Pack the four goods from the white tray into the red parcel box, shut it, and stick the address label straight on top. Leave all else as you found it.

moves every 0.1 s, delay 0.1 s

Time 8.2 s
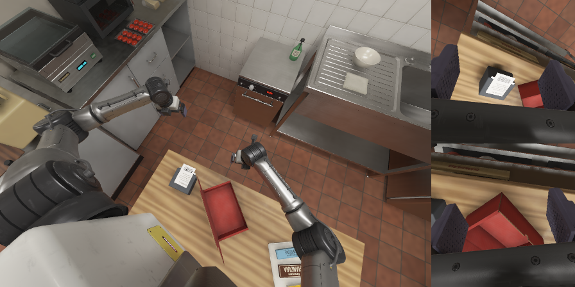C569 R532688299493599510598508485094e573631223 L450664353511599509599491488094e376614305 E540569

hold
E492500
E473500
E444500
E411500
E381500
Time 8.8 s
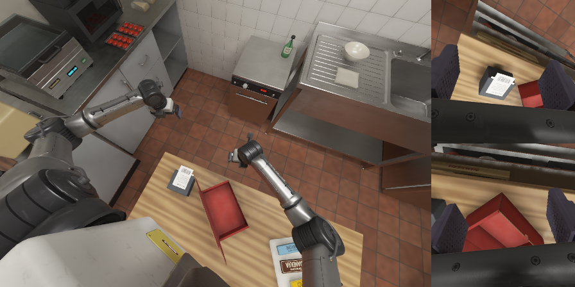C569 R529688301493599509599508490094e573631226 L444664350510599509599491494094e373614298 E535569

E357500
E341500
E334500
E337500
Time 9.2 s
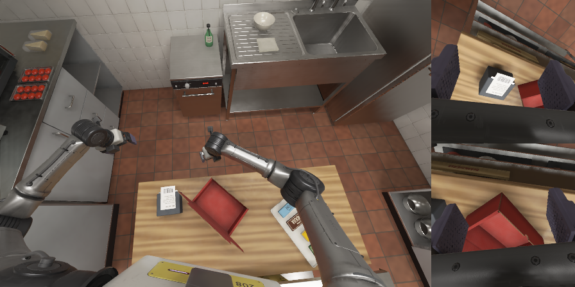C569 R496689308489599505593508537094e570633263 L398665312505599513591491540094e359615233 E505569

E350500
E371500
E400500
E434500
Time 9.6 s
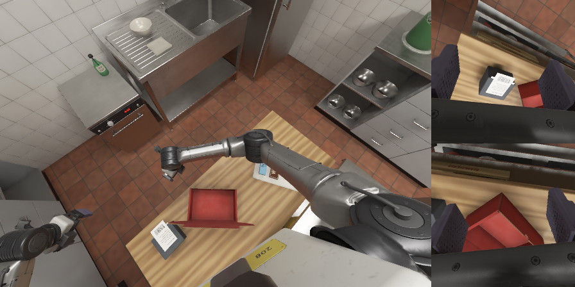C568 R455687291488599497551508586094e541630300 L374663234496599513547491588094e392613148 E467569

hold
hold
hold
hold
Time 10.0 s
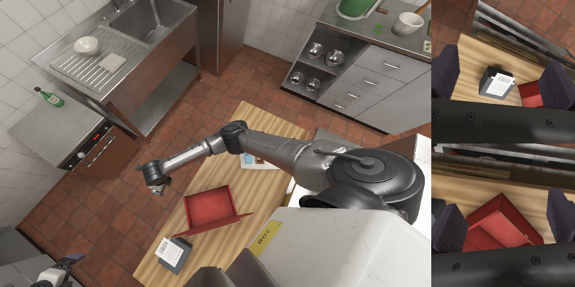C568 R439689275490599494524508597094e518632309 L379665197492599511520491598094e420615120 E455569

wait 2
R501500500500500500474
R505500502501501500500
R510500504503503499500
R520500507506506499500
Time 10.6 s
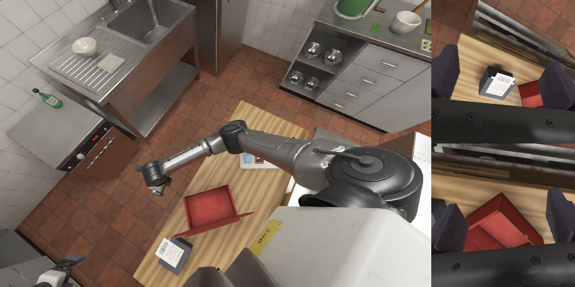C569 R439689274490599494523508597088e518632309 L379665195492599511518491598094e422614118 E454569

R530499510509509499500
R541499515512512499500
R548498518514514499500
R553498519515515499500
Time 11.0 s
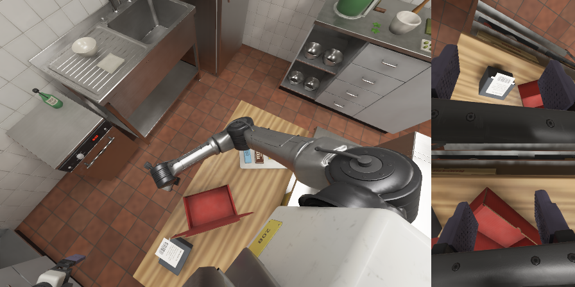C569 R450688278491599507534496594068e526633314 L379665195492599511518490598094e422614118 E454569

R554497519514514500500
R555497519514514501500
R554496519513514502500
R553497518512514502500e542502508
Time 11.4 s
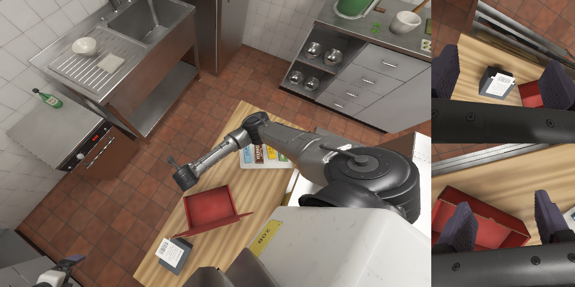C569 R472687286494596529553478582068e541634320 L379665195492599511518490598094e422614118 E454569

R553496518512513503500e544500507
R554496518511512503500
R554495518510512504500
R553495518510512505500
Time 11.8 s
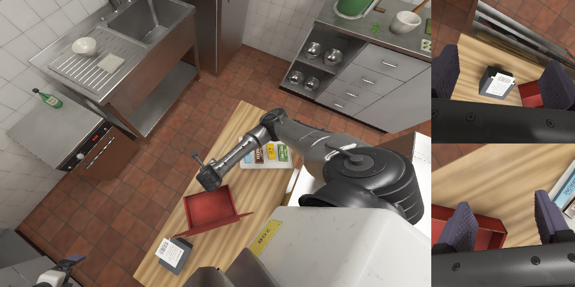C569 R494685294497589545568469566068e559634323 L379665195492599511518490598094e422614118 E454569

R553495518509512506500
R553495518508512506500
R554495518507512507500
R553495517507512508500
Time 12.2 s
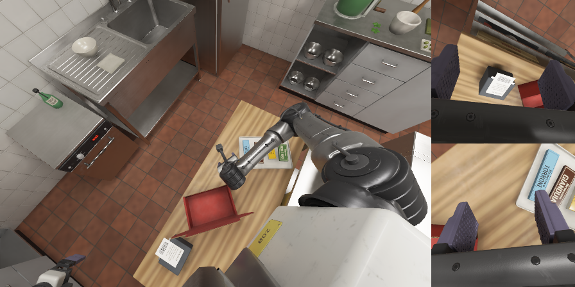C569 R516683302498583556581468550068e579629326 L379665195492599511518490598094e422614118 E454569

R554494517506511508500
R553494517505511508500
R554494517505512509500
R553494516504513510500
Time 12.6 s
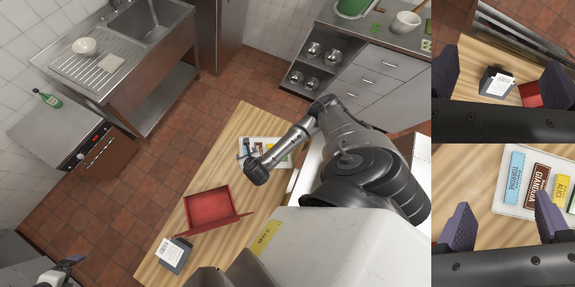C569 R538680309499577563591475533068e599618327 L379665195492599511518490598094e422614118 E454569

R553494516504513510500
R553494517503513510500
R550494516502512510500
R544494514502511509500
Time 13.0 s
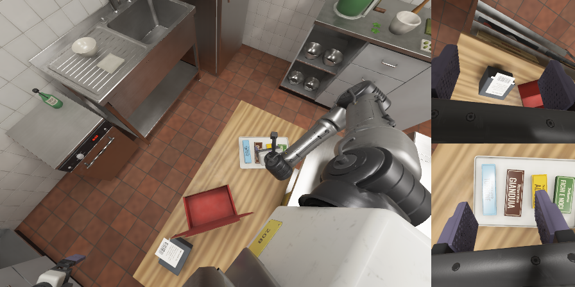C569 R560678316500574568598487514068e615601327 L379665195492599511518490598094e422614118 E454569

R536495511502510508500
R525497507501507506500
R515498505501504503500
R507500502500502501500
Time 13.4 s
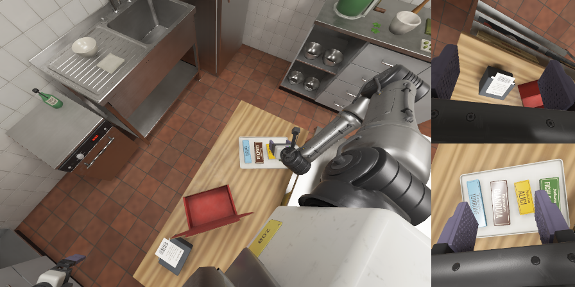C569 R575676320500572569600499501068e622588327 L379665195492599511518490598094e422614118 E454569

hold
R500500500
hold
R500501500
R498506501
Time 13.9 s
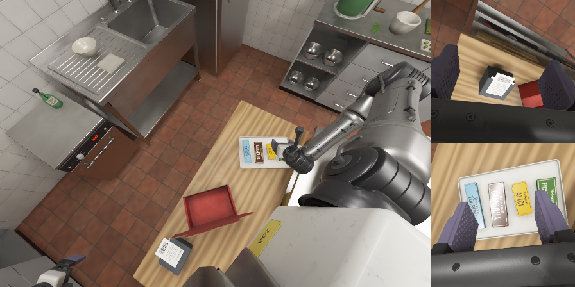C569 R577676321501572569600500499068e623586326 L379665195492599511518491598094e422614118 E454569

R496513501
R492525503
R489536504
R486545505
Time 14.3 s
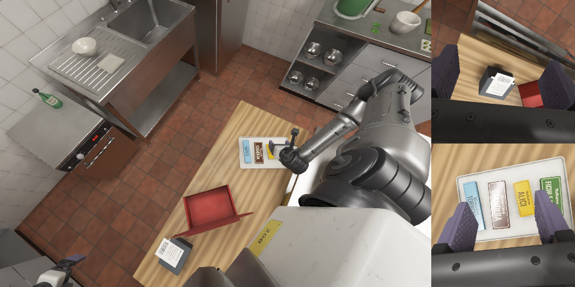C569 R575683322501572569600500499068e621591326 L379665195492599511518491598094e422614118 E454569

R485550505500501500500e480541496
R486549505e478539496
R487542505
R491530503
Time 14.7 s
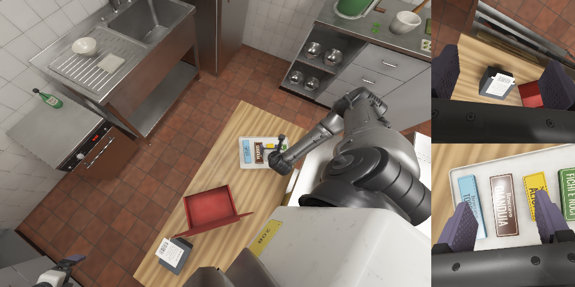C569 R569703324501572570600500498068e614608324 L379665195492599511518491598094e422614118 E454569

R495519502
R498509501
hold
hold
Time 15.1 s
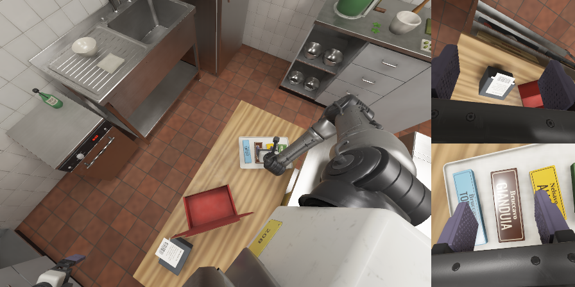C569 R567710325501572569600500498068e610614323 L379665195492599511518491598094e422614118 E454569

R500506502
R500514505
R500527510500501500500
R500537513
R499540512500501500500
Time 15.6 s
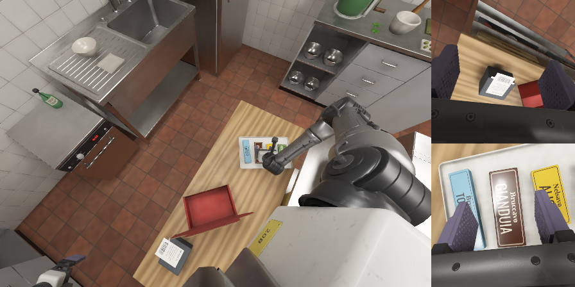C569 R567716327502572569600500498068e608618322 L379665195492599511518491598094e422614118 E454569

R499536508
R500527504
R501519501
R501510499
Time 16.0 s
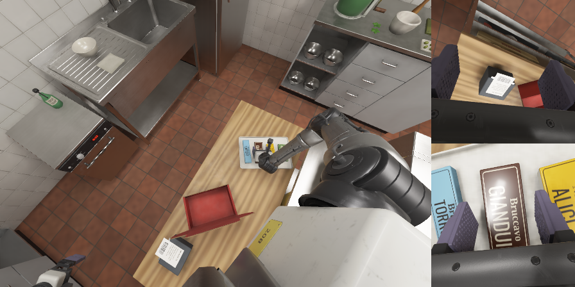C569 R567731331502572570600500497068e602627318 L379665195492599511518491598094e422614118 E454569

hold
hold
R499499500500500500496
hold
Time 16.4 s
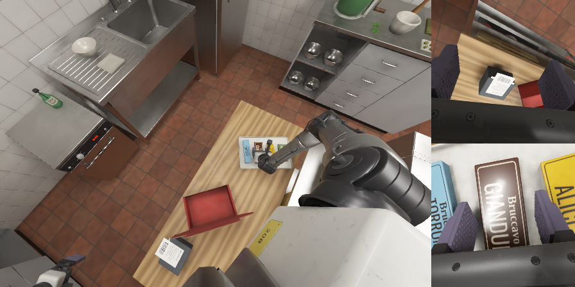C569 R567733331502572569600500497068e601628317 L379665195492599511518491598094e422614118 E454569

hold
R500500501500500500496
hold
R501500500500500500496
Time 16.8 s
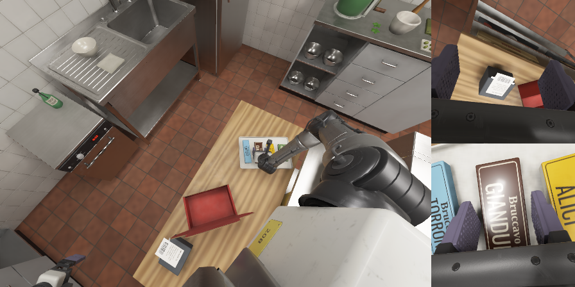C569 R567733331502572570600500497061e601628317 L379665195492599511518491598094e422614118 E454569

hold
R500500500500500500496
hold
R500500500500500500496
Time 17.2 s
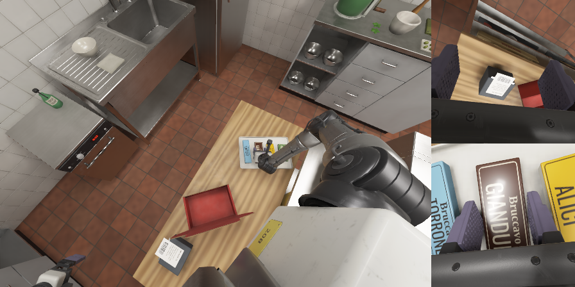C569 R567733331502572570600500497053e601628317 L379665195492599511518491598094e422614118 E454569

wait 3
R500500500500500500496
hold
hold
R500494500
R500486500
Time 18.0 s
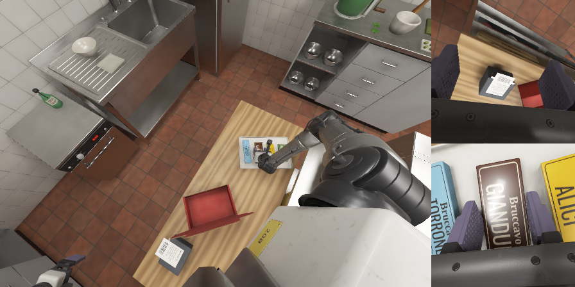C569 R567733331502572570600500497052e601628317 L379665195492599511518491598094e422614118 E454569

R500472501
R499460500
R497453496500497500500e516469516
R493454491500493500500
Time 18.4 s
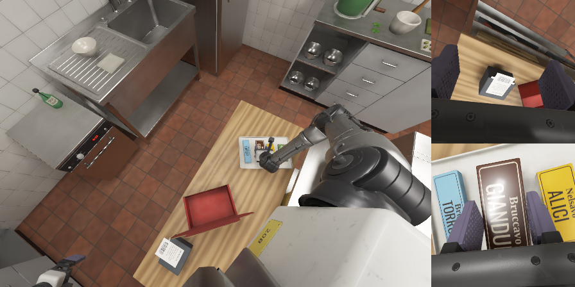C569 R567723331502572569600500497052e606621320 L379664195492599511518490598094e422614118 E454569

R486467484500487500500
R482484478500483500500
R479495474500480501500
R479499474500480501500
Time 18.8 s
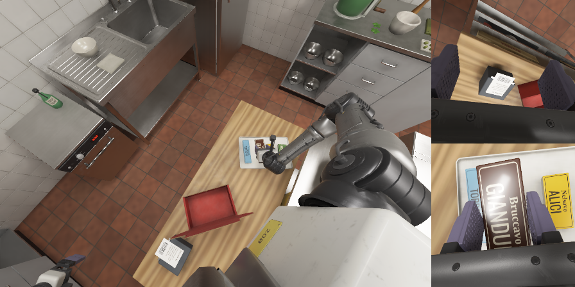C569 R562709325491572569599500513052e610613324 L379664195492599511518490598094e422614118 E454569

R480500475500480500500
R480501474500481500500
R480500474500481500500
R480500474500481500500
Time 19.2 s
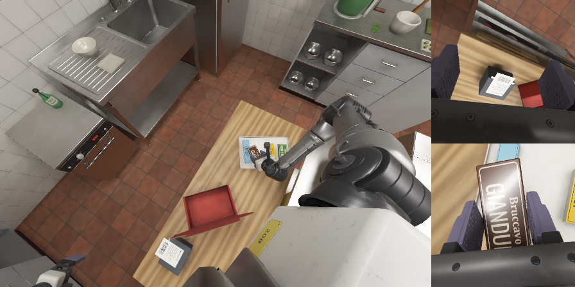C569 R554709314472572564592500540052e609616322 L379664195492599511518491598094e422614118 E454569

R480500474500481500500e492506501
R480500473500480500500
R480499474500480500500
R480499474500481500500
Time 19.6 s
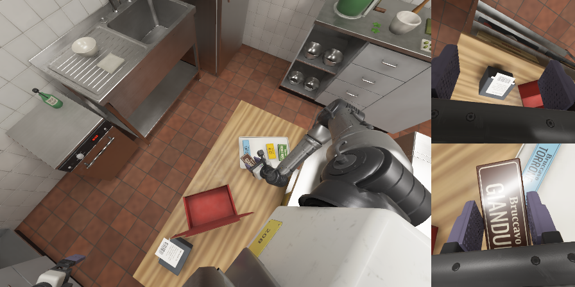C569 R545709303456572554577500564052e606619322 L379664195492599511518491598094e422614118 E454569

R480500474500481500500
R480500473500480500500
R481500473499481500500
R482500473499481500500
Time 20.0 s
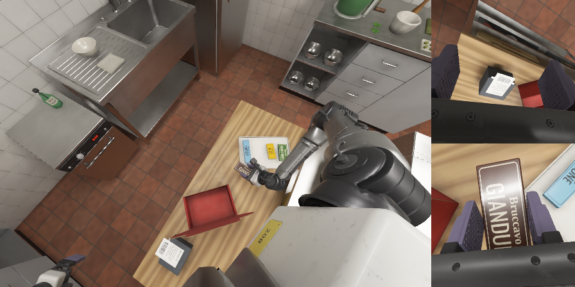C569 R537709292443572540557499582052e603622322 L379664195492599511518491598094e422614118 E454569

R482500473500481500500e486506503
R481499473500480501500
R481499473500480501500
R482500473500481500500
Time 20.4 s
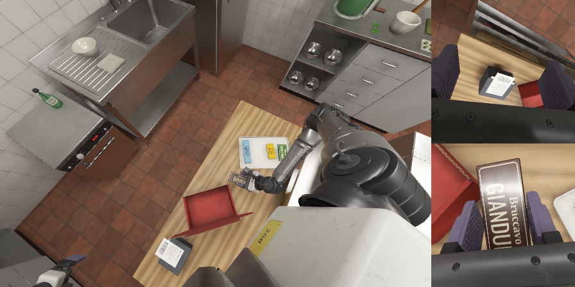C569 R530709281434572522532500595052e597625323 L379664195492599511518491598094e422614118 E454569

R482500472500481500500
R481499472499481500500
R482499473499480500500
R483500473500481500500
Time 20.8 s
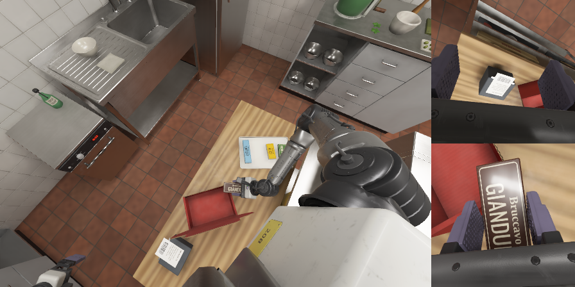C569 R522709269430572504505500600052e591628323 L379665195492599511518491598094e422614118 E454569

R484500475500482500500
R486500478500484500500e474504505
R490499485500488500500
R494500490500493500500
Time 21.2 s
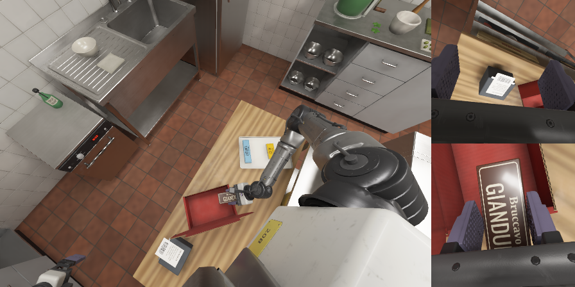C569 R516708259432572486479500598052e581630325 L379665195492599511518491598094e422614119 E454569

R498500494500497499500
hold
R499499501500500500500
hold
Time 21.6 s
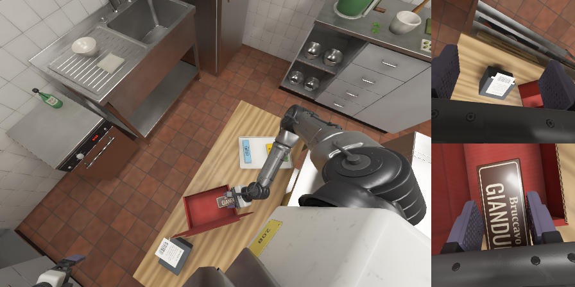C569 R514708256433572481473500596052e577630325 L379665195492599511518491598094e422614118 E454569

R499500500
R494500498
R486501497
R473502494
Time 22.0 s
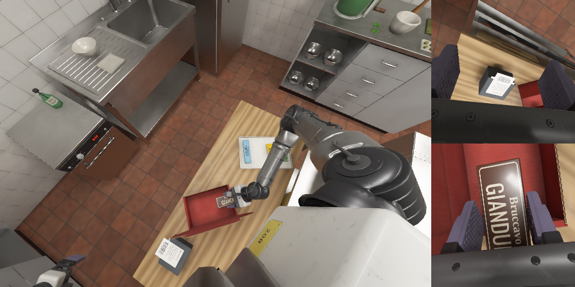C569 R513708256433572481473500596052e577631325 L379665195492599511518491598094e422614118 E454569

R461503491
R452506487500499500500
R449511487
R455521489
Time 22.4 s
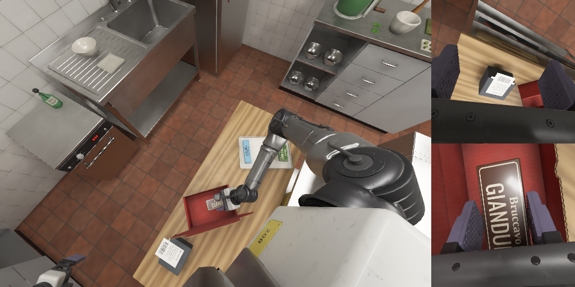C569 R499710252433572481473500596052e564635322 L379665195492599511518491598094e422614118 E454569

R465529490
R480532494
R492529497
R500526501
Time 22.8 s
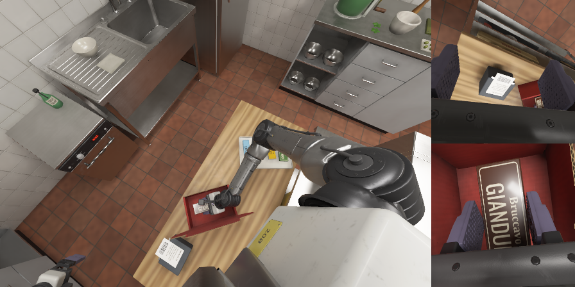C569 R484721248433572481472500596052e552641314 L379664195492599511518491598094e422614118 E454569

R502525500
R500520500
R500516500500500500513
R500509501
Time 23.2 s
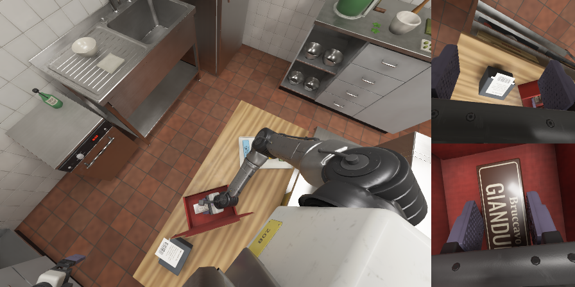C569 R483731248433572481472500596052e552646308 L379665195492599511518491598094e422614118 E454569

hold
hold
R500500500
hold
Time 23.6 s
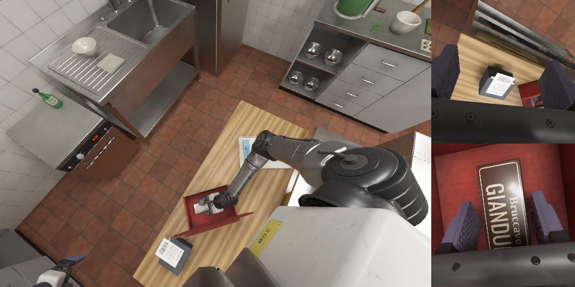C569 R483733248433572481472500596064e552647306 L379665195492599511518491598094e422614118 E454569

hold
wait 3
R500493500
R501485500
R503472501
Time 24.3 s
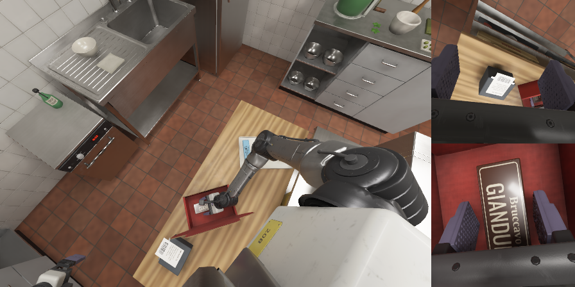C569 R483732248433572481472500596065e552646307 L379665195492599511518491598094e422614118 E454569

R509463503
R522460507
R537464511e528480528
R547470512500500501500e539480524
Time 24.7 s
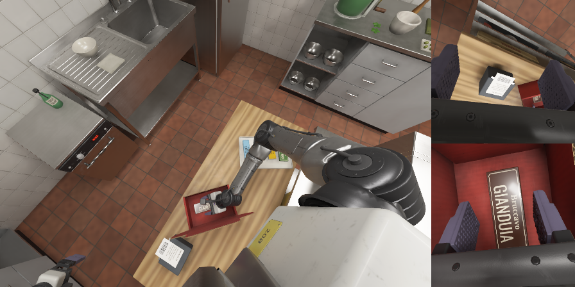C569 R487719250433572481472500596065e555640316 L379664195492599511518490598094e422614118 E454569

R550476515499501502496e547481519
R549485519499505503500
R546493524499509504500
R535498526499514503500
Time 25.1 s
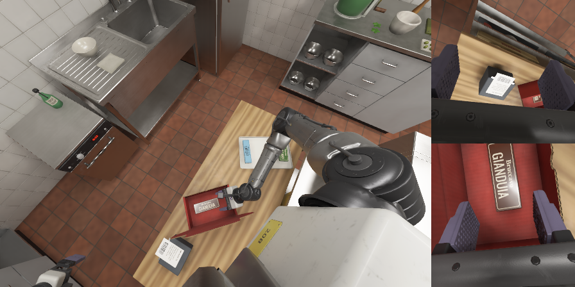C569 R507708256431570482475500597065e573632324 L379664195492599511518490598094e422614118 E454569

R523500527500518502500
R514501528500520501496
R513501528500520500500
R512501528500519500500
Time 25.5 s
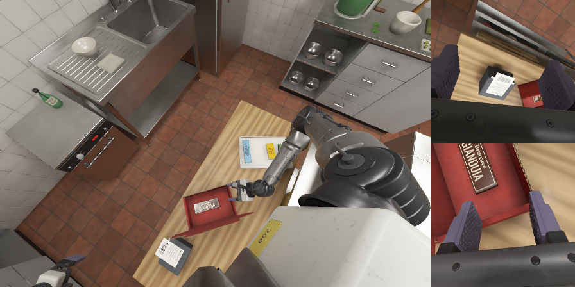C569 R518708267427568498498500600057e589629323 L379664195492599511518490598094e422614118 E454569

R512501528501520500500
R512501527501520500500e510497497
R513501527500520500500e508496498
R513501527500520500500
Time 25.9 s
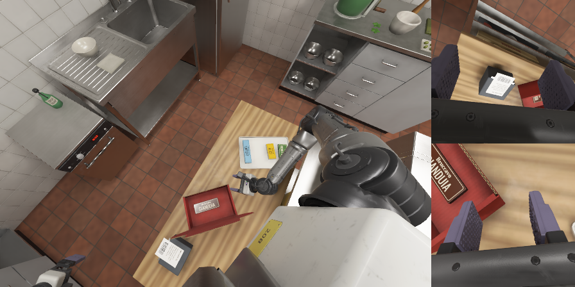C569 R523708279429568519526500597057e595627321 L379664195492599511518491598094e422614118 E454569

R513501527500520500500
R513501526500520500500
R514501527500520500500
R514501527500520500500
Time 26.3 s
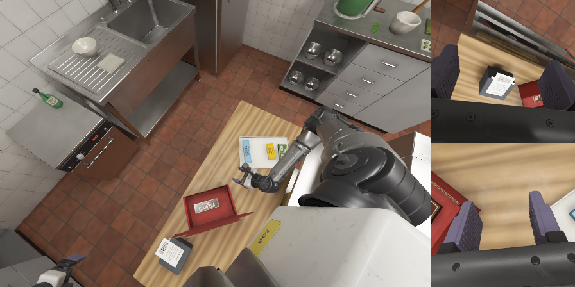C569 R528709290437568538552500585057e599626320 L379665195492599511518491598094e422614119 E454569

R514501527500520500500
R513501526500520500500
R514501526500519500500
R514500526501519500500
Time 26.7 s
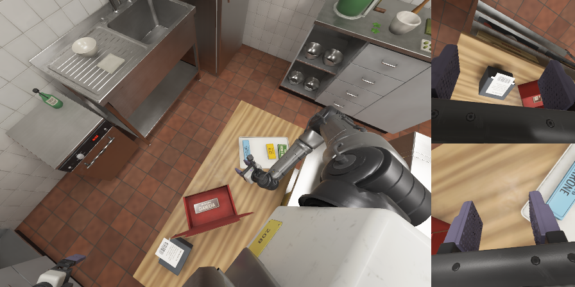C569 R534709301451568554574501567057e602625319 L379665195492599511518490598094e422614118 E454569

R515500526501520499500
R514501525500520499500e500498502
R514501525500520500500e499498503
R514500526500520500500
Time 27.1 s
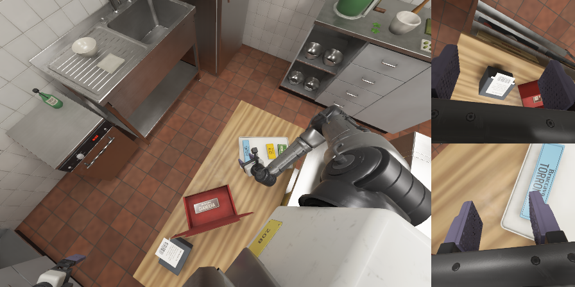C569 R540710311468568566590500544057e603624319 L379665195492599511518491598094e422614118 E454569

R515501525500520500500
R514501523500518500500
R512500520500516500500
R509500515500512500500
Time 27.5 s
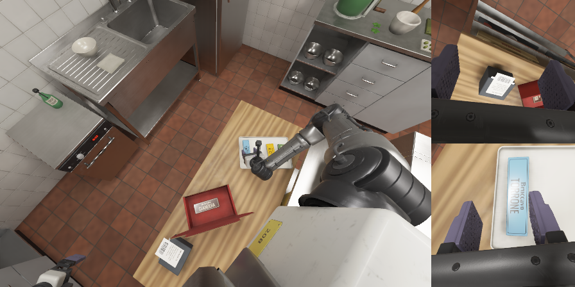C569 R545710322487568572598500518057e603623320 L379665195492599511518491598094e422614118 E454569

R506500510500508500500
hold
R500500501500501500500
hold
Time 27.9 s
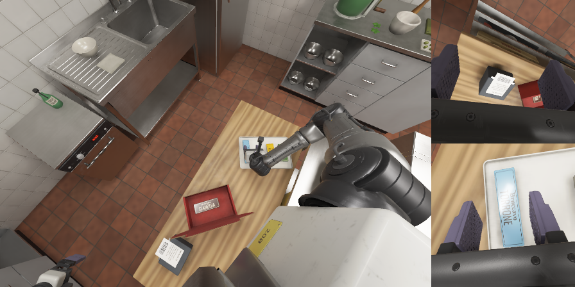C569 R548710327496568573600500505057e603623321 L379665195492599511518491598094e422614118 E454569

hold
R500506502
R500514505
R500528510
R500537513
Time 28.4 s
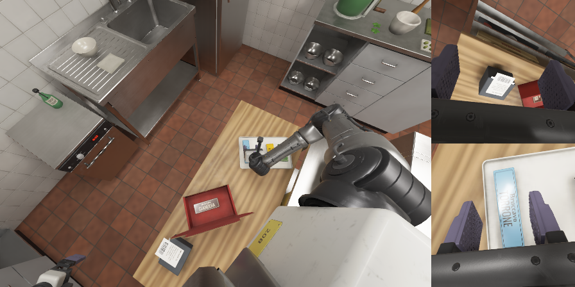C569 R548712328496568573600500505057e602624320 L379665195492599511518491598094e422614118 E454569

R500540512
R500536508
R500528504
R500519501
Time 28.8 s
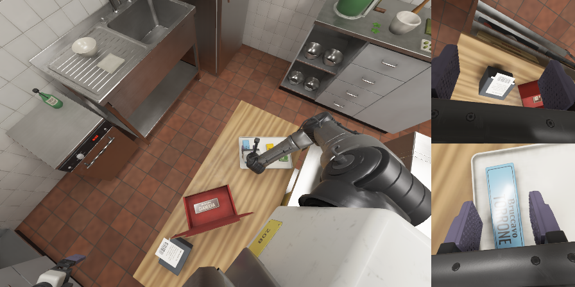C569 R548728332496568573600500505057e597632316 L379665195492599511518491598094e422614118 E454569

R500509500
hold
R500500500
R500500500500500500496
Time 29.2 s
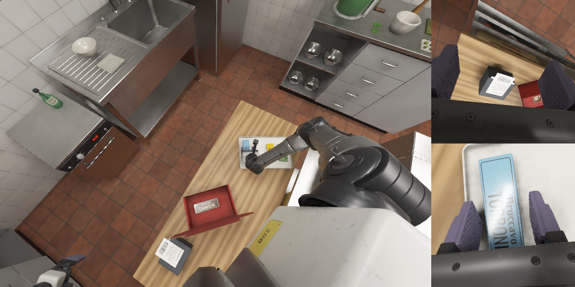C569 R548733333496568573600500505057e594634314 L379665195492599511518491598094e422614118 E454569

hold
hold
hold
R500500500500500500496
hold
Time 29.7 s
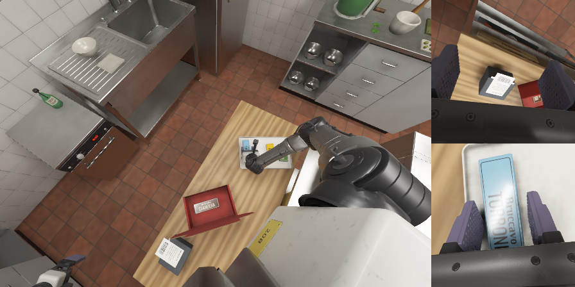C569 R548733333496568573600500505053e594634314 L379665195492599511518491598094e422614118 E454569

R500500500500500500496
hold
R500500500500500500496
hold
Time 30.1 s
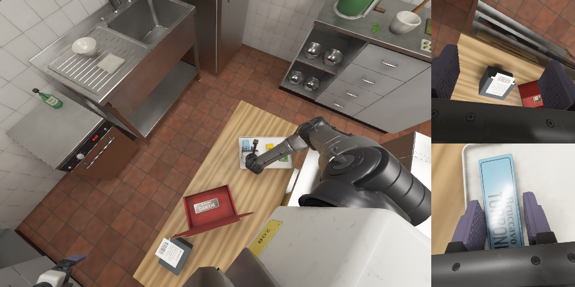C569 R548733333496568573600500505045e594634314 L379665195492599511518491598094e422614118 E454569

R500500500500500500496
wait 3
R500500500500500500496
hold
hold
R500494500
R500485500e505490509
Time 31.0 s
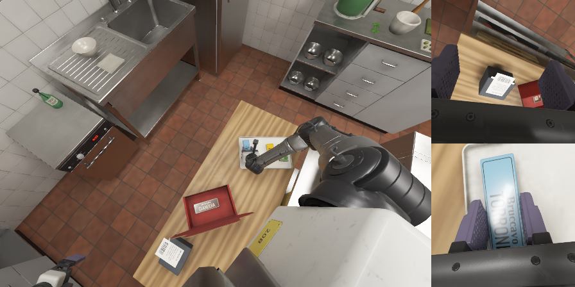C569 R548733333496568573600500505039e594634314 L379665195492599511518491598094e422614118 E454569

R500470500
R500458500
R498453495500496500500
R494455489500491500500
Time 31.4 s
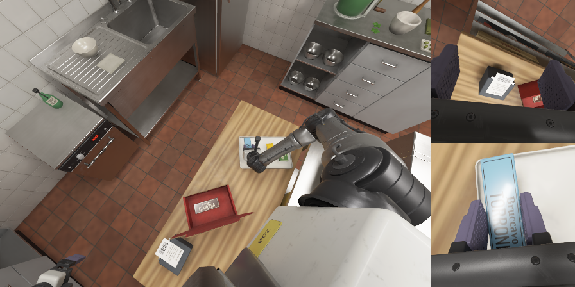C569 R548719332496568573600500505039e599628319 L379665195492599511518490598094e422614118 E454569

R490469482500486500500
R486485476501482500500
R485496472501480500500
R485499471500480500500
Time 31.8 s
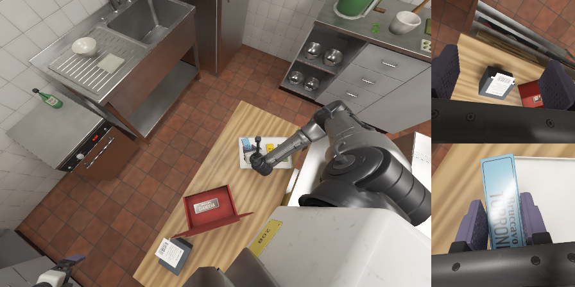C569 R544709324481568571596500526039e604621322 L379665195492599511518491598094e422614118 E454569

R485500472500480500500
R485500472500480500500
R485500471500480500500e496502501
R486500472500480500500
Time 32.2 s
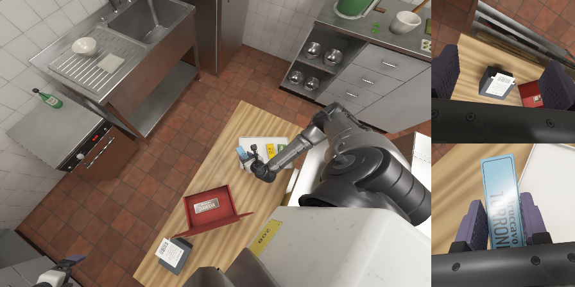C569 R537709312462568562585500553039e604623321 L379665195492599511518491598094e422614118 E454569

R486499473500480500500
R486500471499480500500
R486500471499480500500
R486500471500480500500
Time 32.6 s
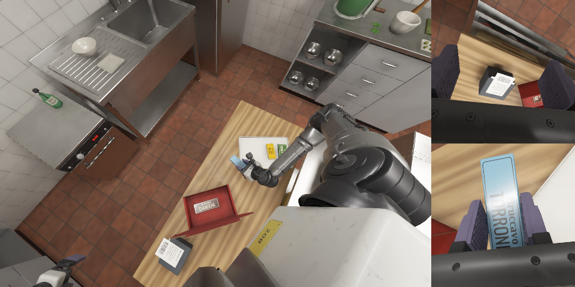C569 R532709300446568549567500574039e602624321 L379665195492599511518491598094e422614118 E454569

R486499471500480501500
R487499471500481501500
R487500471500481500500
R487500470500480500500e488504504
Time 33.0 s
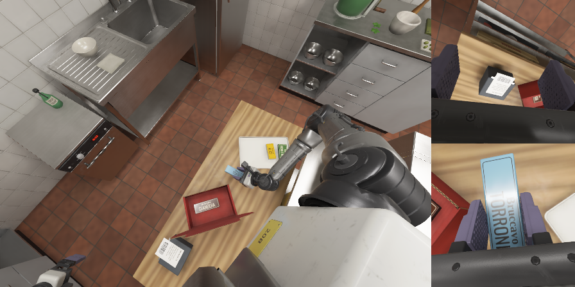C569 R526708288434568532544500590039e600625321 L379665195492599511518491598094e422614118 E454569

R487500470500480500500
R487499472500480500500
R488499471500480500500
R488499470500480500500
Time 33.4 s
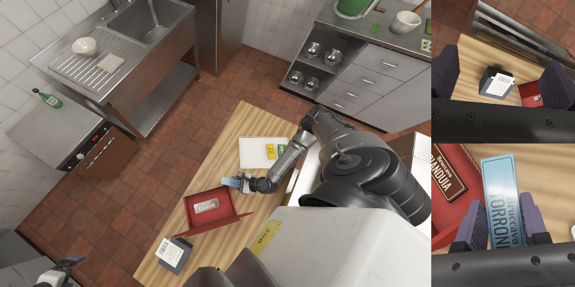C569 R521708276428568512516500599039e595627322 L379664195492599511518491598094e422614118 E454569

R488500470499480500500
R488500471499480500500
R489500473500482500500
R491499476500484500500
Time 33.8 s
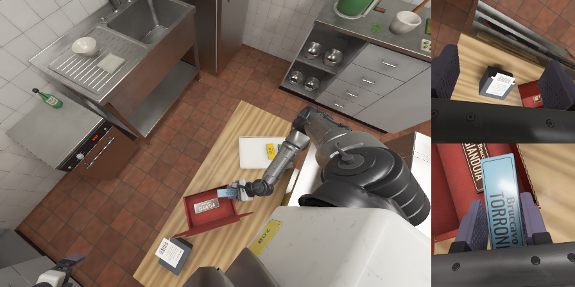C569 R516708264427568491488500599039e588629323 L379664195492599511518491598094e422614118 E454569

R493499482500488500500
R496500489500492500500
R498500495
hold
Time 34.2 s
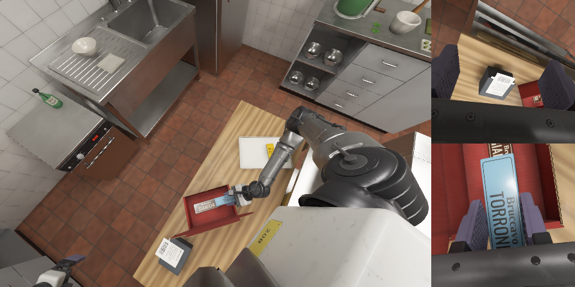C569 R514708257429568480473500596039e582631324 L379664195492599511518491598094e422614118 E454569

hold
hold
R495500499
R488501497
R476501493e476507499
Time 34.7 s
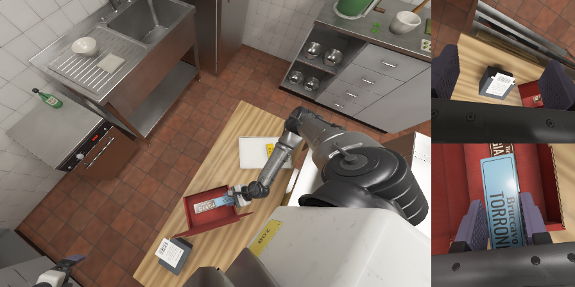C569 R512708257429568480473500596039e582631323 L379665195492599511518491598094e422614118 E454569

R467502491
R458505488
R454508487
R455516487
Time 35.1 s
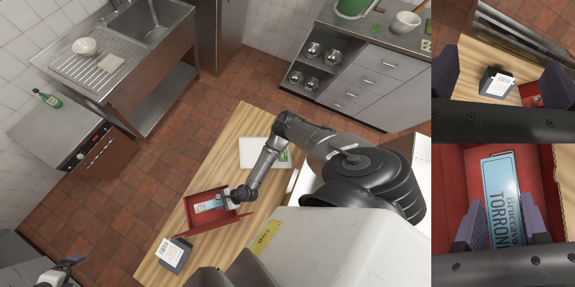C569 R498710253429568480473500596039e570635322 L379665195492599511518491598094e422614118 E454569

R462524489
R475529493
R487528496
R496526499
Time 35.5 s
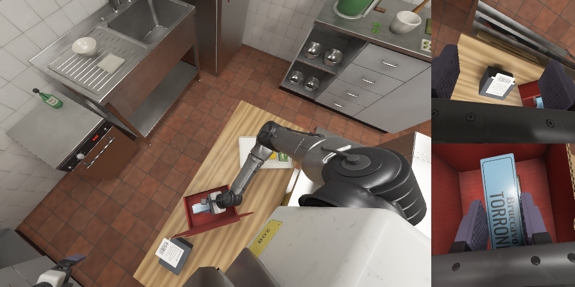C569 R484720249429568480473500596039e556642314 L379665195492599511518491598094e422614118 E454569

R500523500
R501519500
R501514500500500499514
R500508501
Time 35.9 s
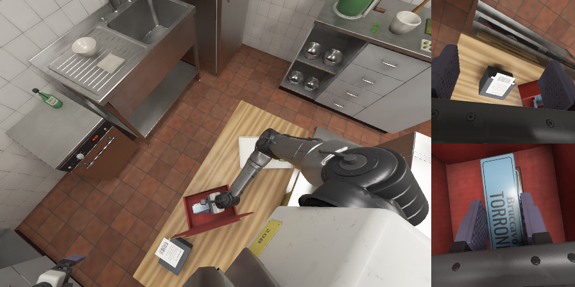C569 R483729248429568480473500596039e556646308 L379665195492599511518491598094e422614118 E454569

hold
R500500500
hold
hold
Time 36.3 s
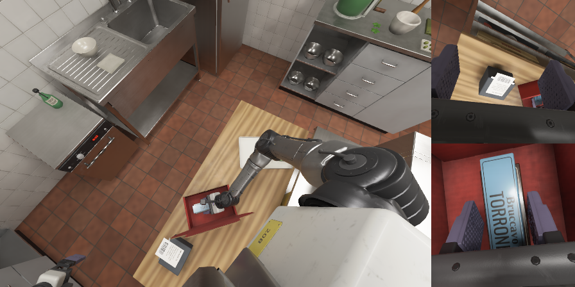C569 R483730248430568480473500596053e556647307 L379665195492599511518491598094e422614118 E454569

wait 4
R500494500
R501486500
R506474502
R514466505
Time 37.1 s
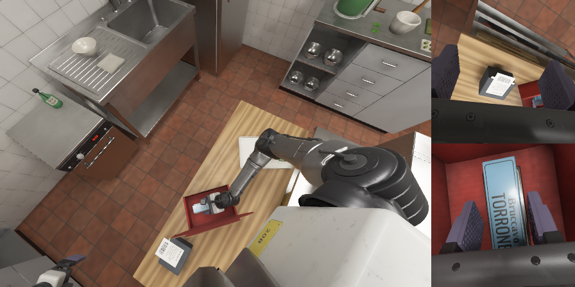C569 R484728248430568480473500596053e556646308 L379665195492599511518491598094e422614118 E454569

R527464508
R539467511500500501500
R548473513499500502500
R551480514499500503515e548480516
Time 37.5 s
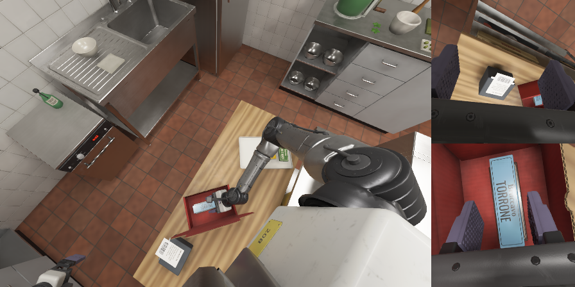C569 R493714251430568480473500596053e564639318 L379665195492599511518490598094e422614118 E454569

R551488518499504503500
R549495522499509504500
R545500524500514503500
R539502525500518501500
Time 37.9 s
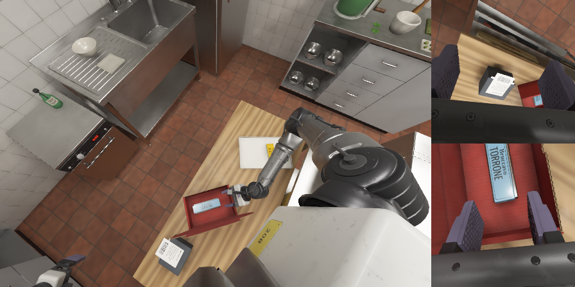C569 R514708259426565484479500598054e585631322 L379665195492599511518490598094e422614118 E454569

R532502526500519500500
R531503526500520500500
R531503526500520500500e520492495
R531503524500520500500e517492496
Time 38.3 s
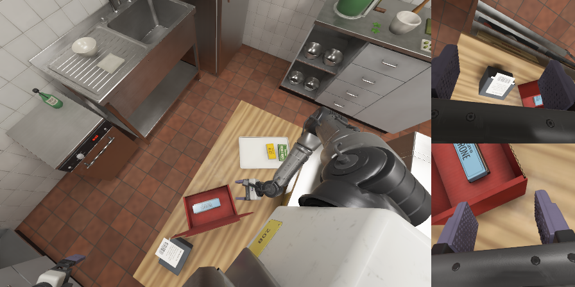C569 R528709269424564503504500600068e600627319 L379665195492599511518490598094e422614118 E454569

R530502525501519500500e516492496
R532502525501519500500e517492496
R532502525500519500500
R532503525500520500500
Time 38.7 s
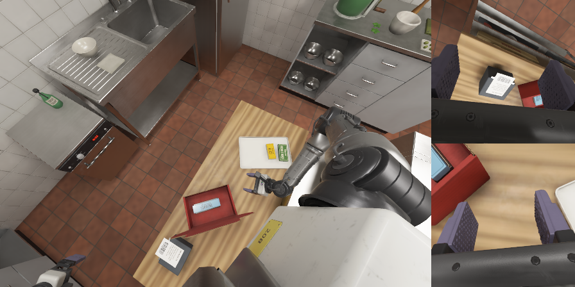C569 R541710280427564524532500595068e607623318 L379665195492599511518490598094e422615118 E454569

R531503525500520500500
R532502524500519500500
R532502525500519500500
R532502524500520500500
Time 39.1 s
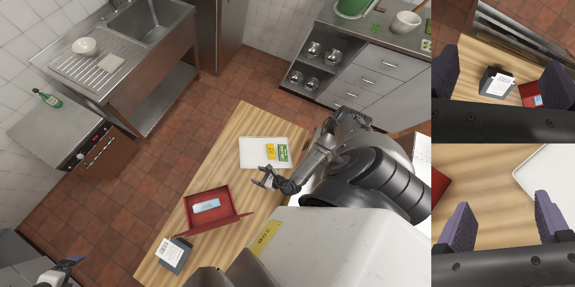C569 R554710290437564543557500582068e612620316 L379664195492599511518491598094e422614118 E454569

R532502524501520500500
R533503524501519500500
R533503524500519500500e505493501
R533502524500520500500e504493502
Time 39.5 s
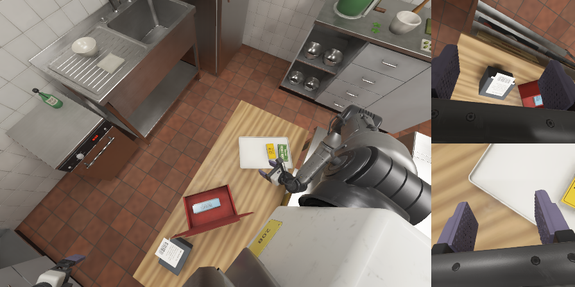C569 R568711300451564559577500564068e616617315 L379664195492599511518491598094e422614118 E454569

R533502524500520499500
R533502523500519499500
R534502523500519500500
R534502523500519500500
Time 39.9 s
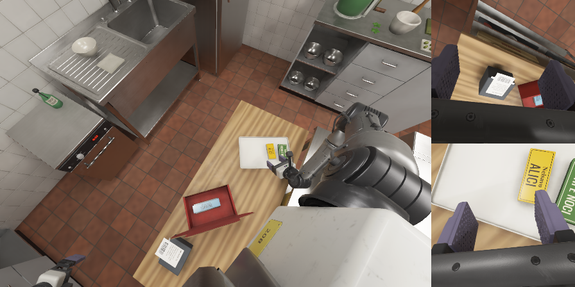C569 R581712310469564570592500540068e618614316 L379665195492599511518491598094e422614118 E454569

R533502522500520500500
R533502522500520500500
R531502521500518500500
R527502518500515499500
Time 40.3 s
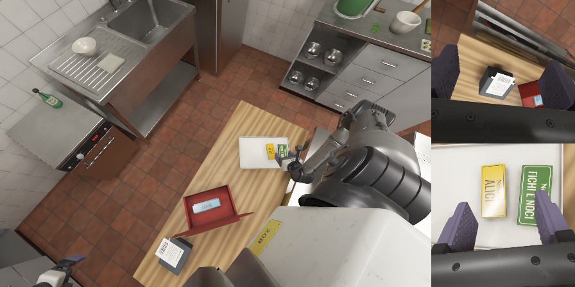C569 R595713319490564576599501513068e621611316 L379664195492599511518491598094e422614118 E454569

R519502513500511499500
R512501508500508500500
R506500504
hold
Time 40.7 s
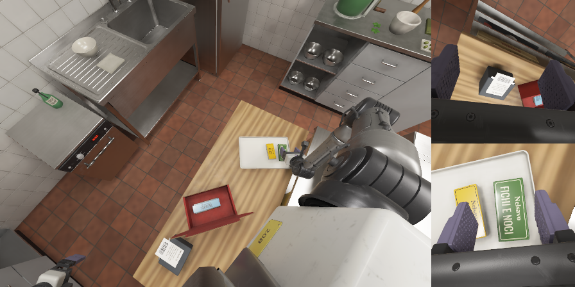C569 R604714325503564577600500496068e621609317 L379664195492599511518491598094e422614118 E454569

hold
hold
R500505502
R501511505
R501522509
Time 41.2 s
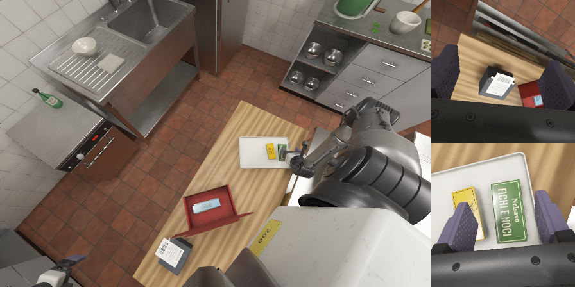C569 R604715326504564577600500495068e621610316 L379665195492599511518491598094e422614118 E454569

R501530511e487522495
R500532509
R500529506
R501523502
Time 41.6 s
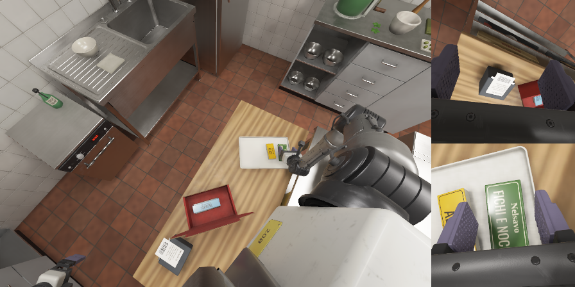C569 R604725330503564577600500495068e617618314 L379664195492599511518491598094e422614118 E454569

R501516500
R500508500
R500504500499500500496
hold
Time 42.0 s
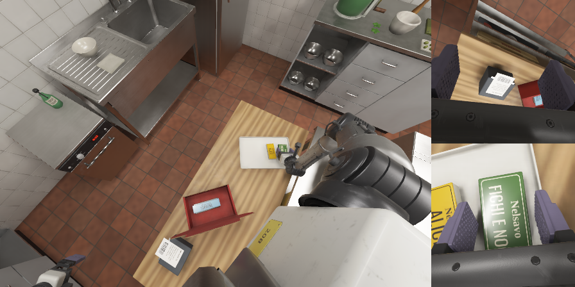C569 R605733331504564577600500495068e614623311 L379665195492599511518491598094e422614118 E454569

hold
R500500500
R500500500500500500496
hold
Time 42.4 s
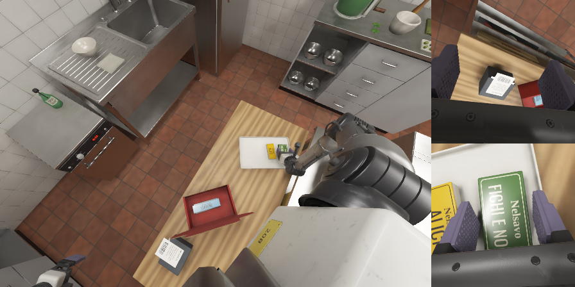C569 R605733331504565576600500495064e614623311 L379665195492599511518491598094e422614118 E454569

R500500500500500500496
hold
R500500500500500500496
hold
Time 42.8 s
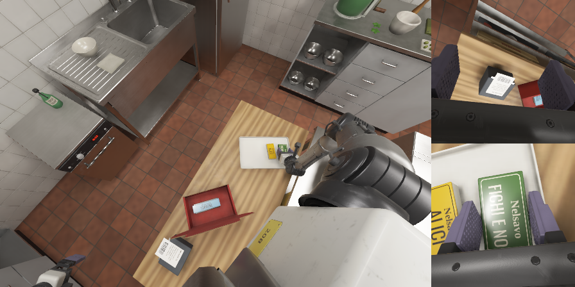C569 R605733331504565576600500495056e614623311 L379665195492599511518491598094e422614118 E454569

R500500500500500500496
hold
R500500500500500500496
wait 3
R500494500
R500486500
R499472500501499500500
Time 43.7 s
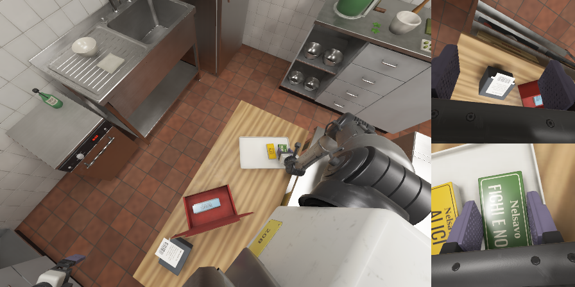C569 R604732331504565576600500495052e614623311 L379664195492599511518491598094e422614118 E454569

R497463498501496500500
R491466494500490500500
R484477489500484500500
R480489487500481500500
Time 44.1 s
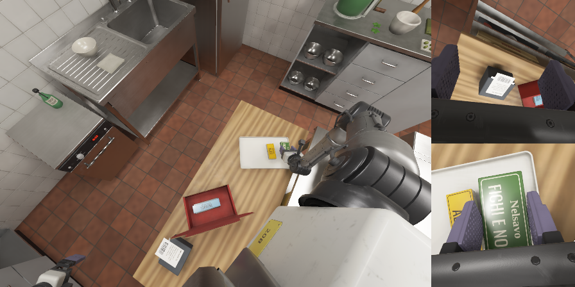C569 R603719329499564577600500501052e619612316 L379665195492599511518490598094e422614118 E454569

R479496486500480500500
R480498487500480500500
R480499486500481501500
R480498485500481501500
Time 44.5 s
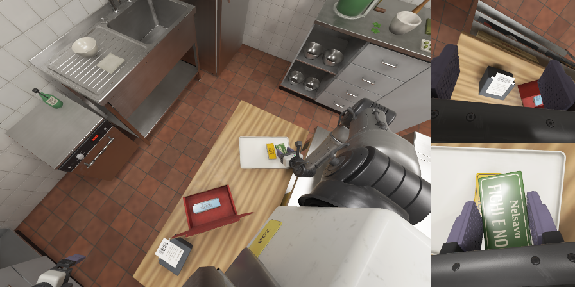C569 R595716324478564573596500529052e620611317 L379665195492599511518491598094e422614118 E454569

R480498485500480500500
R481498486500480500500
R481498486500481500500
R481498485500481500500
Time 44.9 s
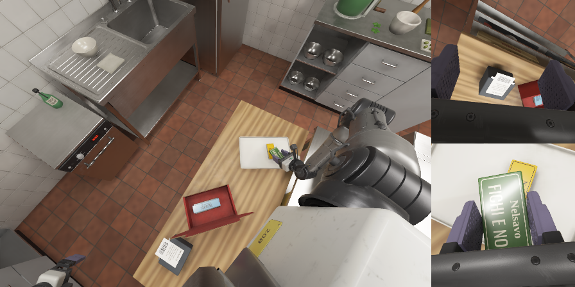C569 R587715318459564564584500554052e620611317 L379664195492599511518491598094e422614118 E454569

R481498485500481500500e495500505
R481498485500480500500
R480498485500480500500
R481498484500480500500
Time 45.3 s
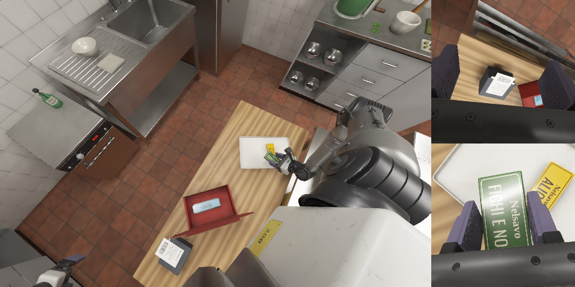C569 R579715312443564551566500575052e618610319 L379665195492599511518491598094e422614118 E454569

R482498484500481500500
R482498485500481500500
R482498485499481500500
R482498484499480500500
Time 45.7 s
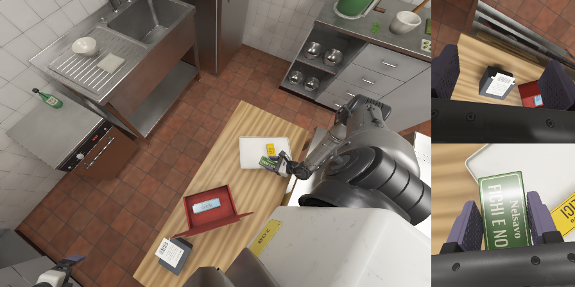C569 R571714305431564534543499590052e617610320 L379665195492599511518491598094e422614118 E454569

R482498484500480501500
R483498484500480500500
R483498484500481500500
R483498484500481500500
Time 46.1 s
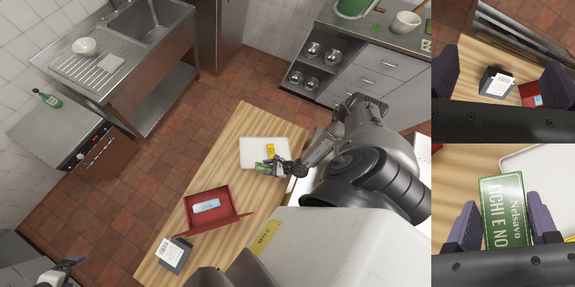C569 R564713298424564512516500599052e615609322 L379665195492599511518491598094e422614118 E454569

R481498483500481500500
R477497480500481500500
R472497475500481500500e486506507
R464496469499485500500
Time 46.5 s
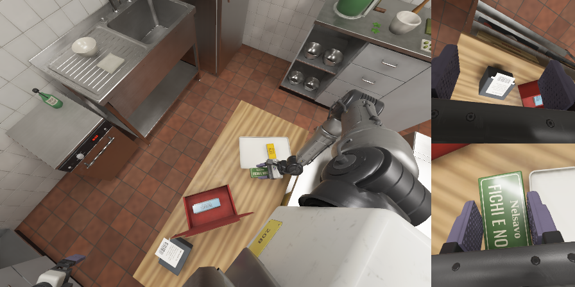C569 R556712291424564492489500599052e612610324 L379665195492599511518491598094e422614118 E454569

R458496467499489500500
R456495465
R456495465
R455494465e478526493
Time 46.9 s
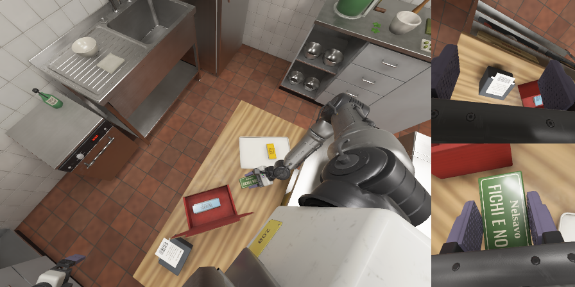C569 R540711278426564479473500596052e607616324 L379664195492599511518491598094e422614118 E454569

R456495465e470526495
R459496469e467525496
R464496472
R473497480
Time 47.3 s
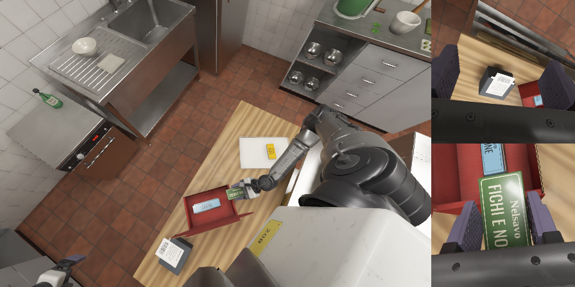C569 R522709263426564479473501596052e596627321 L379665195492599511518491598094e422614118 E454569

R484497487
R493499494
hold
R500500500
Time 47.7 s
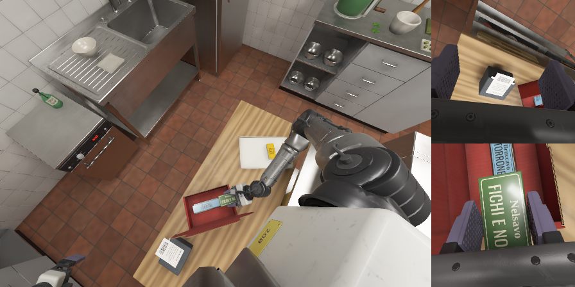C569 R514708257426564479473500596052e589632320 L379664195492599511518491598094e422614118 E454569

hold
R499500500
R495500499
R488500497
R476501493
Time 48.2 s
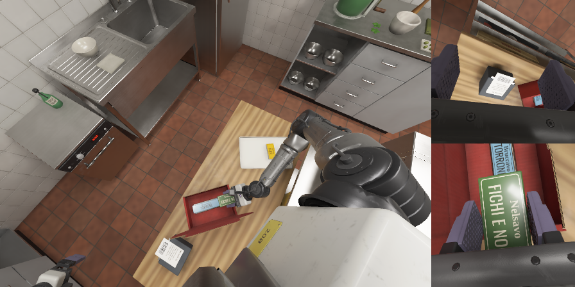C569 R512708257426564479473500596052e588632320 L379665195492599511518491598094e422614118 E454569

R465503490
R455505487
R452509487
R455518488
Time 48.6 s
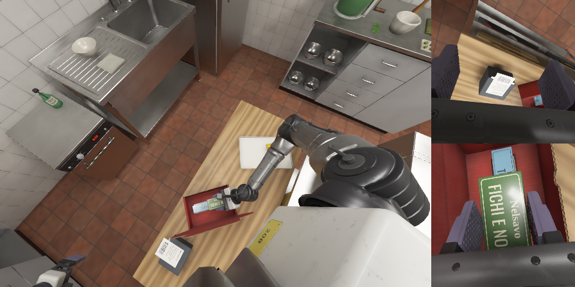C569 R497710252426564479473500596052e577637318 L379665195492599511518491598094e422614118 E454569

R463527490
R477530493
R490527496
R498522499
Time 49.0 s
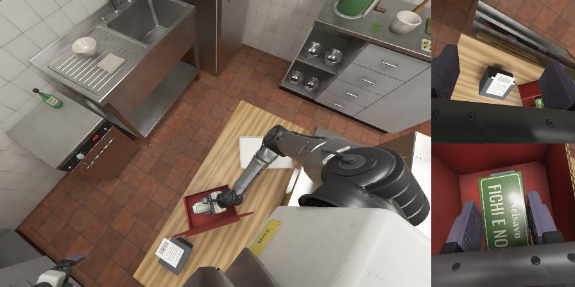C569 R484720249426564479473500596052e563644310 L379664195492599511518491598094e422614118 E454569

R500516501500500500515
R500508500
hold
R500500500
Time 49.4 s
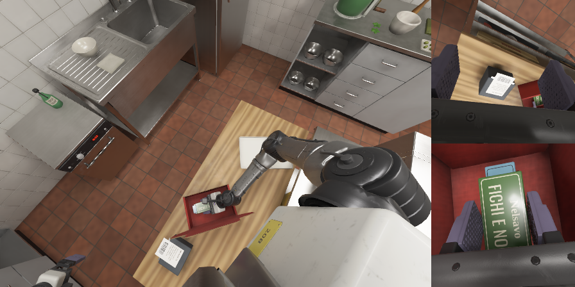C569 R484726248426564479473501596052e563647306 L379665195492599511518491598094e422614118 E454569

hold
hold
hold
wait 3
R500493500
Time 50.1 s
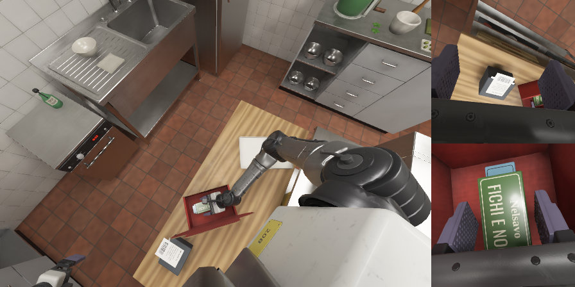C569 R484726248426564479473500596067e563647306 L379665195492599511518491598094e422614118 E454569

R502485501
R513476504
R526471507
R539469511
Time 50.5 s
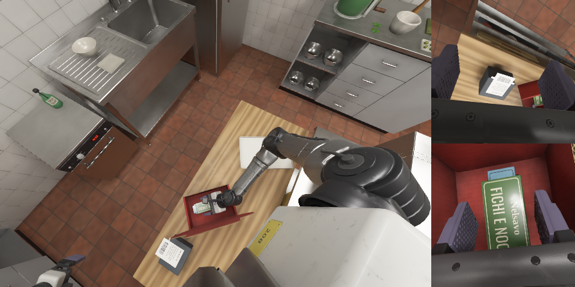C569 R485720249426564479473500596067e564645310 L379664195492599511518491598094e422614118 E454569

R546471514e539476523
R552479516500501500500e545476517
R554488519500503500496e550478509
R550496523500510500500e551481501
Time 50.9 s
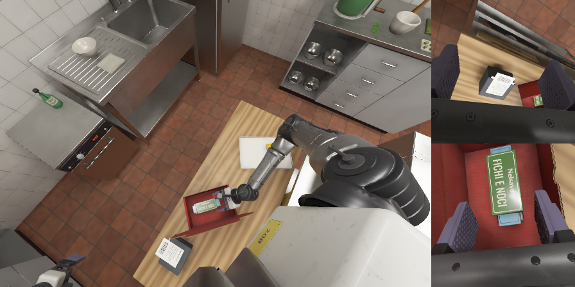C569 R503709255426564479473500596067e579636319 L379665195492599511518490598094e422614118 E454569

R543500527500516501500e545484495
R534501529500519501500
R530503530500520500500
R527503529500521500500
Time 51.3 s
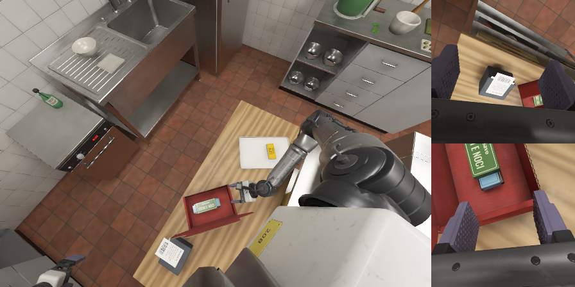C569 R521708265424564493492500600063e598629318 L379665195492599511518490598094e422614118 E454569

R527503528500521500500
R528502528501520500500
R528503529501520500500
R528503529500521500500
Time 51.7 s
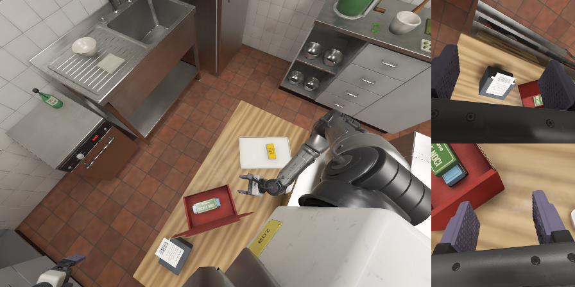C569 R532709277425564516521500598063e607625316 L379665195492599511518490598094e422614118 E454569

R528503528500521500500e510493499
R528502528500520500500
R528502528500520500500
R529503528500521500500
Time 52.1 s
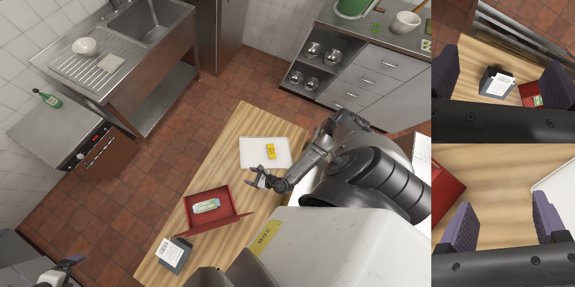C569 R544710289433564537548500588063e612622315 L379665195492599511518490598094e422614118 E454569

R529503528500521499500
R529503528500520499500
R529502528501520500500
R530502527501520500500
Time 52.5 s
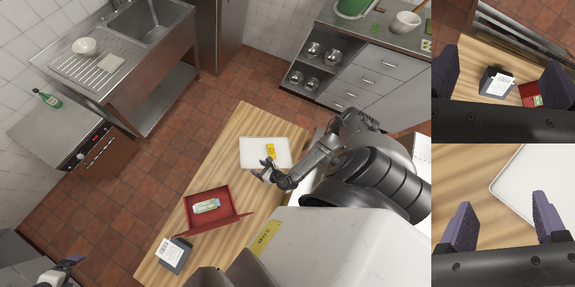C569 R556711301446565554571500570063e616619314 L379665195492599511518490598094e422614118 E454569

R529503526500520500500
R529503527500520500500
R530502527500521500500
R531502527500521499500e502494504
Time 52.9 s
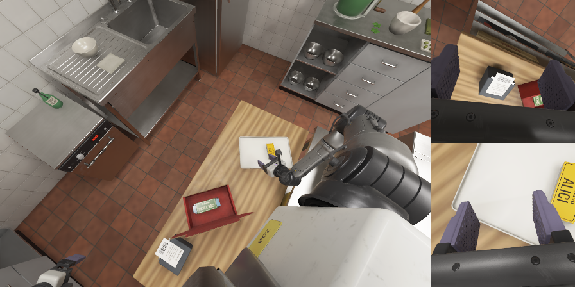C569 R568713312464564568588501547063e618616314 L379665195492599511518491598094e422614118 E454569

R529502526500520500500
R526502524500518500500
R524502520500516500500
R518502515500512500500
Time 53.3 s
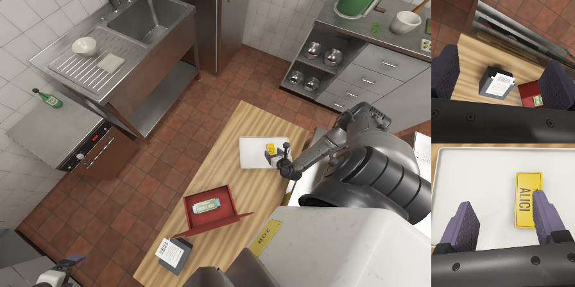C569 R580713323484564575598500520063e619613315 L379664195492599511518491598094e422614118 E454569

R512501510500509500500
R506500505
R502500502
hold
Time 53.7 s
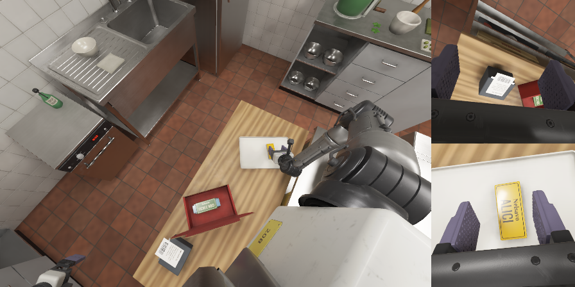C569 R585714327494564576600501507063e620612316 L379664195492599511518491598094e422614118 E454569

hold
R500505502
R500511505
R501522509
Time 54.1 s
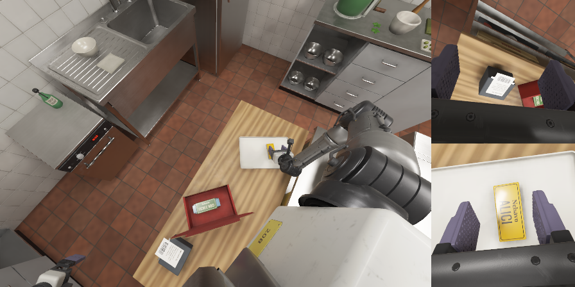C569 R586715328494564576600500507063e620613316 L379664195492599511518491598094e422614118 E454569

R501530511
R501533510
R500530506
R500523502
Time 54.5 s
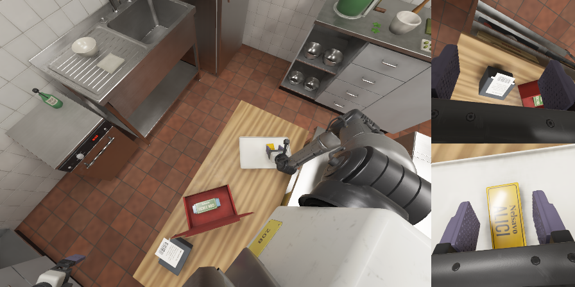C569 R586727332494564577600501507063e616620313 L379664195492599511518491598094e422614118 E454569

R500515500
R500508500
hold
R500500500
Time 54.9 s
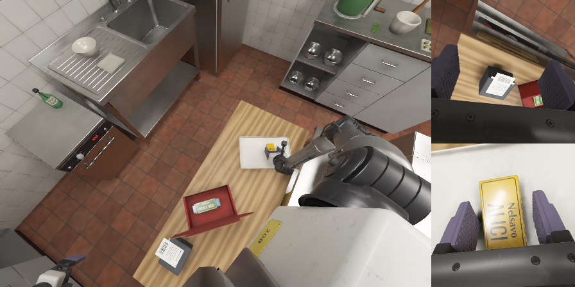C569 R586733333494564576600500507063e613626310 L379664195492599511518491598094e422614118 E454569

R500499500500500499496
hold
R500500500500500500500
hold
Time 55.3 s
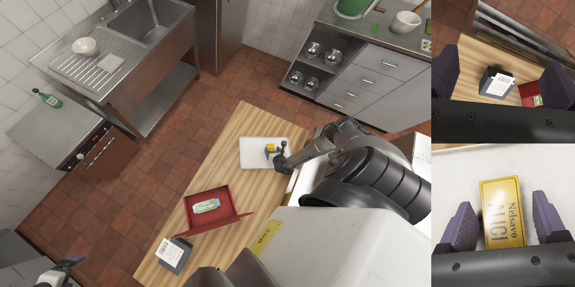C569 R586732333495564576600500507060e613626310 L379664195492599511518491598094e422614118 E454569

R501500500500500500496
hold
R500500500500500500496
hold
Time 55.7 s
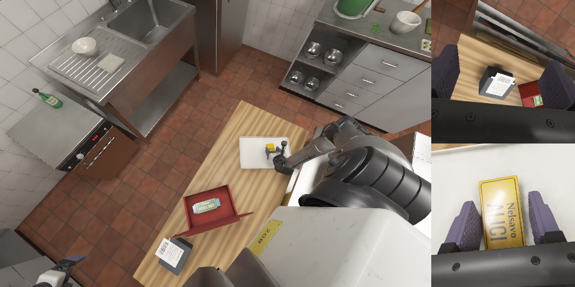C569 R586732333495564576600500507052e613626310 L379664195492599511518491598094e422614118 E454569

R500500500500500500496
hold
R500500500500500500496
hold
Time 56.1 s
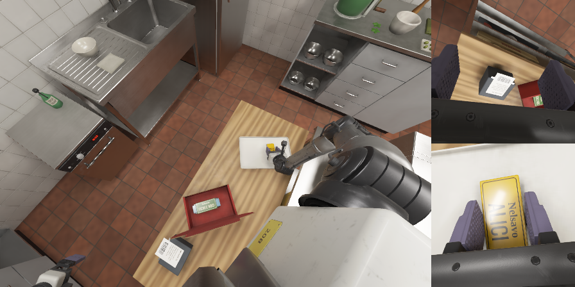C569 R586732333495564576600500507046e613626310 L379664195492599511518491598094e422614118 E454569

R500500500500500500496
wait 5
R500493500
R499485500
R499471499500498500500
R497462497500495500500
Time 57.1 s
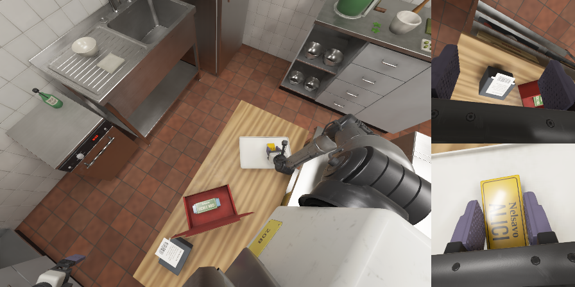C569 R586730332495564576600500507046e614624311 L379664195492599511518491598094e422614118 E454569

R491466492500489500500e510474514
R485479488500484500500e504484509
R481490484500480501500e501493504
R482496484500479500500
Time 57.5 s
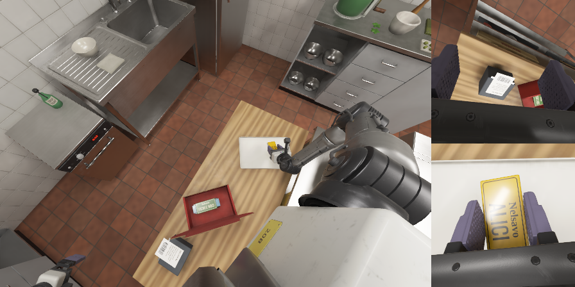C569 R582717329484565575598500521046e618614316 L379665195492599511518490598094e422614118 E454569

R483498484500479500500
R482498484500480500500
R482498483500480500500
R482498483500480500500
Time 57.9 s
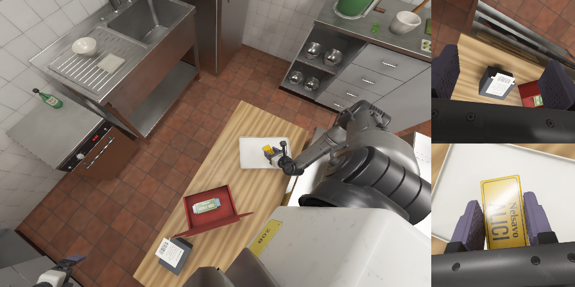C569 R575716323463565567588500548046e619613316 L379665195492599511518491598094e422615118 E454569

R483498483500480501500
R483498483500480501500
R483498483500480500500
R483498483500480500500
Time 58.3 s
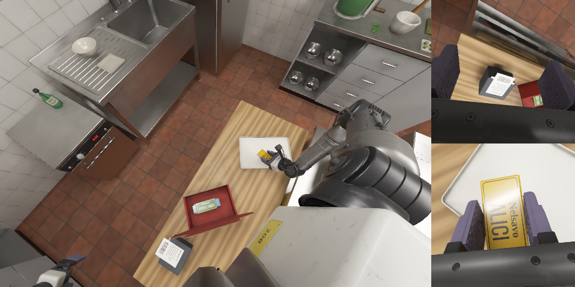C569 R568715316445564554570500571046e618613317 L379665195492599511518491598094e422615118 E454569

R484498483500479500500
R484498483500479500500
R484497483500480500500
R484497482500480500500
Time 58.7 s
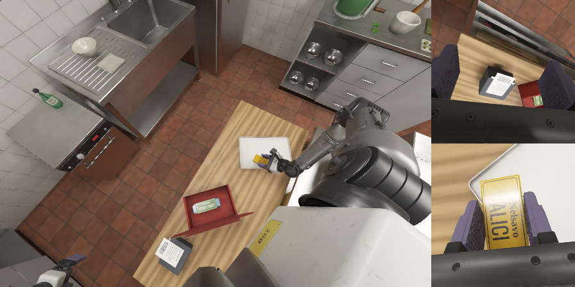C569 R561715308432564536547500588046e617612319 L379665195492599511518491598094e422614118 E454569

R484498482500480500500
R485498482500480500500
R485498482500480500500
R485498482499480500500e491500508
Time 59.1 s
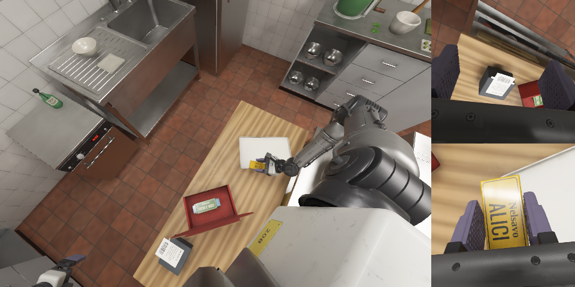C569 R555714301425564515520500598046e616611320 L379665195492599511518491598094e422615118 E454569

R483498481499480500500
R481497479500480500500
R476496472500480500500
R470495466500482500500
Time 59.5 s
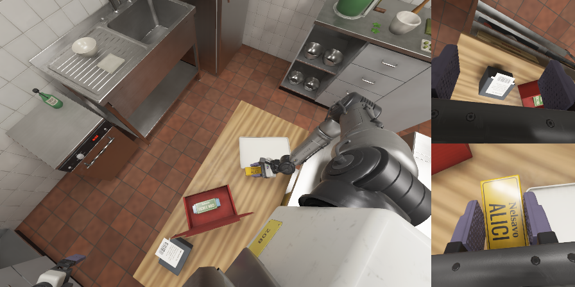C569 R548713293424564493491500600046e612612323 L379665195492599511518491598094e422614118 E454569

R463495461500488500500
R460495459500494500500e486523492
R459494457e480527492
R459494459e473527495
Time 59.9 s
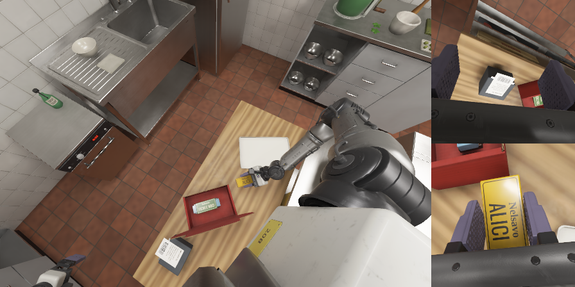C569 R534711278426565480473500596046e607618321 L379665195492599511518491598094e422614118 E454569

R462494462e470526495
R466495466e469523495
R475497475500499500500e476517496
R484498484e484511497
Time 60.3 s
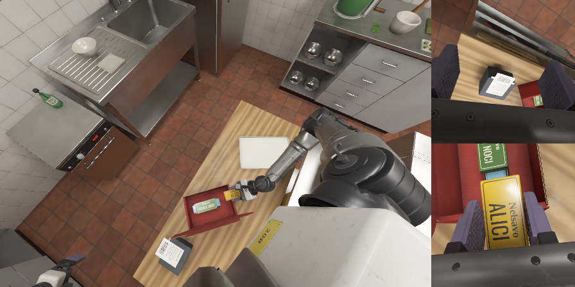C569 R518709262426564479473500596046e596629319 L379665195492599511518491598094e422614118 E454569

R494499493e493505499
hold
hold
R500499501
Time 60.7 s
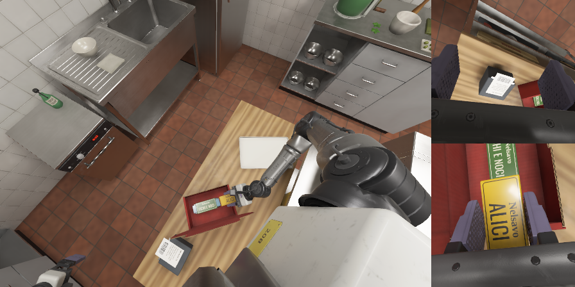C569 R514708257426564479472500596046e591632318 L379665195492599511518491598094e422614118 E454569

R499500500
R495500499
R490501497
R479501494
R470502492
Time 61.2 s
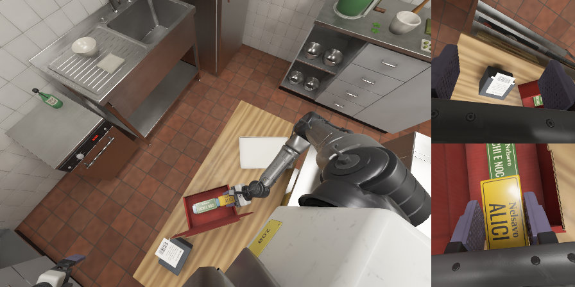C569 R512708257426564479472500596046e590633318 L379665195492599511518491598094e422614118 E454569

R460503489
R456505488
R456512487
R461519489
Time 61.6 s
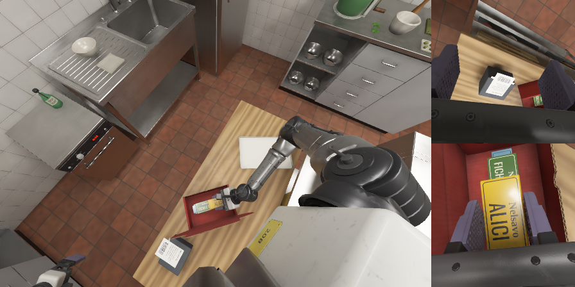C569 R497710252426564479472500596046e576639316 L379665195492599511518491598094e422614118 E454569

R472524492
R482524495
R493520498
R499514499500500500513
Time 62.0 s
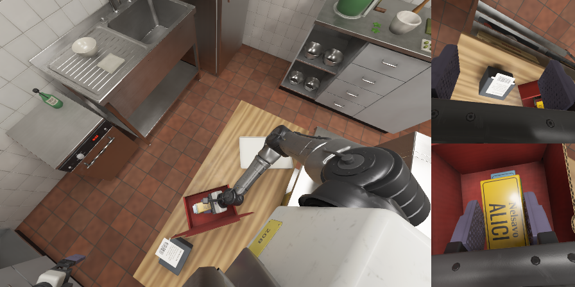C569 R484719249426564479472500596046e565645309 L379664195492599511518491598094e422614118 E454569

R501507500
hold
R500500501
hold
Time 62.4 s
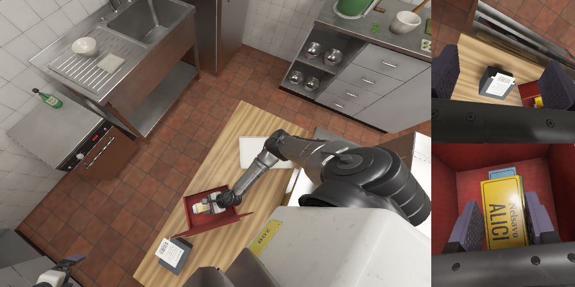C569 R484722248426564479472500596054e565647307 L379665195492599511518491598094e422614118 E454569

hold
hold
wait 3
R500494500
R500486500
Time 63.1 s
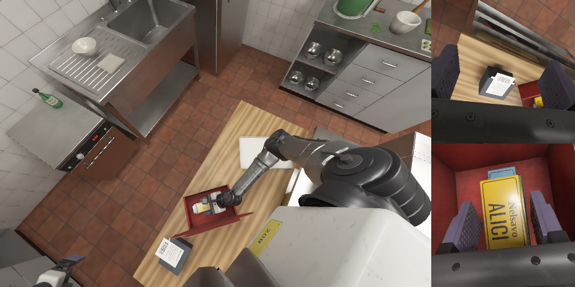C569 R484722249426564479472500596059e565647307 L379665195492599511518491598094e422614118 E454569

R499472501
R497461502498501499500 L500499501500500500460
R491460509492505496500 L501496505501499500460
R484465516486509493500 L502491512503497500460
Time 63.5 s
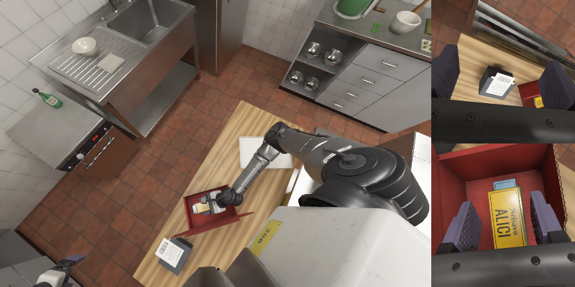C569 R483710249427565478473502596059e564643313 L379664195492599511518490598094e422614119 E454569

R476469524481513490500 L504482523506495500500
R472470528477516488500 L506473533509493500460
R470470531475517487500 L507467541511491499460
R470469532474518486496 L508464544512491499466
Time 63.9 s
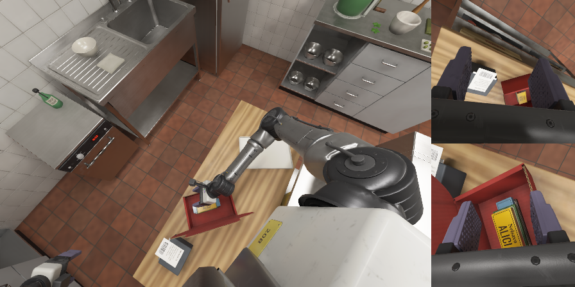C569 R473697259432568473495532595059e558634323 L381656206491598520510481598063e421617122 E454569

R469468533475518485500 L509463546512491499500e493518531
R469468532476518484500 L508463546512490499500e493519535
R470469532476519483500 L508462546513490498500e493517538
R470469531476519482496 L508462545513491498500e492514540
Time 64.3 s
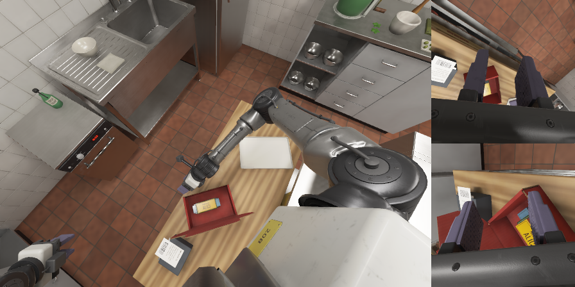C569 R461684272439571465528560575055e548620334 L384641225488593535496464593034e417624134 E454569

R470469531477519482500 L509463545513491497500
R470469531478519481496e462442516 L509463546513491497500
R472471530481519482500e467449510 L508464543512492497500
R472472529483518483496e484473504 L507467540511493497500
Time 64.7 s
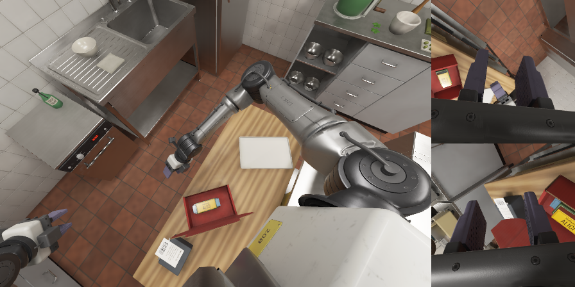C569 R448671285448574457561567542047e535600342 L388625243486586550483448584034e414629152 E454569

R476475525483517483500e496495500 L507467539511493496500
R478476524483516483496 L508465542512492495500
R479478522486514486500 L508464543512492496500
R482480518489511489496 L508466541512493496500
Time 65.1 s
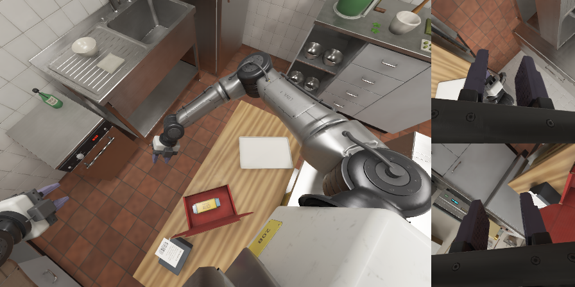C569 R438661296455575452582556510039e530593343 L391611260485578561471437572034e411630170 E454569

R488487511492508491500 L506473531510495497500
R492492507495505494500 L504482521507496498500
R496496504497503497500 L502491510e502500514
L501497504
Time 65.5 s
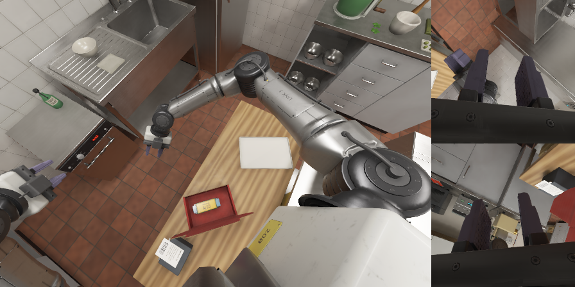C569 R433656301458575449588547496035e527592342 L393601272483570569464430562034e411628184 E454569

hold
hold
L500500500
hold
hold
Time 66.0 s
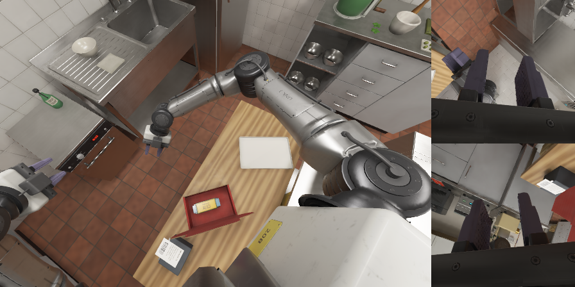C569 R433656301458575449588547495035e527592342 L393601272483570569464430562034e411629186 E454569

B500500502
B500500506
B501500510
B501500515
B501500519
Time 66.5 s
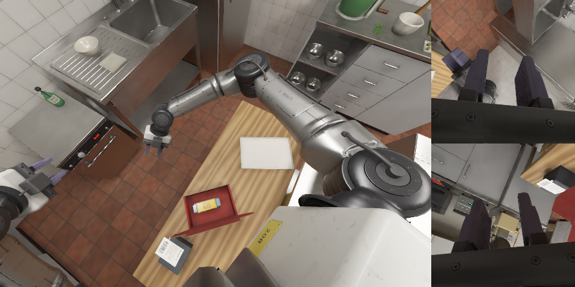C568 R434656301458575449588547495035e527592342 L393601272483570569464430562034e411629186 E454569

B501501523
B502501527
B503500531
B503500535
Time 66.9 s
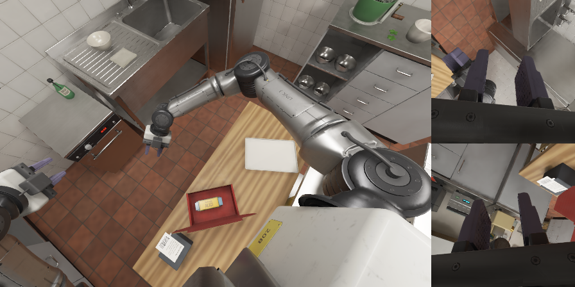C568 R430655298458575448588547496035e524591340 L390600269482570569464430562034e409628183 E454569

L500500500 B504501538
B504501542
B505500546
B507500550
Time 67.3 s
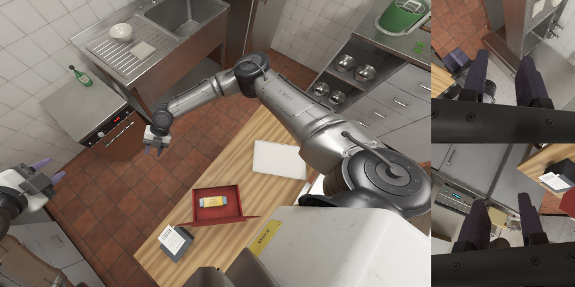C570 R431657297459575447588547497035e524593340 L392602267481570569463430561034e412630181 E454569

B508500554
B509500557
B510500561
L500500500500500499500 B512499563
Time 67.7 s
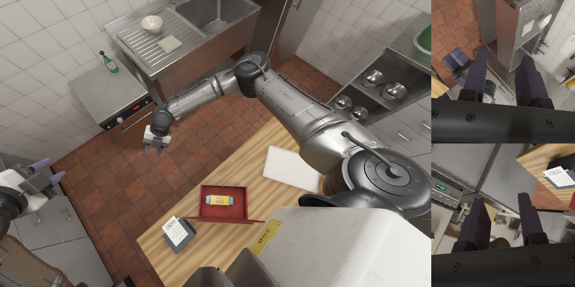C569 R432655301458575448588547496035e525592343 L392600272482570569463430561034e411628186 E454569

B514498566
B515497569
B517496572
B518495575
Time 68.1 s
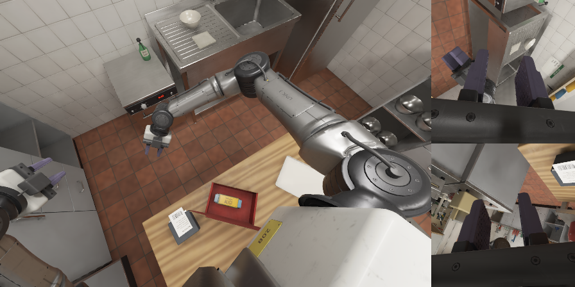C568 R433653301459575448588547497035e526590344 L393598272482570569462430561034e413626186 E454569

B520494577
B521492579
B522490581
B522488584
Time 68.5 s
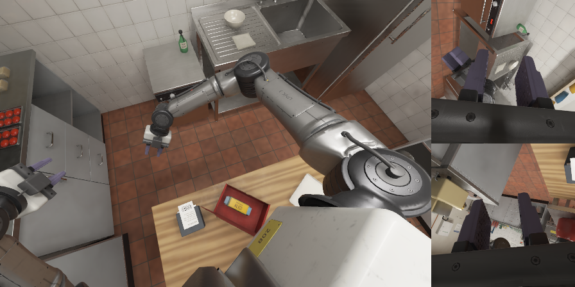C569 R427655298459575448588547497035e520591341 L388600268482570569462430561034e407628182 E454569

B523485585
B524483587
B524481588
B523479589
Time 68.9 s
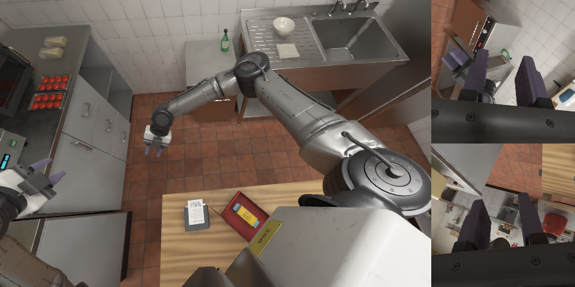C569 R432655298459575447588547498035e524591342 L392600268482570569462430561034e413628183 E454569

B523477590
B522474591
B520472592
B519470593
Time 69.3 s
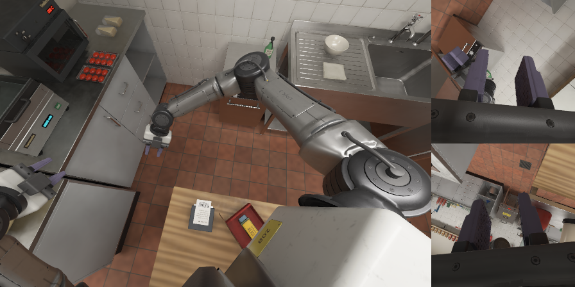C569 R431657298460575447588547498035e524593343 L392601268481570569462430560034e413630183 E454569

B518469593
B515468593
B513467593
B510467592
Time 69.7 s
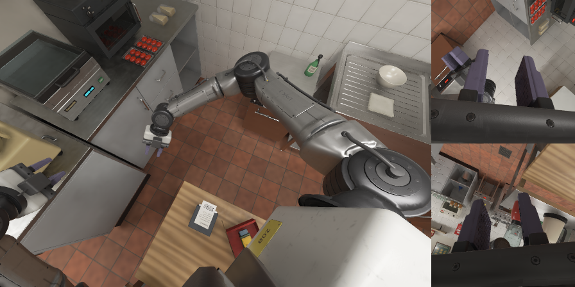C569 R434656298459575447588547498035e527593342 L394601268482570569462430561034e415629183 E454569

B508467592
B506468591
B504468590
B501469590
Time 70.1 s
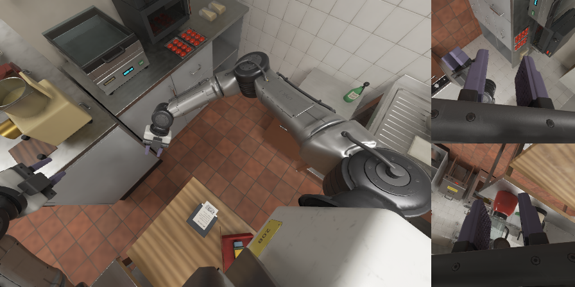C569 R432656296460575447588547498035e525592341 L393601266481570569461430560034e414629181 E454569

B499470589
B497472587
B496474585
B495476583
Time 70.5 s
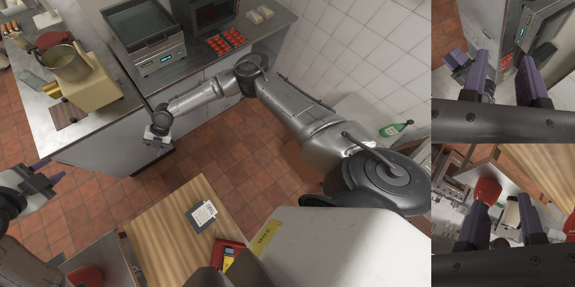C569 R433656296460575447588547498035e525592340 L393601266481570569461430560034e415629180 E454569

B494478581
B493480580
B492482577
B492484574
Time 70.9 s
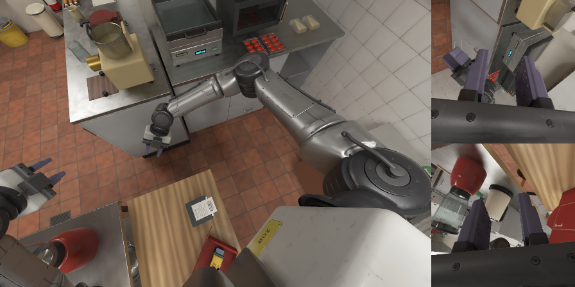C569 R435655298459575448588547497035e528591341 L396600269482570569462430561034e416628183 E454569

B492486572
B493488569
B493489567
B493491563
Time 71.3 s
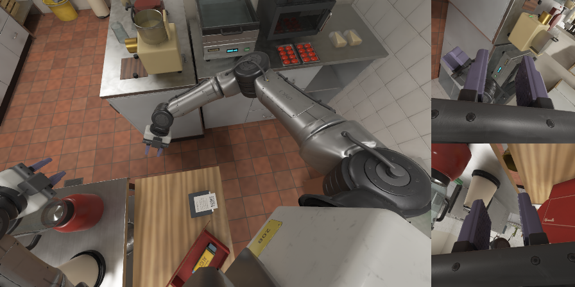C569 R439655299459575448588547497035e532591343 L400599270482570569462430561034e420627184 E454569

B493493560
B495494557
B495495554
B496496550
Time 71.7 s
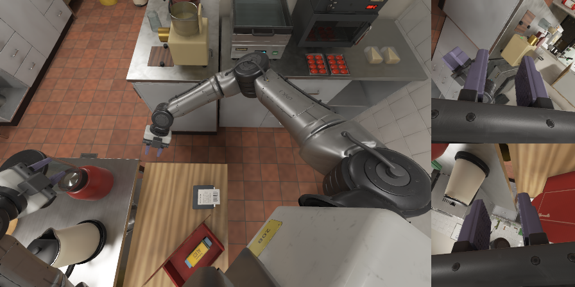C569 R427657300458575448588547495035e521593342 L387602271483570569463430562034e405630185 E454569

B496497546
B497498542
B497498539
B498499535
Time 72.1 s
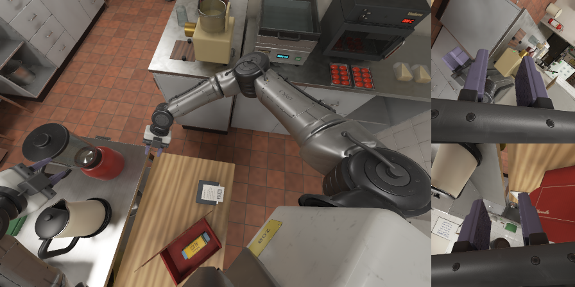C569 R432654297458575449588547495035e526591338 L392599268483570569463430562034e410627182 E454569

B499499531
B499499527
B499500523
B499500519
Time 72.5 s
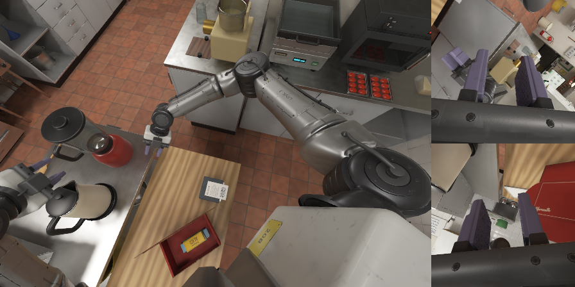C569 R433659301458575449588547495035e527595342 L392603273484570570464430562034e410632187 E454569

B500499515
B500499510
B500500506
hold
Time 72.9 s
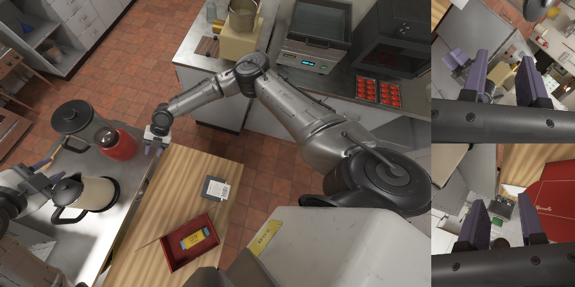C569 R433659302457575449588547495035e527595342 L393604274484570570464430562034e410632187 E454569

hold
hold
hold
hold
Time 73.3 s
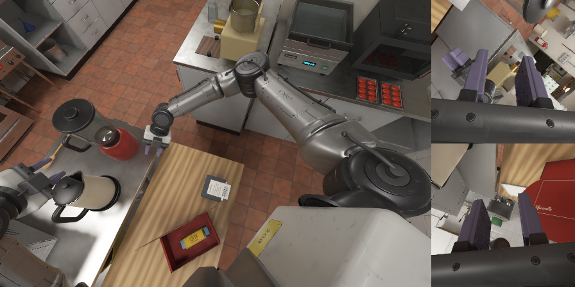C568 R431657303458575448588547496035e525594345 L391602275483570569463430562034e409630188 E454569

R500503500e500503500 L500503500e500503500
R500510500e500510500 L500510500e500510500
R500516500e500516500 L500516500e500516500
R500517500e500517500 L500517500e500517500
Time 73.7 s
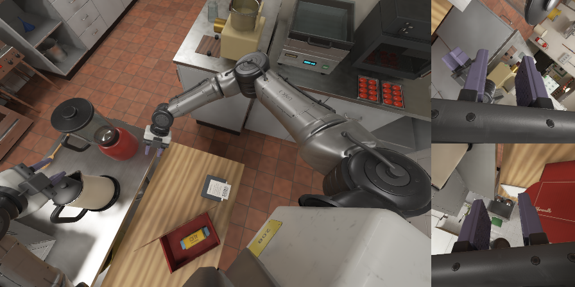C569 R437657302457575449588547494035e531592342 L396602273484570570464430562034e414629187 E454569

R500510500e500511500 L500511500e499511501
L500504500
hold
hold
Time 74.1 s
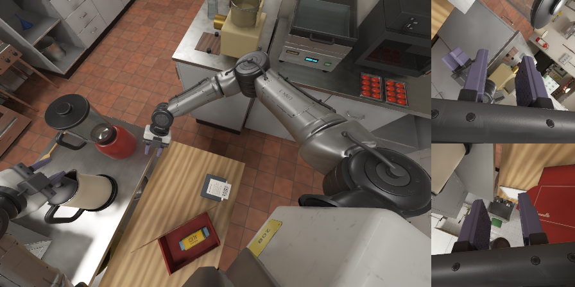C569 R434658301458575448588547495035e528594342 L393603272483570569463430562034e412631186 E454569

R500501500
hold
E508500
E530500
E563500
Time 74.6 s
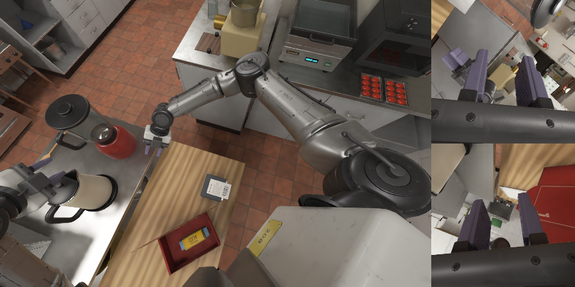C569 R434658301458575448588547495035e528594342 L393603272483570569463430562034e412631186 E455569

E597500
E624500
E636500
E632500
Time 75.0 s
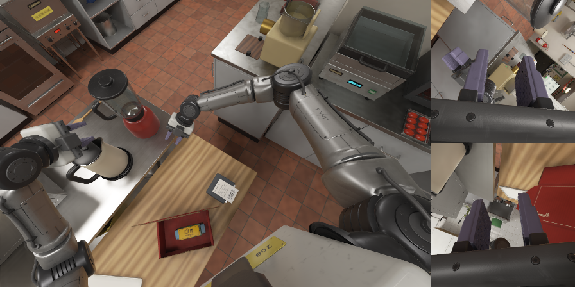C569 R453654316446575462584547472035e555590331 L407599300503570571481430569034e401627212 E473569

E612500
E579500
hold
hold
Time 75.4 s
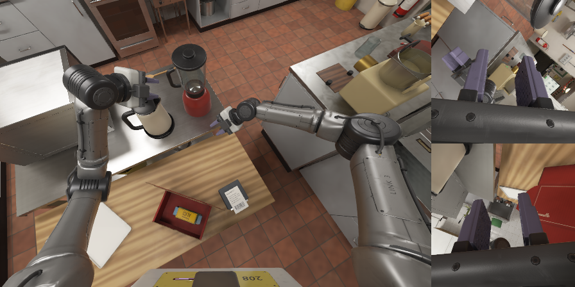C569 R496655325434575494558547434035e591592287 L447600334538570560518430569034e398628261 E502569

hold
hold
hold
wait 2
L498500498503500501500
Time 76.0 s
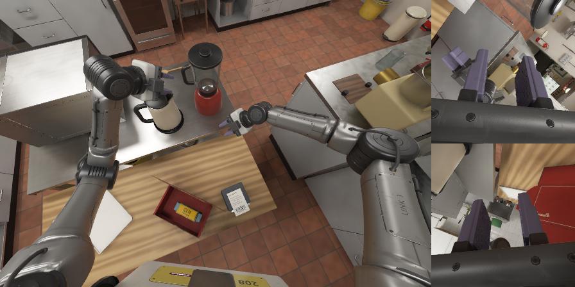C568 R508660329433575501551547428035e599597281 L461605343544570556526430567034e404633275 E506569

L495501496506501503500
L491504492512503506500
L487505489518504508500
L484509485524506512500
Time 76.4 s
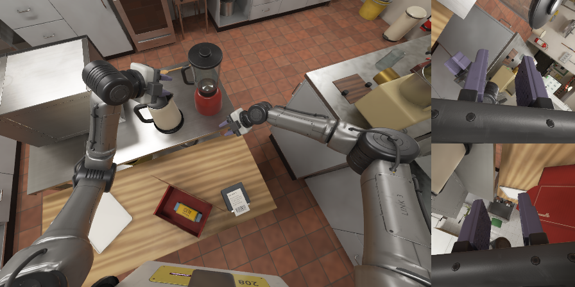C568 R508660329433575501551547428035e599597281 L459606342542567561530426560034e401635272 E506569

L482512483527508515500e467512455
L482516482528510516500
R500501499 L482517482528512517500
R501501495499501499500 L483519482527514518500
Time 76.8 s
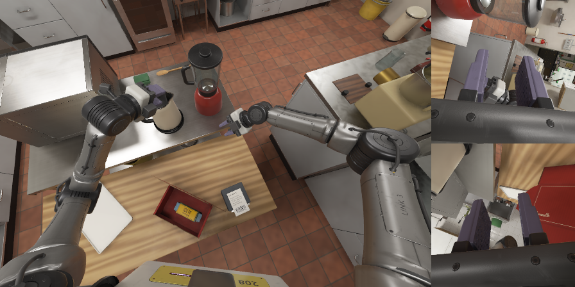C568 R508660329433575501551547428035e599597281 L452611335538549578550418527034e388639255 E506569

R502501490497502498500 L483520481526515519500
R504502481495504497500 L484522481525516519500
R506504471493507495500 L485523481524517519500
R508504459491509494500e514480497 L485525481522518519500
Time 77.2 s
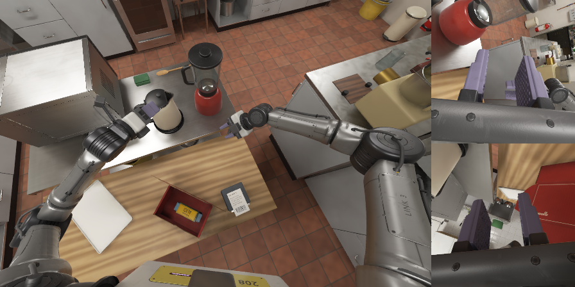C568 R509661325435576500550543425035e601595281 L445619327545529584572432485034e371634233 E506569

R511504453490511494500e515478496 L486527481521520519500
R513506449490512495500e516480494 L486529480520521520500
R514507448491513496500e518488490 L486529480518522520500
R515507447493514497500 L487531479516524520500
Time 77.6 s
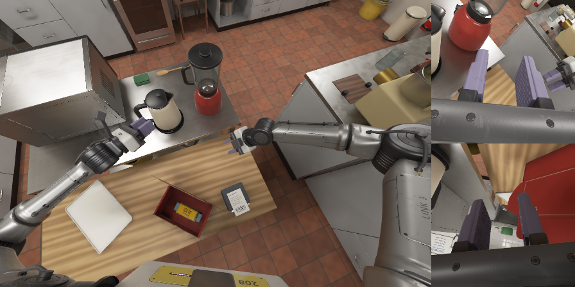C568 R513663307442581499541529413035e607587279 L439630319561520577578465448034e357617223 E506569

R516507447493515498500 L487532479514525519500
R515508448494515499500 L486534479512526519500
R515509449494516500500 L485536478510528519500
R512510450495517502500 L484538477508529519500
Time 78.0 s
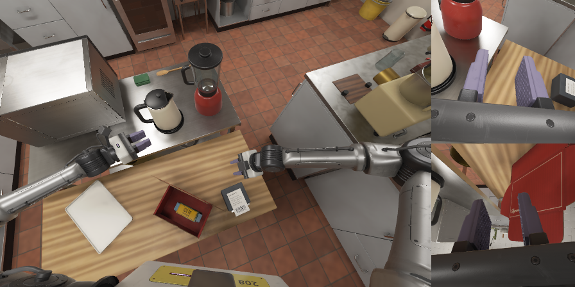C568 R517658283444583504522519404035e615583267 L431636309579525556558499419034e346589227 E506569

R511512449495518503500 L484541475505530518500
R506514449496518505500 L484543474502530517500
R502517450496520507500 L482545474499531517500
R494520454496521509500 L482545474496532515500
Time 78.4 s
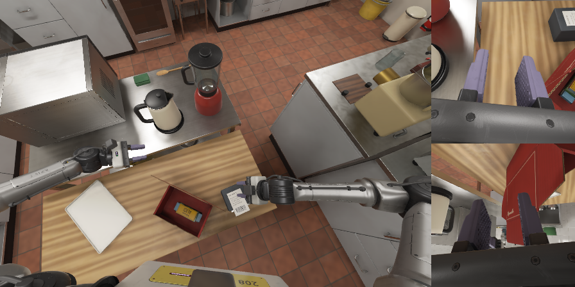C568 R522663262443581512497512401035e625598248 L424652299587543523518517403034e346585233 E506569

R489522457496520510500 L482544475493531514500
R486521465497517510500 L484539478492527511500
R486519473497514509500 L487533482492522508500
R489514483498510506500 L492523487493515505500
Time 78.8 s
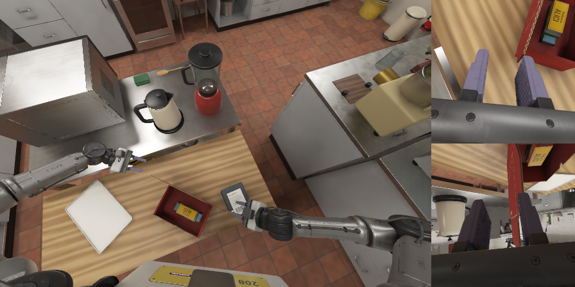C568 R518671245438574525468505405035e625616225 L416669289579559483473508404034e350592239 E506569

R492508489499506504500 L495514493496509503500
R496503495499503502500 L497506497498505502500
L499502499
R500500501500500500500 L501500501500500500500
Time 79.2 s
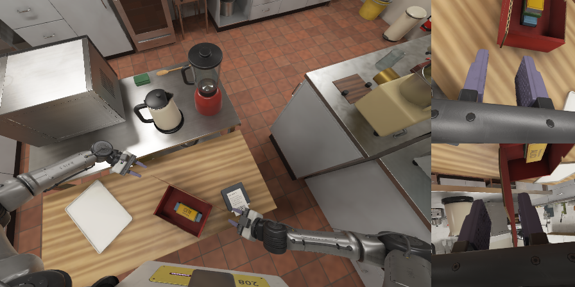C568 R514675239436571529458500409035e623622216 L414676285572562467458500409034e353597243 E506569

hold
R499501500e500500504 L501500500
R497503501 L504502498
R494507504 L508505497
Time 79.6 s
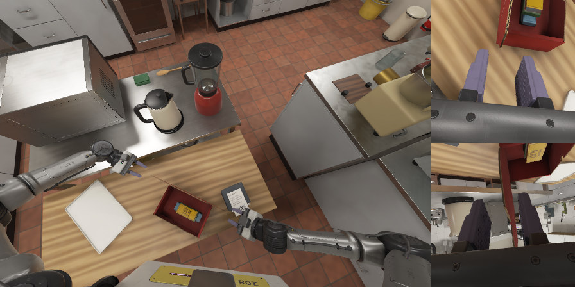C568 R514675239436571529458500409035e623622217 L414676285572562467458500409034e353597243 E506569

R489513506 L514511493500499500500
R485517507 L520515491
R482519508 L521517490500499500500
R483518508501500500465 L520516491500499500466
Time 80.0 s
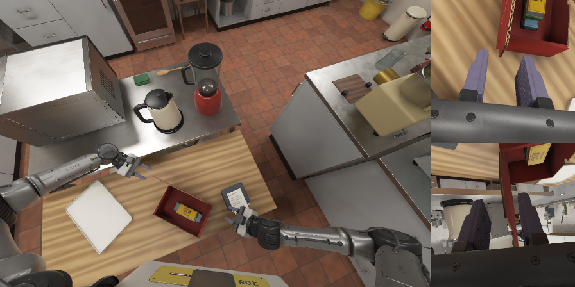C568 R513688243435571529459500409035e621634222 L422688284572562468460500408034e357608243 E506569

R487514506 L515513493
R492509503 L510509496
R497505502 L505504498
hold
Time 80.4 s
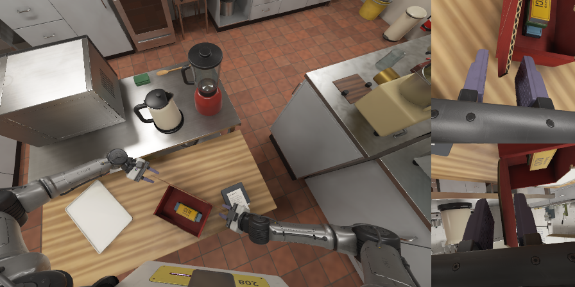C568 R507694246435570529459501409022e616640224 L428694281572562469461500408033e360613244 E506569

L500500500
hold
R500500500
hold
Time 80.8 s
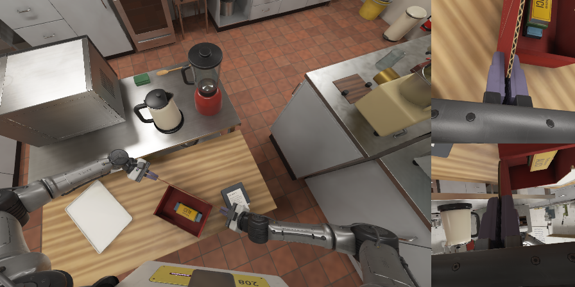C568 R507694246435570529459500409003e615640224 L429694281572562469460500408003e360613244 E506569

hold
R499500499500502499500 L499500499500498500500
R499500498500505499500 L499500498500495500500
R497500495500510500500 L498500495500490500500
R496500493500514500500 L498500493500486500500
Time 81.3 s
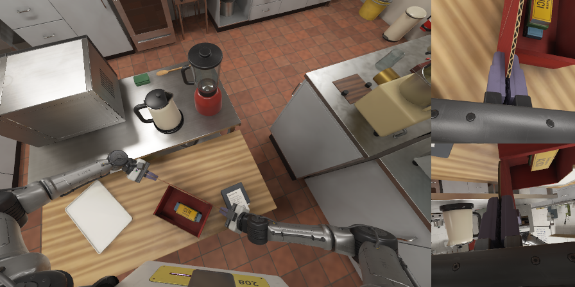C568 R507694246436570531456501410002e615641222 L428694281573562471463500407002e359613243 E506569

R494500492500518500500e486516469 L497500491500483500500
R494500492499520500500 L498500490499481500500
R493500492499520500500 L498500490499480500500
R492500492499520500500 L499500489500480500500
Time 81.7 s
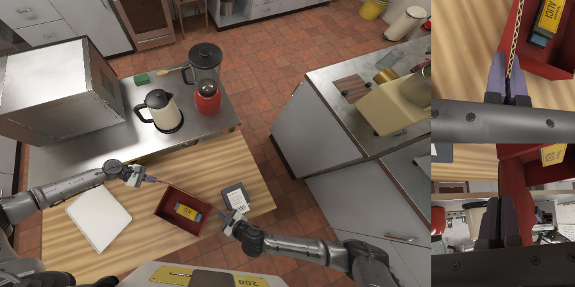C568 R502686241446570546436500423002e607639207 L425686276578562488484500401002e352601236 E506569

R492500493500520500500 L500500489500481500500
R491500494499520500500 L501500489500481500500
R491500495499520500500 L502500490499481500500
R490500495499520500500e469513475 L503500490500480500500
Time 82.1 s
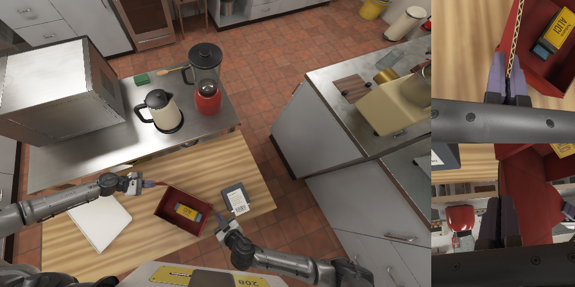C568 R499686238460570559417500444002e597645193 L425686272578562510513500401002e349597229 E506569

R490500495500520500500e467512477 L504500490500481500500
R490500496500520500500e466510478 L505500490500481500500
R490500497499520500500e465508479 L506500490500481500500
R489500498500520500500e464507481 L506500490500481499500
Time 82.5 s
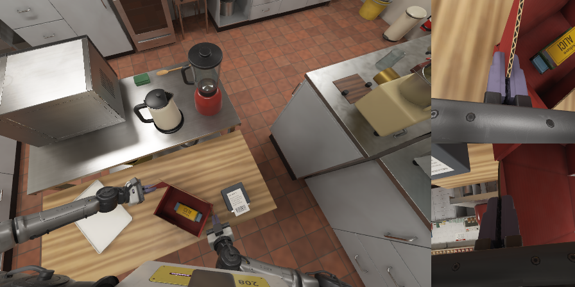C568 R498694238478570568405500470002e587658185 L429694270572562532541500409002e351606220 E506569

R489500499500520500500 L506500491500481499500
R489500499500519500500 L507500491500481499500
R489500500499519500500 L508500492500481500500
R489500501500519500500 L509500492500481499500
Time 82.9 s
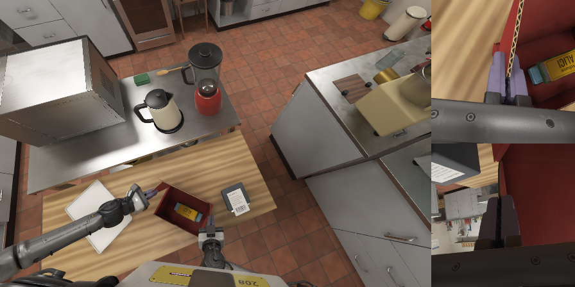C568 R494694237499570571400500498002e572660178 L431694266560562551565500424002e355613203 E506569

R489501500502519500500 L508501492502481498500e530525446
R489502499504519499500 L508502492504481497500e541528438
R489504499505518498500 L508503491506482496500
R489505499507518498500 L508504491507482495500
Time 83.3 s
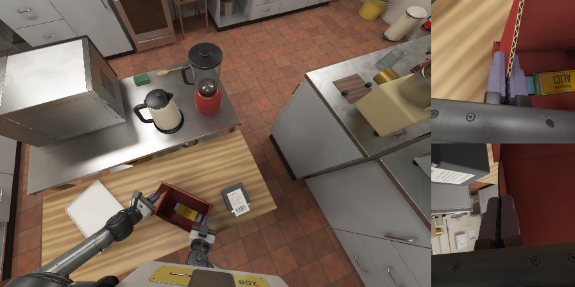C568 R489695237519568571403500526002e556660173 L434695262544560567583501444002e366622181 E506569

R490506497509516498500e471499503 L506505491509484494500
R491508495511513497500 L505507491511487493500
R493510494514507495500 L501510491514493492500
R494512491516502493500 L498512491517498491500
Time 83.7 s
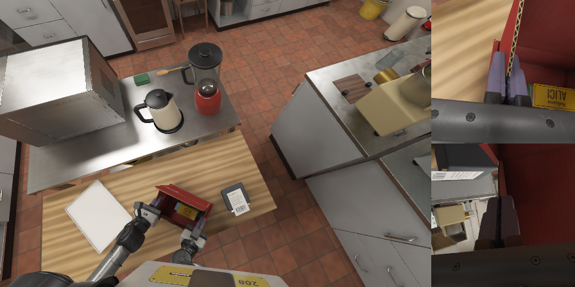C568 R485697236538558573412499547002e544660174 L436697259531548582593499464002e394632157 E506569

R496514490517498492500 L495514491518501492500
R497514491516497491500 L495514492517502493500
R499513493514496491500 L495514494516504494500
R500512494512495492500 L495512496514505496500
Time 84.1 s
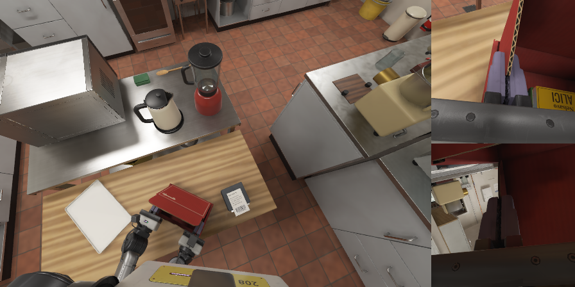C568 R484703233542534584411497546002e539660177 L434702255536523591593498464002e421639151 E506569

R500509495509496493500 L496509497511504498500
R500505497505498496500 L498506498507502498500
R500502498502499498500 L499502499503501499500
hold
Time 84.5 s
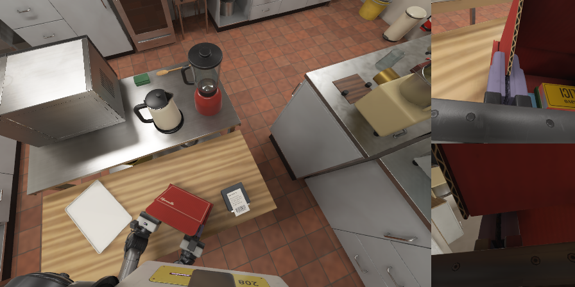C568 R484706231540518590409500541002e537660179 L432706254541506591591500459002e425644156 E506569

hold
L500500500500500500512
hold
hold
hold
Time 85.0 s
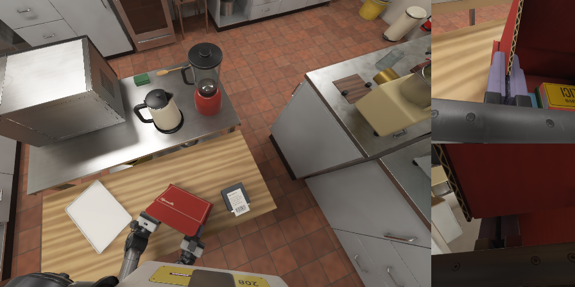C568 R484707230540518590408500540002e537661179 L432706254541506591591501458002e425645156 E506569

hold
hold
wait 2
L498500497
L495500492
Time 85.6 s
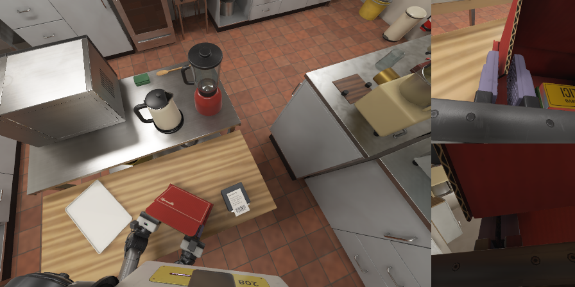C568 R484707230540518590408500540002e537661179 L432706254541505591591501459014e425645156 E506569

L490499484499502500526
L484497476499504501500
L481495479497507503500
L482494492495512506500
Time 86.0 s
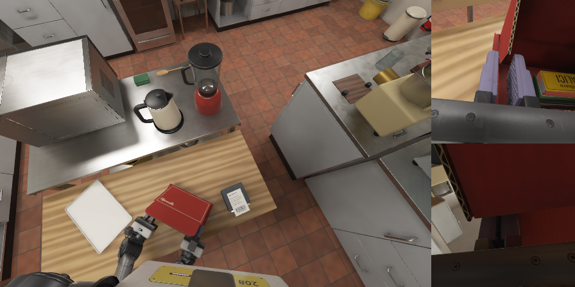C568 R484707230540518590408500540002e537661179 L428706246545507589589501455014e422642154 E506569

L484492504494516508500e449486506
L484492508494517508500e445485511
L486491507494517508500
L489489507494517508500
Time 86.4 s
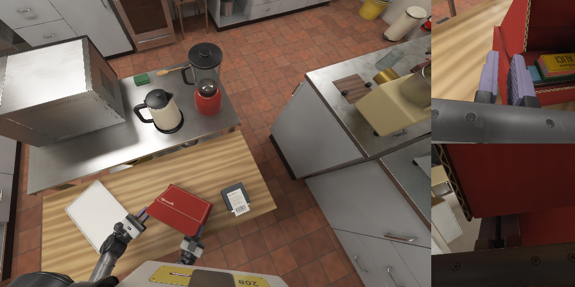C568 R484707230540518590409500540002e537660179 L421703247561520577577505437014e404636155 E506569

L494484509493517508500
L501479510493517508500
L506475512494516508500
L511472513494516507500
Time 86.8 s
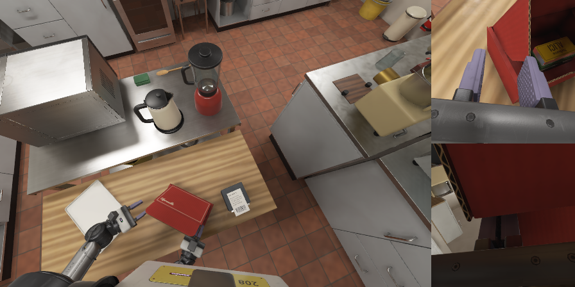C568 R484706230540518590409500540002e537660179 L420695251574534557559506420040e383627162 E506569

L513470514493517508500
L513469514493517508500
L513468513494517508500
L513469513494517507500
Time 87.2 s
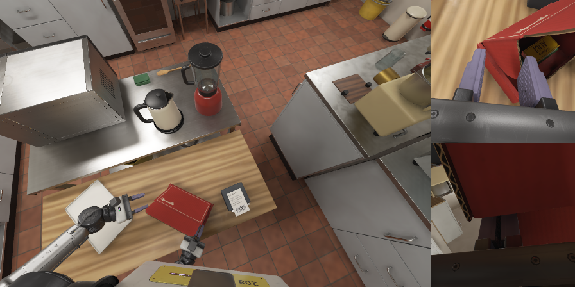C568 R484706230540518590409500540002e537660179 L425683256581547535538503408040e362613179 E506569

L513469513494517507500e467456573
L513469514493517508500e476457574
L515471511493517508500
L517476505493517507500
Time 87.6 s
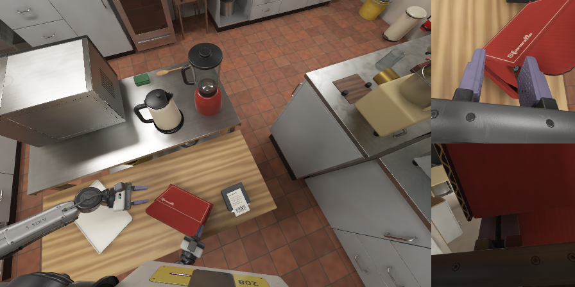C568 R481699229541518590409500541002e534652177 L428662261580559510514497401040e345588207 E506569

L520483498493516507500
L524491492494516508500
L529497487494517508500
L532502483493517508500
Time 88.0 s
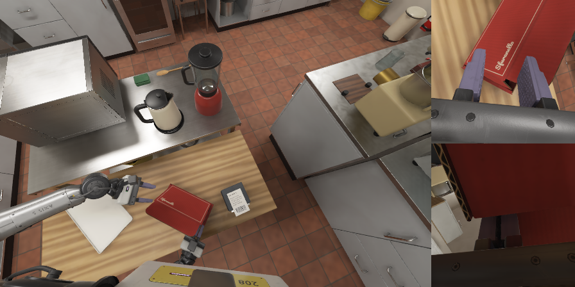C568 R481699229541518590409500541002e534652177 L437657259573567486491489401040e345588219 E506569

L533504480493517508500
L533505479494517508500
L532508479494516508500
L530514477494515507500
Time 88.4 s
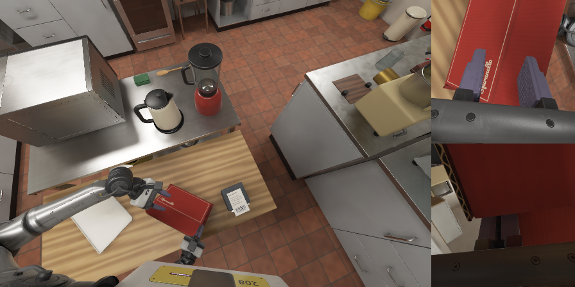C568 R481699229541518590409501541002e534652177 L450658251559572464470478407040e354609223 E506569

L522518477498511504500
L508518479505505499500
L497516482512502495500
L494513486516500493500
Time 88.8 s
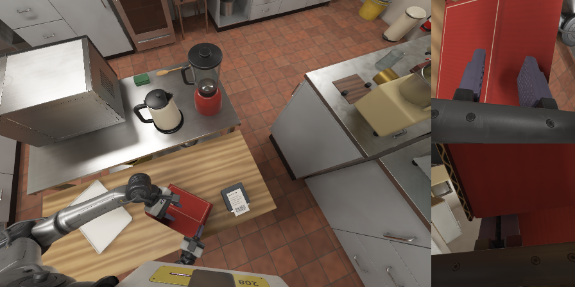C568 R481699229540518590409501541002e534652177 L457665242551575458459478411040e363622224 E506569

L495512489518500492500
L496512492518500492500
L497513494518500492500
L498514496518500492500
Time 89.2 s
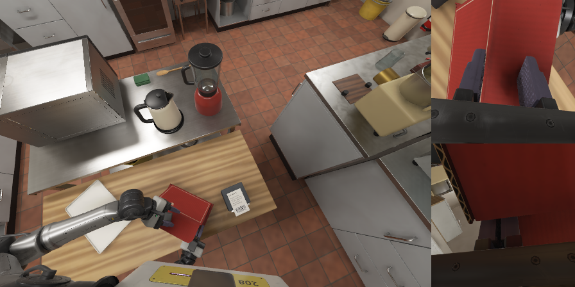C568 R481699229541517590409501541002e534652177 L455669238560577476458504409040e357615215 E506569

L499516500514500493500
L502519505
L504519509500500500500
L505518511493500504500
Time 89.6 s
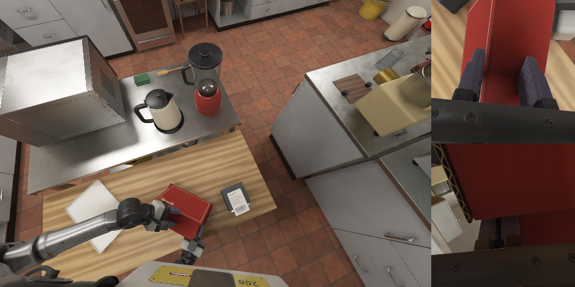C568 R481699229541517590409500541002e534652178 L456675238565575487459521412041e356613210 E506569

L504515511490499505500
L503511508491499504500
L502507505495500502500
L501504503498500501500
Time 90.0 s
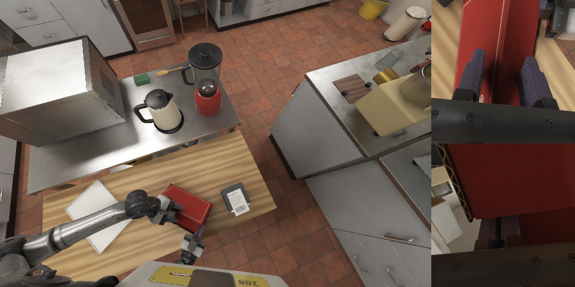C568 R481699229541518590409501541002e534652177 L457679242561576479458509410041e360619214 E506569

L500503501499500501497
L500503501500500500496
L500503501500500500509
hold
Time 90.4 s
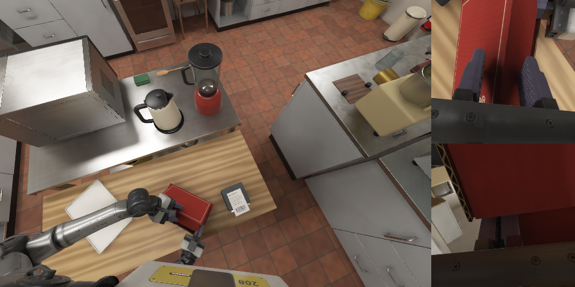C568 R481699229541518589409500541002e534652177 L457679242561576478458508410041e361620215 E506569

L500502500500499500490
hold
L499502500
L500502501500500500497
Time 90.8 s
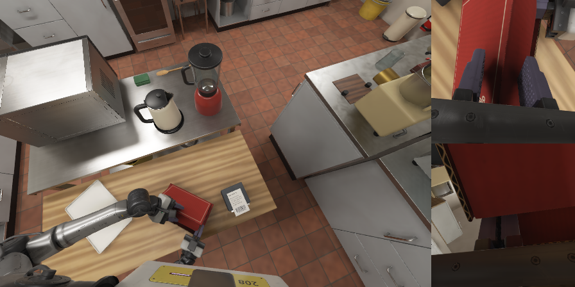C568 R481699229541518589409501541002e534652177 L457679242561576478458508410041e361620214 E506569

hold
L499502499500500500505
hold
hold
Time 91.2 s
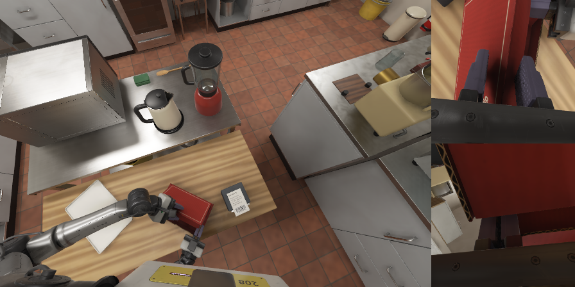C568 R481699229541518590409501541002e534652177 L457680242561576479458509410036e361620214 E506569

hold
L500502501500499500497
hold
L500502501500500500508
hold
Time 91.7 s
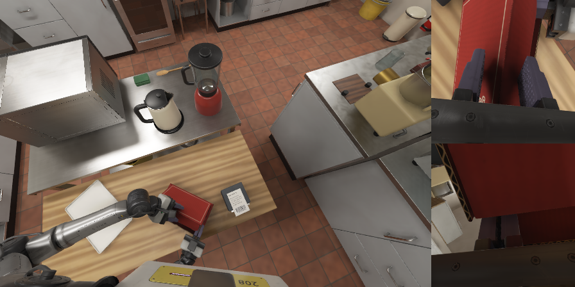C568 R481699229541518590409500541002e534652177 L457680242561576479458508410041e361620214 E506569

R500499500501500500512
hold
hold
hold
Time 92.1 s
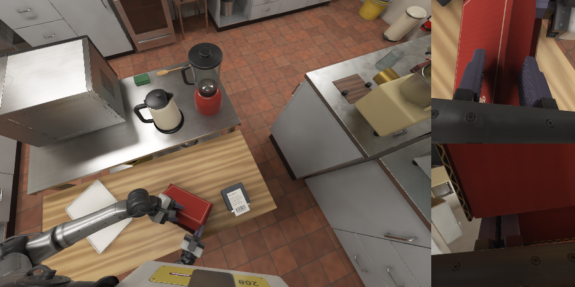C568 R481699229541518589409500541003e534652177 L457680242561576479458508410040e361620214 E506569

L500501501499500500490
hold
L500501501500500500509
hold
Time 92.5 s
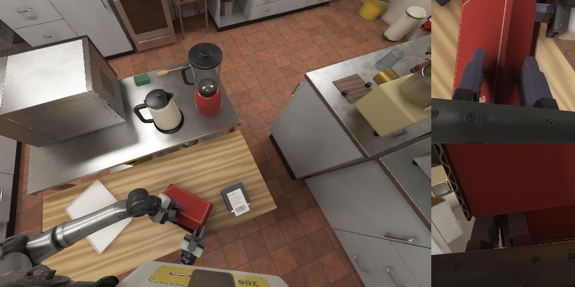C568 R481699229541518590409500541014e534652177 L457680242561576478458508410038e361620215 E506569

R499499498
R497499493
R495497487500500500514
R495494475
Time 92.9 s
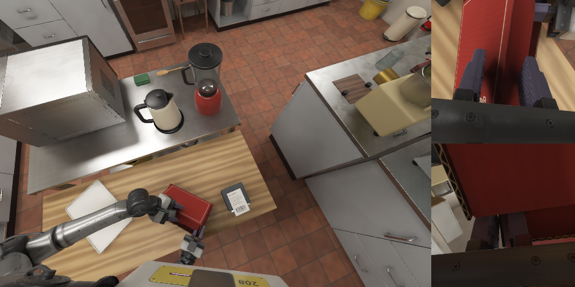C568 R480698228541518590409500541014e533652177 L457680242561576478457508410040e361620214 E506569

R499490465e500492472 L500502501
R517486462500500499500e519492463 L499503499502499499500
R534484468499499497500e537490459 L498505497505499498500
R543486479498496492500e546492468 L497508494509499496500
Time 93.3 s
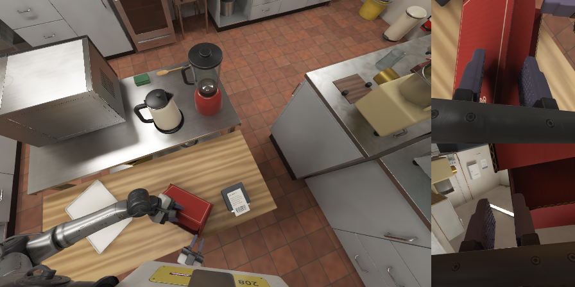C568 R484703217540518590409500540028e539658169 L460688243561576479459509409041e364628215 E506569

R538490489496494487500 L495511490513500494500
R529495500496492484500 L494514488516500493500
R522499506495492483500 L494517487518500492500
R517501509495491482500 L494519488518500492500
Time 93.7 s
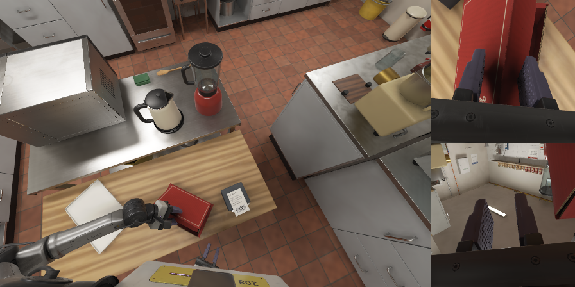C568 R499698212535516592407517533028e556655160 L458692240567574492460527412040e361625209 E506569

R516502509495491482500 L494520489518500492500
R517502509495491483500 L495520491516500492500
R516502509495492483500 L496519492513500494505
R516501509495492483500 L496515494503499499500
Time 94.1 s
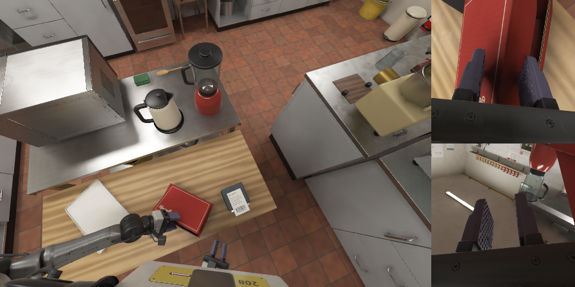C568 R506699215527515595411542519028e566655161 L456700235575565509465552422041e360622205 E506569

R516501509495492483500 L497511496493499504500
R517502508495492483500 L498508497485500507500
R516502508495491483500 L498507498482500508500
R516502509494491483500 L499506499482500509500
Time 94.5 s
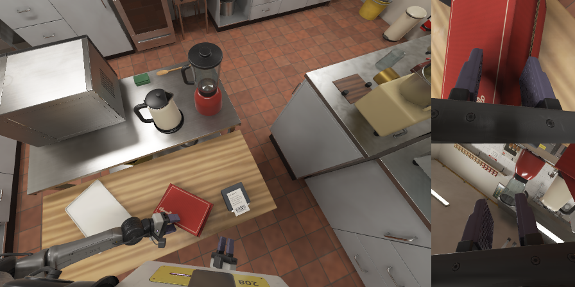C568 R513699219520517597423563505028e575654162 L455705232574567507464547420046e361624205 E506569

R516502509494491483500 L500507499482500509500
R515502508495492483500 L500508498481500509500
R516502508495492483500 L500509499481500508500
R516502508495492483500 L500509500483500508500
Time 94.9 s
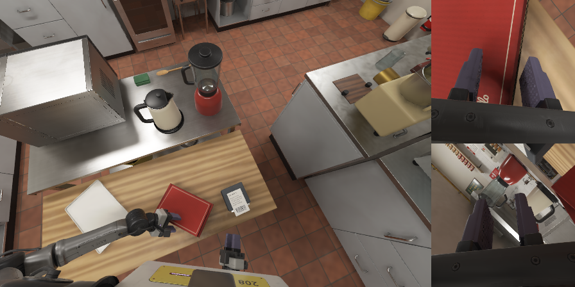C568 R519700222512520597441580491028e584651163 L455707232565575488460521411046e363628207 E506569

R517503508495491483500 L500509500485500507500
R516503508495491483500 L501507500489500505500
R516502508494492483500 L500504500493500503500
R516502507494492483500 L500497500
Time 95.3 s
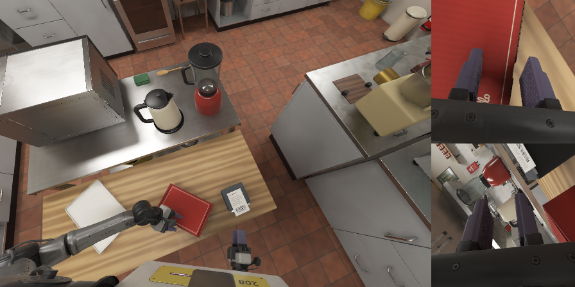C568 R526701226506525597464591479028e592649165 L455711232558577472459498409045e367632211 E506569

R516502507495491483500 L500490501499500500476
R516503508495491483500e519493509 L496480506500500499500
R516503508495492483500e518493509 L490475514500500497500
R514502508495493485500 L481480528501500494500
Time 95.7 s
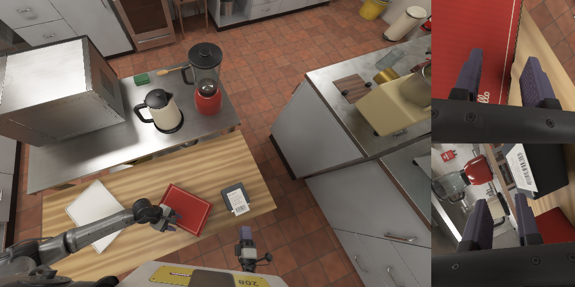C568 R533702229501532595490594469028e600646167 L454707233557576470459495409046e366631212 E506569

R512502506496494487500 L475488537501500492500
R510502505497495490500 L474493540501500492500
R507501504498496492500 L476495536501500492500
R504500502 L483497526501500494500
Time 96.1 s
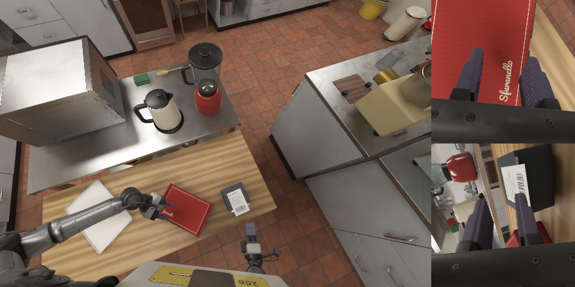C568 R538703232499537593511592463028e605643170 L445701246564571471459500409040e360624218 E506569

L490498516
R500500499 L496499507500500499500
hold
hold
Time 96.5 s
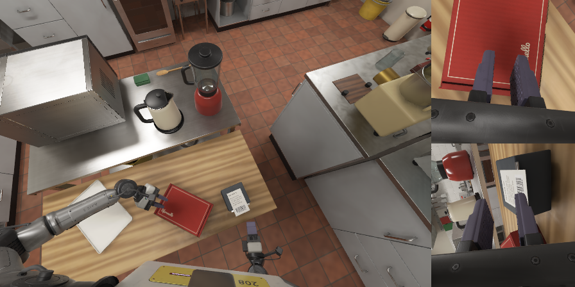C568 R539703232499538593516591463028e606643170 L440699254568567471459503409022e360622220 E506569

hold
hold
R499502501499498501500
R498504503499496501500
R498508505499493502500
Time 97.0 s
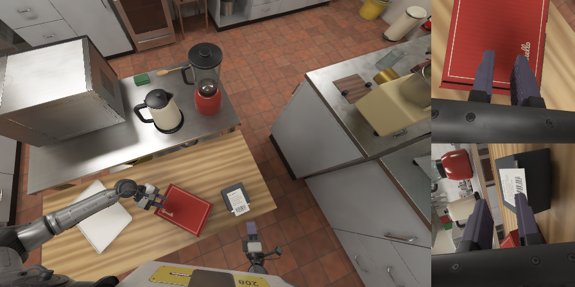C568 R538704232497539592515591462028e607643170 L440700254568567471459503409022e360623220 E506569

R496511508499490504500
R495514510498488506500
R493516511497486506500
R493517512497485506500
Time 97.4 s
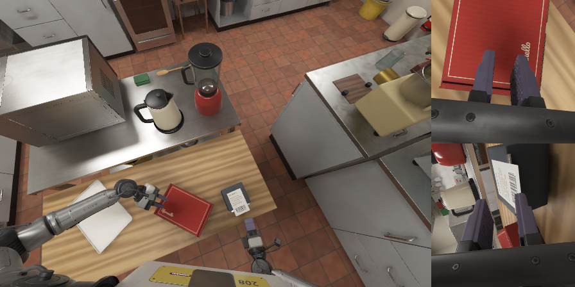C568 R537708236481540590515591463028e609643175 L440700254568567471459503409022e360623220 E506569

R493517514498487505500
R493515517498491503500
R491511518 L499500500
R492508516
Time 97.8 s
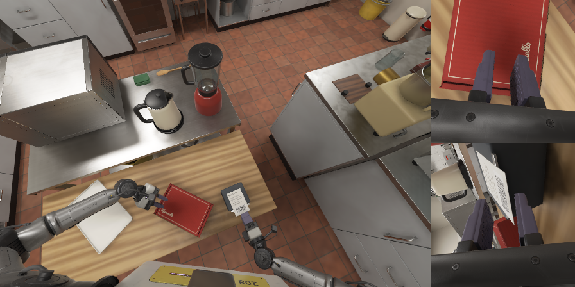C568 R534715242465541584516591462028e611644183 L440700254568567471459503409022e360623220 E506569

R495505511
R498503506
R500501502500500500500
hold
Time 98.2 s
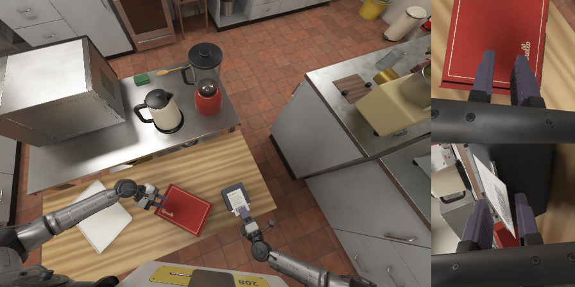C568 R532717246465541584516591462028e608647186 L440700254568567471459503409022e360622220 E506569

R500500500500500500494
hold
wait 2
R500500500500500500494
hold
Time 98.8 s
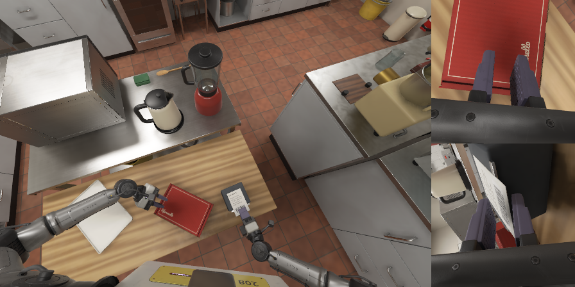C568 R532717246465541584516591462022e608647186 L440700254568567471459503409022e360622220 E506569

R500500500500500500494
hold
R500500500500500500496
hold
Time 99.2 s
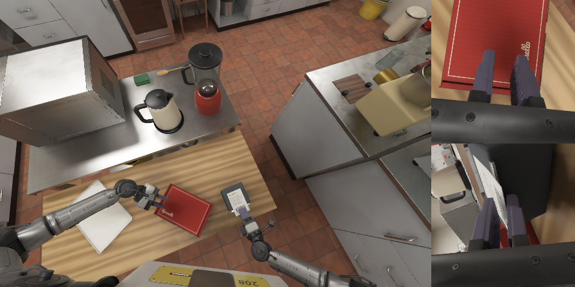C568 R532717246465541584516591462012e608647186 L440700254568567471459503409022e360622220 E506569

R500500499500500500497
hold
R500502499
hold
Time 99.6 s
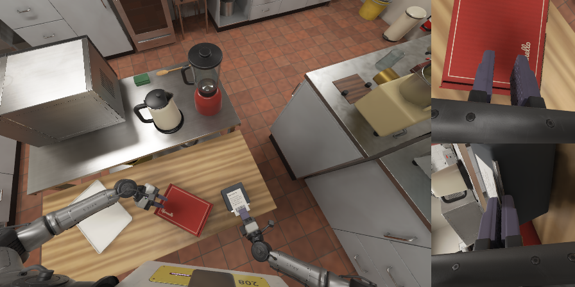C568 R529708244466540585515592463003e605638183 L437691252568567471458503409022e357614219 E506569

R500503499499500500497
hold
hold
hold
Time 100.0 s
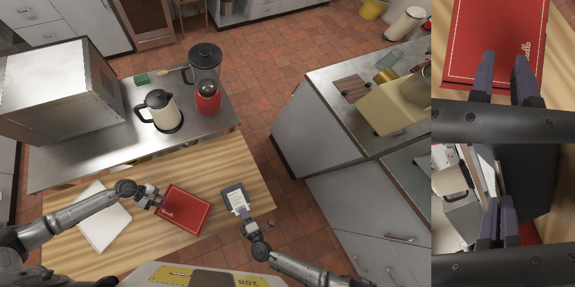C568 R529708244466539585515592464001e605639183 L437691252568567471458503409022e357614219 E506569

R500499499
R500491500498500499504
R500478499498500499490
R499465499498499500500
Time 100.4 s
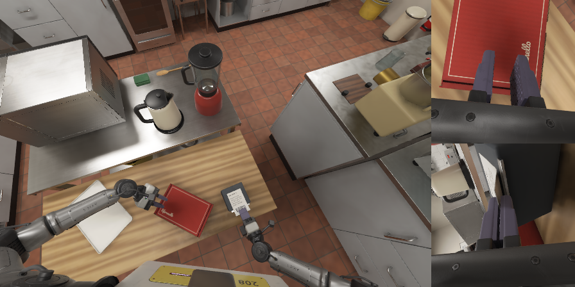C568 R532714246465540585515592464000e609646186 L440700254568567471459503409022e360623220 E506569

R492458498499495499500e517486500
R483459498499491499500e514490506
R471473498499487499500e505498511
R463489497498483498500
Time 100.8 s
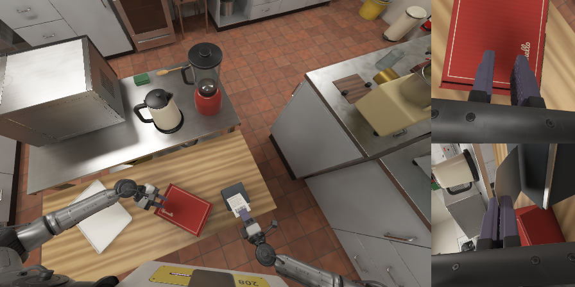C568 R528699246460542582519591463000e615641185 L440700254568567471459503409022e360622220 E506569

R459498497498481498500
R459500497498481498500
R460501496498481498500
R460501496498480498500
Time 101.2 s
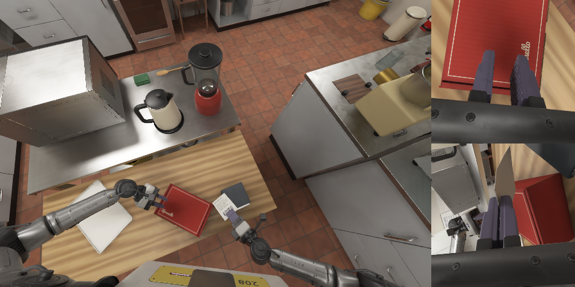C568 R510688242443545569530589466000e609637190 L437692252568567471458503409022e357614219 E506569

R461501496497480498500
R460501496497481498500
R454501496498482498500e476511554
R449500496498484498500
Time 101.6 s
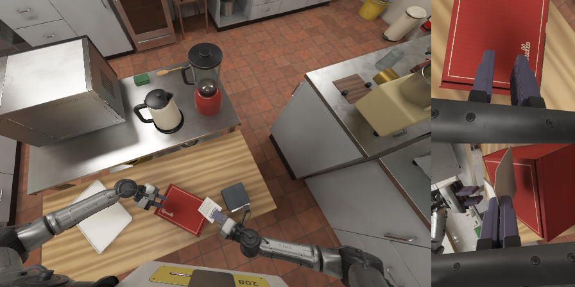C568 R493688241428549549541587473000e603641206 L437692252568567471458503409022e357614219 E506569

R449499497498489498500
R455498497499495499500
R467498497
R480498498
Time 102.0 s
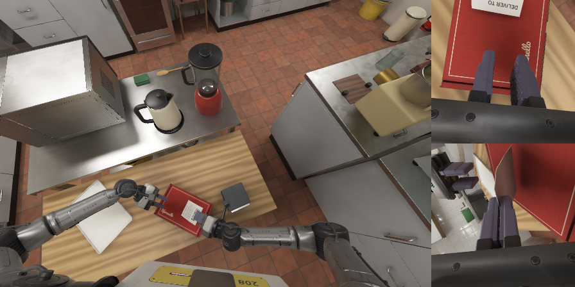C568 R476696241422552536547586479000e592655225 L440700254568567471459503409022e360622220 E506569

R491499500
hold
hold
hold
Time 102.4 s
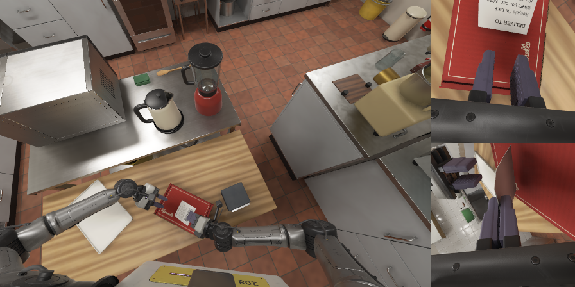C568 R470696241422552536547586479000e587656226 L440700254568567471459503409022e360622220 E506569

R496502502
R492505504
R489510505
R492514504
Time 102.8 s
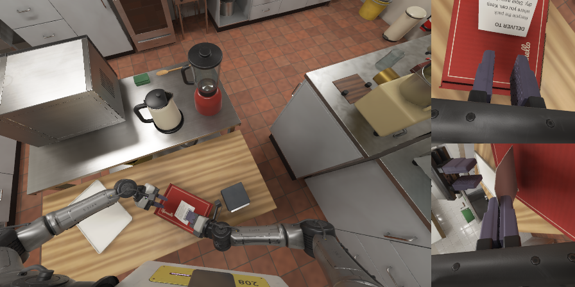C568 R469696241422551536547586479000e585657226 L440700254568567471459503409022e360622220 E506569

R500518500
R507520496 L501501500
R510522495 L505503498
R508521496 L510506495
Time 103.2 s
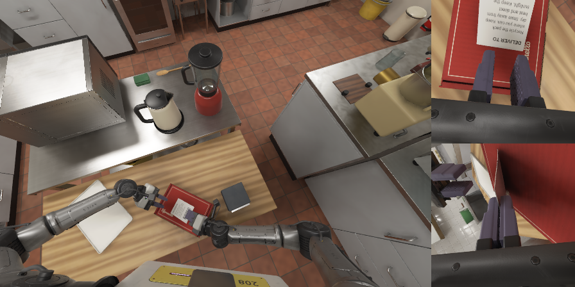C568 R468703242422551536547586479000e583658223 L440700254568567471459503409022e360623220 E506569

R505517498 L519512492
R503512499 L527517489
R502507500 L530519488
R501503500500500500513 L527520489
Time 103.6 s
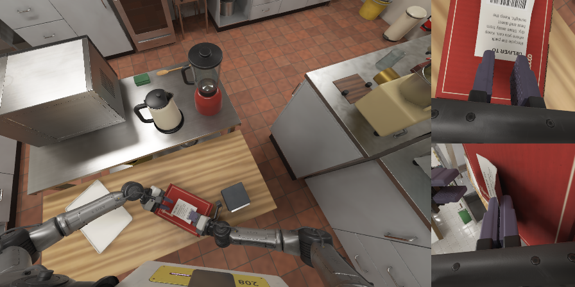C568 R470710241422551536547586479000e583659219 L447704251568567471459503409022e364628219 E506569

R499499500 L516518493500500500500
R499498500 L507513497
R499497500 L500507500
R500497500
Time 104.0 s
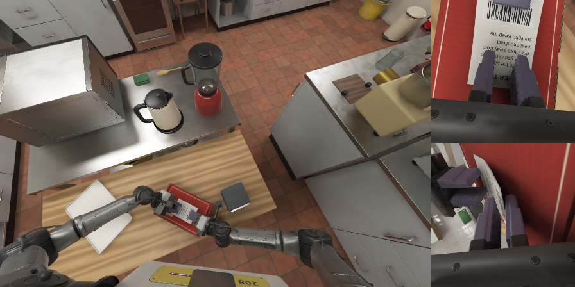C568 R470711241422551536547586479013e583659218 L455711248569567471459503409022e370635218 E506569

R501498500 L500502500
hold
hold
hold
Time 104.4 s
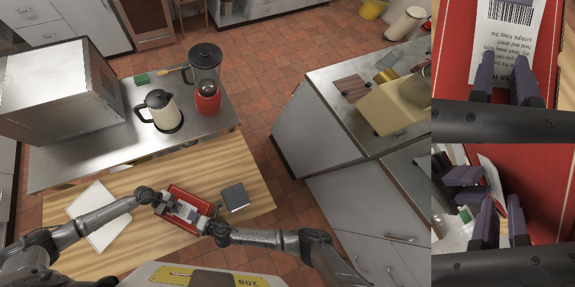C568 R470710241422551536547586479013e583659219 L455712248569567471459503409022e370636218 E506569

R506499497
R514498494500500500540
R525495488500500500540
R534489484500500500540 L500501499
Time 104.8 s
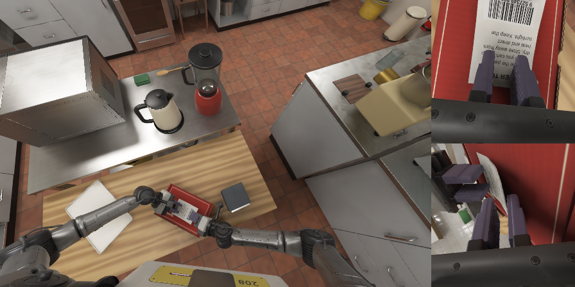C568 R473710239422551536547586479013e586659218 L455712248569567471459503409022e370636218 E506569

R541481481500500500540 L500497499
R544474480500500500540e546477489 L502493499
R545470480500500500540e546473488 L510493496
R544469481500500500536 L517497493
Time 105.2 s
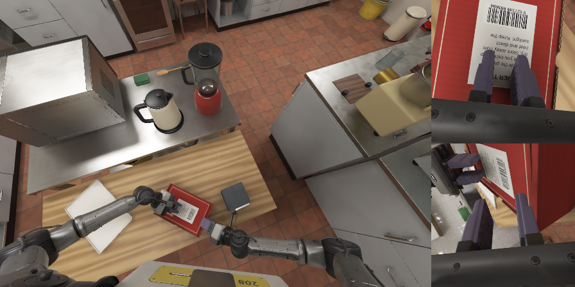C568 R488703232422552536547586478034e602652212 L455710247568567471459503409022e369635218 E506569

R542471480 L515504493
R537474482 L507508496
R527481488 L500502500
R517488493 L501494500
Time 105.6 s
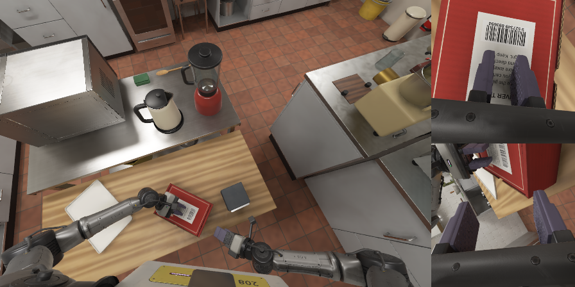C568 R503682222423552536547585478069e616632202 L457703244568567470458503409022e369629217 E506569

R507494497 L509493496
L516498492
L515505493
L507508497
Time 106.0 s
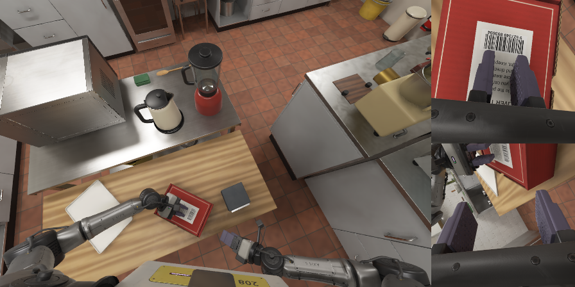C568 R507679221422552536547586478070e620628200 L460701242568567470458503409022e370630217 E506569

L501502499
L502494499
L510493496
L517498492
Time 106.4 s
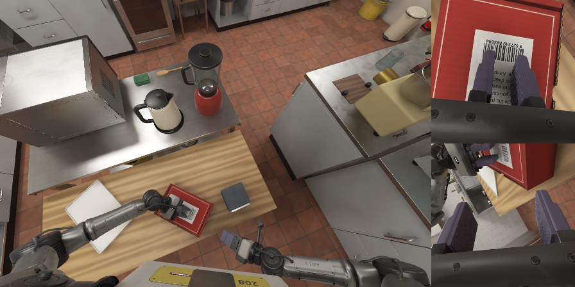C568 R507679221422552536547586478070e620628200 L463702241568567470458503409022e371631216 E506569

L515505493
L506508497
L500502500
R500500500 L501494499
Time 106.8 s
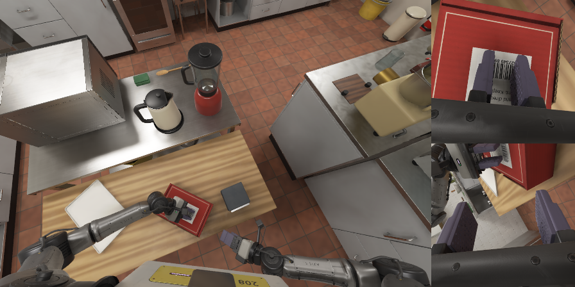C568 R507679221422552536547586478070e620628200 L468703239568567470458503409022e374634215 E506569

L510493495
L518498492
L516505493
L507509497
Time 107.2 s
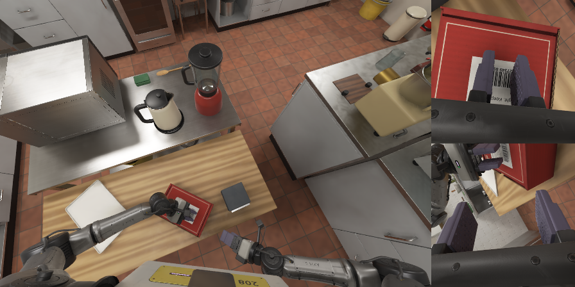C568 R507679221422552536547586478070e620628200 L471701237568567470458503409022e375635215 E506569

L500507500
hold
L499502500
hold
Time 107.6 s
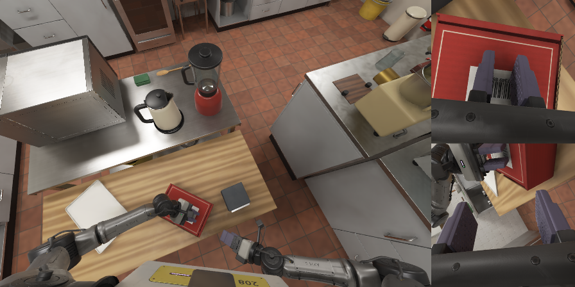C568 R507679221422552536547586478070e620628200 L473704237568567470458503409022e377637214 E506569

L499501500
L499497500
L497491500
L485485503e486489499
L471483507e477480500
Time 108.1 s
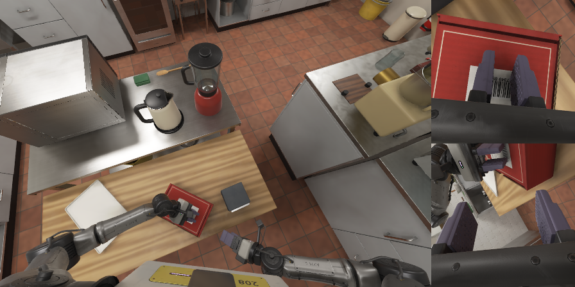C568 R507679220422552536547586478070e620627200 L472702236568567470458503409022e376636215 E506569

L459482509
L455480512500500500540
L455478514500500500540
L456477516500500500540
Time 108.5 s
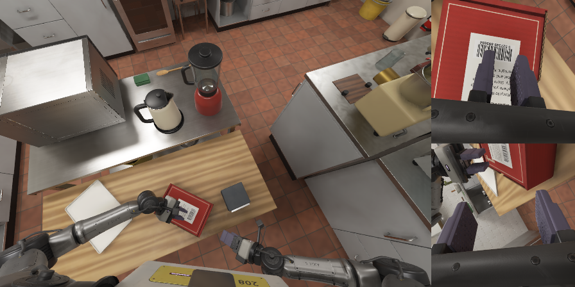C568 R510687222422552536547586479070e623636203 L460703242568567471459503409022e368633216 E506569

L456476518500500500540
L458476519500500500540
L462477518500500500539
L468480516
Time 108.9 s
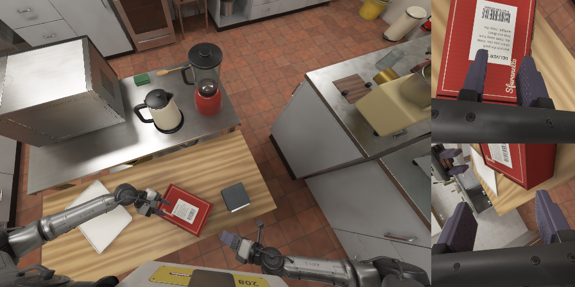C568 R510687222422552536547586479070e623636203 L442693249568567471459503409039e357618219 E506569

L477486511
L485492507
L493497503
L498499501
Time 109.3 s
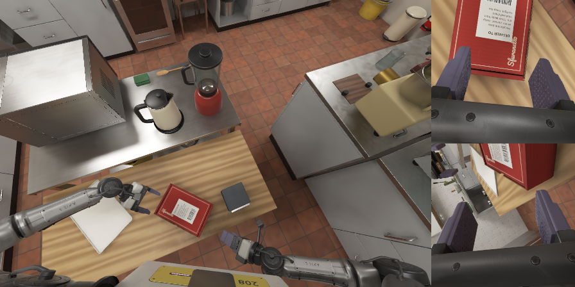C568 R510687222422552536547586478070e623636203 L432686254568567471459503409069e352608221 E506569

hold
hold
hold
hold
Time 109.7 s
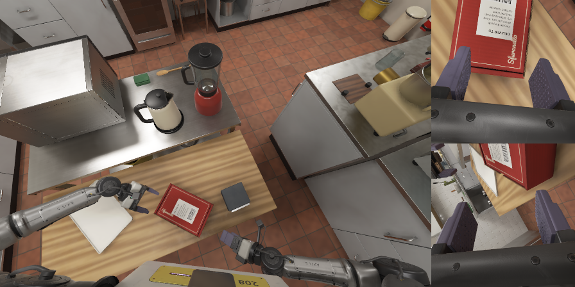C568 R510687222422552536547586478070e623636203 L431686254568567471459503409069e352607221 E506569

hold
hold
hold
hold
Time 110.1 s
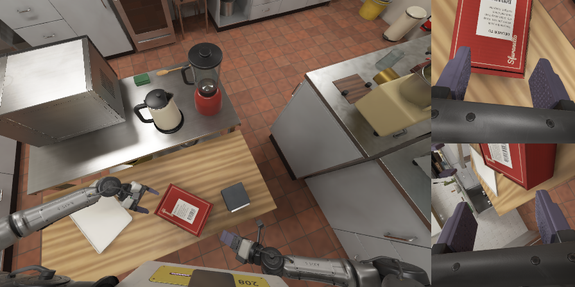C568 R510687222422552536547586478070e623636203 L431686254568567471459503409069e352607221 E506569

done
